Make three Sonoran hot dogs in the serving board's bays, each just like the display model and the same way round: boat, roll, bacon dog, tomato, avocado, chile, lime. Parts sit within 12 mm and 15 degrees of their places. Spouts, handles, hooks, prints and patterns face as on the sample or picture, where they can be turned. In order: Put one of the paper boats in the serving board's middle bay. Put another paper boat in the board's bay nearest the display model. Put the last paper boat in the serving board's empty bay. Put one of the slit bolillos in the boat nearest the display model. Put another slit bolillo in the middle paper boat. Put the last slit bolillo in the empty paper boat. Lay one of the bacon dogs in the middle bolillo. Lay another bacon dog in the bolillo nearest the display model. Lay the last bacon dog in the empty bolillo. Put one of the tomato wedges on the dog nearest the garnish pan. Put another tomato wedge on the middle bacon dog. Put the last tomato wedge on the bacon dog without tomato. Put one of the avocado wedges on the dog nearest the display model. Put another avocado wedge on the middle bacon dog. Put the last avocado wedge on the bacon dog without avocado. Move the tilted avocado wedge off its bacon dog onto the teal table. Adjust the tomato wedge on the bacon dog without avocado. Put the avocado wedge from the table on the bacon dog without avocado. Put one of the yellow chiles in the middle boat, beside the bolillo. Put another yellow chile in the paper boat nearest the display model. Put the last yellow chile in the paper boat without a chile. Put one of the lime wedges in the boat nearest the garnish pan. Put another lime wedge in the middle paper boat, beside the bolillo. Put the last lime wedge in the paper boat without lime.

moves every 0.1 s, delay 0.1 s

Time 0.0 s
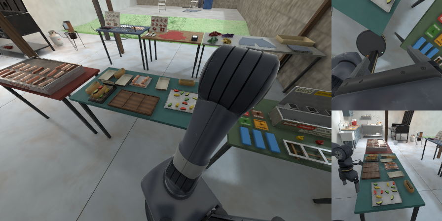C549 R584607354500600501585500553110e534529289

hold
B501501499
B504505496
B507510492
B511516488
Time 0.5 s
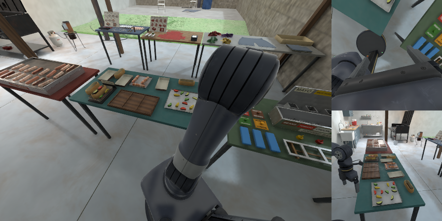C549 R584607354500600501585500553110e534529289

B515520484
B518525480
B522530475
B525534472
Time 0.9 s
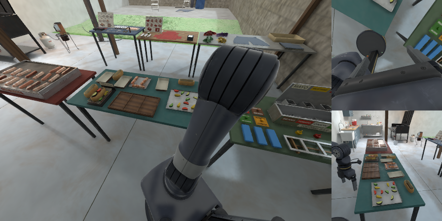C549 R584607354500600501585500553110e535529289

B528537469
B531541466
B533544464
B537548461
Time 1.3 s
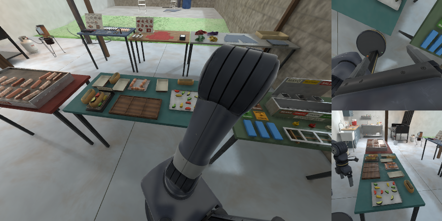C549 R584607354500600501585500553110e536529289

B538550459
B541553455
B542555454
B543556454
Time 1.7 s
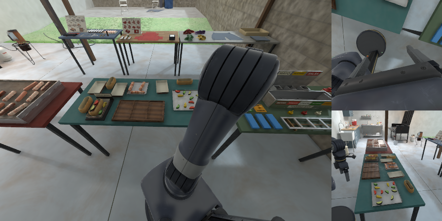C549 R584607355500600501585500553110e537529289

B544557453
B545558452
B545558452
B546559450
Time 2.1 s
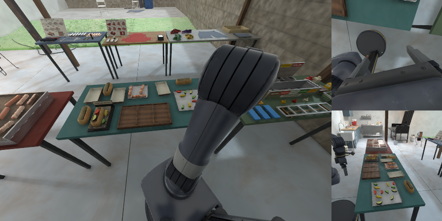C549 R584607354500600501585500553110e534529289

B544557452
B544557453
B543556454
B542554454
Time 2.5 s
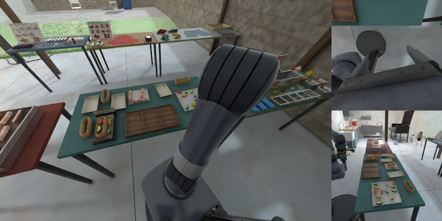C549 R584607354500600501585500553110e537529289

B540552456
B538549459
B535546462
B532543465
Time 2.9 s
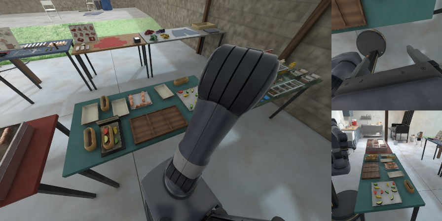C549 R584607354500600501585500553110e537529289

R501500500 B530540467
B527536471
B524532473
B520528477
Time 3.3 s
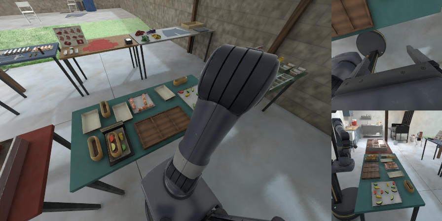C549 R584607354500600501585500553110e536529289

B517523481
B513518486
B510513489
B506509493
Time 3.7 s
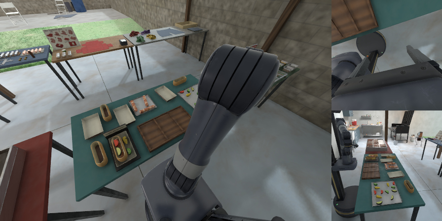C549 R584607354500600501585500553110e535529289

hold
hold
hold
hold
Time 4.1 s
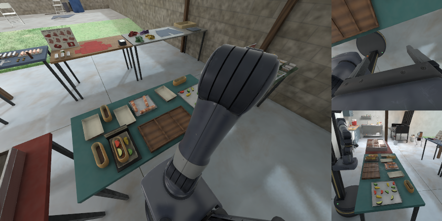C549 R584607354500600501585500553110e534529289

hold
R495501504500500500460
R490503508500500500460
R483506515501499499460
R476509521501499498500
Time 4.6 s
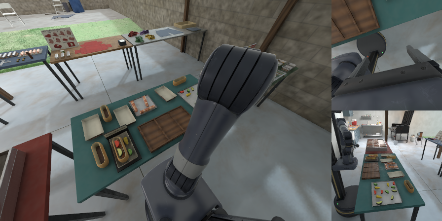C549 R583608356500600501585500553110e534530289

R468511528501499498500
R463513534501499498500
R460514537502499498460
R458515539502498498460
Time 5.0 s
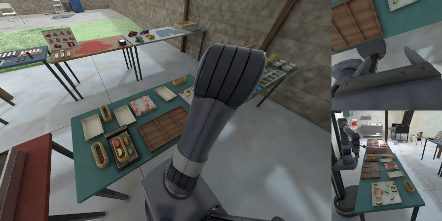C549 R569613368503600502584496554092e532530294

R458515538503498497460
R458516538503498497460
R458516538503498497460
R458517539502498497467
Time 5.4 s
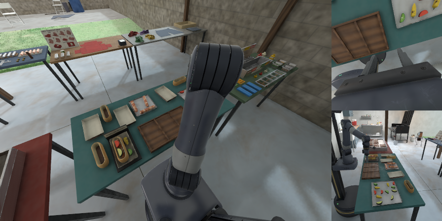C549 R551619384507600505582491556056e529533303

R459517537502498497500
R459519537503498497500
R460519536503498497500
R460521537503498497500
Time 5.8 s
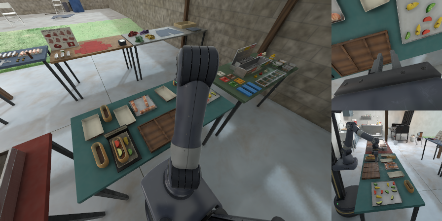C549 R533627400512599508580485558023e523538317

R461523536503498497500
R461525536503498498500
R463527534503498498500
R464530533503498498500
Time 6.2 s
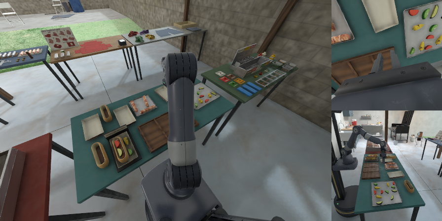C549 R516637416516598512578480560023e515548331

R466534530502498497500
R471536526502499498500
R479536519502499499500
R487532512502499499500
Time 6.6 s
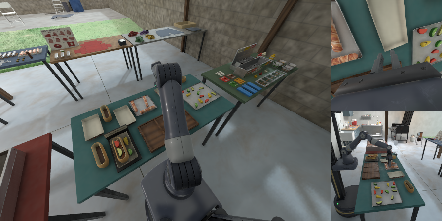C549 R501652429520597515575475561023e507563344

R494523506
R498515502
R500507500
hold
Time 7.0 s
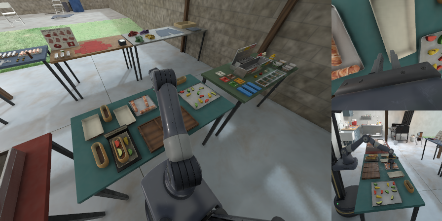C549 R497663433521596516575474561023e504571349

hold
R501499499
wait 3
R501498498
hold
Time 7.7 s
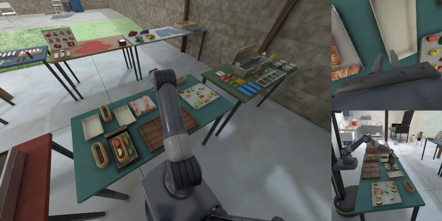C549 R497664433521596517575474561023e504571349

R501499499
hold
hold
R502505499
R503512500
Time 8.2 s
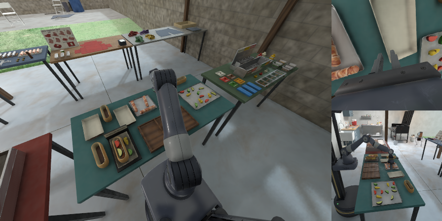C549 R497663433521596517575474561023e504571349

R505520501
R506524503
R505521502
R504514501
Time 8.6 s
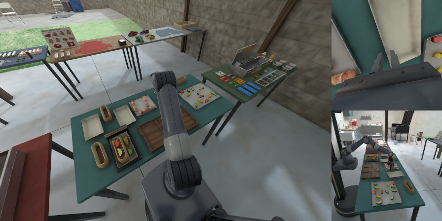C549 R499671434521596516575474561023e504575351

R502506500
hold
hold
R500498500500500500496
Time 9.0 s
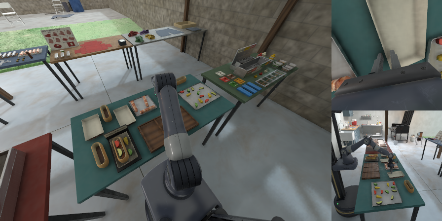C549 R500676434521596516575474561023e504577353

hold
R501499499500500500496
R501500499501500500496
R500499499501500500496
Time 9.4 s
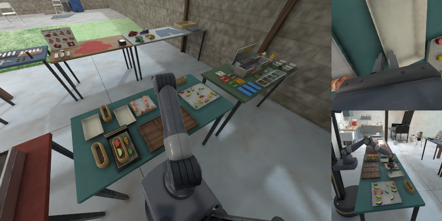C549 R500675434521596516575474561017e504577353

R500499499500500500496
R500499499500500500497
R501500499500500500497
hold
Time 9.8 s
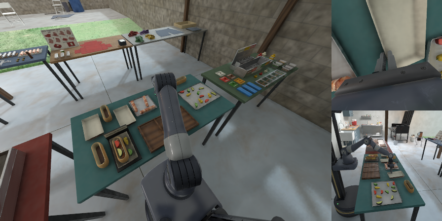C549 R500675434521596517575473561009e504577352

R501499499500500500497
hold
hold
hold
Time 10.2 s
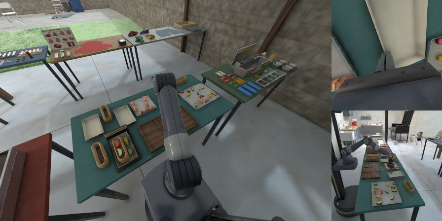C549 R500675434521596517575473561002e504577352

hold
R500493499500500500506
R500486498
R500479492
R501474482500501500500
R502473467
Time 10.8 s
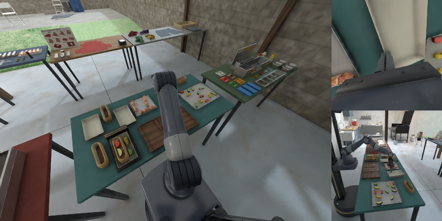C549 R500670433521596517575473561002e505573350

R503478453500502500500
R503483445500502500500
R503487441499502500500
R503492440499502500500
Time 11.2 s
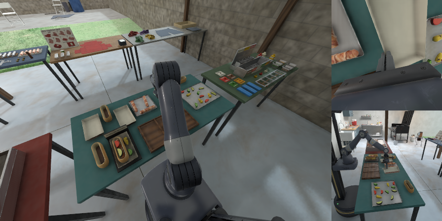C549 R501661415521596517576473559002e506556338

R503494439499503500500
R503496439500503500500
R504498439500503500500
R504499441499503500500
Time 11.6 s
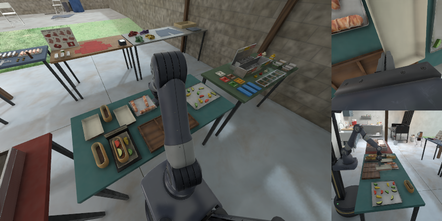C549 R502658389522596516578473556002e507543322

R503499440
R503500441499502500500
R504502445500502500500
R503504453500502500500
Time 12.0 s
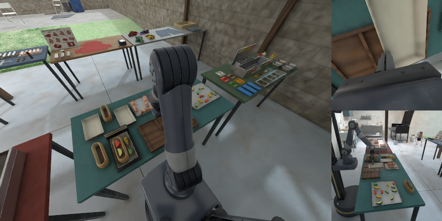C549 R504658364522596515580473553002e509535307

R502505462
R501506476499501500500
R501507486
R501505494
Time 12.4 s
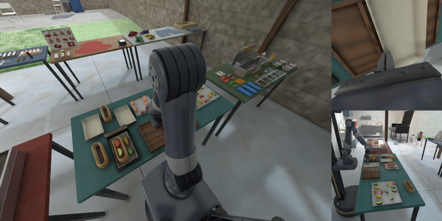C549 R504660348523596515581473552002e510532299

hold
hold
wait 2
R500500501
hold
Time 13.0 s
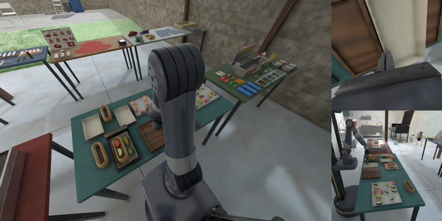C549 R504662346523596514581473552002e510532299

R500500501
hold
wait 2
R501505499
R501512499
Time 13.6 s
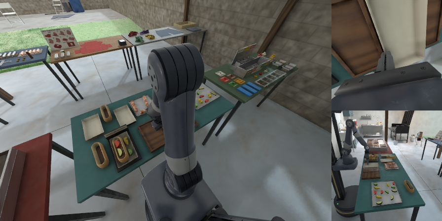C549 R504662346523596514581473552002e510532300

R501518499
R501521499
R501518499
R500512500500500500510
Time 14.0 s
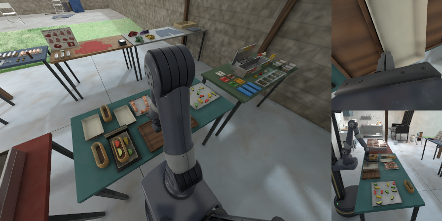C549 R505669346523596514581473552002e506535307

R500506500
hold
R501500499
hold
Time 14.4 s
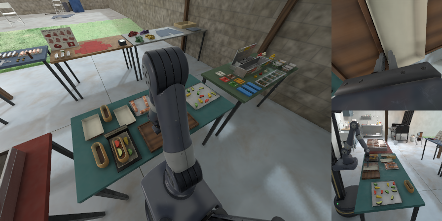C549 R504672346523596514581473552012e505537310

hold
hold
R499494499
R497487499
R492478498
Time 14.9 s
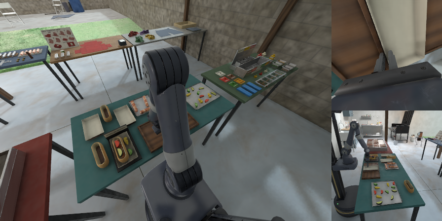C549 R504671346523596514581473552012e505536309

R486472499
R472473504
R459478510500500500510
R450484514
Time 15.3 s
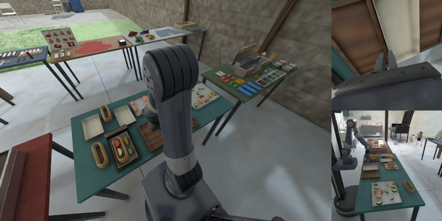C549 R497661346523596514581473552012e507532300

R446489516
R443493518
R443495519
R444497520
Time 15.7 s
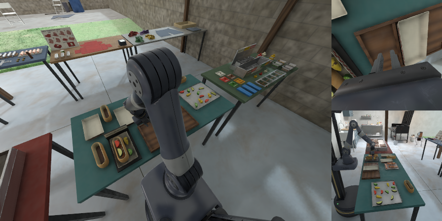C549 R474655353523596514581473552022e497536302

R444499520
R443500520500499500500
R443500520
R443501520500499501500
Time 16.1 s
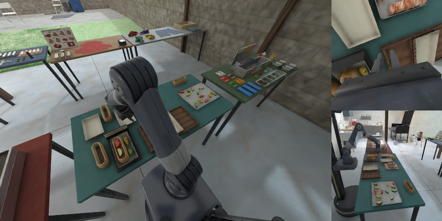C549 R452655360523596514581473552022e484544309

R444503520
R446505519
R448508518
R456511515
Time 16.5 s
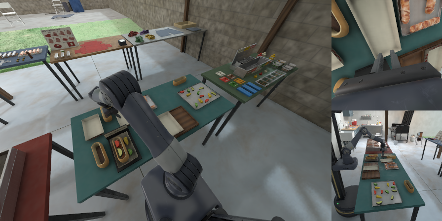C549 R425656369523596514581473553022e469557316

R468513512
R481513507
R492512503
R498506501
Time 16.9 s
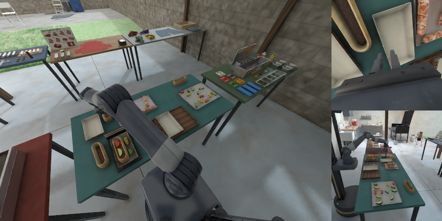C549 R410662374523596514580473553022e460572320

hold
hold
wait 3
R502498500
hold
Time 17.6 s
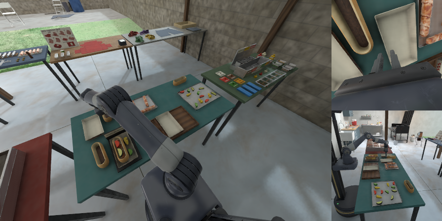C549 R409664374523596514581474553022e459573320

R502499500
hold
hold
R502505499
R504512499501499500500
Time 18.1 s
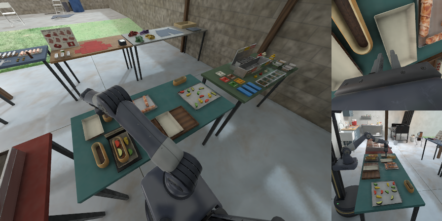C549 R409664374522596514581474553022e459573320

R505519501
R506523502
R506521502
R505514502
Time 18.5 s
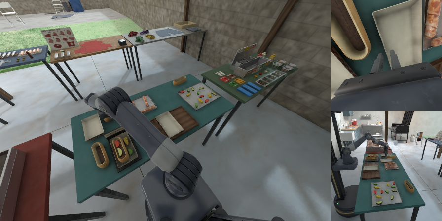C549 R411673375523596515580473553022e458576321

hold
R502501500
hold
R501499499500500501496
hold
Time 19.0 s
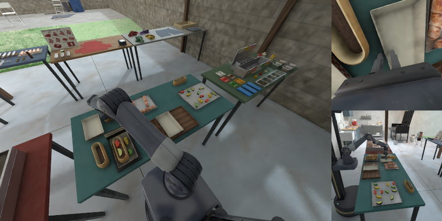C549 R412675376523596515580473553022e458577322

R501499500500500500496
hold
R501499500500500500496
hold
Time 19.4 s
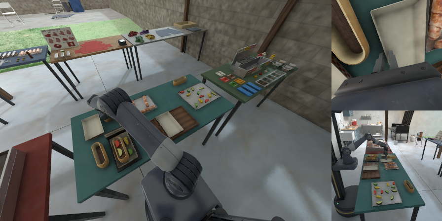C549 R412675376522596515580473553015e458577322

R501499499500500500497
hold
R501499500500500500497
R502499500
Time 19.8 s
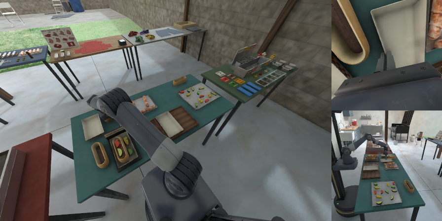C549 R412675375522596515580473553005e458577322

hold
hold
hold
R501499500500500500506
hold
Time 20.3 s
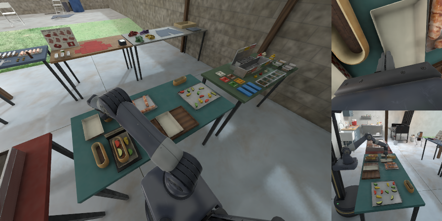C549 R412675375522596515580473553002e458577322

hold
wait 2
R501493499
R501484499
R501473500
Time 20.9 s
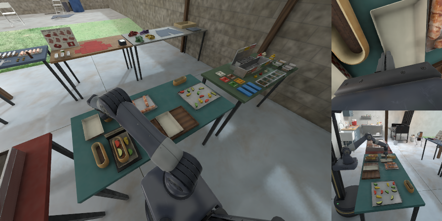C549 R412674375522596515580473553002e458577322

R502463500
R506454497
R512449493
R526456484
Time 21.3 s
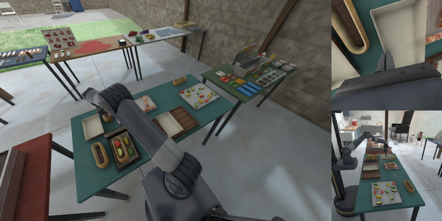C549 R412660375522596515580473553002e462569319

R539465476
R548477470
R554486467500501500500
R555494466
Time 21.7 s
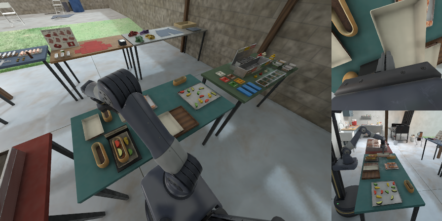C549 R427644366522596515580473553002e474550311

R555498466
R555503466
R553508467
R550516469499501499500
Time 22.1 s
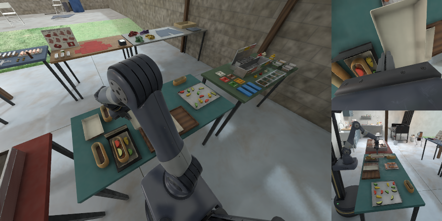C549 R450644351522596515581473553002e491537299

R546524471
R533530479
R520531487
R510526494
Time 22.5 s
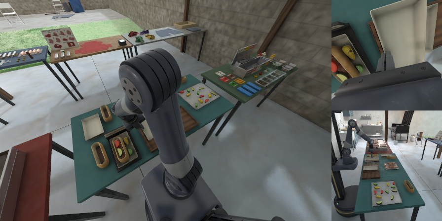C549 R469653340522596515581473552002e498533295

R505518497
R502509499
hold
hold
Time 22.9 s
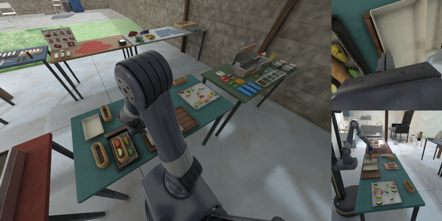C549 R472662338523596514581473552002e494535298

hold
hold
hold
R500500500
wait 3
R500505500500501501500
R499511500
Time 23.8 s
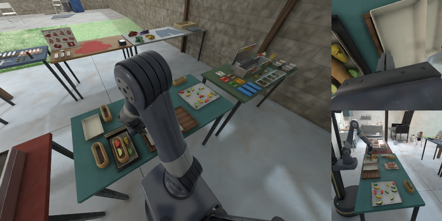C549 R471662338523596514581473552002e494535298

R500517500
R500519500
R501517500
R501512500500500500510
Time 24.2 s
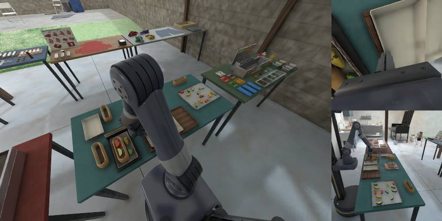C549 R471670338522596514582474551002e489538302

R501506500
hold
hold
hold
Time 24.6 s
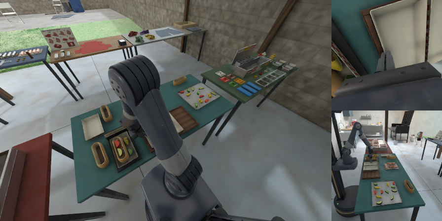C549 R471672338522596514582474551006e487540304

hold
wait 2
R499494499
R498487498
R495477496
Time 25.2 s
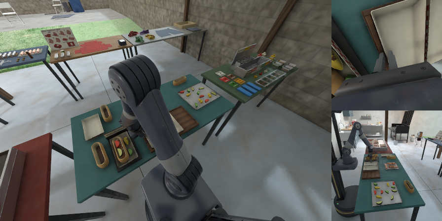C549 R470670338522596514582474551012e488540304

R491469496500500501500
R479467500498500503500
R467470505497500505510
R457476511496499506500
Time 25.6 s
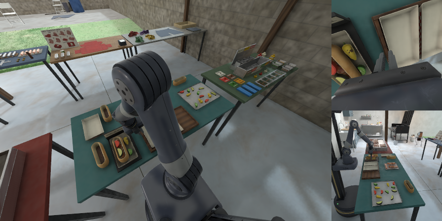C549 R463658337519597513582477552012e493535297

R451483515495499507500
R449490517495500508500
R448494518495500509500
R449497519494500509500
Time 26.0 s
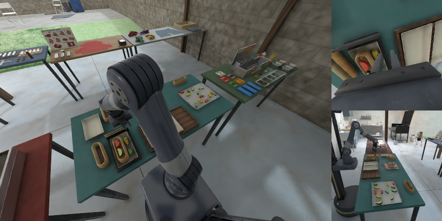C549 R442651344509599506584489554022e489538299

R450499519494499509500
R449500519495499510500
R449501519495500510500
R449503519494500509500
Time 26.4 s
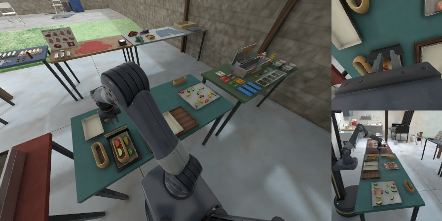C549 R420651352496600497584505555022e480545308

R449505520495500509500
R451509519495500508500
R454513518496499508500
R464519514497500506500
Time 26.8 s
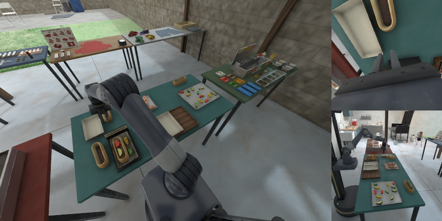C549 R398654360484598489582519554022e469559317

R475521510498500505500
R487518505
R495514502499500502500
R499507500
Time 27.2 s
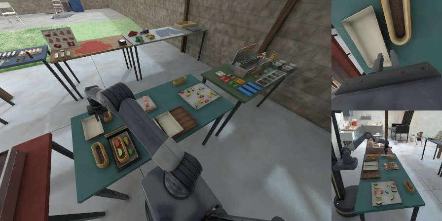C549 R388662363479597486580525554022e462571323

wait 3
R502499500
hold
R503498500
hold
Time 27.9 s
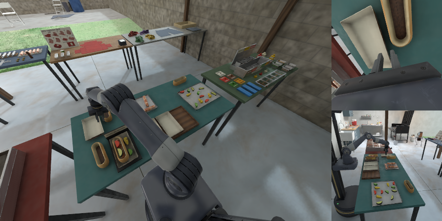C549 R388664364478597486580526553022e461573323

hold
hold
R499505498
R497512497500500501500
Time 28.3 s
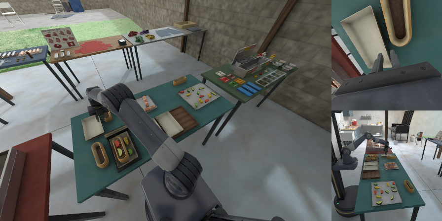C549 R388664364478597486580526553022e462572323

R494520496
R494523495
R496520496
R498513497
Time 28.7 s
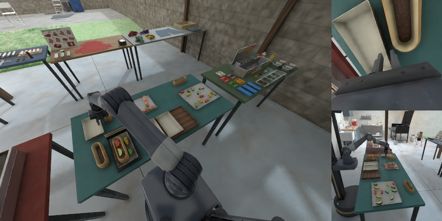C549 R386673362478596486580526553022e459577324

R500506499
hold
R501499500
R501499499500500500496
hold
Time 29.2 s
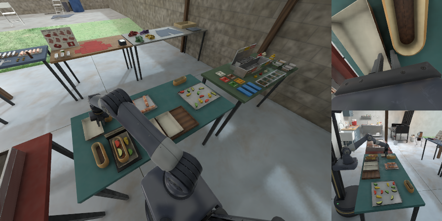C549 R385675362478596486580527553022e458579324

hold
R501499500500500500496
hold
R501499500500500501496
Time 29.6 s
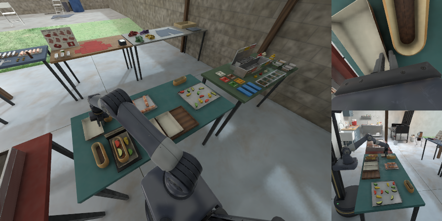C549 R385675361478596486580526553014e458579324

hold
R502499500500500500497
hold
R501499500500500500497
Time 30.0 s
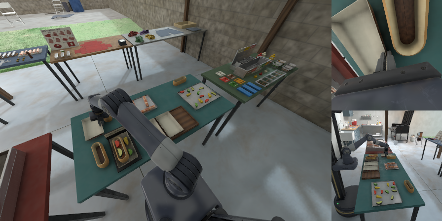C549 R385675362478596485580527553005e458579324

hold
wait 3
R501499499500500500506
R501498499
R501492499
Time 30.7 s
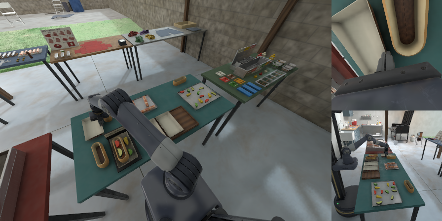C549 R385675362478596485580527553002e458579324

R502484500
R505473501
R511464501
R525458503
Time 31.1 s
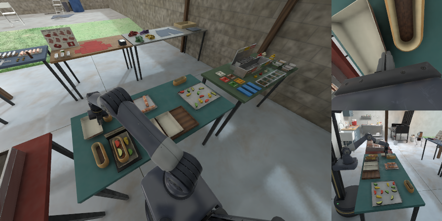C549 R386669362478596485580527553002e459576323

R540459504
R552466506
R558474506
R561480507
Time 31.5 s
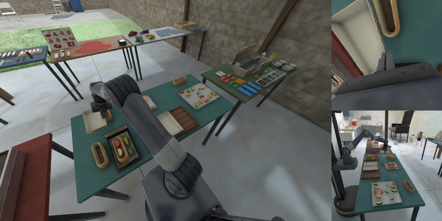C549 R401653364477596486580527553002e471560321

R563484507
R564488507
R564491507
R565493508500501500500
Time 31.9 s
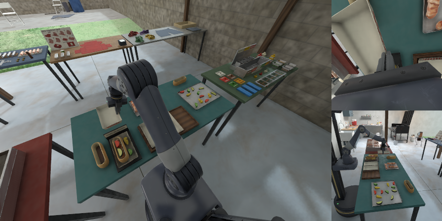C549 R427646367477596486580527553002e487547318

R565494508
R565496507
R565497507499500499500
R565498508
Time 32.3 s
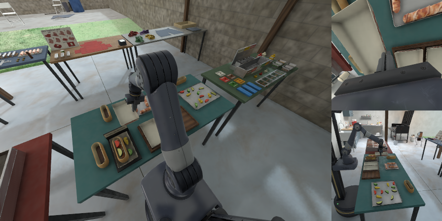C549 R454643370476596486581527553002e501541316

R564499508
R565500508
R565500507
R565501507
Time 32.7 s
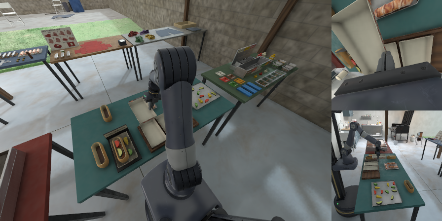C549 R482643374477596485581527552002e512538315

R564502508
R564504508
R563505508
R564508508
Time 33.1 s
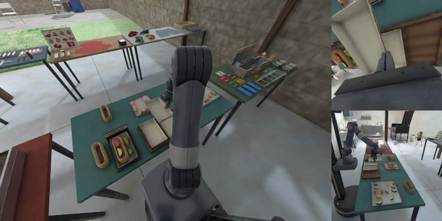C549 R509644377477596485581527552002e522538317

R562511508500501500500
R560516508
R556520507
R544525505
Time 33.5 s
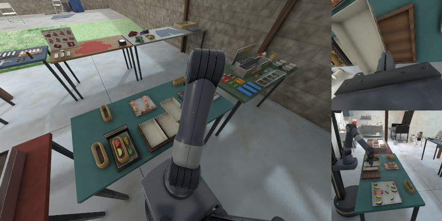C549 R536649381476596486581528552002e534543323

R532527504
R517523503
R507517501
R501509500
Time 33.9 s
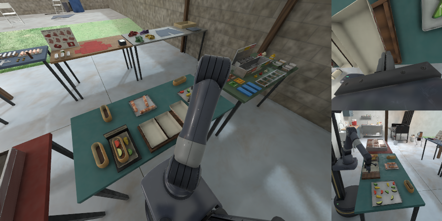C549 R551659383477596485581528552002e542550329

hold
hold
hold
R500499499
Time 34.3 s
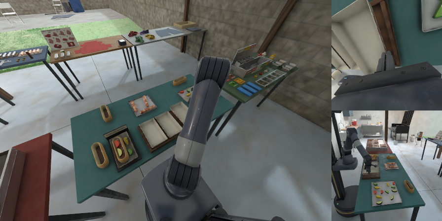C549 R551662383477596486581527552002e543551330

hold
R499499499
R498499499
hold
R499500499
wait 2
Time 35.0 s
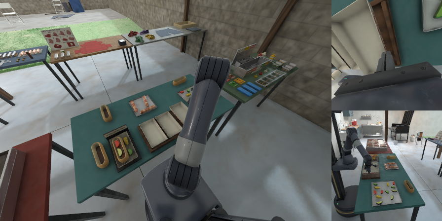C549 R551662383477596486581527552002e543550330

R500504500
R501510501499500499500
R501517501
R500521500
R500518499
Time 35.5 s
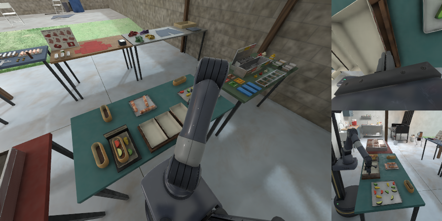C549 R551666383478596485581527551002e543553333

R500513500500500500510
R500506500
hold
hold
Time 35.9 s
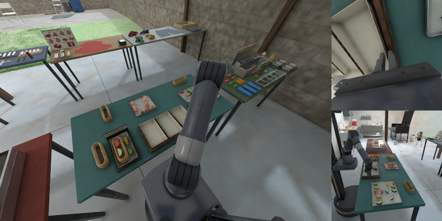C549 R551672383478596484581527551012e544556336

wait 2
R501493500
R502486501
R502478501501500500500
R498472499
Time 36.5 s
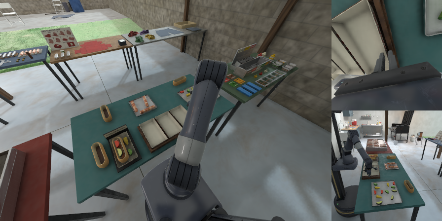C549 R551669384478596485581527551012e544555334

R484472491501500499500
R468477484501499498540
R455483477501499498540
R448489473501499498540
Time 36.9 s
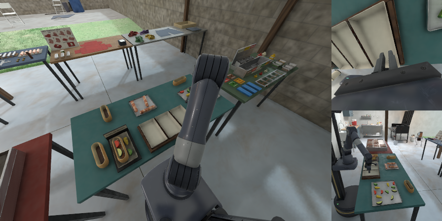C549 R545658381479597486582525552016e538547327

R446493471501499498540
R445496471501499498536
R446498472502499498500
R445499471
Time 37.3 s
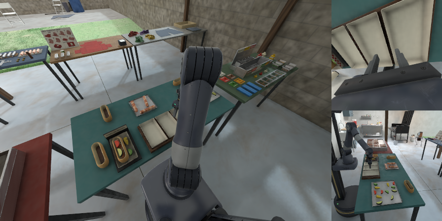C549 R522655369483598488582521554052e526538316

R446499471501499499500
R445500472502499498500
R446500472502499498500
R446500472502499498500
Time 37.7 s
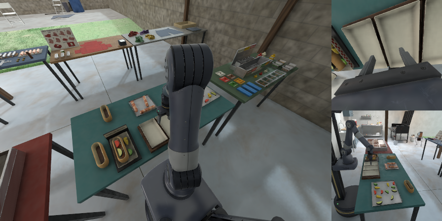C549 R498655356487599490582516555070e516534307

R445500472502499498500
R446500473502499498500
R445500472502499498500
R445500473502499498500
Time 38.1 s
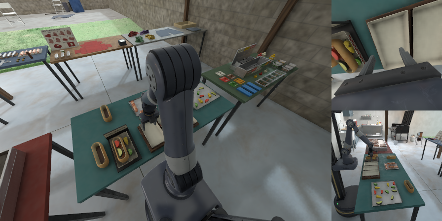C549 R475655344491599493581511557070e507533300

R445500473501499498500
R445500473501499498500
R445500473502499498500
R445500472502499499500
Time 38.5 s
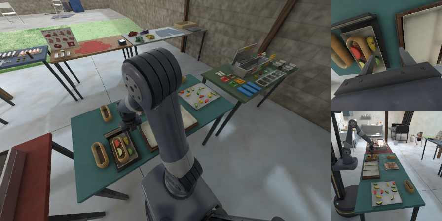C549 R452655332495600496581506559070e497534296

R445500472501499499500
R446500473501499499500
R446501474501499499500
R447502474501499499500
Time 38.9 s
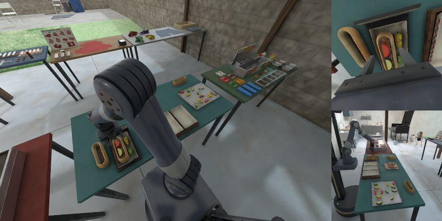C549 R428655320498600499580503560070e484538293

R456503478501499499500
R464505482501500499500
R476507488
R487508493
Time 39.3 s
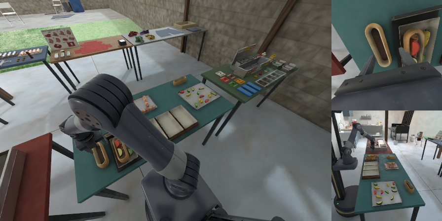C549 R408657310500600500579499561070e471545290

R496504497
hold
hold
hold
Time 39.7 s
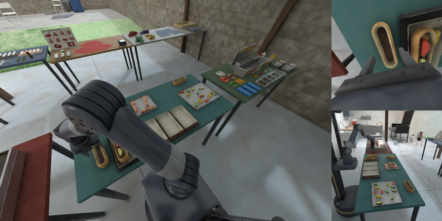C549 R405659308500600500579500561070e468547289

hold
hold
R501500501
R502500502
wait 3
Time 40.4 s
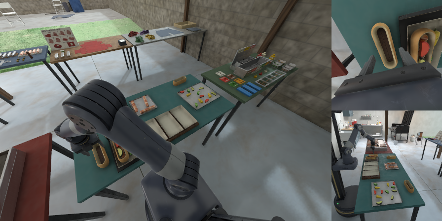C549 R405659308500600500580500561070e468547290

R501505498500499500500
R501513497
R501522498
R501527500
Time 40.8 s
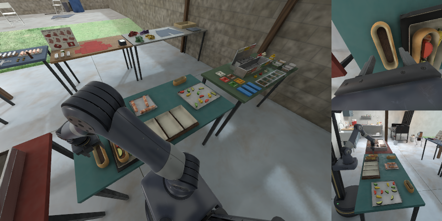C549 R405663307500600500579500561070e467548290

R501522500
R501515500
R501507500
hold
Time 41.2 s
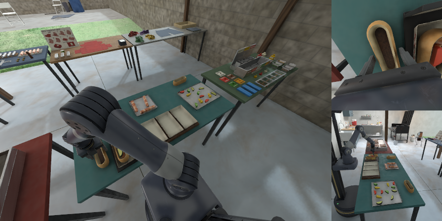C549 R405672307500600500579500561070e462553291

hold
R501499500500500500497
hold
R501499500500500500497
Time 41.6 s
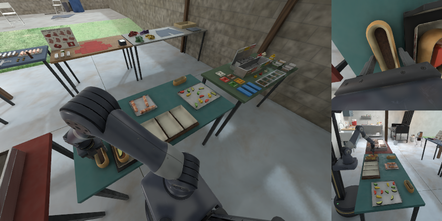C549 R405672307500600500579499561067e462553291

hold
R501499500500500501497
hold
R501499500500500500497
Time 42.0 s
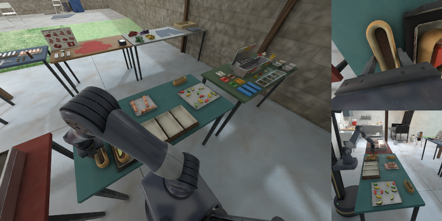C549 R405672307500600500579500561061e462553291

hold
R501499500500500500497
hold
hold
hold
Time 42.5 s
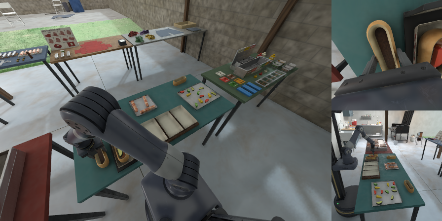C549 R405672307500600500579500561058e462553291

R501493500
R501485500
R502475500
R504466501
R512456505500501500500
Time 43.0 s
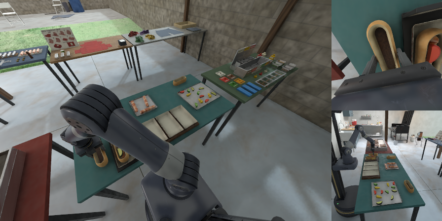C549 R405666307500600500579500561057e465550290

R522451510
R534455516500501500500
R543463520500502500500
R548473522
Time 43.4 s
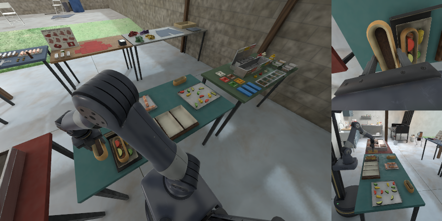C549 R413647312500600500580500560057e479540289

R552480524500502499500
R555487526500502499500
R557492526
R556496526500502500500
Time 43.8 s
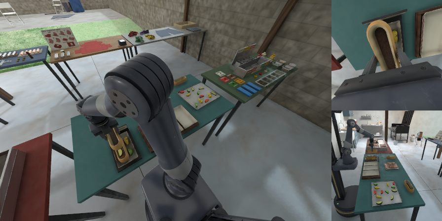C549 R435638322500600500581500558057e497532288

R556499526
R555504526500502499500
R555509526
R551517524500501500500
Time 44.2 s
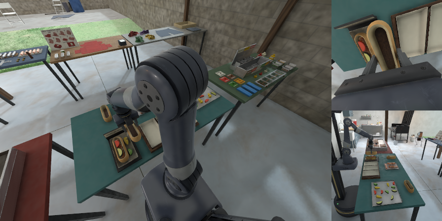C549 R458638333500600500583500556057e508529287

R546524522500501500500
R534530516
R520532510501501499500
R510526505
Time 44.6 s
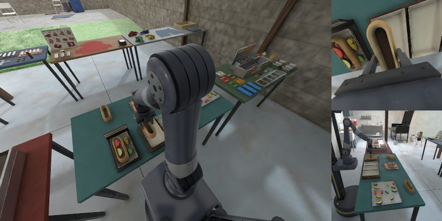C549 R477647342499600500584501555057e511530291

R504517502
R501509500500500500500
hold
hold
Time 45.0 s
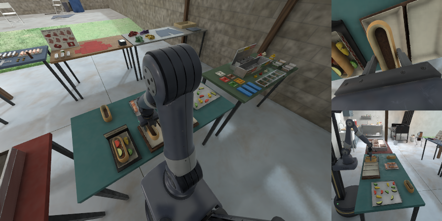C549 R480656344500600500584500554057e508532297

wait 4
R500500500
hold
hold
hold
R499505499
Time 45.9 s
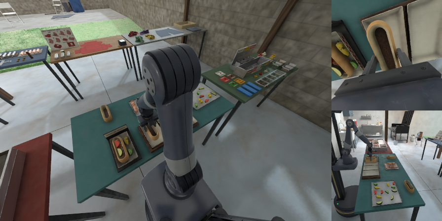C549 R480656344500600500584500554057e508532298

R498512499
R498519499
R499523499
R500520500
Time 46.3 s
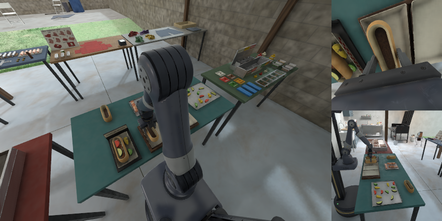C549 R479662343500600500584500554057e505533301

R501514500499501500506
R501506500
R500502500500500500500
hold
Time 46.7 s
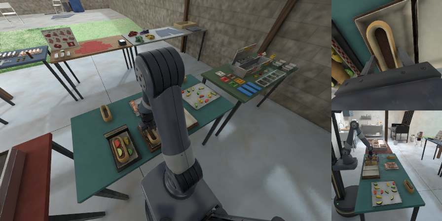C549 R479667343500600499585500553063e502536307

hold
hold
R501493500
R500485500
R497477501501500500500
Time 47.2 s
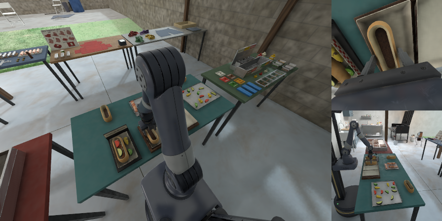C549 R479666343500600500584500554063e502536306

R491473504
R477476511501500501500
R463481519502500501507
R452487524503500502500
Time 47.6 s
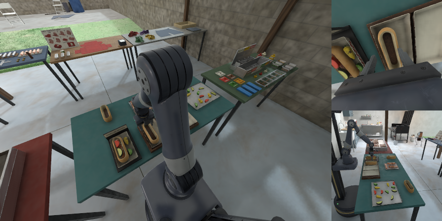C549 R471655347500600501584500554063e504533300

R446492527504500503500
R444496527504500503500
R443497528504500503500
R445498527505500503500
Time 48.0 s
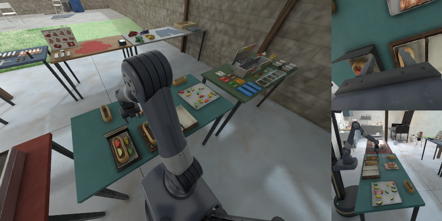C549 R448652358496600507584499554070e495538305

R444499528505500503500
R445500527505500503500
R444500528505500504500
R444500528505500504500
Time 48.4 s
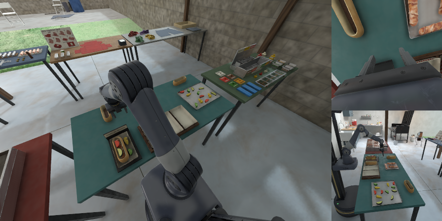C549 R424652370493599513585499553070e482547312

R444500528504500503500
R445502527504500503500
R448504526504500503500
R456506522504500503500
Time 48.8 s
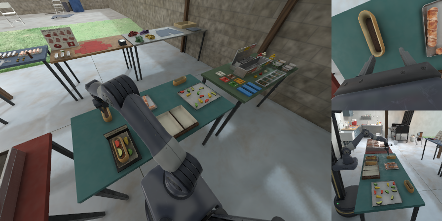C549 R399653381489598519585499553070e468562319

R465509518
R478510511
R488510506501499501500
R497505502
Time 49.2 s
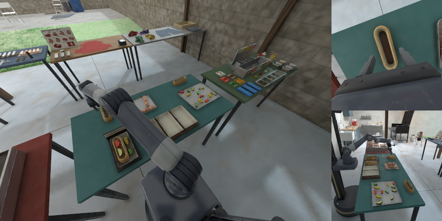C549 R386657388487597521585499553070e458579324

R501502501501500501500
hold
hold
hold
hold
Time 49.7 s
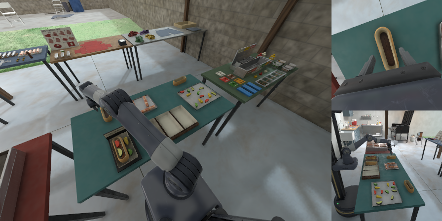C549 R385658388486597522584500554070e458580325

R502498499
hold
hold
hold
R502503500
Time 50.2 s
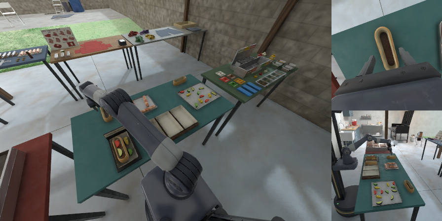C549 R385658388486597522584500554070e458580325

R502508499
R501515499
R501520499499500500500
R501521499
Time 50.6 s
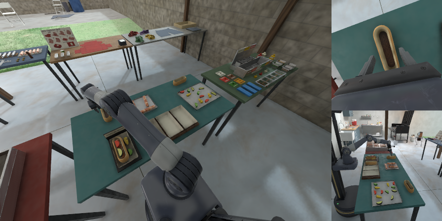C549 R385662388486597522584500554070e457581325

R502519499
R501514499
R501510500
R501504500
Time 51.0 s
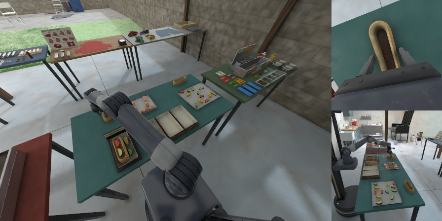C549 R385671388487597521584500554070e456585326

hold
hold
R501498500500500500497
R501498500500500500496
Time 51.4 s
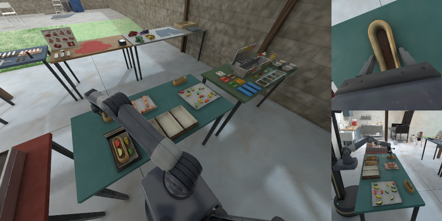C549 R385672388487597521584500554070e456586326

hold
R501499499500500501497
hold
R502499500500500500497
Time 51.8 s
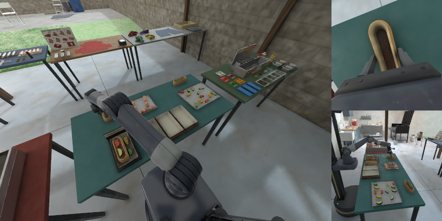C549 R385671388486597521584500554063e456585326

hold
R501499500500500500497
hold
hold
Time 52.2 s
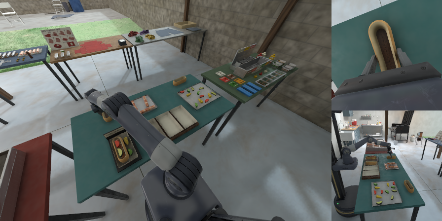C549 R385671388486597521584500554059e456586326

hold
R501499499500500500497
R501499499500500500496
R501499500500500500509
R502499500500500500509
hold
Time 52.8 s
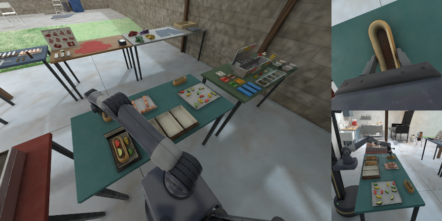C549 R385671388487597521584500554057e456586326

hold
hold
R501493500
R502486499
R507476498
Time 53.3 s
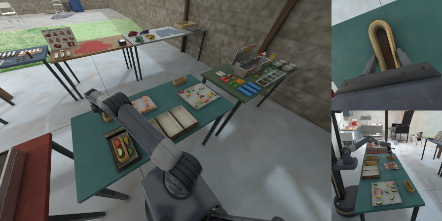C549 R385671388487597521584500554057e456585326

R515470496
R530467493
R543470490
R552476488
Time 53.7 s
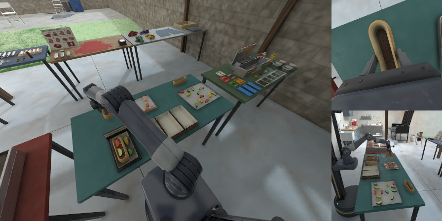C549 R392659386487597521584500554057e462573323

R556482487500500500500
R559487486
R560490486
R560493486
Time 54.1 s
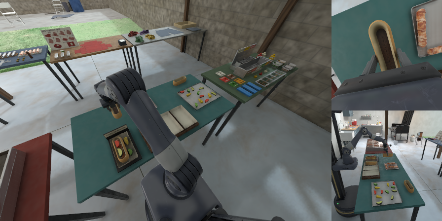C549 R415651381486596522584500554057e477553317

R560494486
R560496486
R559497486
R559498486
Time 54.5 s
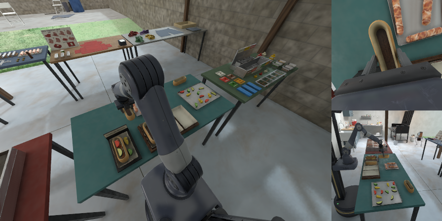C549 R440649376486597522584500554057e492541311

R560499485
R559500486
R559500486
R559500486
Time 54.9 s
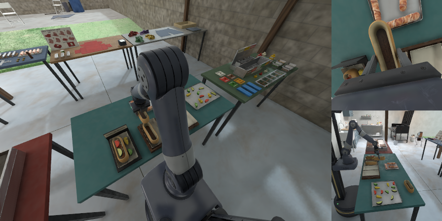C549 R466649370486597522584500554057e505534304

R559501486
R556503487
R554505488499500500500
R546507490
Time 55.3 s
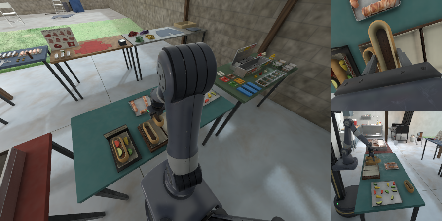C549 R491650364486596522584500553057e515531296

R535509492
R522511495
R512511497
R505507499
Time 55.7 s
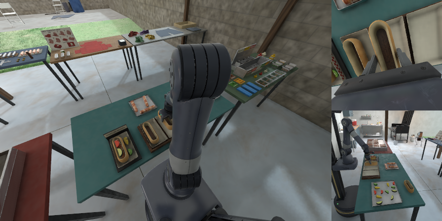C549 R506653360486597522585501553057e520530296

hold
hold
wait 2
R499500500
hold
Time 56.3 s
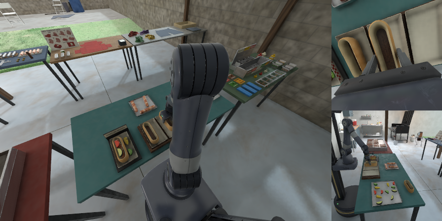C549 R508655360486597521585500553057e520531298

R499500500
hold
hold
hold
R500505500
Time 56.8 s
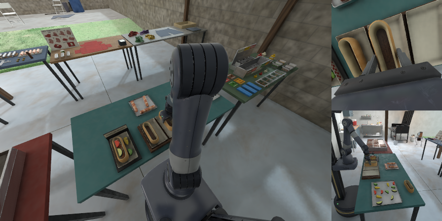C549 R507656360486597521585500553057e520531298

R500511500500500499500
R500518500
R500522500
R500520499
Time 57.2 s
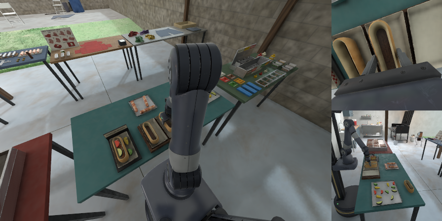C549 R507661360487597521585499553057e519532302

R501513499501501500510
R501506500501500500507
R500501500500500500500
hold
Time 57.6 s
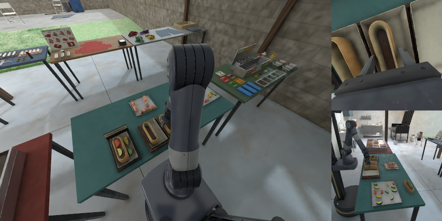C549 R507667360487597522585499553064e519535309

hold
hold
R501495500
R501490500
R500483500
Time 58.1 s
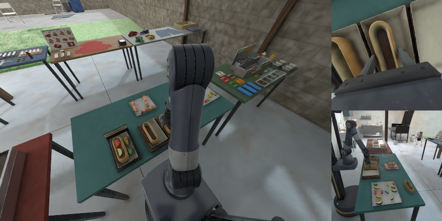C549 R507666360487597522585499553064e519534308

R500477499500500500506
R500473499
R501474499
R500480500
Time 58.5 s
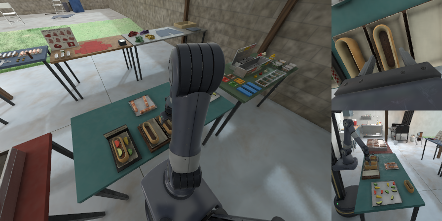C549 R507657360487597522585499553070e520531299

R500487501
R500493501
hold
hold
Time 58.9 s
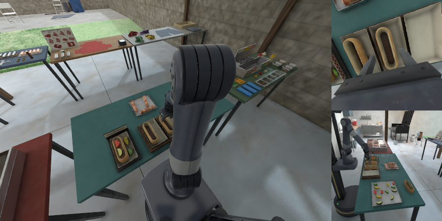C549 R507650360487597522585499553070e520529293

hold
B500498500
B501490500
B502479501
R502500501 B503468501
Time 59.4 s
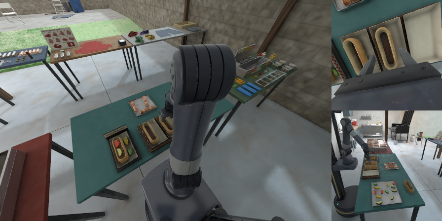C549 R507650361487597522585499553070e521529293

R502500501500500500500 B504459501
B505451501
B506444502
B507438502
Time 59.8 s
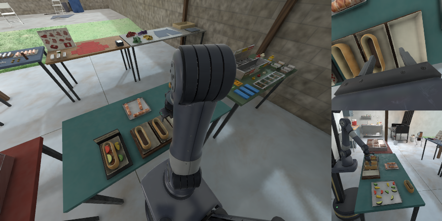C549 R507650360488597522585499553070e520529293

B507434502
B507434502
B507435502
B507435501
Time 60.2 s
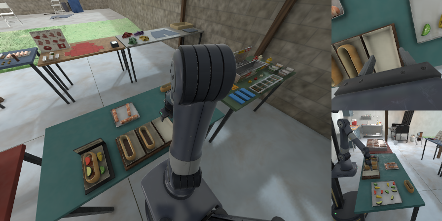C549 R507650360487597522585499553070e520529292

B506438501
B505445502
B505451502
B504460501
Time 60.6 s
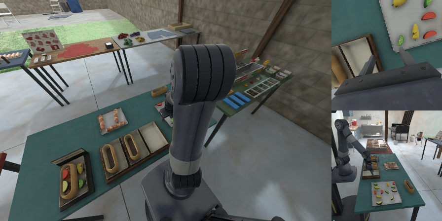C549 R507650360487597522585499553070e520529292

B503470500
B502480500
B501491500
hold
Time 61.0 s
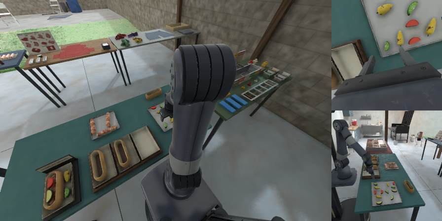C549 R507650360487597522585499553070e520529292

hold
hold
hold
R499500505500498500500
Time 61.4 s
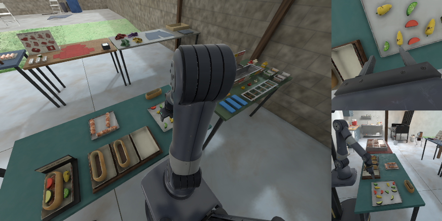C549 R507650360487597522585499553070e520529293

R496500511499496499500
R493500519498493498500
R490500526498490497500
R488500533497486496500
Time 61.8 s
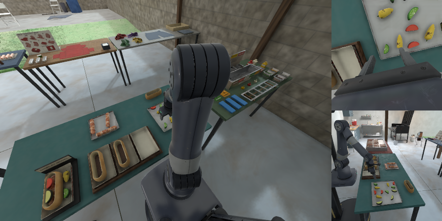C549 R505650365488597520582499558070e519530297

R486500539496482496500
R485500541496479495500
R485500541497477494500
R486500541498476493500
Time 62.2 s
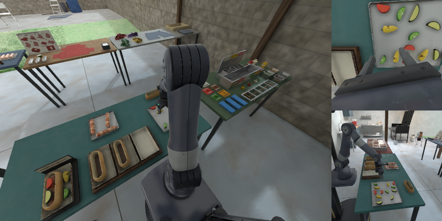C549 R499650381490599512564497577070e516536312

R486500540499476492500
R486499541499475492500
R486499541499475492500
R487500541500475492500
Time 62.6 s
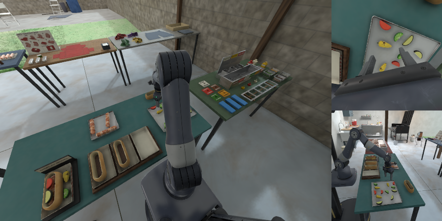C549 R493650398498600506531494595070e510545326

R487500540502476492500
R487499541503476493500
R486499543503475493500
R486500543503476493500
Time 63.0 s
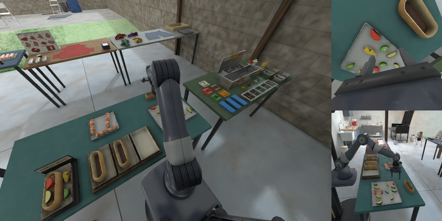C549 R488651414507599508499492600070e504556337

R486501544504477493500
R485503544504478494500
R485505543504480495500
R488507536504484497500
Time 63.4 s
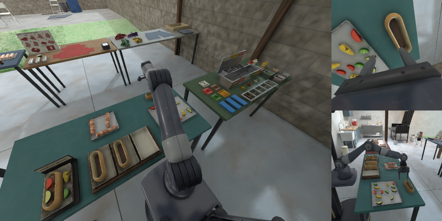C549 R480652435514598517459490591070e498572348

R490509529504488498500
R494509518503492498500
R497509510502495499500
R499505503
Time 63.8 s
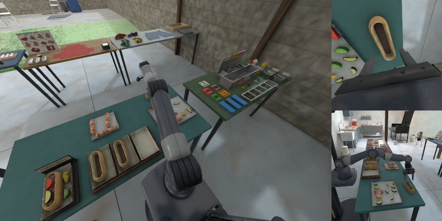C549 R476656448514596523442489581070e495588354

R500501500501499500500
hold
hold
hold
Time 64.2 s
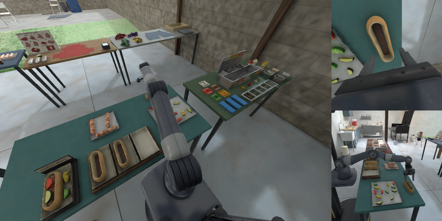C549 R475657449514596525440488579070e495589355

hold
R501498499
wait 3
R500503498
R500509497
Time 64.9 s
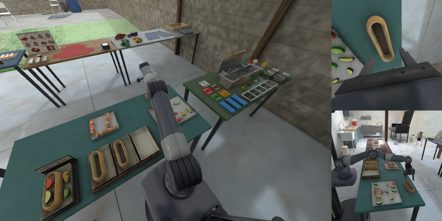C549 R476657449514596525440488579070e495589355

R500515496
R500521496
R499522497
R500520499
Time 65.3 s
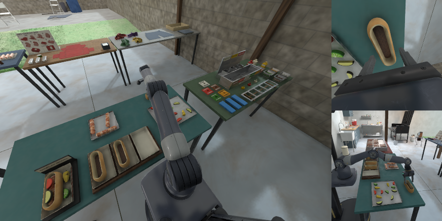C549 R475663448514596525440488579070e494589355

R501515499
R501510499
hold
R500500499
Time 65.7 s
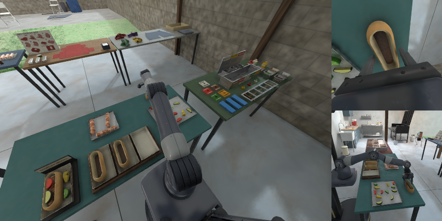C549 R475670448514596525440488579070e494592356

R500499499500500500497
hold
R501499500500500501497
hold
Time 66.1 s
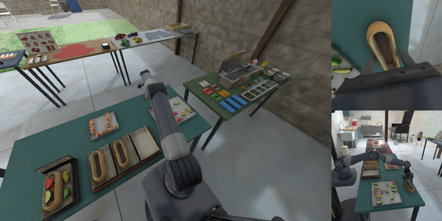C549 R475671448514596525440488579067e494592356

R501499499500500500497
hold
R500500499500500500497
hold
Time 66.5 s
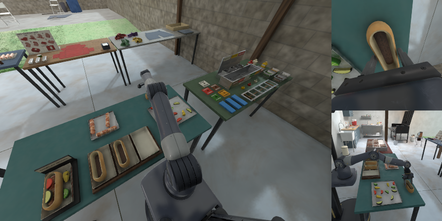C549 R475671448513596525440488579062e494592356

R501499499501500500497
hold
R500499499500500500500
hold
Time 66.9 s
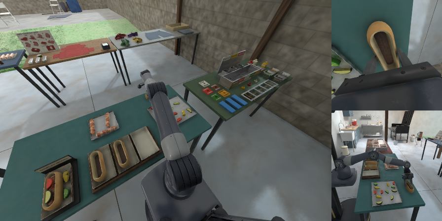C549 R475671448513596525440487579057e494591356

hold
hold
R501492499
R501485498500501500500
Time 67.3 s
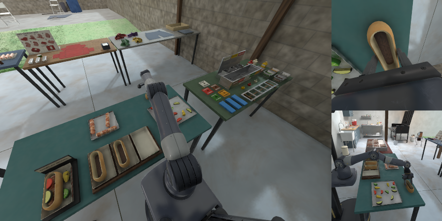C549 R475671448514596525440488579057e494592356

R500476492500505500500
R499471482500509500500
R499470467501513500500
R498473454500516500500
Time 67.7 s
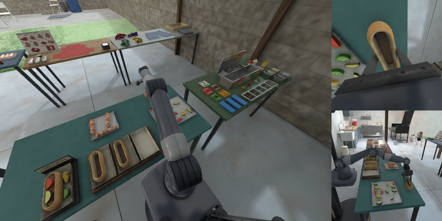C549 R475661442516596524448488584057e494585353

R497480447500518500500
R497485445500521500500
R497489443500522500500
R497492443499523500500
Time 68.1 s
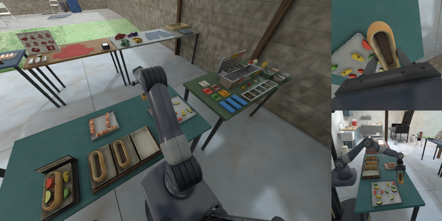C549 R473653420522596519474487596057e493564340

R497495443499524500500
R497496443500524500500
R497497444500524500500
R497498444499524500500
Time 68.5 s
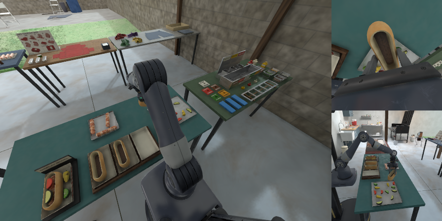C549 R472651396527596511508487599057e492552328

R496499443499525500500
R496499443499525500500
R496499444499524500500
R496499444500523500500
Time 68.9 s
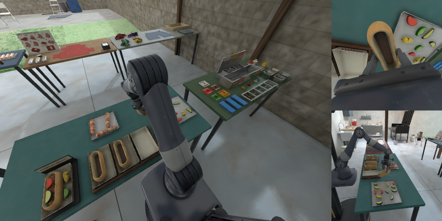C549 R471651375528596501539487591057e493544317

R495500443500522500500
R495500443499521500500
R495500443499520501500
R495501445500519501500
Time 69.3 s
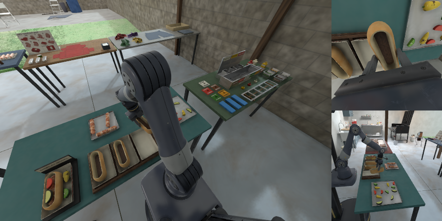C549 R468651347527596491569487571057e494539307

R496504452500516500500
R496505461499511500500
R497507473499507500500
R499507485499505501500
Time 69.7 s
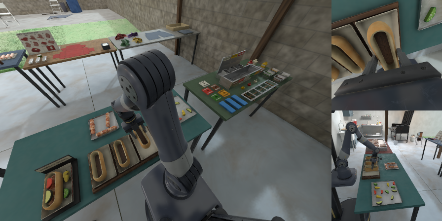C549 R467652328524596486582487555057e496535298

R500505494
hold
R501500500500500500500
hold
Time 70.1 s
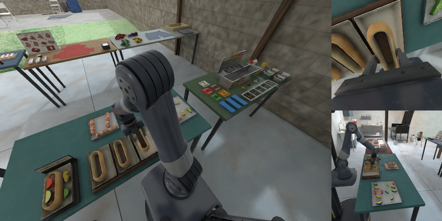C549 R466654326523596484584488552057e495535298

R501500500
R501505501
R501512501499500499500
R501519501
R500523501
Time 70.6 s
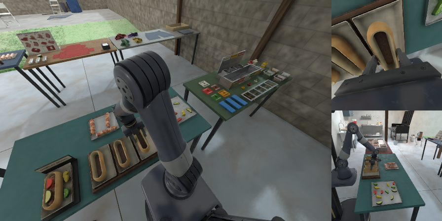C549 R466658326524596484584488552057e493536299

R501521500
R501514499500500500507
R501507499
hold
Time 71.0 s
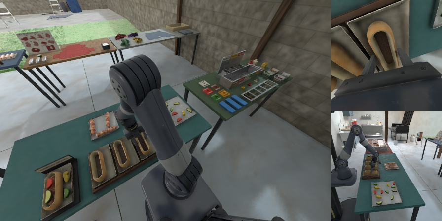C549 R466666326525595483584487552064e488540304

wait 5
R501500501
hold
hold
hold
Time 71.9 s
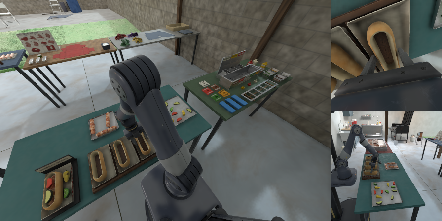C549 R466666326525596483584487552064e488540305

R500493500
R500486500
R497480501501500500500
R492477504502501501500
R480480511503501503500
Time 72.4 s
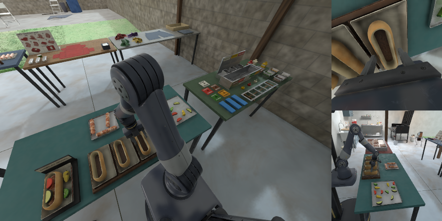C549 R466663326524596484584487552064e490538302

R468486518504502504477
R458492523506503505500
R453495525507503507500
R451498526508503508500
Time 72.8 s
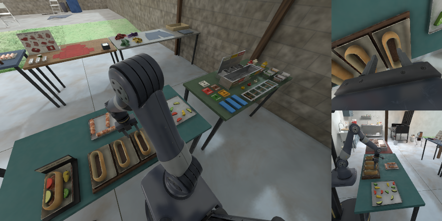C549 R453655333519598489586489549054e489538301

R451499527509503508500
R453500527509504508500
R453500526509504508500
R452501526510504508500
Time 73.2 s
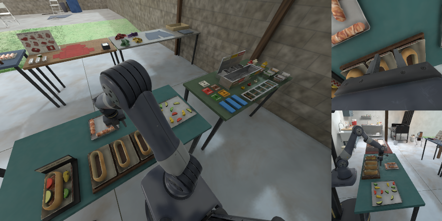C549 R434654343509600500589492544041e481544305

R452503526510503508500
R452505526509503507500
R455507526508503506500
R462511522507503505500
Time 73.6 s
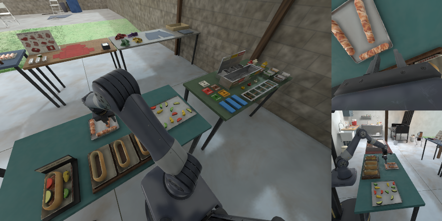C549 R410656356498599514592497538041e471552308

R471514516505502504500
R482514510504501503500
R493511505
R499506502501500502500
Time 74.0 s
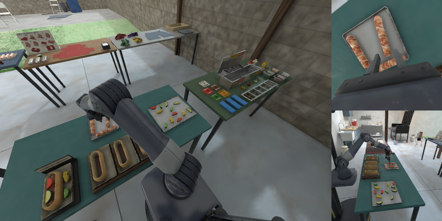C549 R397661363493597521594499535041e463561311

hold
hold
hold
hold
hold
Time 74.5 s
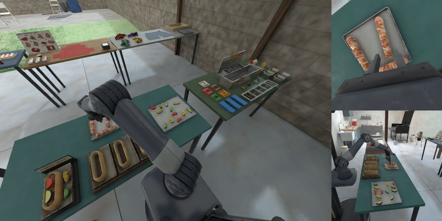C549 R396663364492597523594500535041e462562312

hold
R502498499
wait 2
R501499500
hold
R501502500
R502508500
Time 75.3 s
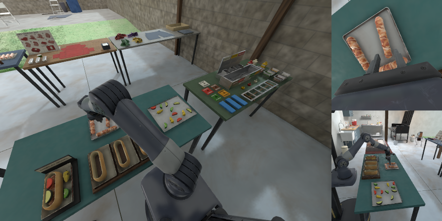C549 R396663364492597523594500535041e462562312

R502517499
R502525499500501499500
R501524499
R501518500500500500500
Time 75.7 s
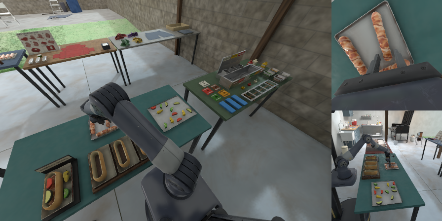C549 R396672364493597523594499534041e460565313

R502509500
R502504500
hold
hold
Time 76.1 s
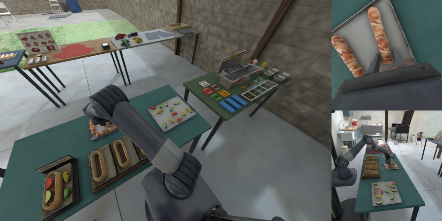C549 R397676364492597523594499534041e459568314

R501498499500500500497
hold
hold
R502499500500500501497
hold
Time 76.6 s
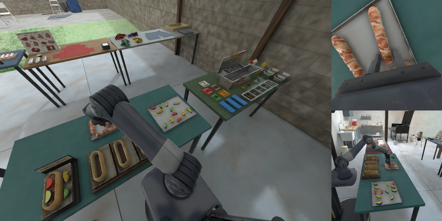C549 R396676364493597523594499534038e458568314

R501499500500500500497
R501499500
R501499500500500500497
hold
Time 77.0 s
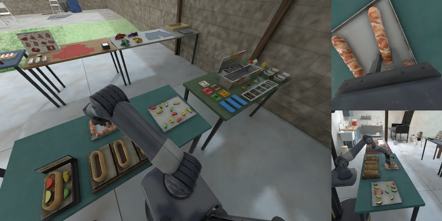C549 R396676364492597523594500534032e459568314

R501499500500500500497
hold
R502499499
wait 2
R501499500
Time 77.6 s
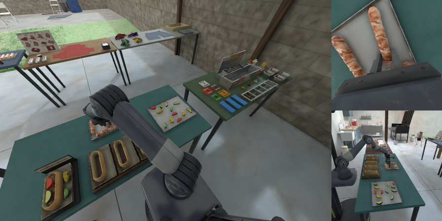C549 R397676364492597523594499534028e459568314

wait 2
R501493500
R502486499
R503476497500499500500
R506468493499499500500
R513462483497498499500
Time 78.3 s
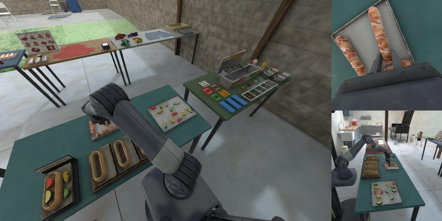C549 R397672363493597522594499534028e460565313

R520462474496497499500
R527466465496496499500
R531473459496496498500
R534479454496496497500
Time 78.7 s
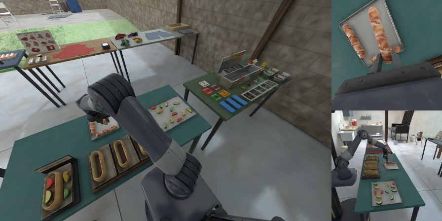C549 R404655353493598517592500538028e470552306

R535485453495496497500
R536490453495496498500
R536492453495496498500
R537494452495496497500
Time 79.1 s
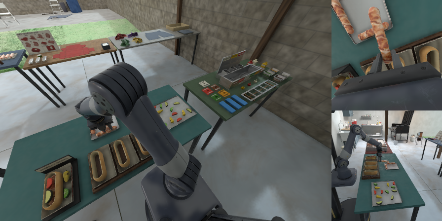C549 R417649336495599511590499543028e482540295

R536497452495496497500
R535499454495496498500
R534500456496497498500
R529502463497498498500
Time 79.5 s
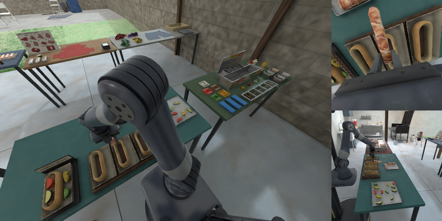C549 R434647313498600504587500549028e494533286

R523504470497498498500
R516506480
R509507489
R504505495
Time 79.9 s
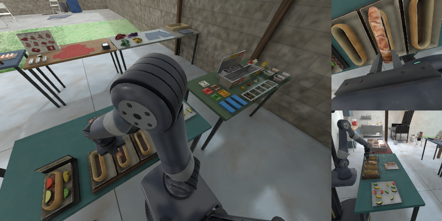C549 R444649300501600500586499552028e500530281

hold
hold
R501499501
hold
hold
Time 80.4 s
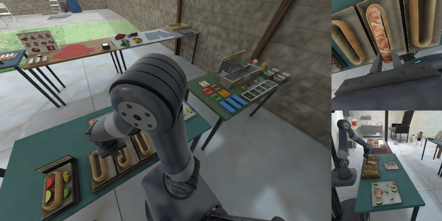C549 R445650299501600500586499552028e500530281

hold
R500500501
hold
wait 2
R500505500500499500500
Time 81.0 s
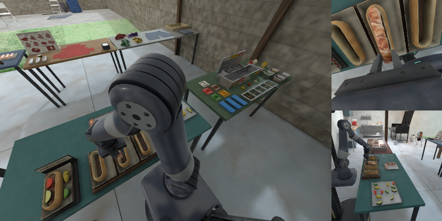C549 R444650299501600500586499552028e500530281

R499512500499499500500
R500520499
R501524500
R501521500
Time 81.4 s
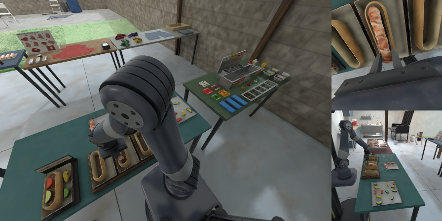C549 R444655299501600499585500552028e495532283

R501514500500500500507
R501507500
R501502500
hold
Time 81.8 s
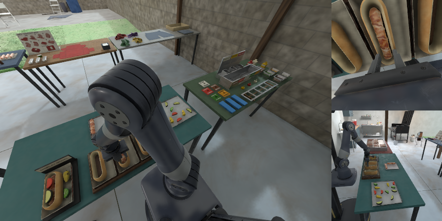C549 R444662299501600499585500552035e489534285

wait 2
R501493500
R500487502500498500500
R493484507500493500500
R484484514500488500506
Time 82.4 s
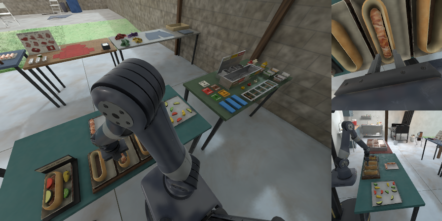C549 R444660299501600499585500553035e492533284

R475487521500482500500
R469492526500477500500
R467495529500474500500
R467497529500471500500
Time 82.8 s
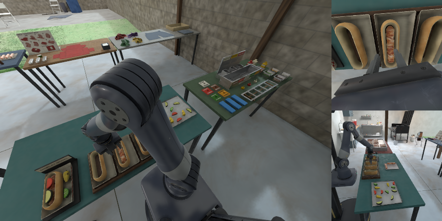C549 R433654308501600499568500573041e488535287

R466498529500469501500
R467500527500469501500
R468500527500469501500
R468501528500469501500
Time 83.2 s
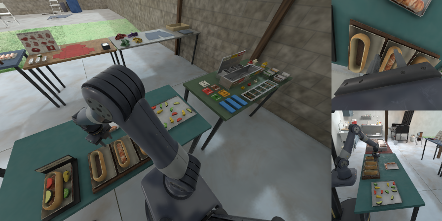C549 R419653320501600500530500596041e478541293

R467502528500469501500
R467503528500470500500
R467505528500471500500
R468508527500473501500
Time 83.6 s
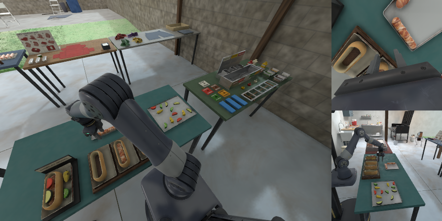C549 R404654332501600500484500599041e468550300

R473511523500478501500
R480513518500484501500
R488513511500490501500
R495511504500494501500
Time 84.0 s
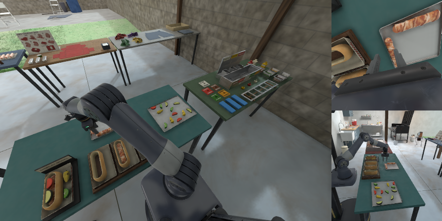C549 R392659342501600500453501588041e459562307

R499506501
R501501500501499500500
hold
hold
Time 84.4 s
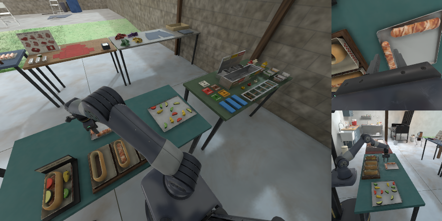C549 R390663343500600500448500585041e457565308

hold
hold
hold
R502499499
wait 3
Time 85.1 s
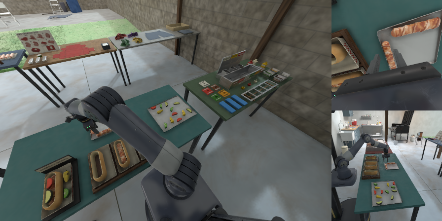C549 R390663343500600500448500585041e457565308

R500505499
R500513500
R500521500
R500525500500501501500
R501522499
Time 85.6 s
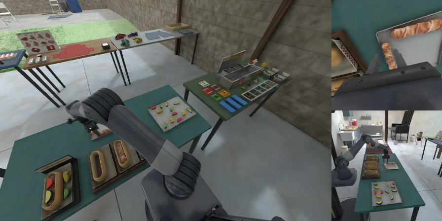C549 R390668343500600500448500585041e456568309

R501514500
hold
R501501500
R501499500500500500497
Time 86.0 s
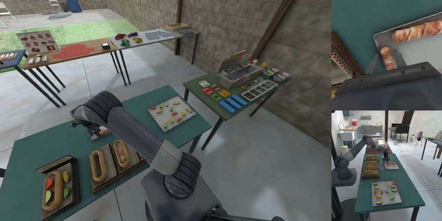C549 R390675343500600500448500586041e454571310

hold
hold
R502499499500500500497
hold
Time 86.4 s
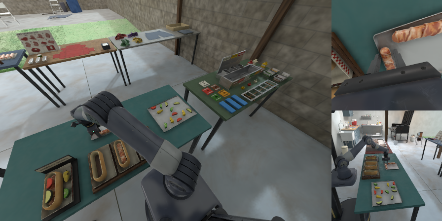C549 R390675343500600500448500586038e454571310

R501499500500500500497
R501499500
R501499500500500500497
hold
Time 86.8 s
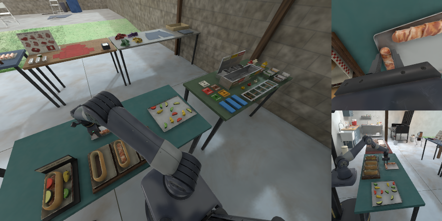C549 R390675343500600500448500586032e454571310

R501499499500500501497
hold
hold
hold
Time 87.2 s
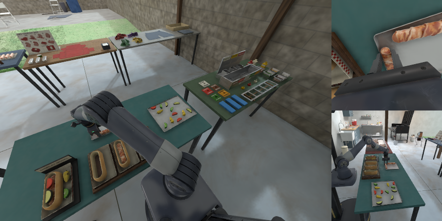C549 R390675343500600500448500586028e454571310

hold
R501492500
R501485500500502500500
R502476498499508501500
R503470495499515502500
R504464489499523504500
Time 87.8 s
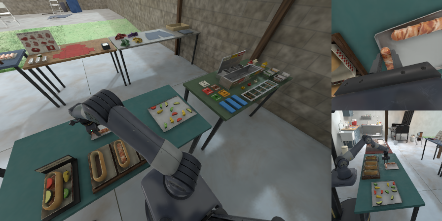C549 R390671343499600500450500587028e455568309

R506464482499528505500
R509468475499531505500
R510473471500533506500
R512479468501534506500
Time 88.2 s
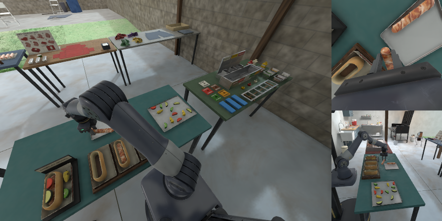C549 R391657337493600499485500599028e463556303

R513484466501535506500
R514488465502535505500
R514491465502534505500
R515494464503533505500
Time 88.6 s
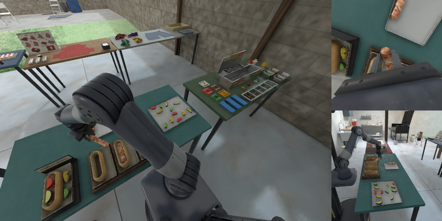C549 R397649321485599508541499591028e473544292

R515496464503531504500
R514498467503526503500
R513500472503521502500
R510503481502515501500
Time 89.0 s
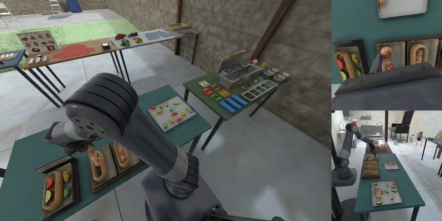C549 R403647306485597519576499565028e478539282

R506505488501509501500
R503504495
hold
R501499500499500500500
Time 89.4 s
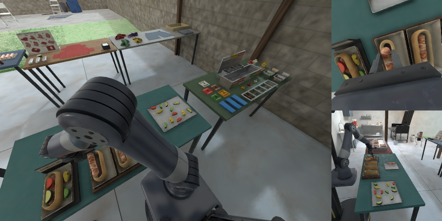C549 R405649300486596524585499552028e479539279

hold
hold
R501505501
R500513502501501500500
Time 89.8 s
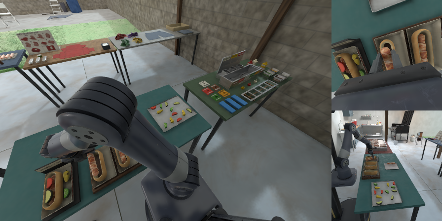C549 R405649300486596523585500552028e479539279

R500521502
R501525500
R502522500
R501515500500500501507
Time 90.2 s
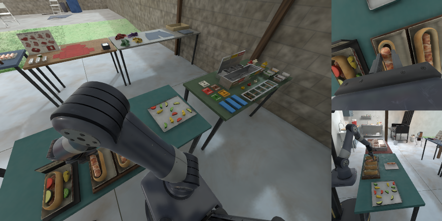C549 R405656300487596524586499551028e473542279

R501507500
hold
hold
hold
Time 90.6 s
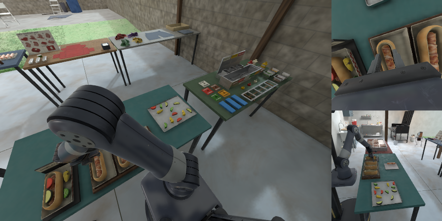C549 R405661300486596524586500551035e471543280

hold
hold
hold
R500500501
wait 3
R501493500
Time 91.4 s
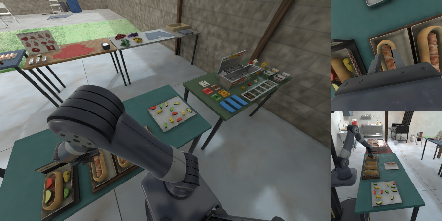C549 R405662300486596524586500551035e471544280

R500487502499500500500
R496483509498500499500
R490483519498501498506
R482486531496501498500
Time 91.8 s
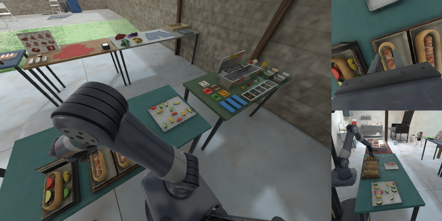C549 R403656303487597522586500551035e473542281

R477492539495501497500
R475496544494501497500
R474499545493501496500
R473500546493502496500
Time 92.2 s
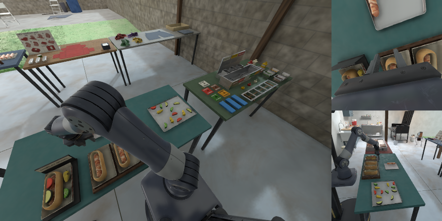C549 R393653320492599515587500550041e467548289

R473503545493502497500
R474505544494501497500
R476508542495501497500
R479512535496501498500
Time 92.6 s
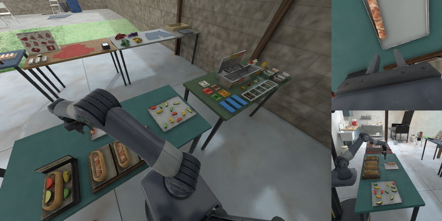C549 R381655339498600504588499548041e456563302

R484515526497501499500
R491514515498501500500
R497512507
R500506502
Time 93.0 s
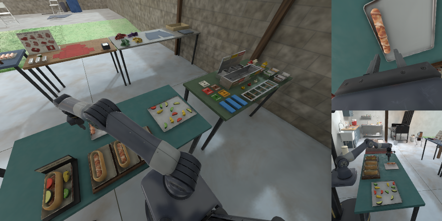C549 R375662348500600500588500547041e449581311

R501501500500500500500
hold
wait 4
R501498499
hold
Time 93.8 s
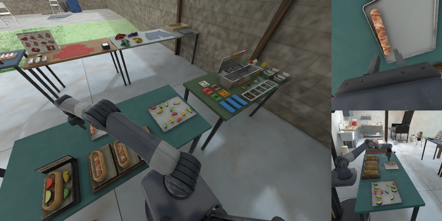C549 R375663349501600500588500547041e448582312

hold
hold
R502506500
R502514500
R502522500
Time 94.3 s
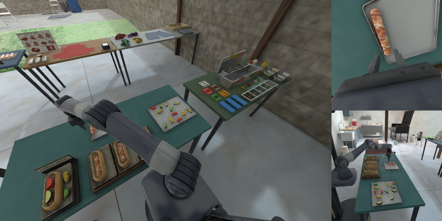C549 R375665349501600500588500547041e448583312

R501525500501500501500
R501523499
R501514499
R501507500
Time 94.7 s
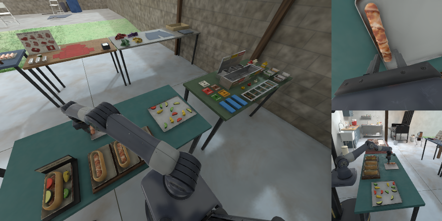C549 R375674349500600500588500547041e447586312

hold
hold
R502500500500500500497
hold
R502500500500500500497
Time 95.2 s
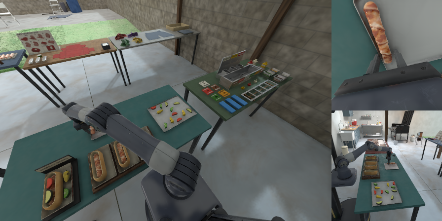C549 R375675349500600500588500547040e446587313

hold
R502500500500500500497
hold
R502500500500500500497
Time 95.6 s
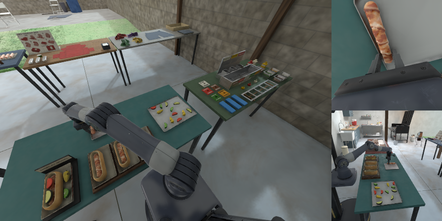C549 R375675349499600500588501547034e446587313

hold
R502500500500500499497
hold
R501500500500500500497
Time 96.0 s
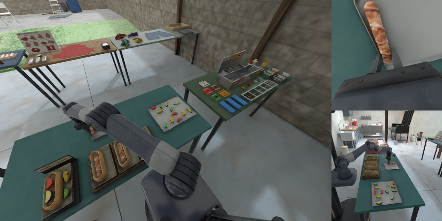C549 R375675349499600500588501547029e446587313

hold
hold
hold
R502494500
R502486499
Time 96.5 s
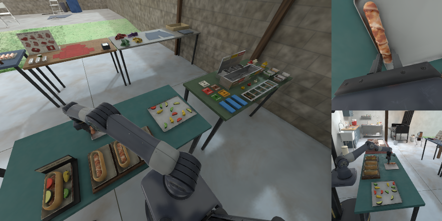C549 R375675349500600500588500547028e446587313

R506473498500500500500
R513464495499500499500
R526460491498500499500
R539462487497499499500
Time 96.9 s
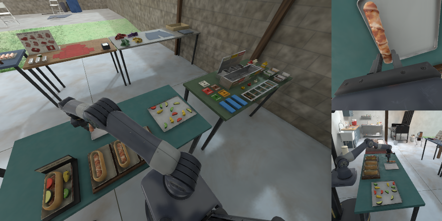C549 R379664347501600499588500547028e449580312

R549467483496499498500
R555475481496499498500
R559481480496499497500
R560485480496499497500
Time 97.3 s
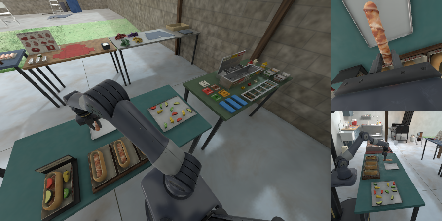C549 R400652340503600493588501548028e463558307

R559489480496499497500
R561491480496498497500
R561493480495498497500
R562495479495499497500
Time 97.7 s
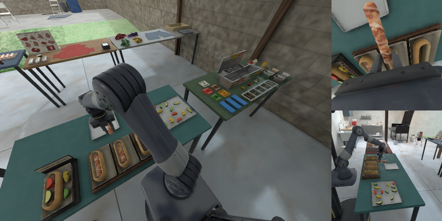C549 R425647332507599488586500550028e478544302

R562496479496499498500
R561497480496499498500
R560499481496499497500
R557501481497499497500
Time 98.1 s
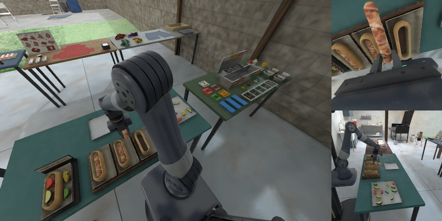C549 R451646323510598482586501551028e494534295

R549503483497499498500
R540505487
R527507492499500499500
R516507496
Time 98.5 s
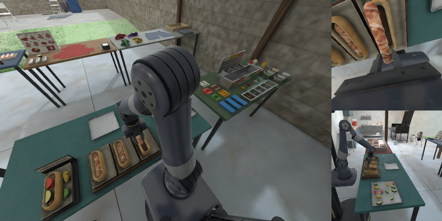C549 R469648317512597478585501552028e505530290

R507505499
hold
R500500500500499499500
hold
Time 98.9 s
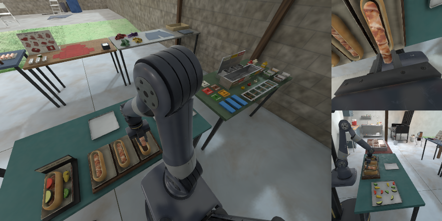C549 R473650316513597478585500552028e506530289

R500499500500500500500
R501500500
R500505501
R499512501499501501500
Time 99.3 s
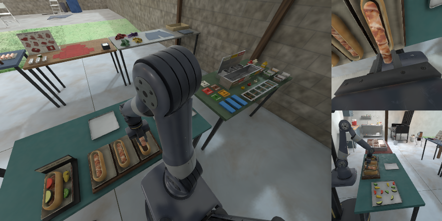C549 R473650316513597478585500552028e506530290

R499520501
R500524501
R500521500
R501514500500500500507
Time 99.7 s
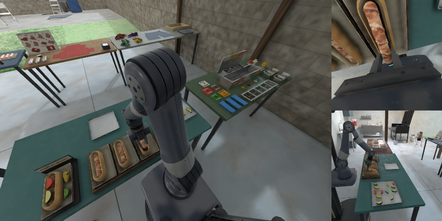C549 R472659316513596477586501552028e500533295

R501507500
hold
hold
hold
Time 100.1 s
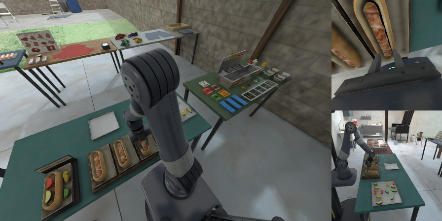C549 R472662316513596477586501552035e498534298

hold
hold
hold
R500501500
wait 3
R500494500
R502488502500498500500
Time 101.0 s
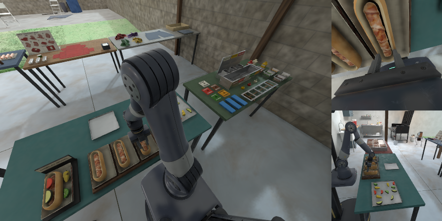C549 R472662316513596477586501552035e497534298

R508484511501495501500
R515484521502491501500
R522487531502486502500
R527492539502482502500
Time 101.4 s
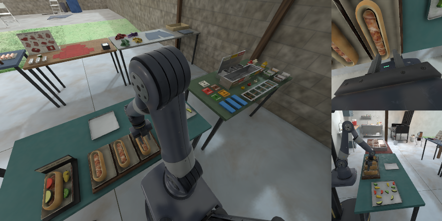C549 R476655323514597480580501560035e502532295

R530495543503479502500
R531497545503477503500
R530499543503476503500
R529500544503474504500
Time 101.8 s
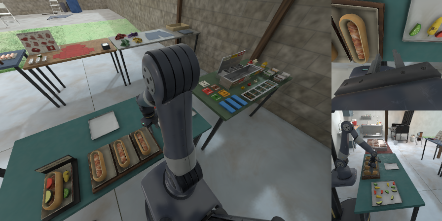C549 R489653341514598488557502582035e507532299

R528501543503474504500
R529501542502474504500
R528502543502474504500
R528503542502474505500
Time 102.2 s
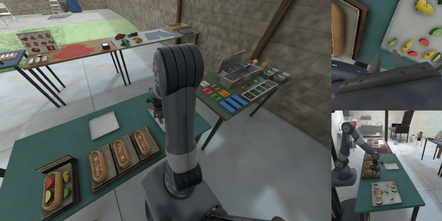C549 R501654360511599496522501597035e511534305

R527505542501475505500
R528506542500476504500
R528509542500477504500
R527512540500479504500
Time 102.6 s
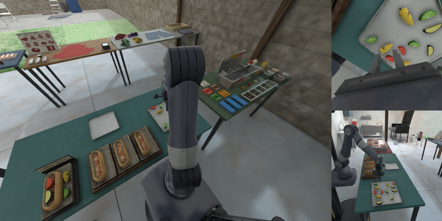C549 R513656378504600500486501599035e516538316

R522516532500483503500
R517519524500487502500
R509517513500491501500
R504513506500495501500
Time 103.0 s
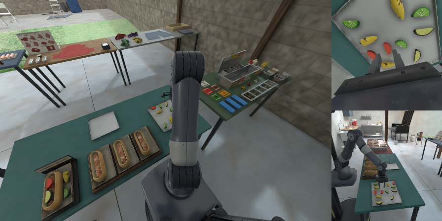C549 R521663391500600500463501593035e522546328

R501507501501498500500
hold
hold
hold
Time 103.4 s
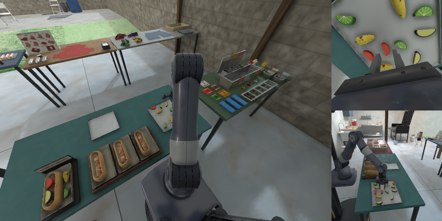C549 R522666392500600500460500592035e522548331

R500505500500500500497
R500512500500499500496
R500519499
R499521499
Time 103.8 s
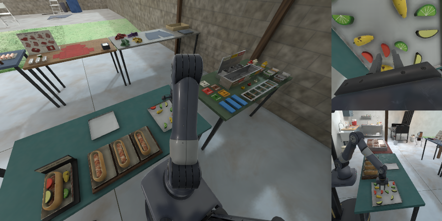C549 R522669392500600500460500592031e522549333

R500518499
R500512499
R500506499
hold
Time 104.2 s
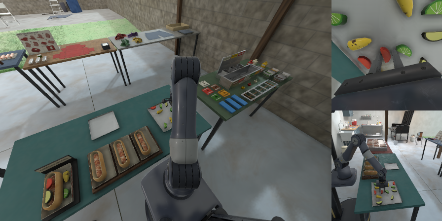C549 R522677391500600500460500591031e522553337

hold
R500499499500499501497
hold
R501500499500500500496
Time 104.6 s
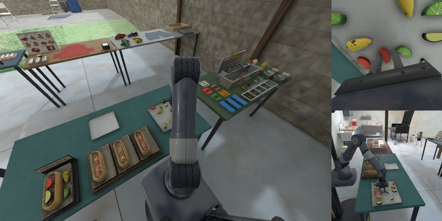C549 R522677391499600500459500591028e522553337

hold
R500499500500500500497
R500499500
R500499499500500500497
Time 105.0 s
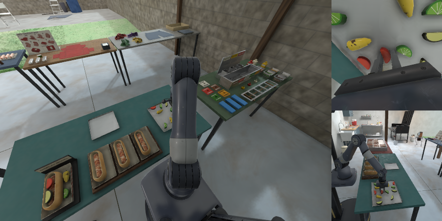C549 R522677392500600500459500591024e522553337

hold
hold
hold
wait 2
R500494500500501500500
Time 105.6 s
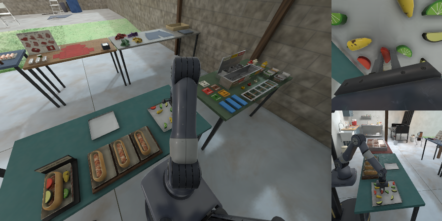C549 R522677391500600500459500591022e522553337

R500487499500502500500
R497477497500505500500
R493471492500509500500
R485468484500514500500
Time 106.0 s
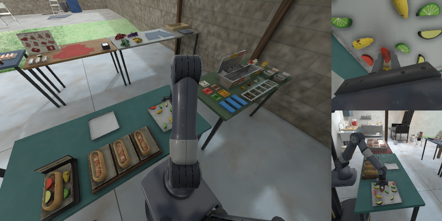C549 R521672391500600500462500593022e522550334

R476469475500518500500
R470473469500521500500
R467480467500523500500
R466486466500525500500
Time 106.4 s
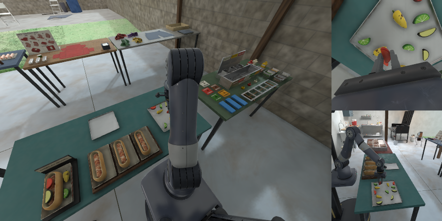C549 R510658380500600500491500600022e518541321

R466489466500525500500
R466492465500526500500
R466494465500526500500
R465495465500526500500
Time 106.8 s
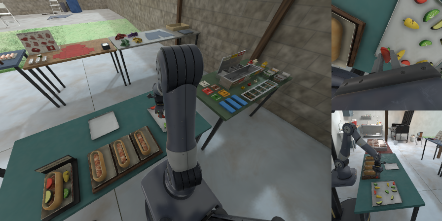C549 R495654365500600501529499596022e513535309

R465497466500526501500
R465498465500526501500
R465499464499525501500
R465500465499522500500
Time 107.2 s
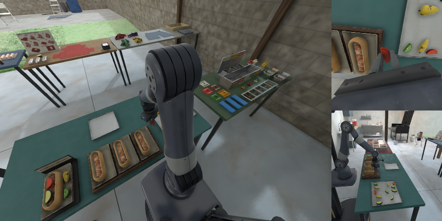C549 R480652350500600501563499578022e509532300

R466501466500520500500
R470503471500517501500
R476505476500513501500
R483506484500509501500
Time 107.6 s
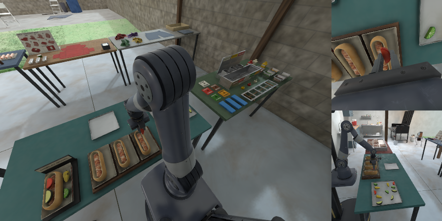C549 R466653336500600501582499557022e504531294

R491507491499505500500
R497505496499502500500
hold
hold
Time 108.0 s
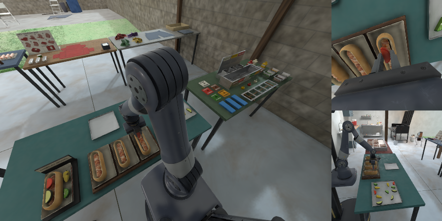C549 R462656332501600500586499552022e501532294

hold
R501503501
R501507502500500501500
R502511501
R502513501
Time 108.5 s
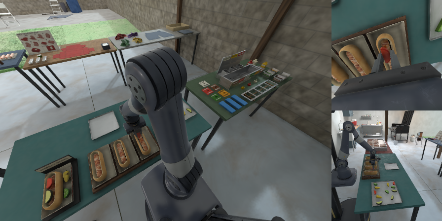C549 R462657333500600500585500552022e500533295

R501512500
R501509500500500500507
hold
hold
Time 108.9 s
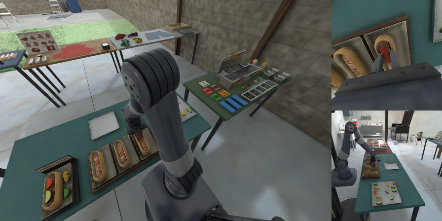C549 R463662333500600500585500552024e498534298

hold
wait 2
R500494500
R501488502
R503484511
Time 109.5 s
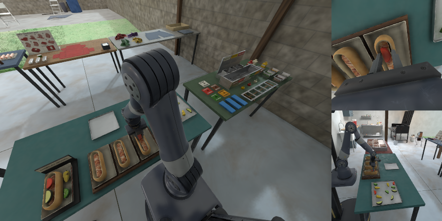C549 R463661333500600500585500552029e498534298

R506483523500501500531
R509486537500502500500
R511491548500502500500
R512496555500502500500
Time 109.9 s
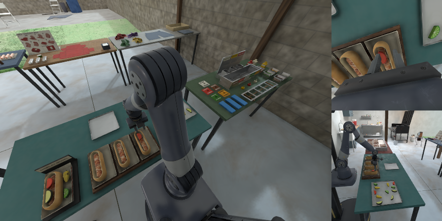C549 R465655343499600500586500551041e501533299

R513498557500503500500
R514499559500504500500
R513501558501503499500
R513503557501503499500
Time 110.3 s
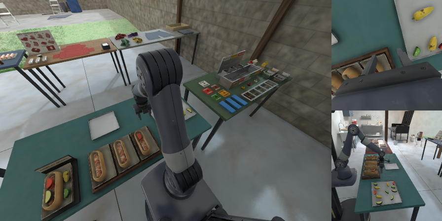C549 R470654367499600499588501547060e501539312

R513505557501503500500
R513508556500503500500
R511512552500503500500
R509517541501502500500
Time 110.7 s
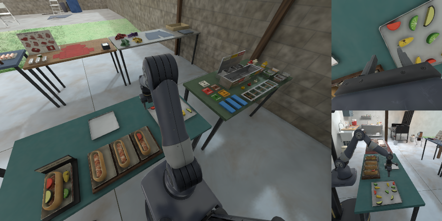C549 R475656392500600499590500543060e501549328

R507519530501502500500
R504517517
R502513507
R501507501
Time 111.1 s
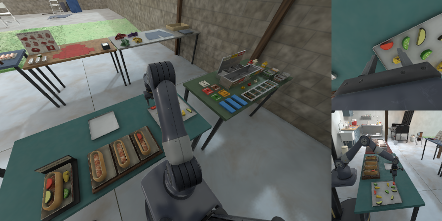C549 R478664406500600499591500540060e501559339

hold
hold
hold
hold
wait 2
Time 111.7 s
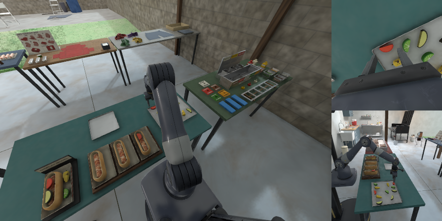C549 R478666406500600500591500540060e501560340

hold
R501505498
R501511498
R501519499
R501523499
R501520499
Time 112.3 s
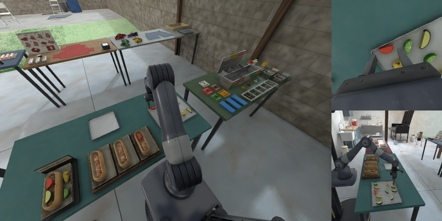C549 R478670406500600500591500540060e500562341

R501513499
R501506499
hold
hold
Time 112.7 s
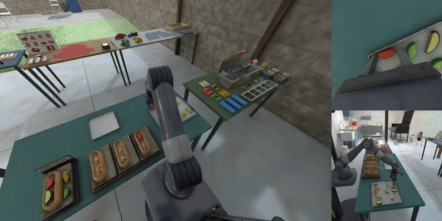C549 R478677406500600500591500540060e499565343

R500499499500499500497
hold
hold
R501499499501500500497
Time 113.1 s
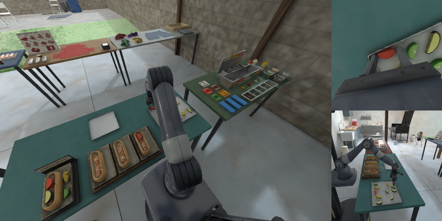C549 R478677406500600500591500541057e499565343

hold
R501499499500500500497
hold
R500499500500500500497
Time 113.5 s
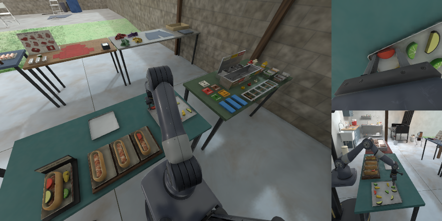C549 R479677406500600500591500541051e499565343

hold
hold
R501499499
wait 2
R501493499
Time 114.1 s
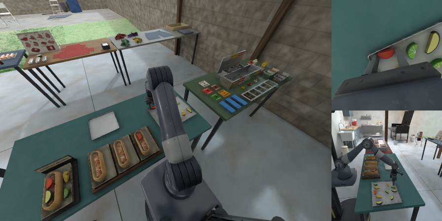C549 R478677406500600500591500541048e499565343

R500485498500499500500
R498476494500495500500
R495470488500490500500
R489468476500485500500
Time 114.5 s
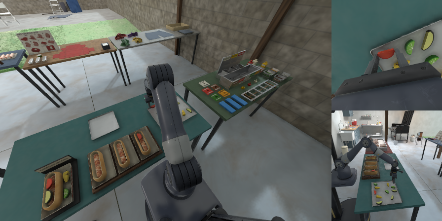C549 R478670404500600500589500546048e500561341

R484470465500481500500
R481474457500478500500
R480481455499477500500
R479486454499475500500
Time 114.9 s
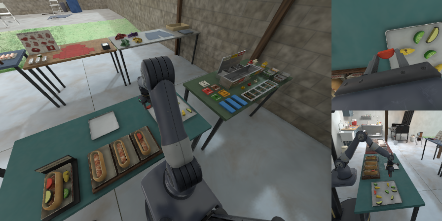C549 R471658389500600501572499570048e499550328

R478489454499474500500
R478491453500474500500
R479493453500474501500
R479495454499473501500
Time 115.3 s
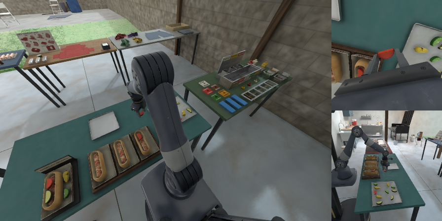C549 R461653369500600501540499592048e497542315

R479496454499473500500
R478497453499474500500
R479497452499474500500
R479498453500474500500
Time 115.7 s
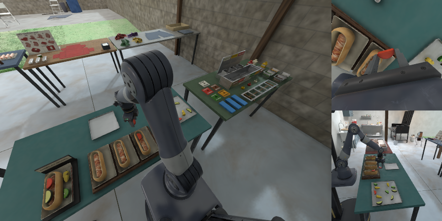C549 R451652349500600500501500600048e495537304

R478499453500475501500
R478500452499477501500
R479501453499479500500
R481503459500483500500
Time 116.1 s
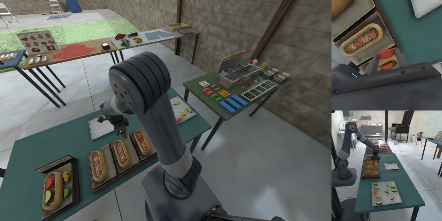C549 R443652331500600500469500595048e493535295

R485506466500487500500
R490507478499492500500
R495507488499495500500
R498505495
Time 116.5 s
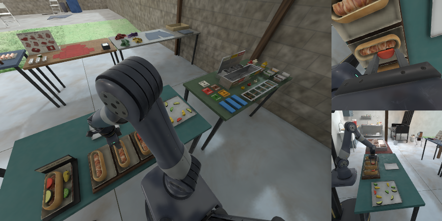C549 R436655316500600500449500586048e489535290

hold
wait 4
R501499501
hold
R501500501
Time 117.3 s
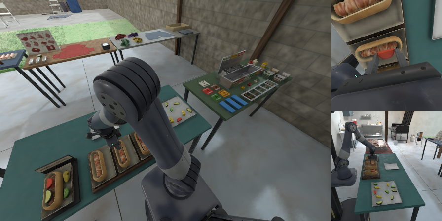C549 R435656315500600500448500586048e488536290

hold
hold
R501503499
R501507499500499501500
R501512499
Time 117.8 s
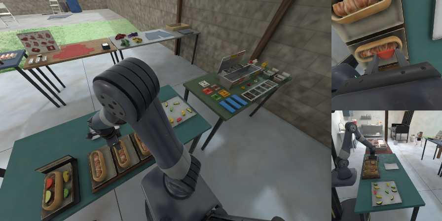C549 R435657315500600500448500585048e488536290

R501515499
R501513499
R501509499500500500507
R501504500
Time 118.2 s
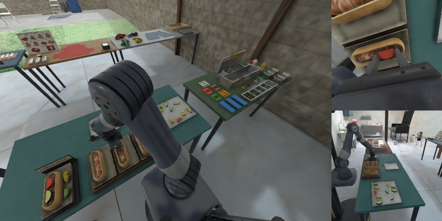C549 R435662315500600500447500585048e484538292

R501501500
hold
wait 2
R501494500
R503487501
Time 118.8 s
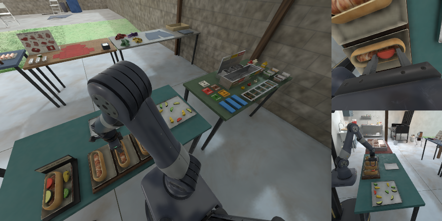C549 R435663314500600500447500585055e483538292

R511483507
R521483513500499500476
R532487521
R541491526500498500500
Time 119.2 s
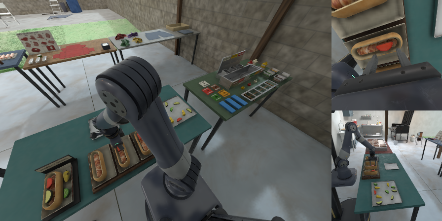C549 R440657317499600500447499585052e490535291

R548494530500498500500
R550497532500498500500
R550499532500498499500
R551500532500498499500
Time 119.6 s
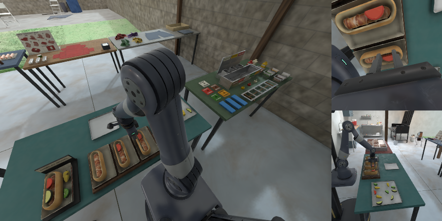C549 R458654330499600500445499583031e501532293

R551500532500498499500
R550500532500497500500
R551500533501497500500
R551500533501497499500
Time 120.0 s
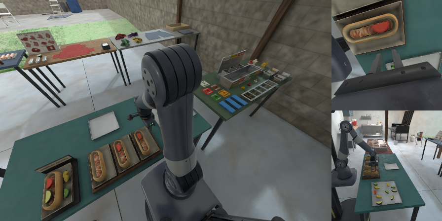C549 R480654344499600499442500581031e509531297

R550501533
R550502533500498499500
R550503533500497499500
R550505533
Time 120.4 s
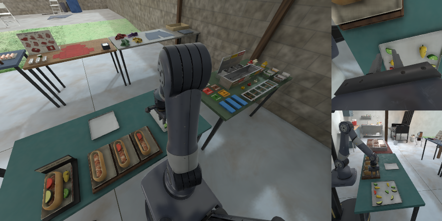C549 R501655358499600500439500579031e515533304

R548509532501498499500
R545512529
R537516524500498500500
R527518518
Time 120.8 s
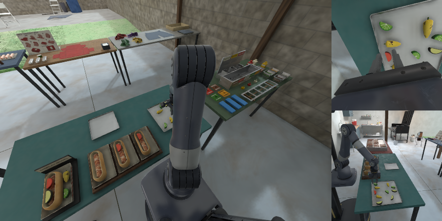C549 R522658371500600500437500578031e522537314

R516517511
R507513505
R502508501
hold
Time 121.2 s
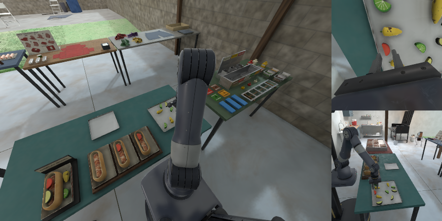C549 R530665376499600499436500577031e526542322

hold
hold
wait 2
R499499499
hold
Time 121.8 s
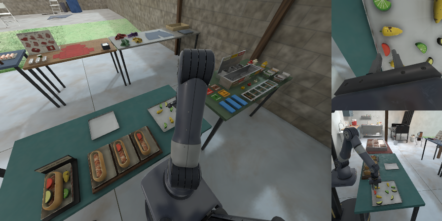C549 R530666376500600500436500577031e526542323

hold
hold
R501506500
R501512500
R501519500
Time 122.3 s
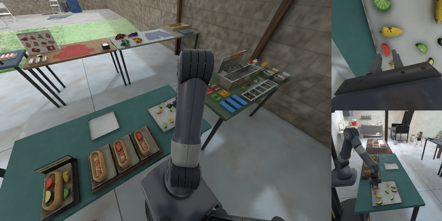C549 R530668377500600500436500577031e526542324

R501522500501500499500
R501519499
R500513499
hold
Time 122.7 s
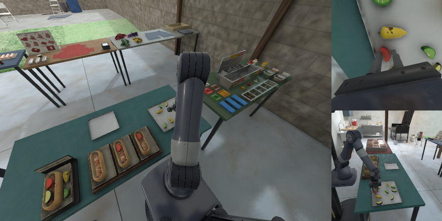C549 R530675376500600500436500577031e526546329

R500501500
hold
R501500500500500500497
R501500500500500500496
hold
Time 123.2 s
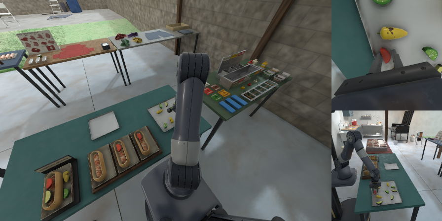C549 R530677377501600500436500577028e526547330

R500499499500500500497
hold
R500499499500500500497
hold
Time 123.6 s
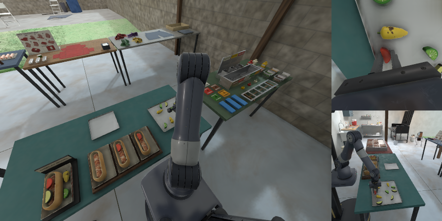C549 R530677377501600500436500577024e526547330

hold
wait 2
R500493500
R499486499500501500500
R494476496500504500500
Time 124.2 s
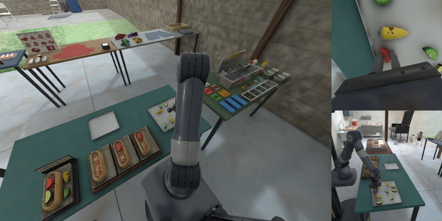C549 R530676376501600500436500577022e526547329

R488469491500507500500
R476467484500511500500
R465470476500514500500
R457475472500516500500
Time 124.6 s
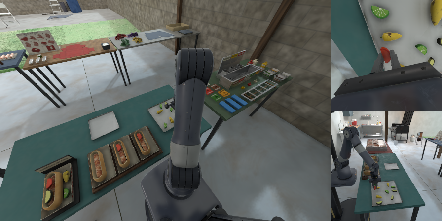C549 R524664373501600500444500583022e523540319

R455481470500517500500
R453486470500518500500
R453490469500519501500
R452492469499519501500
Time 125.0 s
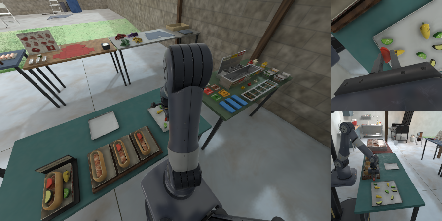C549 R505655361501600501467500594022e516533305

R453494469499520501500
R452496469500521500500
R452497470500521500500
R452498470500521501500
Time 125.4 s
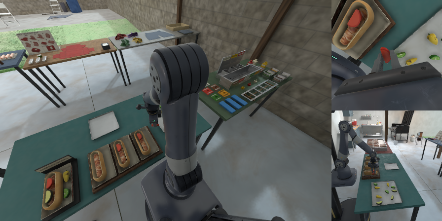C549 R485652347501600500496500600022e510531297

R452498470500522501500
R453499470500522501500
R453500470499521501500
R452500470499521501500
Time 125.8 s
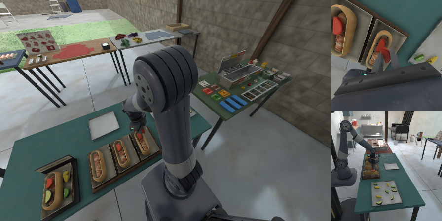C549 R464652334501600501528499596022e504531292

R451500470500521501500
R451501470500520501500
R451500469500519501500
R451500469500519500500
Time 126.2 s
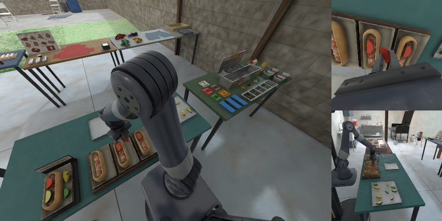C549 R443652321500600500555499583022e495533290

R451501470499518500500
R451502470499517501500
R453502470500515501500
R459503474500512501500
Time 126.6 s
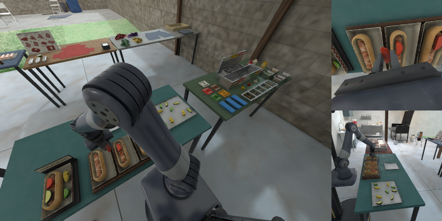C549 R422652307501600500576500565022e483538287

R467505479500510501500
R478507486500507501500
R488508492499503501500
R495505497499501501500
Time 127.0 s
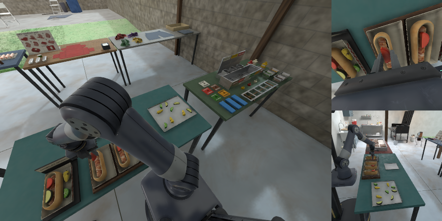C549 R408654298500600500585499553022e473543284

hold
hold
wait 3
R502499501
hold
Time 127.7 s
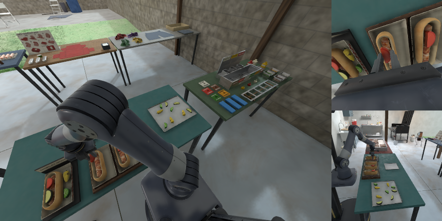C549 R406655297500600499585501552022e471544284

hold
hold
R502503500
R502507500
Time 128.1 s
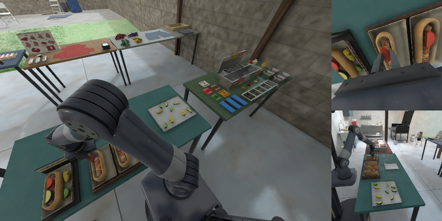C549 R407655297500600499585501552022e472544284

R502511500500500499500
R502513500
R501511500
R501508500500500500506
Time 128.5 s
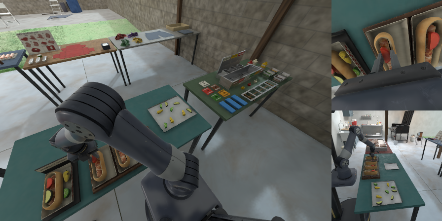C549 R407661297501600499585500552022e469545285

hold
hold
hold
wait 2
R501494500
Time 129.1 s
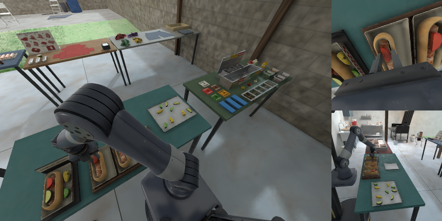C549 R407662297501600499585500552028e468546285

R503487502
R510483510500501500500
R518483520500502500506
R527487531500503500500
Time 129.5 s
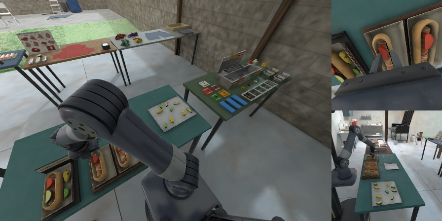C549 R410657300501600499586500552028e471544285

R533491539500503500500
R538494545500503500500
R539497546501503500500
R540498546501504500500
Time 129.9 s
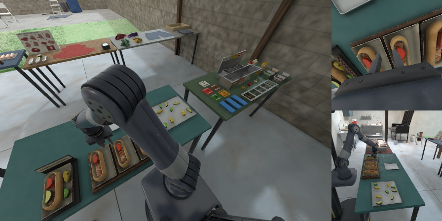C549 R424654318501600499588500548034e480539291

R539499546500504500500
R540500547500504500500
R539500546501504500500
R540499547501505500500
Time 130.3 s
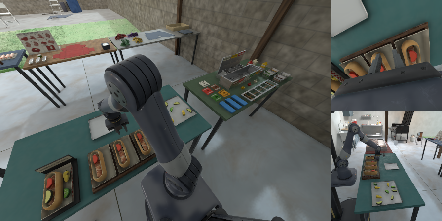C549 R440654338500600499591500542034e488538299

R540499547500505500500
R539499546500505500500
R539500546501505500500
R539500546501505499500
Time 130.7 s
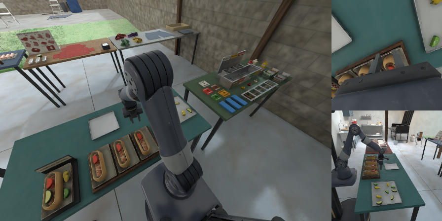C549 R457653358499600499594501535034e495538307

R539500547501504499500
R539499547501504500500
R539500546500505500500
R539500547500505500500
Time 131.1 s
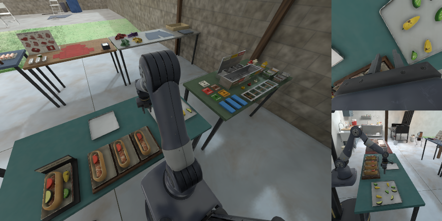C549 R474653378499600500596501529034e501541317

R539501547501504500500
R540503546501504500500
R539505546500504499500
R538508545500504499500
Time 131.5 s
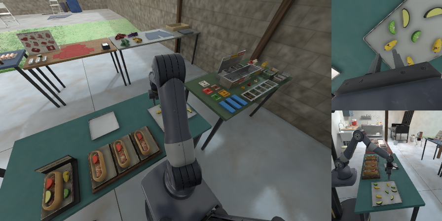C549 R488654396499600500597501524034e507548329

R535512541501503500500
R529516534501502500500
R522518525501502500500
R512517514
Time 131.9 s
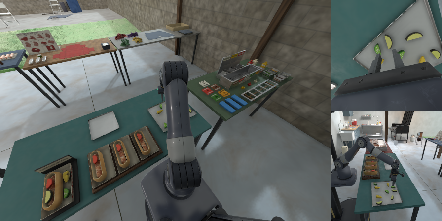C549 R504660415500600500598501519034e513559341

R506513506
R501506501
R500502499
hold
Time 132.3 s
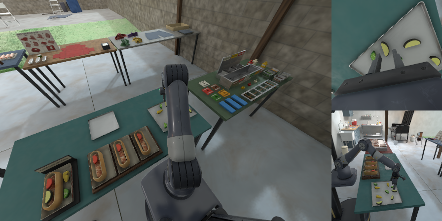C549 R507665418499600500598500518034e515563345

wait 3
R500499498500501500500
hold
R500499498500500500500
R500499499
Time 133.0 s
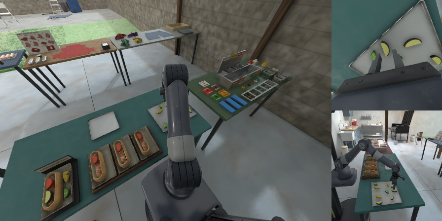C549 R507665418500600500598500517034e515563345

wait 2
R500505500
R500512500
R500519500
R499523500
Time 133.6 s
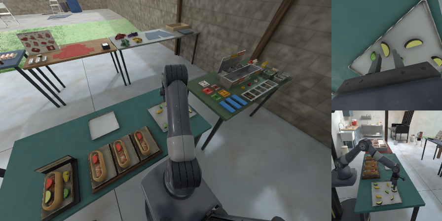C549 R506668418500600500598500517034e514565346

R499520500
R500514500500500499500
R501506499
hold
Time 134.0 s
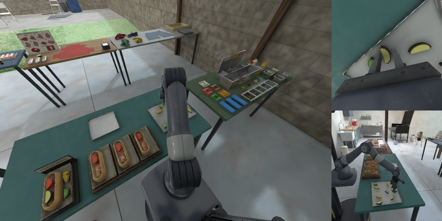C549 R506676418500600500598500517034e514569349

hold
R500499499500500500497
R500499499500500500496
hold
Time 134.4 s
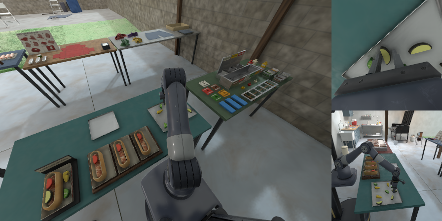C549 R506677418501600500598499517031e514569350

R501499499500500500497
hold
R500499499500500501497
hold
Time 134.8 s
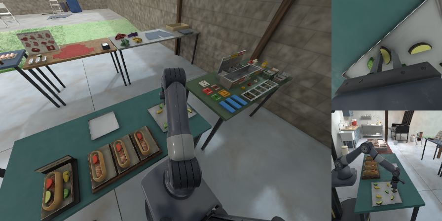C549 R506677418501600500598499517027e514569350

R501499499500500500497
hold
hold
hold
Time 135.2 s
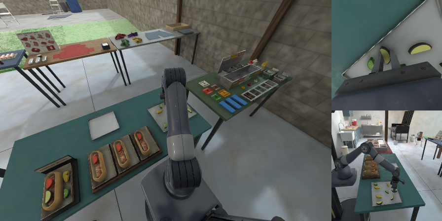C549 R506677418500600500598500517021e514569350

hold
R500493499
R499485498
R496474493
R491467486501499500500
R482465473501497500500
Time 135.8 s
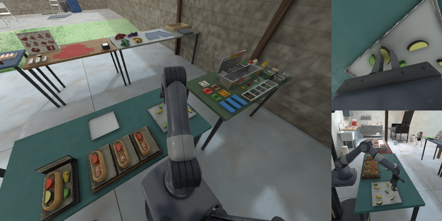C549 R505671417500600499598500517021e514566347

R474468461500497500500
R468475453499497500500
R466481450499496500500
R465486448500496500500
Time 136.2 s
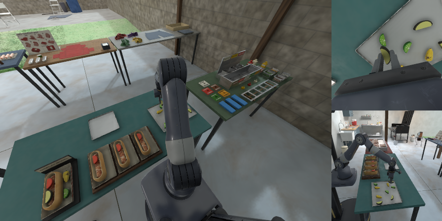C549 R497659405500600500598500521021e510552334

R464489447500496500500
R465492447499496500500
R465494448499495500500
R464496448500495500500
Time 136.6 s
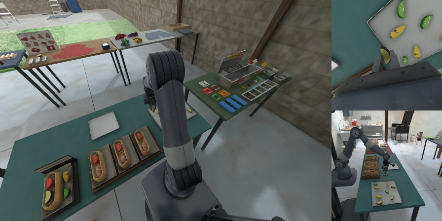C549 R480653380501600500596499527021e504542319

R464497448500495501500
R464498448500495501500
R464499448499496500500
R464500448499496500500
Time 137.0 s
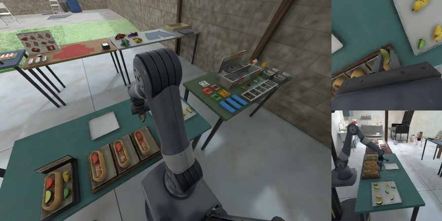C549 R464652358500600501594499535021e500536306

R464500448499495501500
R464500448500495501500
R464500448500495500500
R463500448499495500500
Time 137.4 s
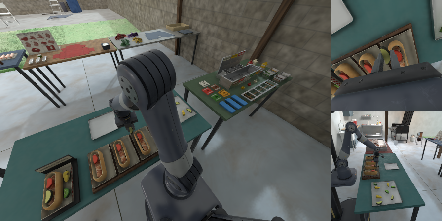C549 R449652335500600501591499541021e495534296

R464500449499496501500
R464500449499496501500
R463500448500496500500
R464501450500497500500
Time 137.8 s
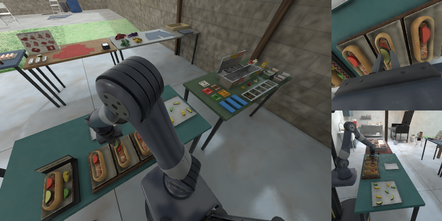C549 R433652313501600500588499547021e489535288

R465501451499497501500
R469503457499497501500
R475505466
R484508478
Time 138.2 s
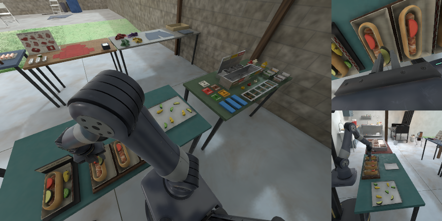C549 R420653294501600501586499551021e481538281

R491508487499499500500
R496505495
hold
R501499500500500501500
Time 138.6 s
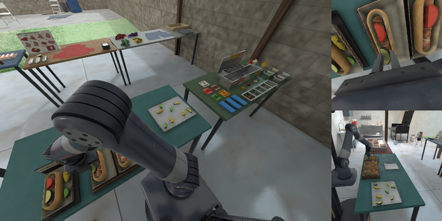C549 R414656285501600500585499552021e476540279

hold
hold
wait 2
R501500501
R502500502
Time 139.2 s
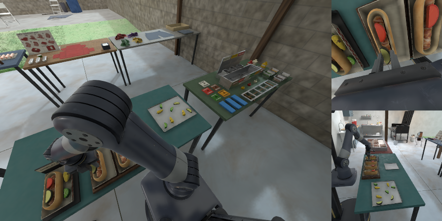C549 R414656285500600500585500552021e476540279

hold
hold
hold
R501506498
R502512497499500500500
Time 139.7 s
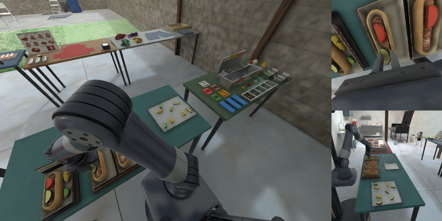C549 R414656285500600500585500552021e476540279

R502513498
R502511500500500500506
R502507500
hold
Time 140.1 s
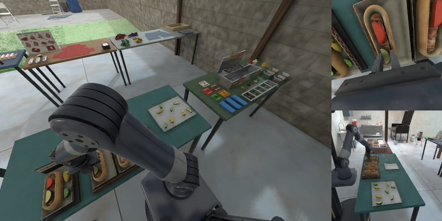C549 R414661285500600499585500552021e473542279

hold
hold
hold
R501493500
R502487502500499500500
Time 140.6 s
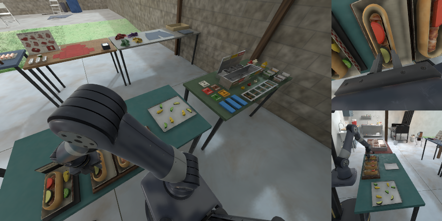C549 R415662285501600500585500552027e473542279

R508484510500497500500
R517484520500496500507
R527486531500495500500
R534491539500493500500
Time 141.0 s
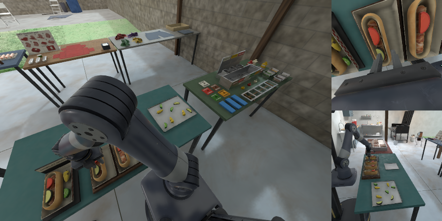C549 R419656290500600500583500556031e478539280

R537495544500491500500
R538497545500490500500
R539499545500489500500
R540500546500489500500
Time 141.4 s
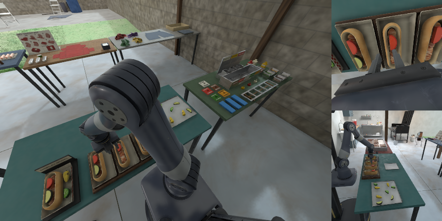C549 R435654309500600499575501567034e488535286

R539500547500489500500
R538500546501488499500
R538500546501487499500
R538500545500487500500
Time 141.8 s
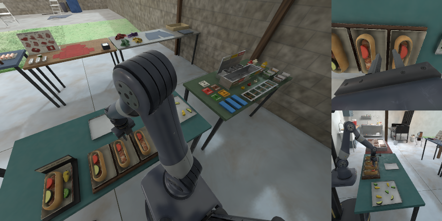C549 R449654327500600499564501577034e496533293

R539500545500487500500
R539500546501487500500
R538500546501487500500
R537500546500487499500
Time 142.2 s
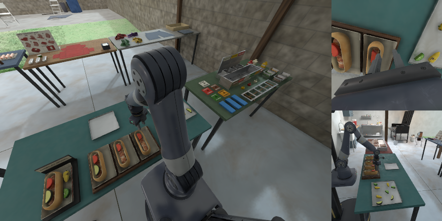C549 R467654349499600499545501589034e501534300

R537500546500487499500
R538500545501487500500
R538500545501487500500
R538500546500487500500
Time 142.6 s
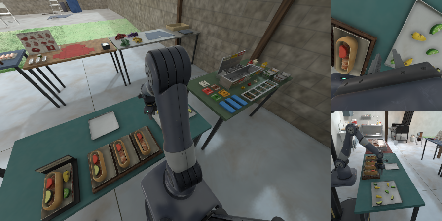C549 R484654368499600499527501596034e506537310

R537500546500487500500
R538500546501488500500
R538501546501488499500
R538502546501489499500
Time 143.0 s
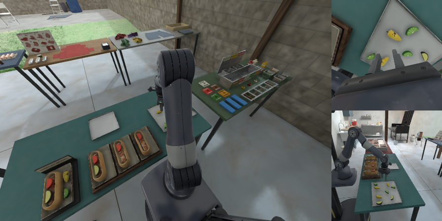C549 R500654388499600499509501600034e512542322

R538503545500489500500
R537505544500490500500
R537509544501491500500
R535512542501491500500
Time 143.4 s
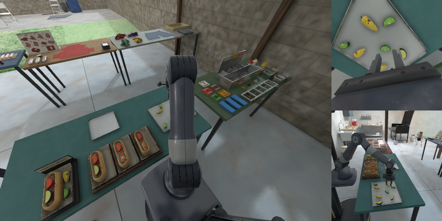C549 R514655405500600499494501600034e518551335

R529516534500493500500
R520518524500495500500
R511517514501497500500
R505513506501498499500
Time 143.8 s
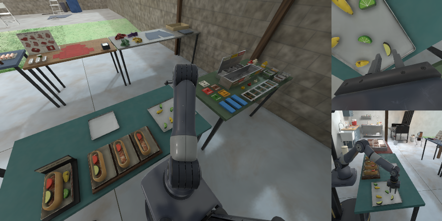C549 R527663421499600499483501599034e524564346

R502507501
hold
hold
hold
hold
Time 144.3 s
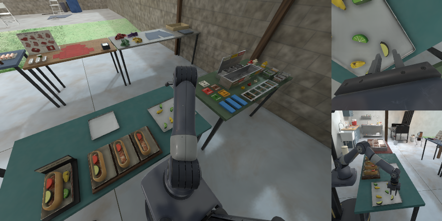C549 R528666422500600499482501598034e525567348

hold
R499499498
hold
hold
hold
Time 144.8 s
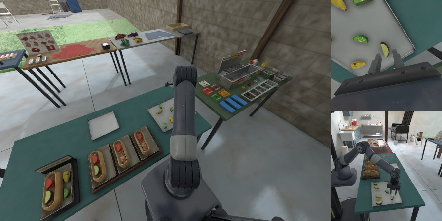C549 R527666422500600500482501598034e525566348

R501505498
R501511497
R501519497500500501500
R500522498
R500519498
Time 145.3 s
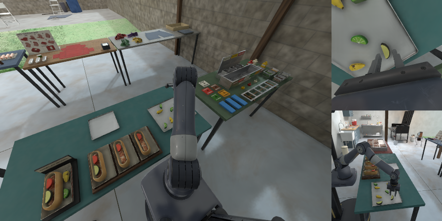C549 R528671421500600500482500598034e525568349

R500513499501499500500
hold
R500501499
hold
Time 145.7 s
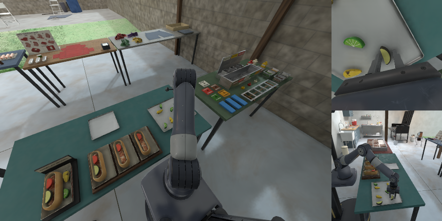C549 R528677421500600500481500598034e525571351

R500499499500500500497
R500499499500500500496
hold
R500499499500501500497
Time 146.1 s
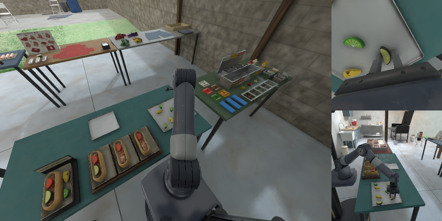C549 R528677421500600500481500598030e525571351

hold
R500499499500500500497
hold
R500499499500500500497
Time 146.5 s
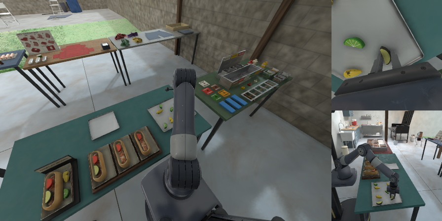C549 R528677421500600500481500598024e525571351

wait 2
R500499499500500500497
hold
R500499500501500500496
R501499500501500500509
hold
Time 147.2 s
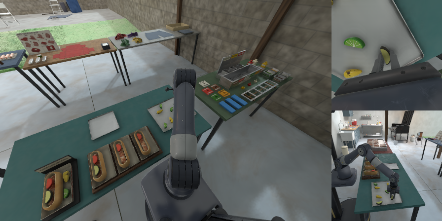C549 R528677421500600500482500598020e525571351

hold
hold
hold
R500493499
R499486498
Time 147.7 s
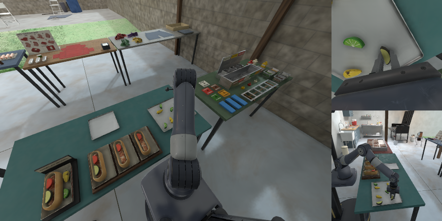C549 R528677421500600500482500598021e525571351

R496476494500502500500
R492470488500505500500
R484467477500507500500
R477469466499509500500
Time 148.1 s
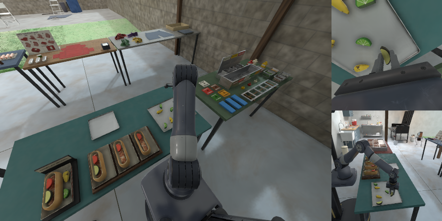C549 R525666418500600501486499599021e524565347

R471474459499511500500
R469480455500512500500
R467485452500513500500
R467488452500513500500
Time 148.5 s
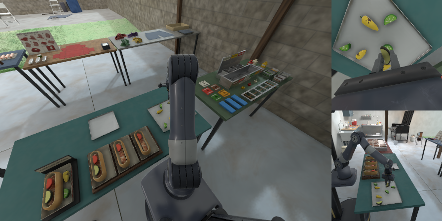C549 R513656400500600501503499600021e519550333

R467491453499514500500
R467493453499514500500
R467495453500514500500
R467496453500515500500
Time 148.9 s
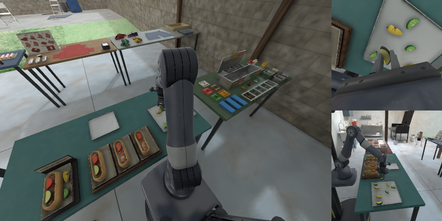C549 R498653380500600500524499597021e513540319

R467497453500515501500
R468498454500515501500
R467499453499515500500
R467499453499515500500
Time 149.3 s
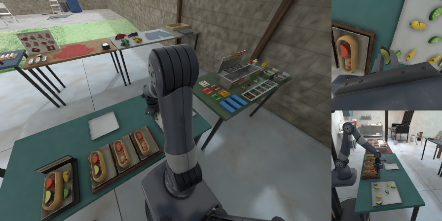C549 R486652362500600501543499590021e509534305

R467499453500515501500
R467500454500515501500
R466500453500514500500
R466500453499514500500
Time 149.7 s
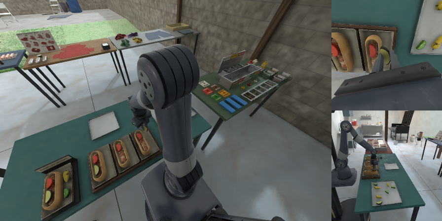C549 R469652339500600501564499577021e506531295

R466499453499514501500
R466500453499513501500
R466500454500511501500
R468501456500510500500
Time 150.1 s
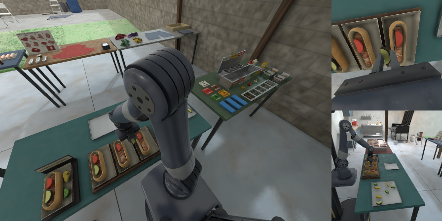C549 R457652321501600501577499564021e503531288

R472503462499508500500
R477505470499506501500
R485507480500504501500
R491508489500503501500
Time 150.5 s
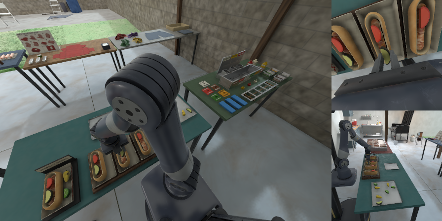C549 R444653303501600500584499554021e497531284

R496505496
R499501499
hold
hold
hold
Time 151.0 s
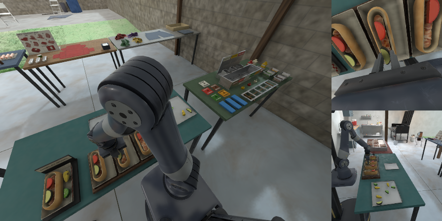C549 R442655301500600500585500552021e494532283

hold
R501500501
R501500502
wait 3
R501503501
R501507501
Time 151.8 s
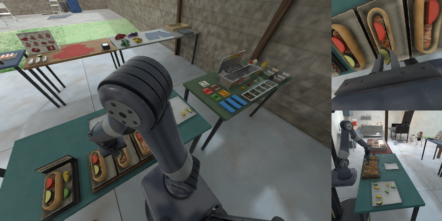C549 R442655301500600500585500552021e494532283

R501511501
R501513500500501500500
R501512500
R502509500500500500510
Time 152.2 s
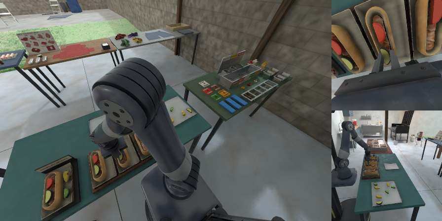C549 R442660302500600500586500552021e491534285

R501504500500500500507
hold
hold
hold
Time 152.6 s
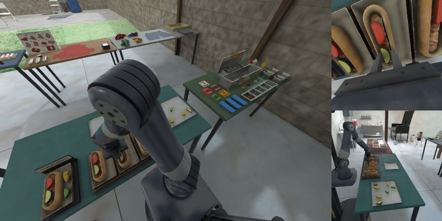C549 R442662302500600500586500552028e489535285

hold
R501494501
R503487502
R511483508500503500500
R520483517500505500540
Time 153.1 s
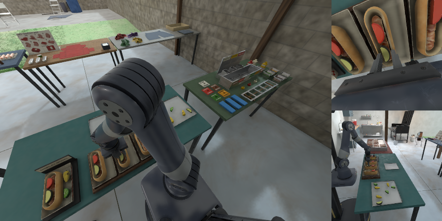C549 R443659302500600500586500551028e491534285

R530487526500508500540
R538491533500510500539
R543495537500512500500
R544497539500513500500
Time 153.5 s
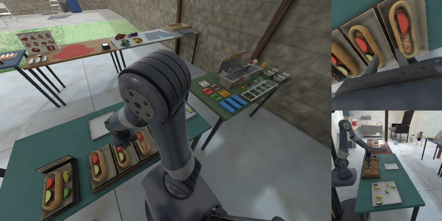C549 R456654314500600500592500540053e501531286

R544499539500514499500
R544500538500515499500
R544500538500516499500
R544500538501516500500
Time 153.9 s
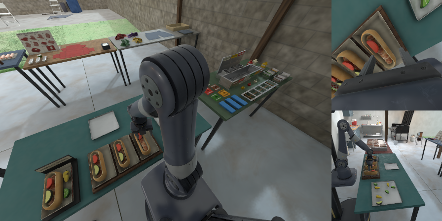C549 R475654331500600499598500519070e509530289

R544500538501517500500
R543500538501517499500
R543500539500517499500
R543500539500517499500
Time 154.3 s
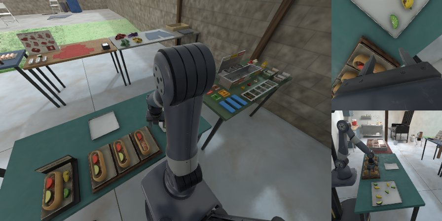C549 R491654345500600500600500498070e513530295

R544500539501517499500
R543500538501517499500
R543500538500517499500
R543501538500517500500
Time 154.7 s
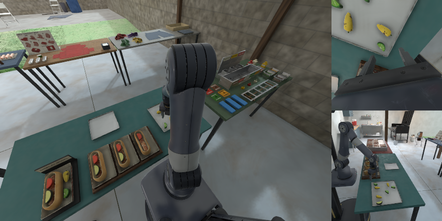C549 R512653363500600499595500470070e518533305

R543502539501516500500
R544502539501516499500
R544503539500515499500
R543505538500514499500
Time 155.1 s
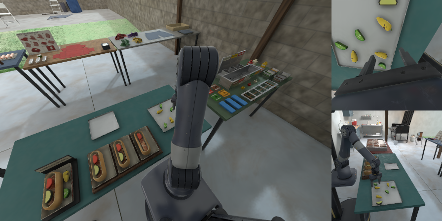C549 R531654380500600499585500448070e525538316

R542509538501513499500
R540513535501512500500
R533516529500510500500
R524518521500507499500
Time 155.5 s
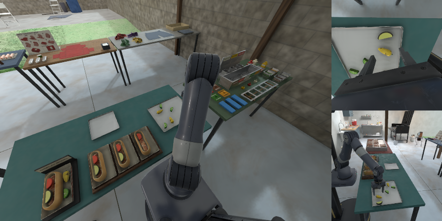C549 R548659396500600499574500433070e533547329

R513517512501504499500
R506514505501503500500
R502507501
R500502500
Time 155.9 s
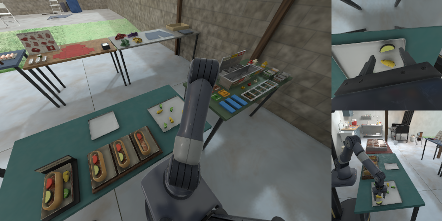C549 R553666400500600499570500428070e538554336

hold
hold
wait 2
R499499498
hold
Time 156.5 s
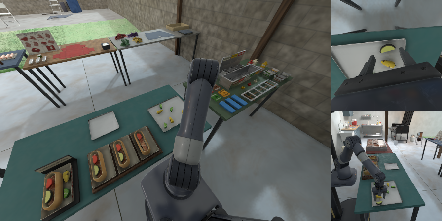C549 R553666401500600500570500428070e538555336

hold
hold
R500505499
R501512499
R501519499
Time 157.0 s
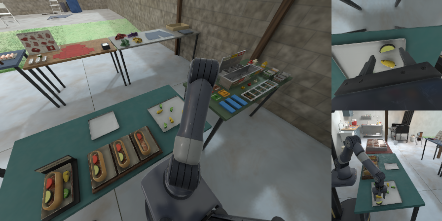C549 R553666400500600500570500428070e538555336

R501523499
R501520499
R501513499
R500506499
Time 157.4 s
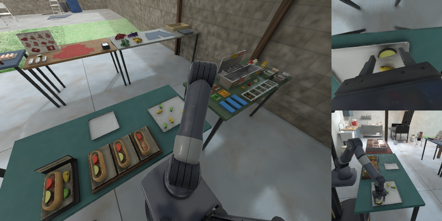C549 R554675400500600499570500428070e539559340

hold
hold
R500499499500500500497
hold
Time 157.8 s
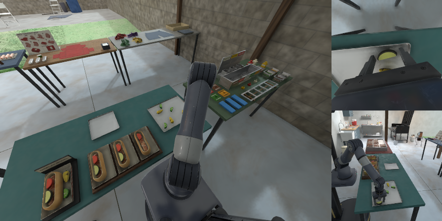C549 R554677400500600500570500428070e539560341

R500499499500500500497
hold
R500500500501500500497
hold
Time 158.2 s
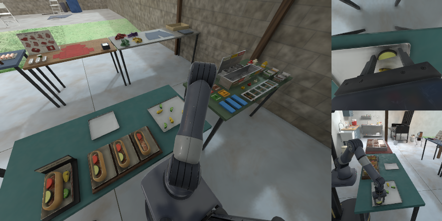C549 R554677400500600500570500428064e539560341

R500499499500500500497
hold
hold
R500499499500500500497
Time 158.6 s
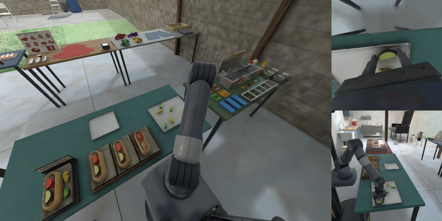C549 R554677400500600500570500428058e539560341

hold
R500500499500500500496
R500500500500500500509
R500499500500500500497
R499499499500500500496
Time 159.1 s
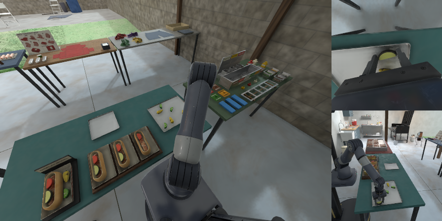C549 R554677400500600500570500428055e539560341

R499499499500500500509
hold
R500500499500500500497
R500500499500500500509
hold
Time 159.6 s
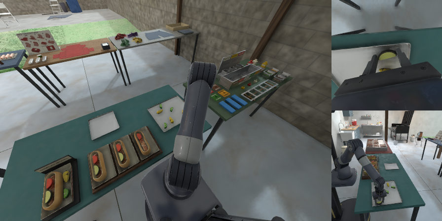C549 R554677400500600500570500428055e539560341

hold
R500493499
R499485499
R496475495500501500500
R490469489500502500500
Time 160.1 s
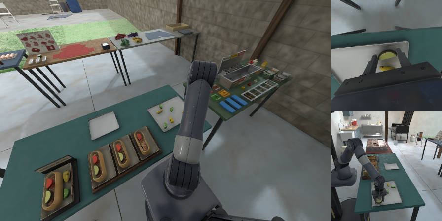C549 R553673400500600500569500428055e539558339

R479467478500502500500
R468469469500502500500
R461474462500503500500
R459481459500503500500
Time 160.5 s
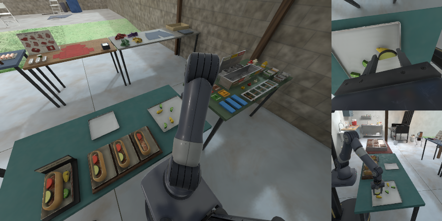C549 R543660390500600500567500426055e533547329

R457486457500503500500
R457489456500503500500
R457492456499504500500
R457495457499504501500
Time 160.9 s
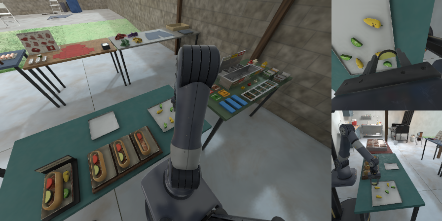C549 R525654371501600501563500423055e524536313

R455496456500503501500
R455497456500503500500
R456498456500504500500
R457499458500504501500
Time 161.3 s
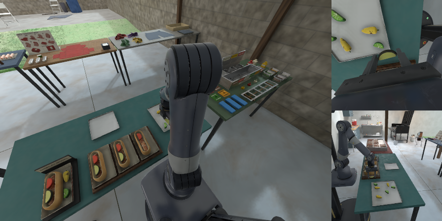C549 R506652353501600501559500419055e518531299

R456500456499503501500
R456500457499503501500
R457501459500503501500
R458502460500503501500
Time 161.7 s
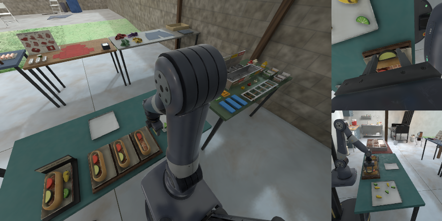C549 R487652334501600500555500416055e514529288

R464504465
R471506472499502501500
R481508482
R489508490
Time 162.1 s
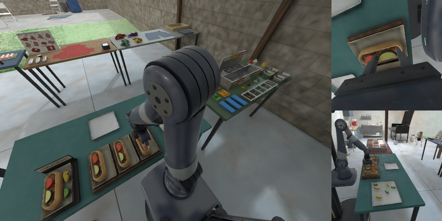C549 R473654320500600500552500415055e511529285

R495505496
R499501499500500500500
hold
hold
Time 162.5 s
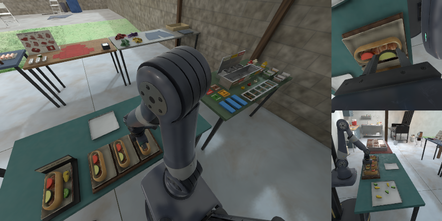C549 R471656318500600500552500415055e508529286

R500500500
hold
R500503501
R501509501
R501514501
R500514501
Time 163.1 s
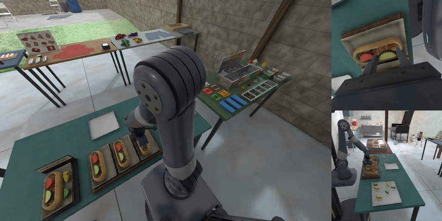C549 R471659318500600500552500415055e507530287

R500510500500500501510
R501504500500500501505
hold
hold
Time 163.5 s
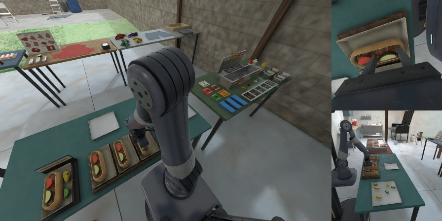C549 R471662318500600500552500415060e503531290

hold
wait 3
R501501501
hold
hold
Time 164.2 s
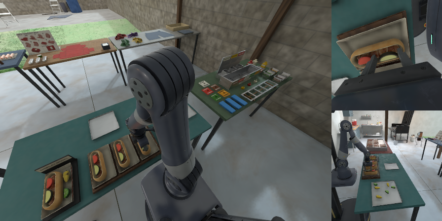C549 R471663319500600500552500415060e503531290

hold
R500500501500500499497
R499500501500501499496
R499500501
hold
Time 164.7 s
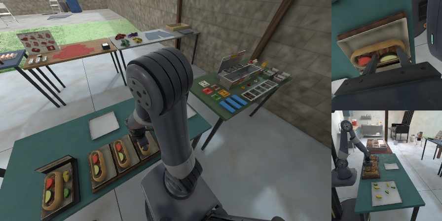C549 R471663319500600500552500414056e502531291

hold
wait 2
R501501500
R500502500
R500502499
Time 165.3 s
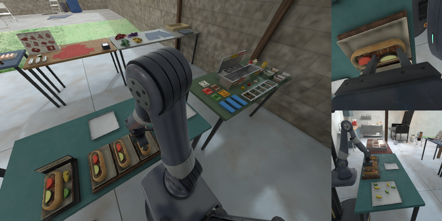C549 R470663319500600500551500414056e502531291

R500502499500500501500
hold
hold
hold
R500501500500500500497
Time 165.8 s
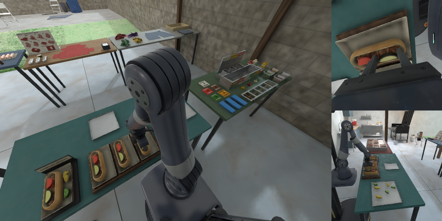C549 R470664319500600500551500414056e502531291

R500500500500500500496
R500500500500500500509
R501500500500500500497
hold
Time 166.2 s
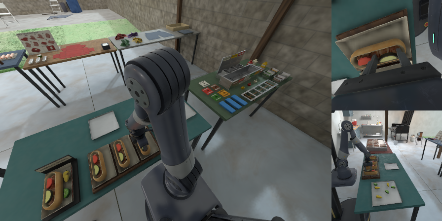C549 R470664319500600500551500414056e502532292

hold
R500500500500500500496
R500500500500500500509
hold
hold
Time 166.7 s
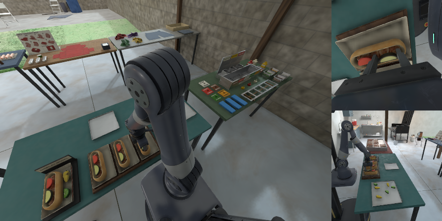C549 R470664319500600500551500414054e502532292

R501500500500499500510
R501500500500499500504
R500500500
R499501500499501500500
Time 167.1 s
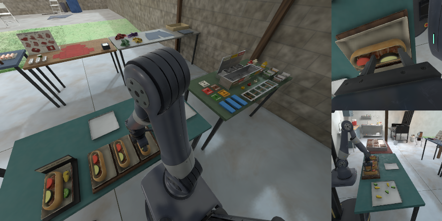C549 R470664319500600500552500415064e502532292

R498501500499501500497
hold
hold
hold
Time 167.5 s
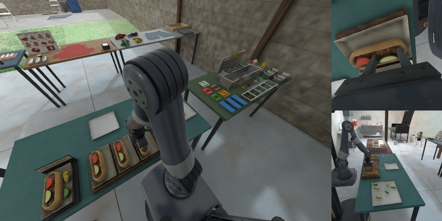C549 R470664319500600499551499414056e501532292

hold
hold
R502494500
R502487501
R501480506500500501500
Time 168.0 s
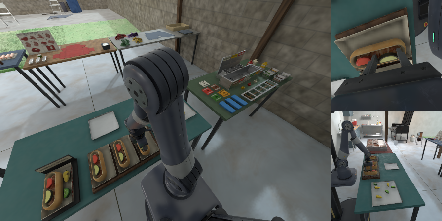C549 R470663319500600499551499414056e502532291

R498477512499500502500
R491481524498500504500
R483488535497500505500
R477495543496500506500
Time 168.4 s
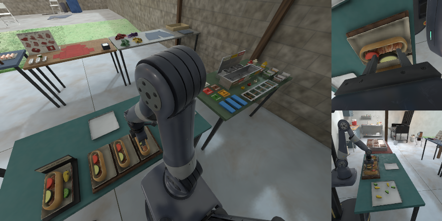C549 R468655324497600498551500414056e507530289

R475499546496500507500
R474504548496500508500
R475509546496500508500
R476516543496500508500
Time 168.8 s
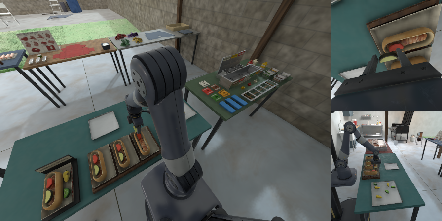C549 R457654343487599492551499414056e500535302

R479522537497500508500
R485527527498500506500
R491527515498500504500
R496522506499500503500
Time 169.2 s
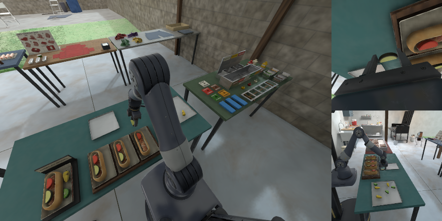C549 R448663359477596486552500414056e493545319

R499515502
R501507500500501501500
hold
R501500499
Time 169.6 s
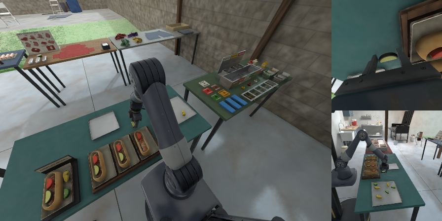C549 R447671361474595485551500414056e491550324

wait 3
R501499499
hold
R501499499
hold
hold
R500503499500499500500
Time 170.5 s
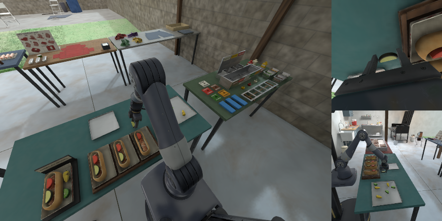C549 R447671361474595485551500414056e491550324

R500507499
R501512499
R501514499
R501513499
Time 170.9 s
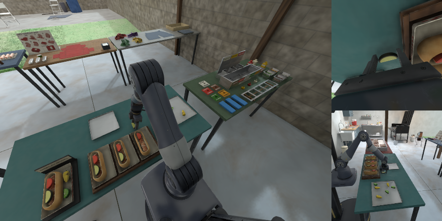C549 R447674361474595485552500414056e490551326

R500509499500500500505
R501504500
R501501500
hold
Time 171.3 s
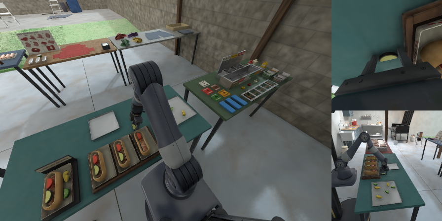C549 R447678361474595484552500414061e489554328

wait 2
R501494499
R501487499500499500500
R501481499501493499500
R503477498501486497471
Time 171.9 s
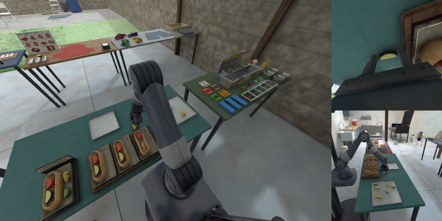C549 R447676361475595484552500415061e489552327

R505474494502478496500
R507472490504472496500
R509473486505468497500
R512478483505467497500
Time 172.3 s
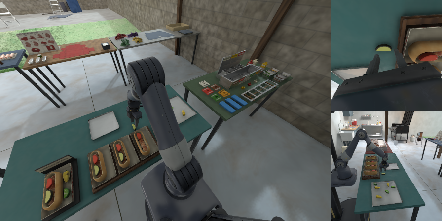C549 R449665358485597482576500435039e491547320

R513483480505466497500
R513486478506465498500
R514489477506465498500
R515492476507465499500
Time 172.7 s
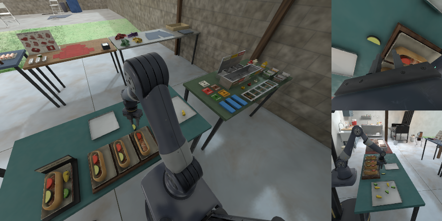C549 R454657350497599486598500480032e493540310

R514496475506467501500
R513498475505470501500
R512499478504474501500
R510500481503480502500
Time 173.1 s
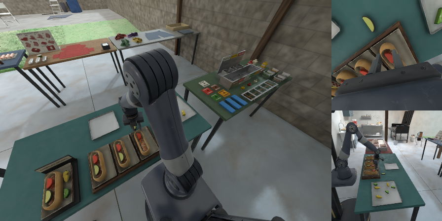C549 R459655340502600496596500529032e498535300

R507502487502487501500
R505503491501492501500
R503502495501496500500
hold
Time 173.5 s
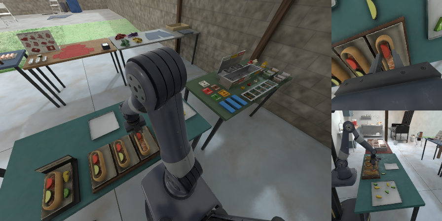C549 R462656334500600500587500550032e501533295

R500500500500500500500
hold
hold
R500503501
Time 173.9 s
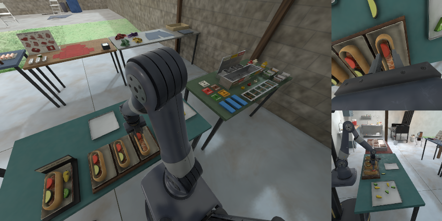C549 R463656333500600500586500551032e501532295

R499507502500501500500
R499510502
R499511502500501501500
R499510501
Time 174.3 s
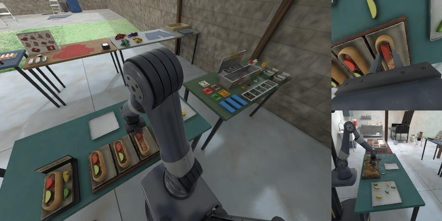C549 R462659334501600500586499550032e499534297

R500508500
hold
R501501500
R501500500500501500497
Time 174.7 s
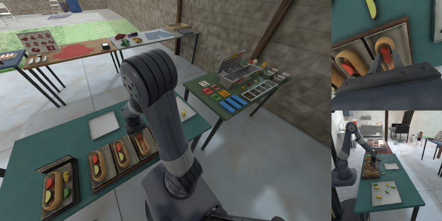C549 R462662334500600500587500550032e497535299

hold
R501500500500500500497
hold
R501500500500500500497
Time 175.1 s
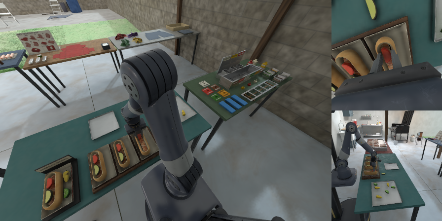C549 R462662334500600500587500549026e497535299

hold
R501500500500500500497
hold
hold
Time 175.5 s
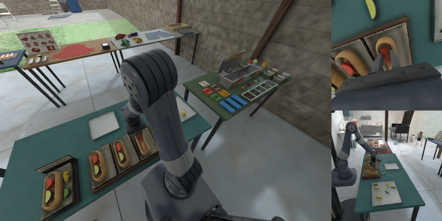C549 R462662334500600500587500549022e497535299

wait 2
R501498499500501500500
R501497499500502500500
R502497497
R504499495
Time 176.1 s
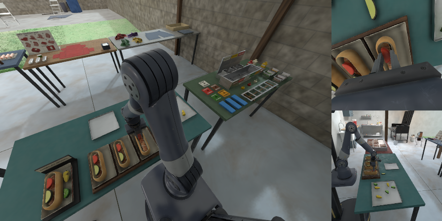C549 R462662334500600500588500548021e497535299

R504500495
R502501497500500500507
R501501499
hold
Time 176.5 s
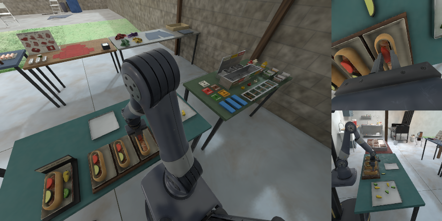C549 R463662332500600500588500548026e498534298

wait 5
R501500501
hold
hold
hold
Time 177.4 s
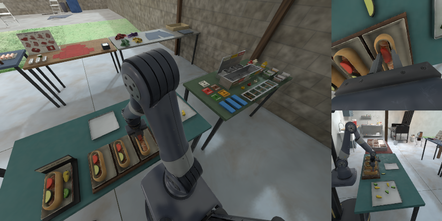C549 R463662332500600500588500548028e498534298

R500494500
R499487502
R495483509
R490484519500500500506
R482489531
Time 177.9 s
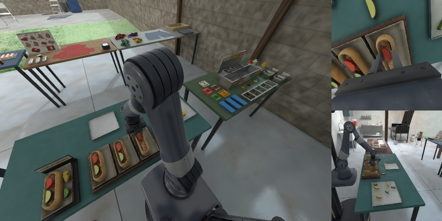C549 R462658334500600500588500548028e499533297

R476496541500499500500
R474505546
R475512544500499500500
R480519534
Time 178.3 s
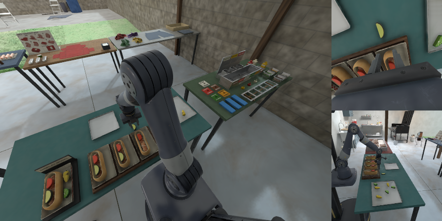C549 R453656350500600500587500549034e493538305

R487523523
R494520511
R499515504
R500508500
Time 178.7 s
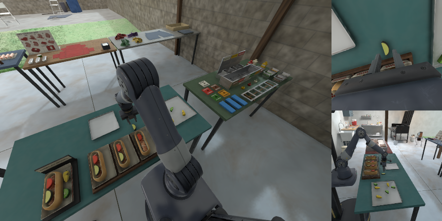C549 R446665361500600499587500549034e486547316

hold
R501499499
hold
hold
hold
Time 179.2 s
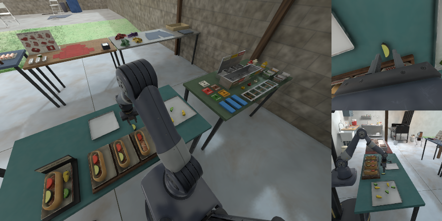C549 R446667361500600500587500549034e485548317

R501505499
R501512498500501500500
R501519497
R501522497500502500500
R501519498
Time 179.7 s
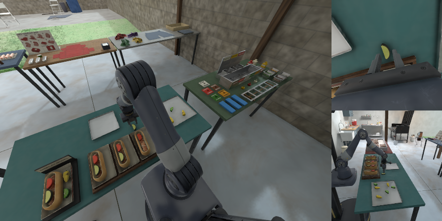C549 R446672360500600500588500548034e483550318

R501513499
R502506499
R501502500
hold
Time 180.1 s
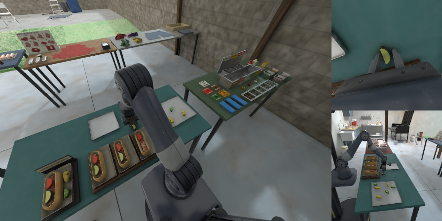C549 R446678360500600500588500547034e481553321

R501499500500500500497
R501499499500500500496
hold
R501499500500500500497
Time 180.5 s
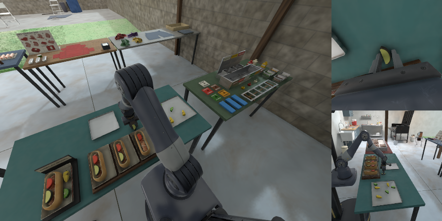C549 R446678360500600500588500547030e481553321

R501499500
R501499500500500500497
hold
R501499500500500500497
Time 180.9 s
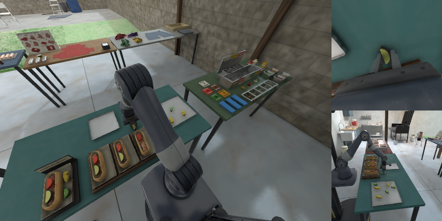C549 R446678360501600499588500547024e481553321

hold
R501500499500500500497
hold
hold
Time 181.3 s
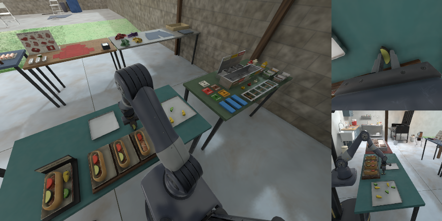C549 R446678360501600499588500547021e481553321

R501500500500500500496
R501500500500500500509
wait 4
R501494500
R501487499
R502477498
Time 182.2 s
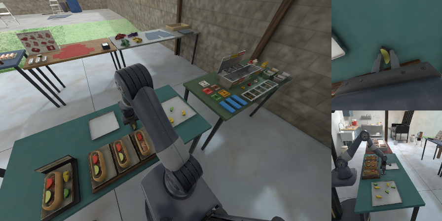C549 R446677360501600499588500547020e481552321

R503468495
R507460488500499500500
R513456480
R519460470
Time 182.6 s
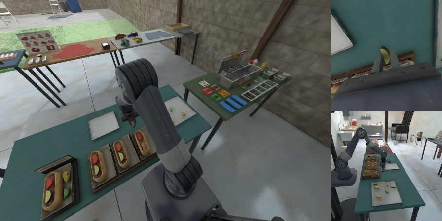C549 R447664358501600500588500548020e487545314

R524468461
R528479454500499500500
R530487451
R530494452
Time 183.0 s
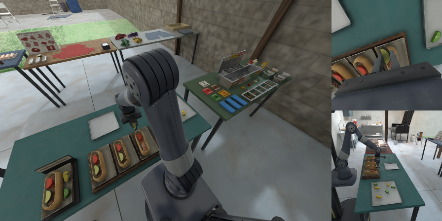C549 R457651342500600500588500548020e499534297

R528500455
R523508463
R516514473
R509515485499499500500
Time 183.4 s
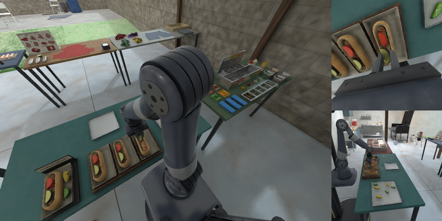C549 R468651323500600500587500549020e510529285

R505513493
R502508498
hold
hold
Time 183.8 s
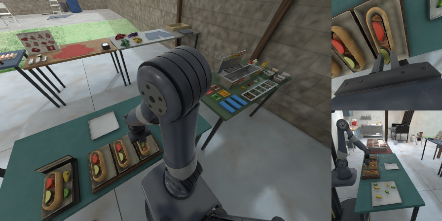C549 R471656319501600499587500549020e508529286

hold
R500503501
R499507501
R499510501500501500500
R500512500
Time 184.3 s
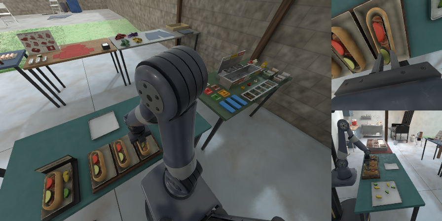C549 R471657319500600500587500549020e507530287

R501511500
R501508500500500500510
R501504500500500500507
hold
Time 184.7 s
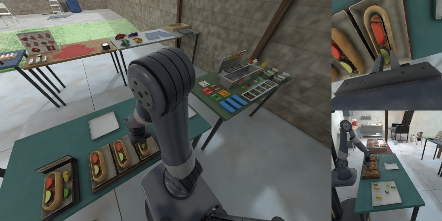C549 R470662319501600500587500549023e503531291

hold
hold
hold
R500493501
R501487503
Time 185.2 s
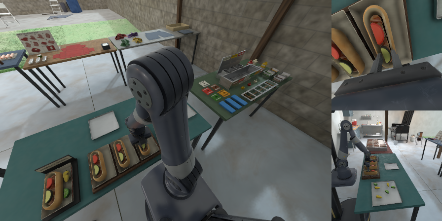C549 R471662319501600500587500549027e503531291

R504484512
R508484525500499500540
R511487539500498500540
R514491550500498500540
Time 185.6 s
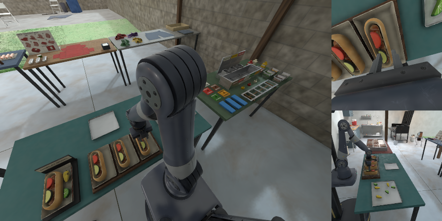C549 R472655327500600500587500550034e507530289

R516495556500497500538
R518498559500497500500
R518500559500497499500
R517501560501497499500
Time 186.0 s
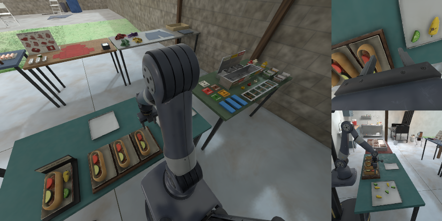C549 R479653351500600499585501553070e507532299

R517503560501497500500
R517505560501497500500
R516507557501497500500
R515510553501497500500
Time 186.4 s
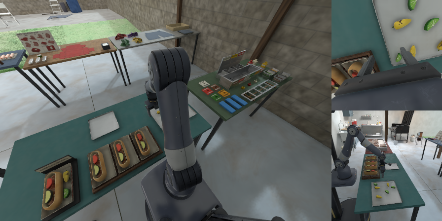C549 R486655377500600499582500557077e507539315

R513515545
R510518534500498500500
R506517519
R503514509
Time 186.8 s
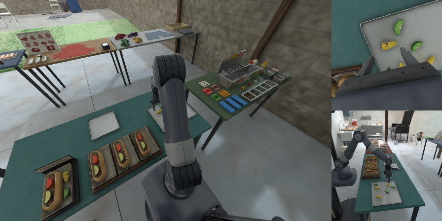C549 R491662394500600499580501560077e508548330

R501507502
hold
R500499499
hold
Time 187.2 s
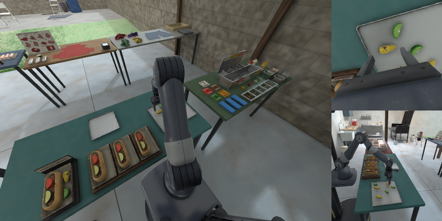C549 R492665395500600499580500560077e508551333

R500501499
R500506499501500500500
R500513499
R500521500
R501526500
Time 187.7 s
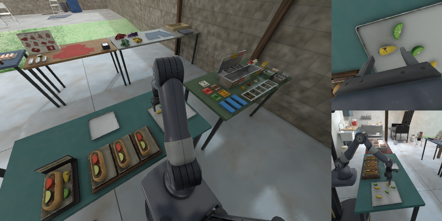C549 R492667395500600500580500560077e507552334

R501522500
R501514499
R500506499
hold
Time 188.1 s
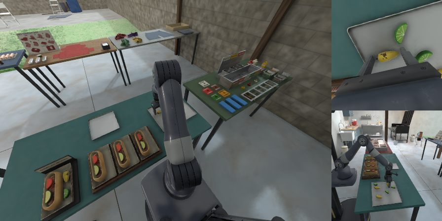C549 R492677395500600500580500560077e506557338

hold
R501499499500500500497
hold
hold
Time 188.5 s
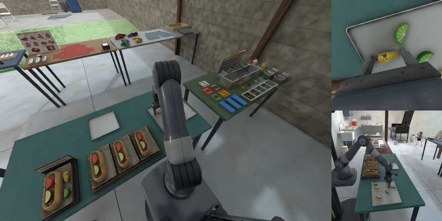C549 R492677395500600500580500560074e506557339

R500500500500500500497
hold
R500499499500500500497
hold
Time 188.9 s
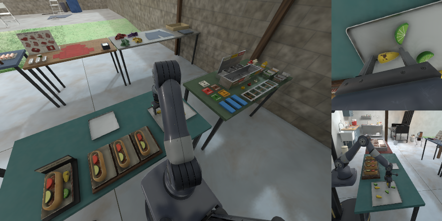C549 R492677396500600500580500560071e506557339

R501499499500500500497
hold
R501500500501500500497
hold
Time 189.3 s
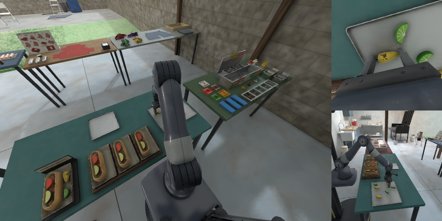C549 R492677396500600500580500560065e506557339

R500500499500500500500
R500500499500500500496
R500500499500500500509
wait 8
R500493499
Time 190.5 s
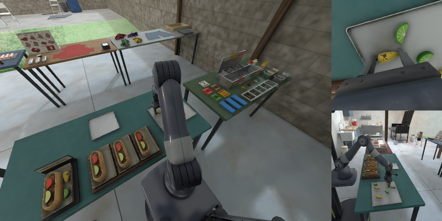C549 R492677396500600501580499560064e506557339

R500486498500502500500
R497477494500506500500
R493471488500511500500
R486469477500517500500
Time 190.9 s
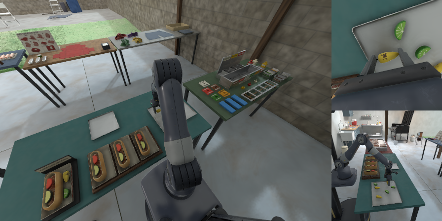C549 R491670394500600500584499555064e506554335

R479471467500522500500
R475478461500524500500
R473483460500526500500
R473488460500528500500
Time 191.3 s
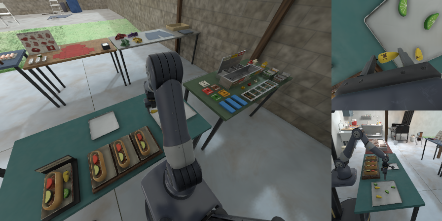C549 R481659380501600501597499524064e504544323

R473491459499529500500
R474494459499529501500
R474495460500529501500
R473496459500529500500
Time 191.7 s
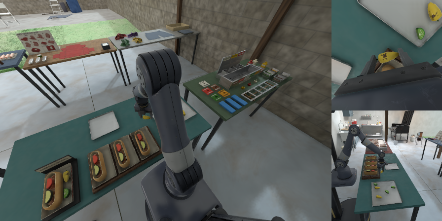C549 R470656362501600500598499482064e501539312

R472497459500529500500
R472498459500529500500
R473499458500528500500
R473500458500527501500
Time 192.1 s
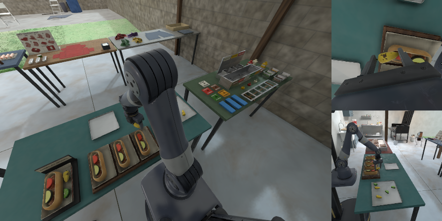C549 R457655345501600500582499442064e497536302

R473501460500524501500
R476503464499520500500
R480504470499515500500
R487506480500510501500
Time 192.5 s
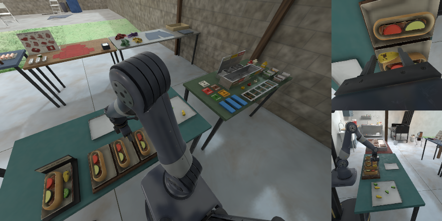C549 R446656328501600499559499419064e493535296

R493507488500506501500
R497505495
R500501499500501500500
hold
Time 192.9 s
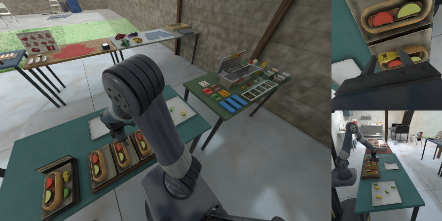C549 R443658323500600499552499415064e490536294

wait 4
R501499501
hold
hold
R501500500
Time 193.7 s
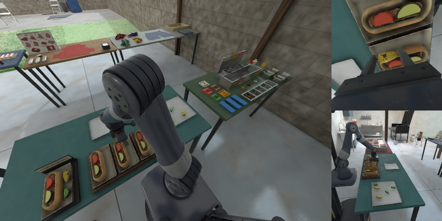C549 R443658324500600500552499415064e490536294

hold
R502502500500501500500
R503506499500502500500
R503513498500502500500
R502521498
R501525499
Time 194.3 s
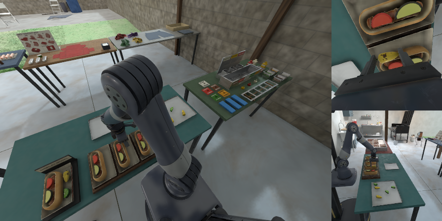C549 R444661323501600499550499414064e488537295

R501524500
R501520500
R501514500
R501508500500501500510
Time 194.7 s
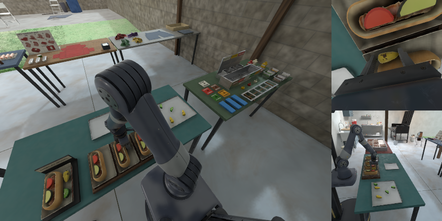C549 R444672323501600499550499413064e482541299

R501502500500501500506
R501500500
hold
hold
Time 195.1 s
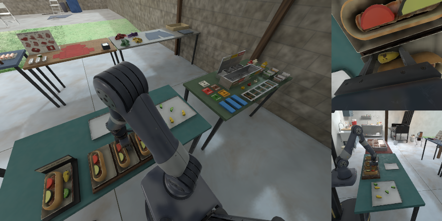C549 R444674323501600499549499413070e480542300

R501499500
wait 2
R501493500
R501486500
R501476500
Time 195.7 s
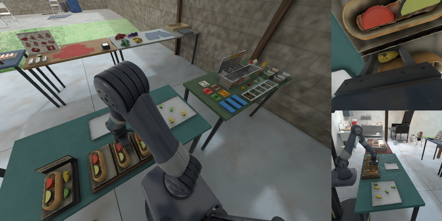C549 R444672323501600500549499413070e481542300

R502470501
R508470504
R515475509500500500505
R527483518500501500500
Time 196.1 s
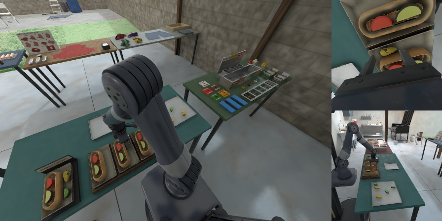C549 R446660324501600500549499413071e489536296

R537489526500502500500
R545494531499502500500
R549496533500502500500
R551499534500503500500
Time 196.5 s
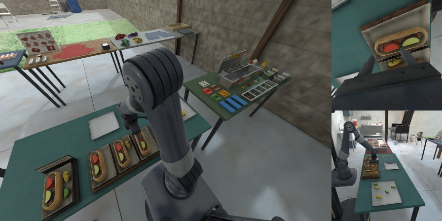C549 R462656336500600499547499412075e499533296

R551500535500503500500
R552501535500503500500
R551501535501503499500
R551501535501503499500
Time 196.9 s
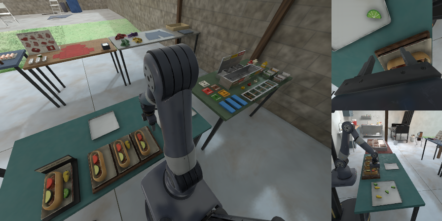C549 R484656351499600499543499410075e507533301

R550503535501502500500
R549506534500502500500
R547509533500502499500
R539513527501502499500
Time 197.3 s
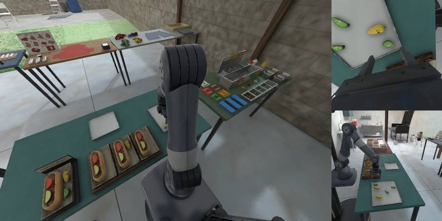C549 R505657366499600499540499408075e515535309

R530515521
R518515513
R509513506
R503508502
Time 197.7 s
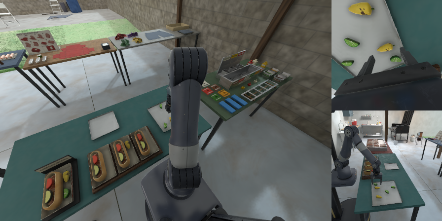C549 R516664373499600499538500408075e519540319

R501503500500501500500
hold
hold
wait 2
R499499499
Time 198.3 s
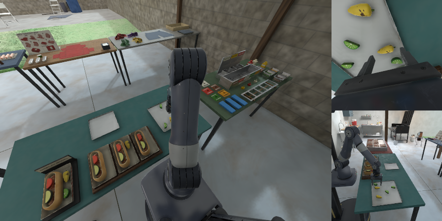C549 R516665374499600500538500407075e520541321

hold
hold
hold
R500506500500499500500
R500513501
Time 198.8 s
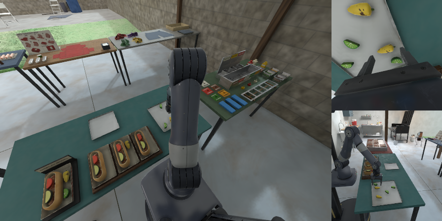C549 R516665373499600500538500407075e519541321

R501521501500499499500
R501525500
R500521499
R500514499
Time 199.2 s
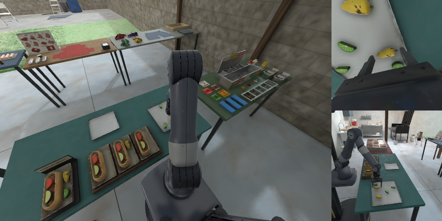C549 R516672374500600499539499408075e519545327

R500506499
hold
R501500500
R501500500501500500497
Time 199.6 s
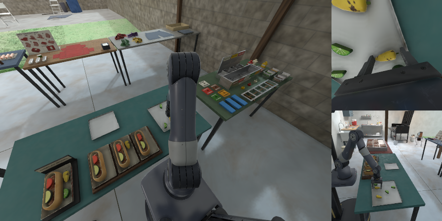C549 R516677374500600499539499408075e519547329

R500500500501500500496
R500499499
R500499499500500500497
hold
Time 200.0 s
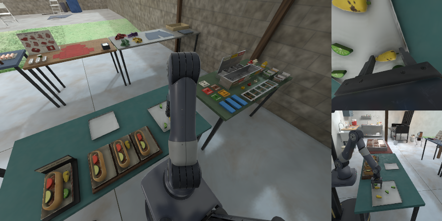C549 R516677374500600500539500408071e519547329

R500500500500500500497
hold
R501500499500500500497
hold
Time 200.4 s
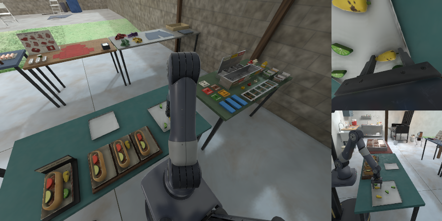C549 R516677374500600500539500408065e519547329

hold
R500500500500500500496
R500500500500500500509
hold
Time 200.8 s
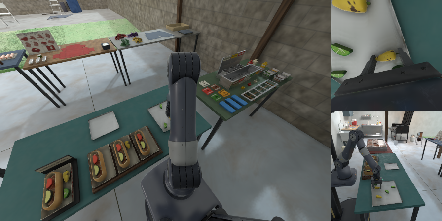C549 R516677374500600500539500408063e519547329

R500500499500500500497
R500499499500500500509
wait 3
R500494500500499500500
R500487499500498500500
R496478497500492501500
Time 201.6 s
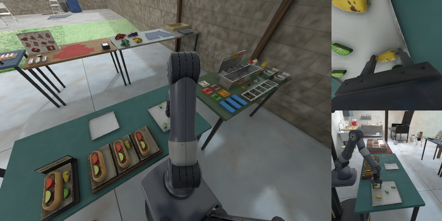C549 R516676374501600500539500408064e519546328

R491473493500486501500
R481472486500480500500
R472474480500474500500
R466478477500470500500
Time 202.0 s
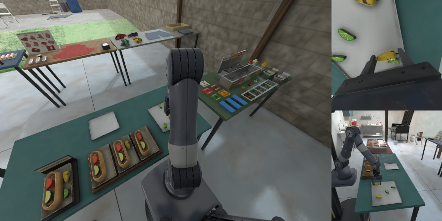C549 R512666371500600500556500417064e517540319

R466484476499469500500
R466489476499469500500
R465491476500467501500
R465492476500466501500
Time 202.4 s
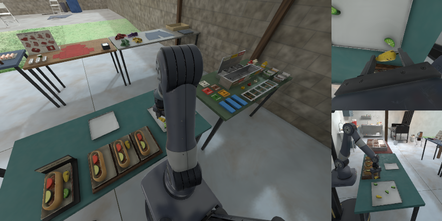C549 R497658361501600500587500451064e512535308

R466494477500466501500
R467496477499466500500
R467496477499466500500
R467496477500465501500
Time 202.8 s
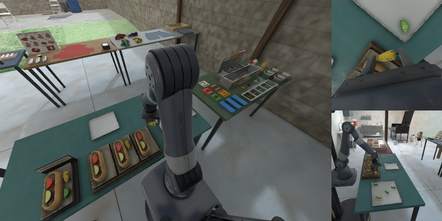C549 R482656350500600501600500500064e507533302

R467497477500465501500
R468498478500465501500
R467499478499464500500
R467499478499465500500
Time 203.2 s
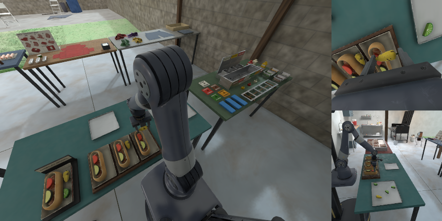C549 R467655341500600501586500551064e503532297

R467499477500465501500
R467499477500466501500
R467499477500466500500
R466500477499466500500
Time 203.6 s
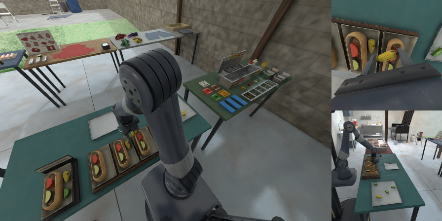C549 R453654331499600501549500587064e497533294

R466500476499467501500
R464499475500467501500
R463499475500468500500
R463501476499470500500
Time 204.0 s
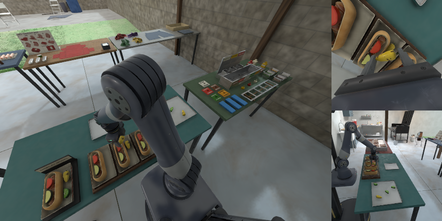C549 R437654320499600501500499600064e490535291

R464502475499472500500
R468503478500476501500
R474505482500482501500
R483507488500488501500
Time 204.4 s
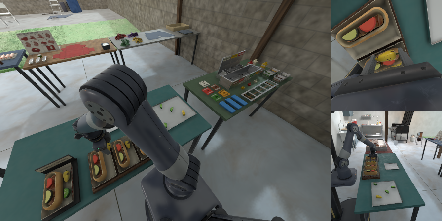C549 R422655310500600500459500591064e481539289

R491507493500493501500
hold
R500501499499499500500
hold
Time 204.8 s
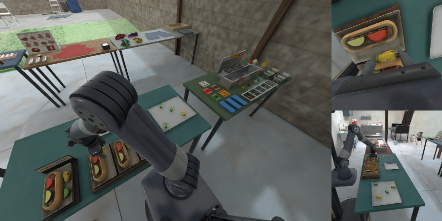C549 R417658306499600500448499585064e476541288

R501499500500500500500
R501499501
R499503500501499500500
R498509500
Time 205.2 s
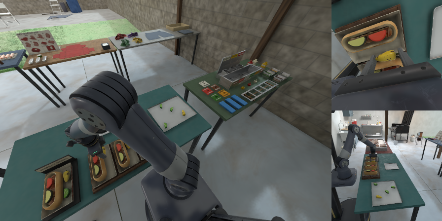C549 R416658306499600500448500585064e476541288

R498517500500499500500
R499523500500499500500
R501525500
R501522500
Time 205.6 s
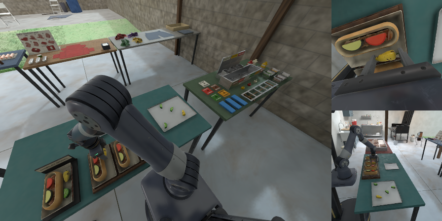C549 R415665306500600500446500584064e471545289

R501516501
R501510500500500500510
R502505500500500500507
hold
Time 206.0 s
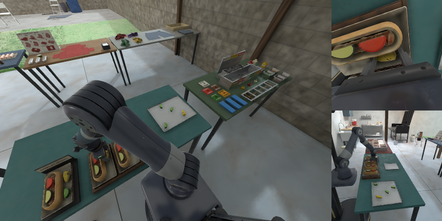C549 R415673306500600500446500584064e467548290

hold
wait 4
R502499500
hold
hold
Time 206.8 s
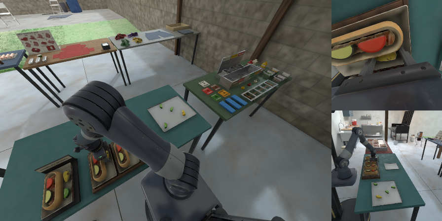C549 R416673306500600500446500584071e467548291

hold
R501493500
R501484500
R501473500
R503468501
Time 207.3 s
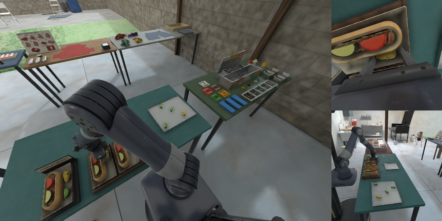C549 R416670306500600500446499584071e468547290

R510470506
R520476513500501500506
R533483522500503500500
R543489529500504500500
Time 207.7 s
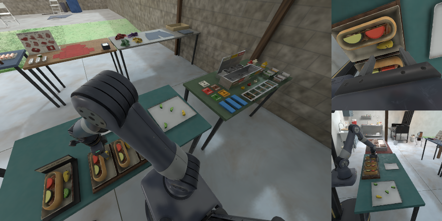C549 R420658309500600500447499585075e478541289

R550494534500504500500
R554497536500504500500
R553499535500505500500
R554500536500506499500
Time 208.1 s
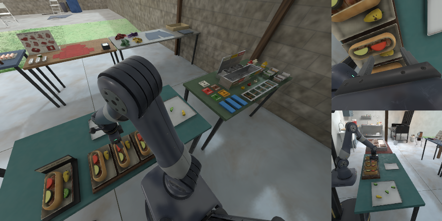C549 R440655322499600500452499588077e490535293

R554500537500506499500
R553500536500506500500
R554500536500506500500
R555500536501506499500
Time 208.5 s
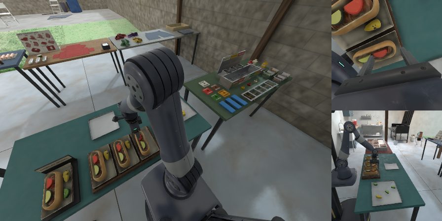C549 R462655338499600500460500592077e501533297

R553500536501506499500
R554500537500506499500
R553500537500506499500
R553500536500506499500
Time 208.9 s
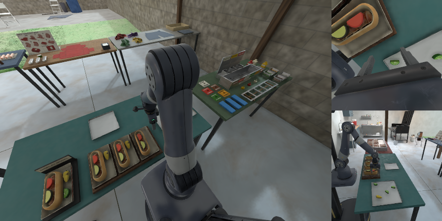C549 R485655354499600500468500595077e509533303

R553500537501506499500
R554500538501506499500
R553502537500506500500
R552503537500505500500
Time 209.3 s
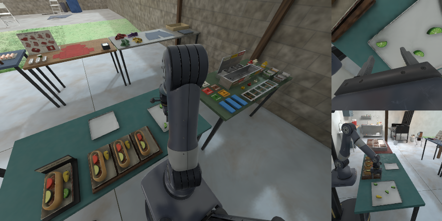C549 R508655369499600500477500597077e517536311

R552506536500505499500
R551509535501505499500
R543513530
R533515523500502499500
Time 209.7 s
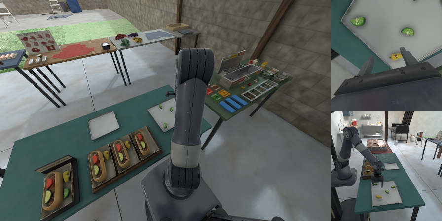C549 R530658385499600500485500599077e526542323

R519516514500502499500
R510514507
R503508502
hold
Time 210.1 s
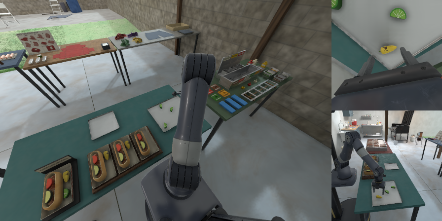C549 R540664391500600499487501599077e531548330

hold
hold
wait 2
R499499499
hold
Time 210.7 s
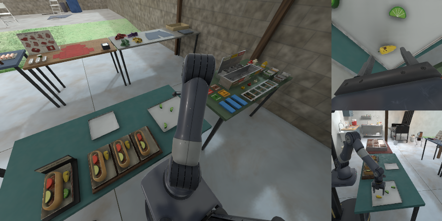C549 R540665392500600500487500599077e531548331

hold
R500500499
hold
R500501499
R501506500500502500500
R501512500
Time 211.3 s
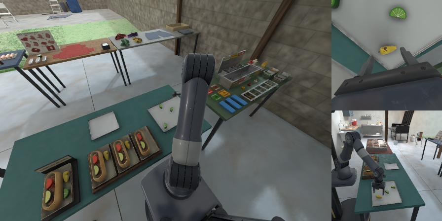C549 R540666392500600500487500599077e531548331

R501519500500502500500
R500524499
R500522499
R500514499
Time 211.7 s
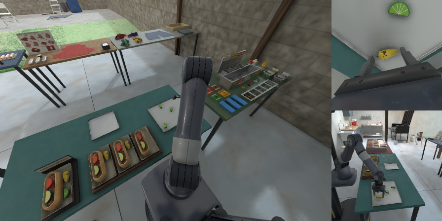C549 R540674392500600499490501599077e532552335

R500506500501500500500
hold
hold
R500500499500500500497
R500500499500500500496
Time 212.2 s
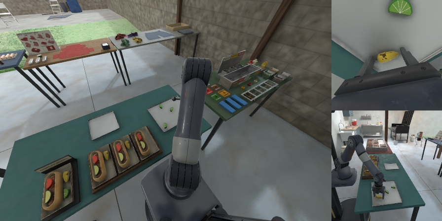C549 R540677392500600500490500599077e532554337

hold
R500499499500500500497
hold
R500499499500500500497
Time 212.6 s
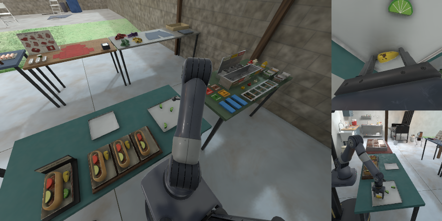C549 R540677392500600500490500599070e532554337

hold
R500500500500500500497
hold
hold
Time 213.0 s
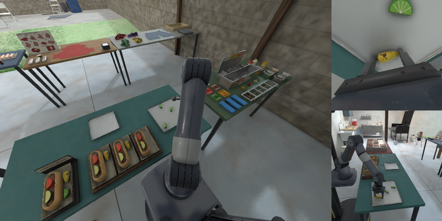C549 R540677392500600500490500599065e532554337

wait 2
R500493499500501500500
R499486499500502500500
R496479496500508500500
R492474493500515500500
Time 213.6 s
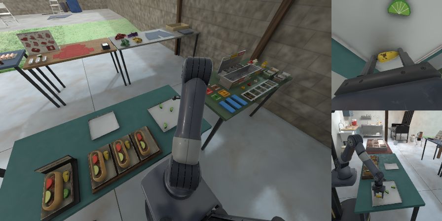C549 R540674392500600500491500600064e532553336

R483472487500523500500
R475474482500529500500
R471479478500532500500
R470484476500533500500
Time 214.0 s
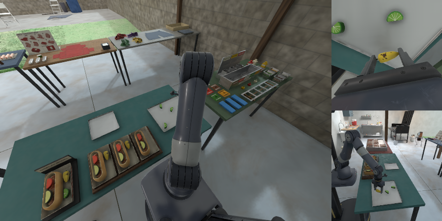C549 R533663387500600500524500597064e527545327

R469488476500535500500
R469491476500536500500
R469493477500537500500
R470494477500537500500
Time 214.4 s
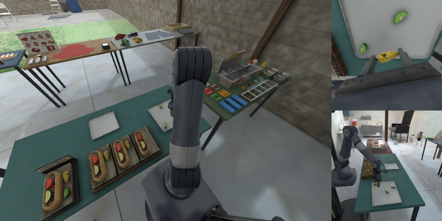C549 R520658377500600500568500573064e521539317

R470495478500537500500
R470496477500537500500
R470497477500537500500
R470498477500537501500
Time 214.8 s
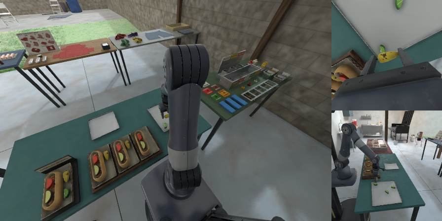C549 R507656367501600500597499526064e516535310

R470498477500537501500
R470498478500536500500
R468499476500536500500
R467500476500536501500
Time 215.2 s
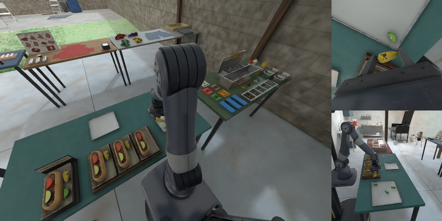C549 R493655357500600500596500472064e512533304

R467501475500534501500
R467502475500532500500
R471503478500527500500
R476504482500520501500
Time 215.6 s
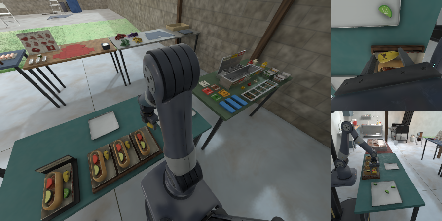C549 R479655346501600500570500429064e507532299

R484506488500514501500
R491507493500509500500
hold
R499501499500501501500
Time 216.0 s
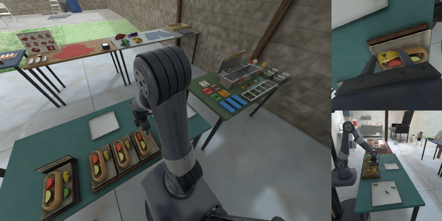C549 R471658340500600500552500415064e503533299

hold
hold
hold
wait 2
R502500501
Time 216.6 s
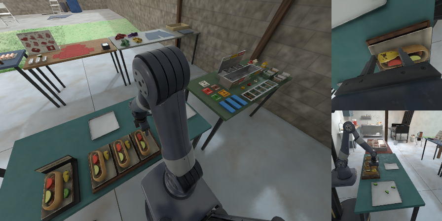C549 R471658340500600500552500414064e503533299

hold
hold
hold
R502503499500499500500
R504509499
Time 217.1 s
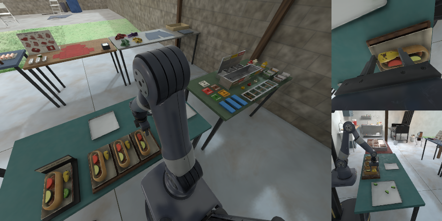C549 R471658340500600500551500414064e503533299

R503517500499499499500
R502524500
R501525500
R501523500
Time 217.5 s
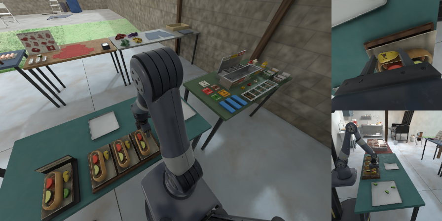C549 R472665340501600499553499415064e499536304

R500517500
R500511500500500501507
R501505500
hold
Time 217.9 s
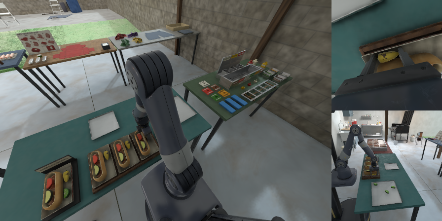C549 R472673340500600499553499415068e495539310

hold
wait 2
R500494499
R500487499
R501478500
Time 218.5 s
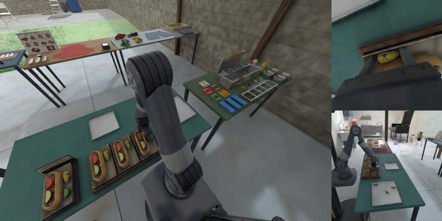C549 R472673340500600499553499415071e496539309

R502472500
R505470503500502500500
R510472506500504499484
R520481513500508499500
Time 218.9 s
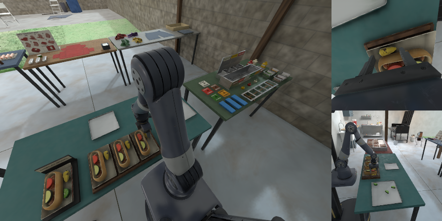C549 R473662341500600499552500414071e502534302

R530488520501512500500
R538494526501515500500
R542499528500517500500
R541504527500517500500
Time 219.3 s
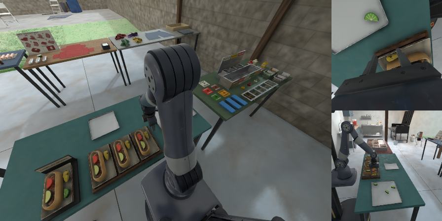C549 R484656349500600500537500407055e509532300

R539508526501516499500
R530513520501512499500
R522517515500509500500
R513517508500506500500
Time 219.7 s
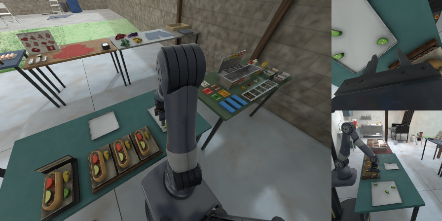C549 R500659360500600500515500401055e513535308

R506513504501503499500
R501507501501501499500
R500502499
R500500499500500500500
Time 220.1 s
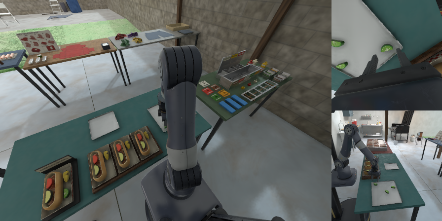C549 R504665362501600500509500400055e514537314

hold
hold
R501506500
R500513500500501500500
R500521500
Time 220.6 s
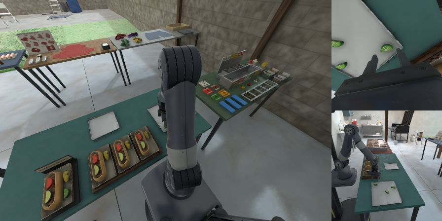C549 R503666362501600500509500400055e513538315

R500525500500501501500
R500522500
R500514499
R500507499
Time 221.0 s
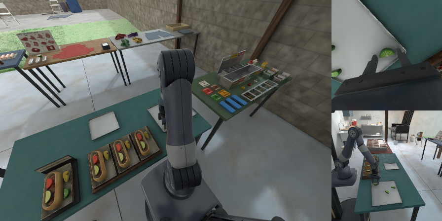C549 R503675362500600500508500400055e512542323

hold
hold
R501499499500500500497
hold
hold
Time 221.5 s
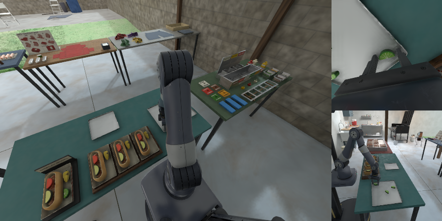C549 R503677362500600500508500400055e512543324

R500499500500500500496
hold
hold
R500500500500500500497
hold
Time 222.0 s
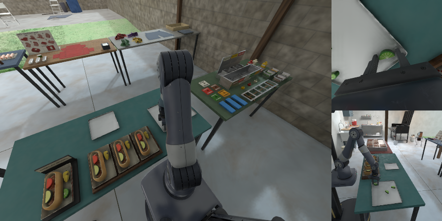C549 R503677362500600500508500400051e512543324

R501500499500500500497
hold
hold
R500499500
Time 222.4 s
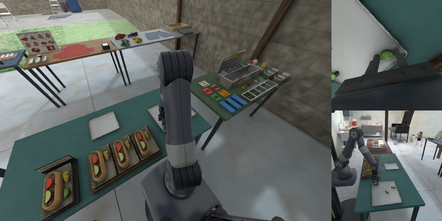C549 R503677362500600500508500400046e512543324

R500499500500500500497
R500500500500500500496
R500500500500500500509
hold
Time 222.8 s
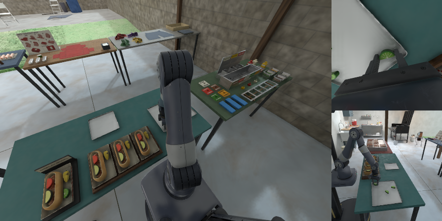C549 R503677362500600500508500400044e512543324

R500499499500500500497
hold
hold
R501500500500500500496
R501500500500500500509
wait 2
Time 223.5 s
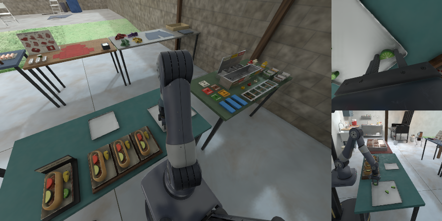C549 R503677362500600500508500400044e512543324

R500493500
R500486499
R498477495500497500500
R495470490500494500509
R489467478500490500500
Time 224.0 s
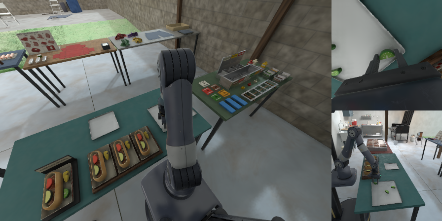C549 R503672361500600500509500400044e512540319

R483469466500487500500
R477476456500485500500
R475485453499484500500
R474492452499484501500
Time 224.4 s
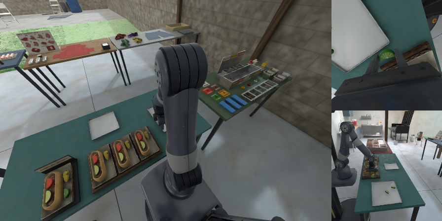C549 R496659348500600501527501404045e512532301

R475496453499485501500
R478499459499488500500
R482502467499491500500
R488504477500495501500
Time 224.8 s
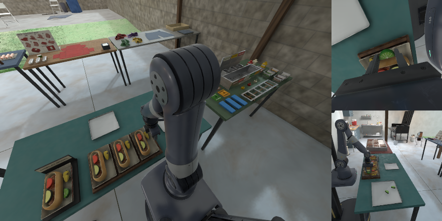C549 R485657329501600500547500412045e512529288

R493505486500497501500
R497503494
hold
hold
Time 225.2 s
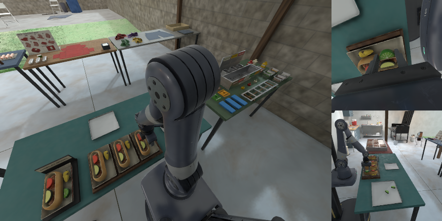C549 R482658322500600500552500415045e512529286

hold
R501505500
R501510499
R501518499
R500523499
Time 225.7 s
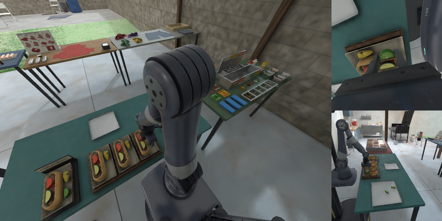C549 R482661322500600500552500415045e510529288

R500524500499500500500
R500522500
R501517500500500500500
R501511499501500500510
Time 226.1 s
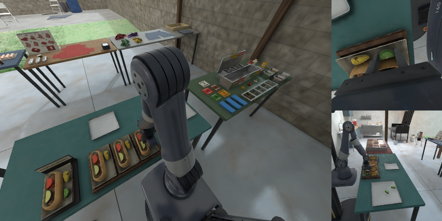C549 R482671321500600499552499415045e501533298

R501505500500500500507
R500501500
hold
hold
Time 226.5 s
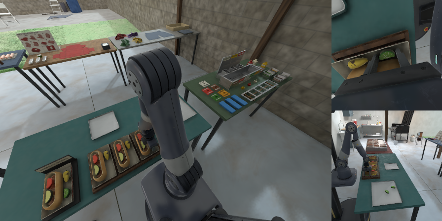C549 R482674321500600499552499415052e499535301

hold
R501493500
R501485500
R501475500
R501468502
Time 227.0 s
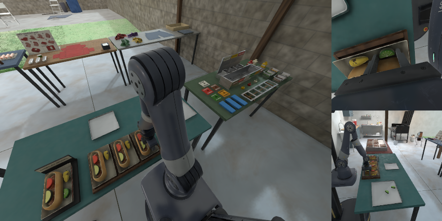C549 R482671321500600499552499415052e502533298

R505470509500502500500
R509476519500505500506
R515484533500509500500
R520490545500512500500
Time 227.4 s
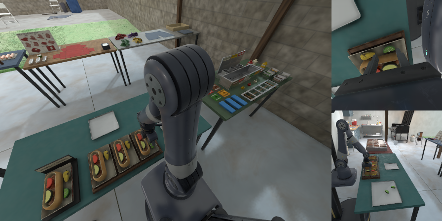C549 R483659325500600499549499413056e511529289

R523495552500515500500
R524497555501517499500
R524499554501518499500
R524500555501519500500
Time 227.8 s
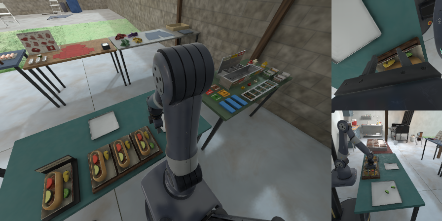C549 R492655346500600499530499404058e513531297

R524501554501519500500
R524501554500519499500
R524502554500519499500
R524503555501519500500
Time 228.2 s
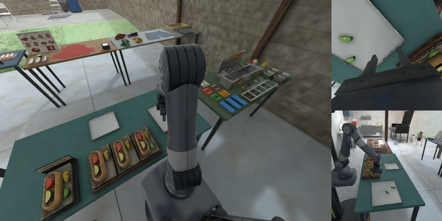C549 R503655369500600499502499400058e515536312

R524506554501517500500
R523509552501515499500
R519512543501512499500
R515515534501510500500
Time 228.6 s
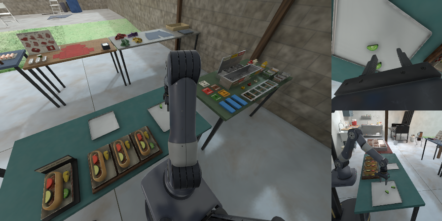C549 R513658393500600499476499403058e518545328

R509515520501506500500
R504514510501503500500
R501508503
R501502500
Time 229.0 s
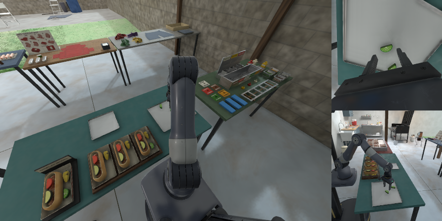C549 R517664403500600500466500406058e520553336

hold
hold
hold
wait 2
R499499498500501500500
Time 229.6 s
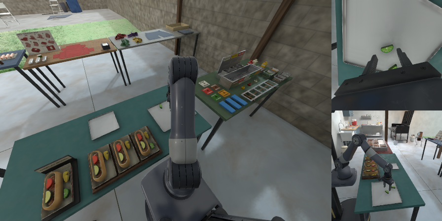C549 R517665403500600500466500406058e520553337

hold
R500499499500500500500
hold
hold
R501506499
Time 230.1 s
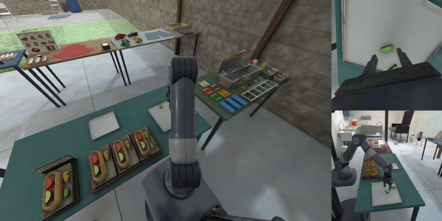C549 R517665403500600500466500406058e520553337

R501513499
R501521498500499500500
R501525498
R501522499
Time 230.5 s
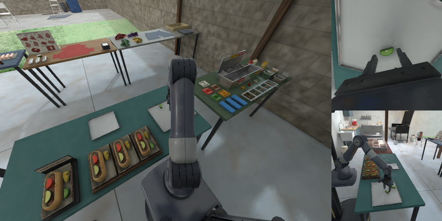C549 R517672403500600500467500406058e520555339

R501515499
R500507499
hold
R500499499
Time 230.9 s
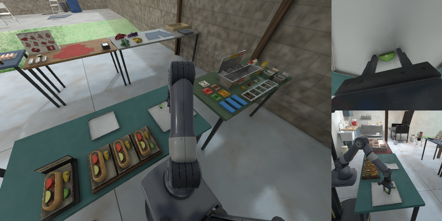C549 R517677402500600500467500406058e520559342

R501498499500500500497
R501499499500500500496
hold
R500499499500500500497
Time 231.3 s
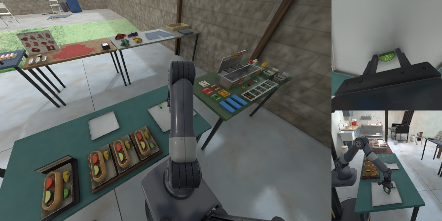C549 R518677402500600500467500406054e520559342

R500499499
R500499499500500500497
hold
R500500500500500500497
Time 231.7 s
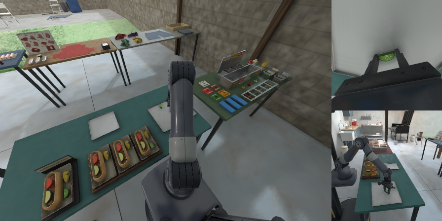C549 R518677402500600500467500406048e520559342

hold
hold
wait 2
R500493499500499500500
R500486498500497500500
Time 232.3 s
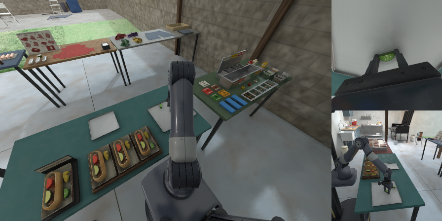C549 R518677402500600500467500406045e520559342

R498478495500491500500
R494474490500483500500
R488472481500475500500
R483475473500470500500
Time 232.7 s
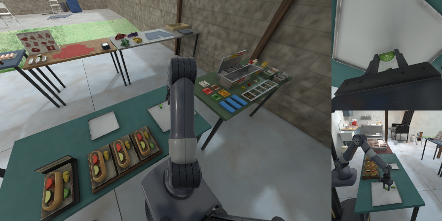C549 R516667400500600500485500401045e519554337

R480480468500467500500
R479484467499465500500
R480488467499464500500
R480491467499463501500
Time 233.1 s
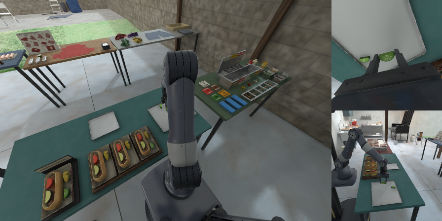C549 R507659386501600500534500406045e516544326

R480493468500462501500
R480494468500461500500
R480495469499461500500
R480496469499461500500
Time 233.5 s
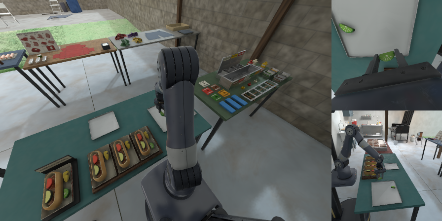C549 R498657373500600501580500440045e513538316

R481496470499460501500
R481497470500461501500
R481498470500461500500
R481498470499461500500
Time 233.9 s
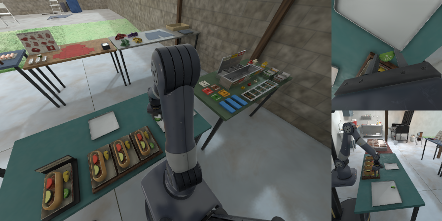C549 R490655359500600501600500494045e510535307

R481498470499460500500
R482499470499460500500
R481499469500460501500
R481499469499461501500
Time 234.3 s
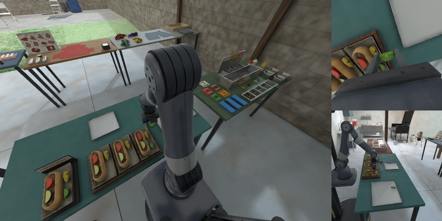C549 R481655346501600500586499552045e508532299

R481499469499462500500
R480500469500461500500
R480500469500462501500
R480500468499462500500
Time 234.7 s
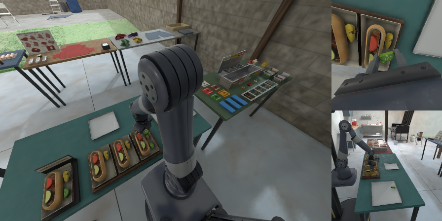C549 R473655333500600501543499590045e507531293

R479499467499463500500
R479500466499464500500
R478501465499465501500
R478502465499467501500
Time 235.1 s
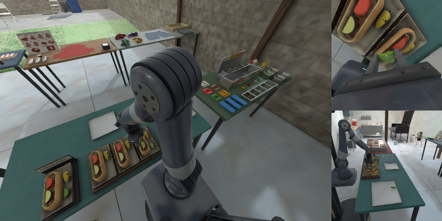C549 R463655318501600500489500599045e505530287

R480504469500473501500
R483506474500478500500
R489507483499485500500
R494507491499491500500
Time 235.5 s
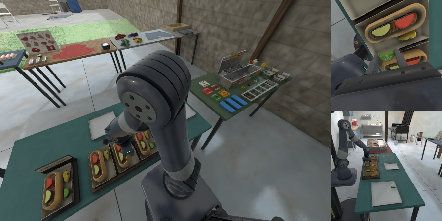C549 R455657306501600501452500588045e501530284

R498504496
hold
R501499500500500501500
hold
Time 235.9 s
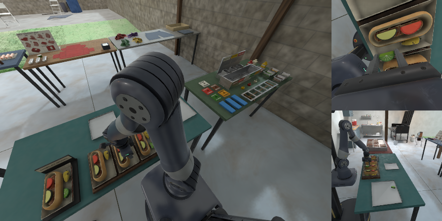C549 R454659304500600500448500585045e499531284

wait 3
R501500501
hold
R501500501
R501500501
hold
hold
R499504500
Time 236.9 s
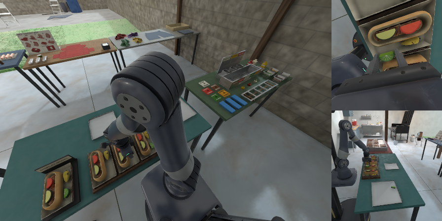C549 R454659305500600500448500585045e499531284

R498509500
R498517500
R500523500
R500524500
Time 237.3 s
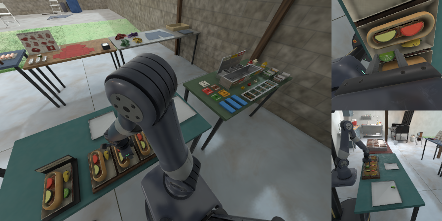C549 R453663305500600500448500585045e495532286

R501522500
R501517500
R501511500500500500506
R501505500
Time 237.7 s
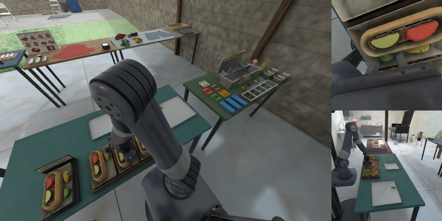C549 R453672304500600500448500585045e486537290

hold
hold
hold
hold
R500493500
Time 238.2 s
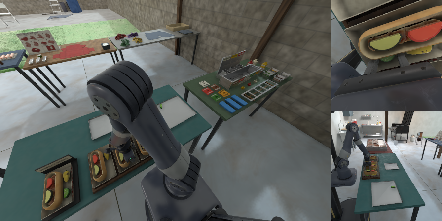C549 R453674304500600500448500585051e484537291

R500485500
R501476500
R502469502
R504471508500501500500
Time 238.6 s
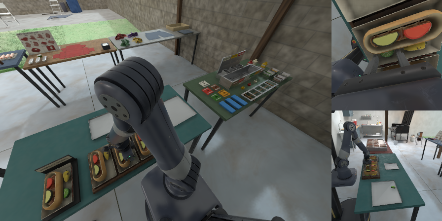C549 R453666304500600500448500585051e490535288

R507476516499502500503
R512483530499503500500
R517489542500504500500
R521494551500505499500
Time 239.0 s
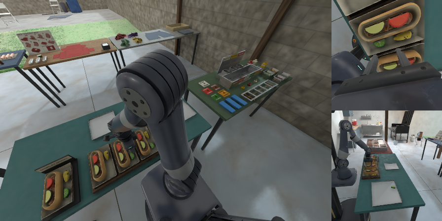C549 R457657314500600499451500587054e500531287

R522497555500506499500
R523499557501506500500
R524500557501507500500
R524501557500507500500
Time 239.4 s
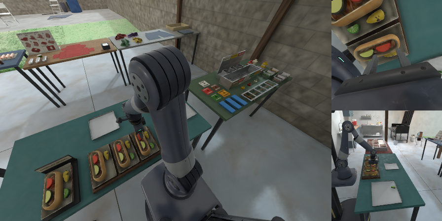C549 R466655337500600499458500591054e502532295

R523501558500508500500
R523501558501508499500
R523501556501507499500
R523501557501507500500
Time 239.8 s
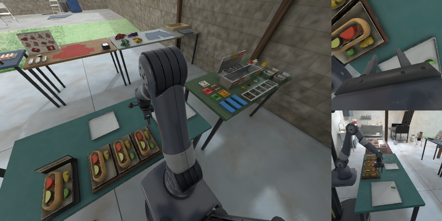C549 R475655359500600499468501595054e503536308

R523501558501507500500
R523502557500507500500
R522504555500507500500
R522507555501506500500
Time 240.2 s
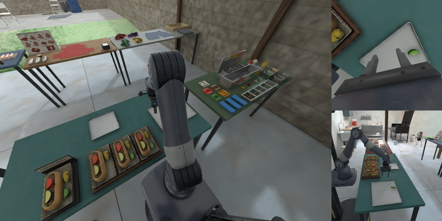C549 R486656387500600499479501598054e506543322

R521509551501505499500
R518513543501505499500
R513516533501504500500
R508515519
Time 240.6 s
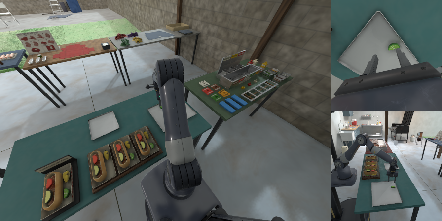C549 R494661407500600499487501599054e508555337

R504513509500501500500
R501507502
hold
R500499498501500500500
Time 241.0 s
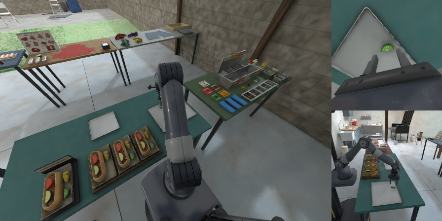C549 R495666411500600499488501599054e509560342

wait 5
R500499499
hold
hold
hold
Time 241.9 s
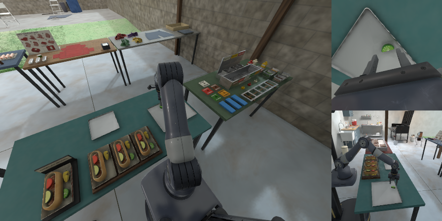C549 R495666411500600500488500599054e509560342

R501505499
R501512500
R501520500
R500523501501499500500
R500520500
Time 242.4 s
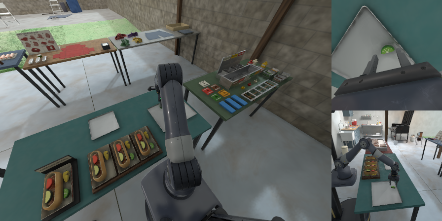C549 R495671411500600499488501599054e508562344

R500513499
hold
R501501499
hold
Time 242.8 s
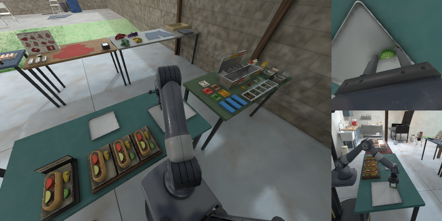C549 R495677411500600500487500599054e508566346

R500499499500500500497
R500499499500500500496
hold
R501499500500500500497
hold
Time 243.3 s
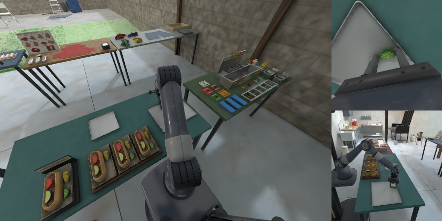C549 R495677411500600500487500599050e508566346

R500499499500500500497
hold
hold
hold
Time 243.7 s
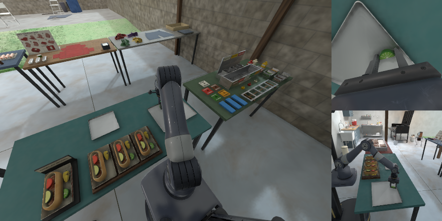C549 R495677411500600500487500599045e508566346

hold
R501493499500501500500
R500485498500502500500
R497476494500506500500
R493472487500511500500
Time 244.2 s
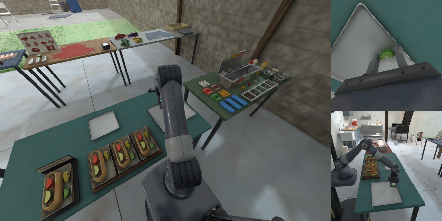C549 R495673411500600500490500599045e508564345

R487470475500516500500
R481473464500520500500
R477478458500524500500
R476483456500525500500
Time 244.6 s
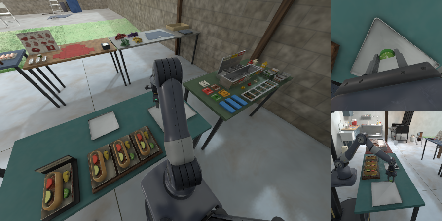C549 R488661399500600500516500599045e506553335

R475488456500526500500
R475490455500528500500
R476493456500529500500
R476494456500529500500
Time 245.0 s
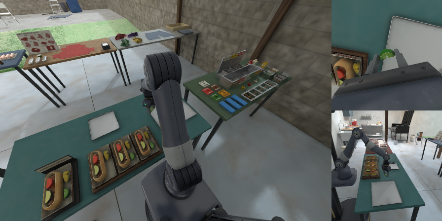C549 R477656380500600500553499585045e503544322

R476496457500529500500
R477497458499529501500
R476498457499531501500
R477498458500530500500
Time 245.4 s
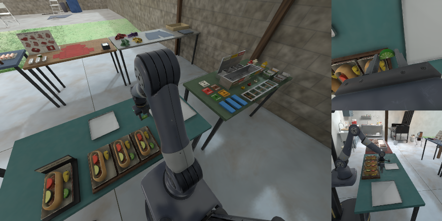C549 R467655362500600500584500554045e500538311

R477498458500531500500
R477499458500531500500
R477500458500530501500
R476500457500530501500
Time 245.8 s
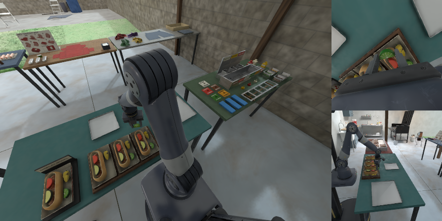C549 R456655343501600500599499512045e497535302

R476499458500530501500
R476499458499530500500
R476499457499529500500
R476499457500528500500
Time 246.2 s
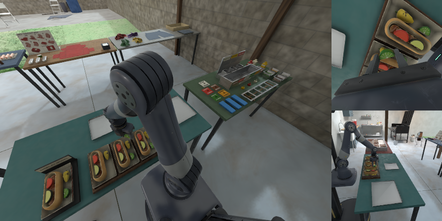C549 R446655325500600500595500468045e494534294

R475500456500527501500
R475500456500527501500
R475500455500526501500
R476501456500523500500
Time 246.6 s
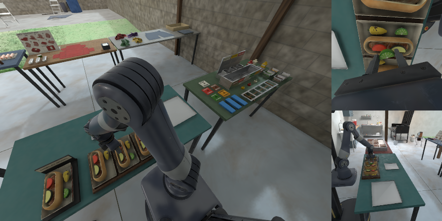C549 R435655306500600500575500433045e490534287

R478503462499519500500
R482505469499515501500
R488507479500510501500
R494507488500506501500
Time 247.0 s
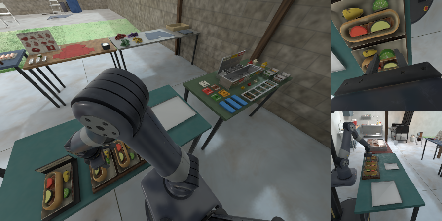C549 R426656290500600500555500417045e484536281

R498505495
hold
hold
hold
hold
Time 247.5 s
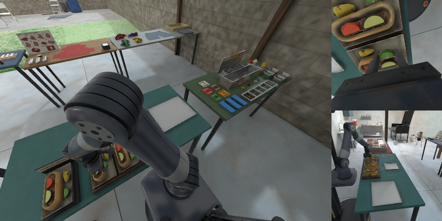C549 R425658288499600500552500415045e482537280

R501499501
R501499502
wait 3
R504504500
R506509499500500499500
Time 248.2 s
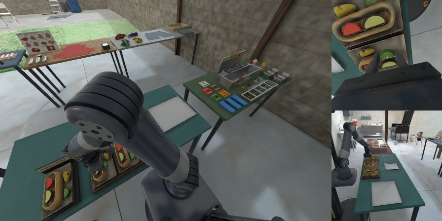C549 R425658288499600500552500415045e482537280

R505517499
R502523499
R501525500
R501523500
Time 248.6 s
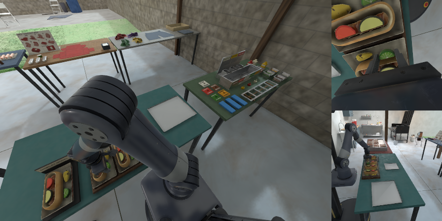C549 R426665288501600500552500415045e477540280

R501516500
R501511500499500500506
hold
R501501501
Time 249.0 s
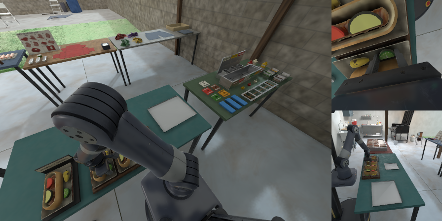C549 R426673288501600500552499415045e471543281

hold
hold
hold
R501493500
R501486500
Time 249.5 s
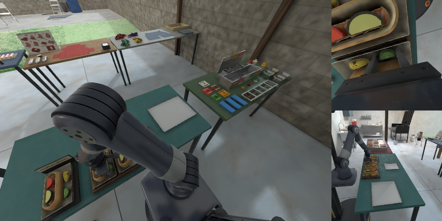C549 R426674288501600499552499415051e471544282

R501476500
R501467499
R502456497
R503449492501500501540
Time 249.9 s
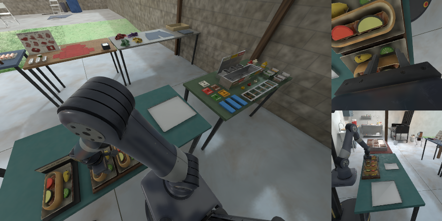C549 R426664288500600499552499415051e478539280

R504451481501500501540
R506459470500500500540
R507473466500500500540
R507486467500500500536
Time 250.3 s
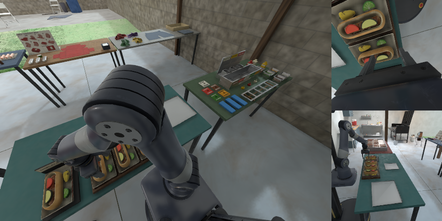C549 R428644280499600500552500415074e494532276

R505494474
R504498484
R502500492
R501500498
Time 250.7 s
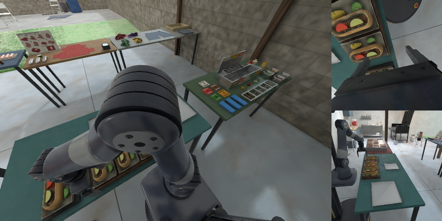C549 R430640269500600500552501415110e498531272

hold
hold
hold
hold
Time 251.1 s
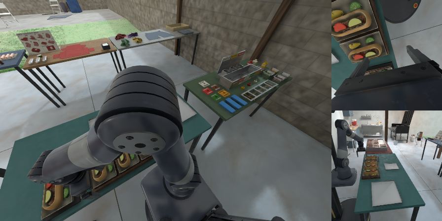C549 R430640268500600500552500415110e498531272

hold
hold
hold
hold
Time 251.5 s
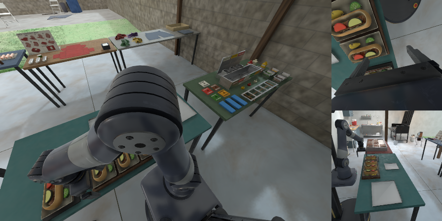C549 R430640268500600500552500415110e498531272

hold
hold
hold
hold
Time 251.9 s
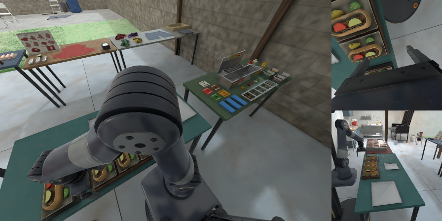C549 R430640268500600500552500415110e498531272

done
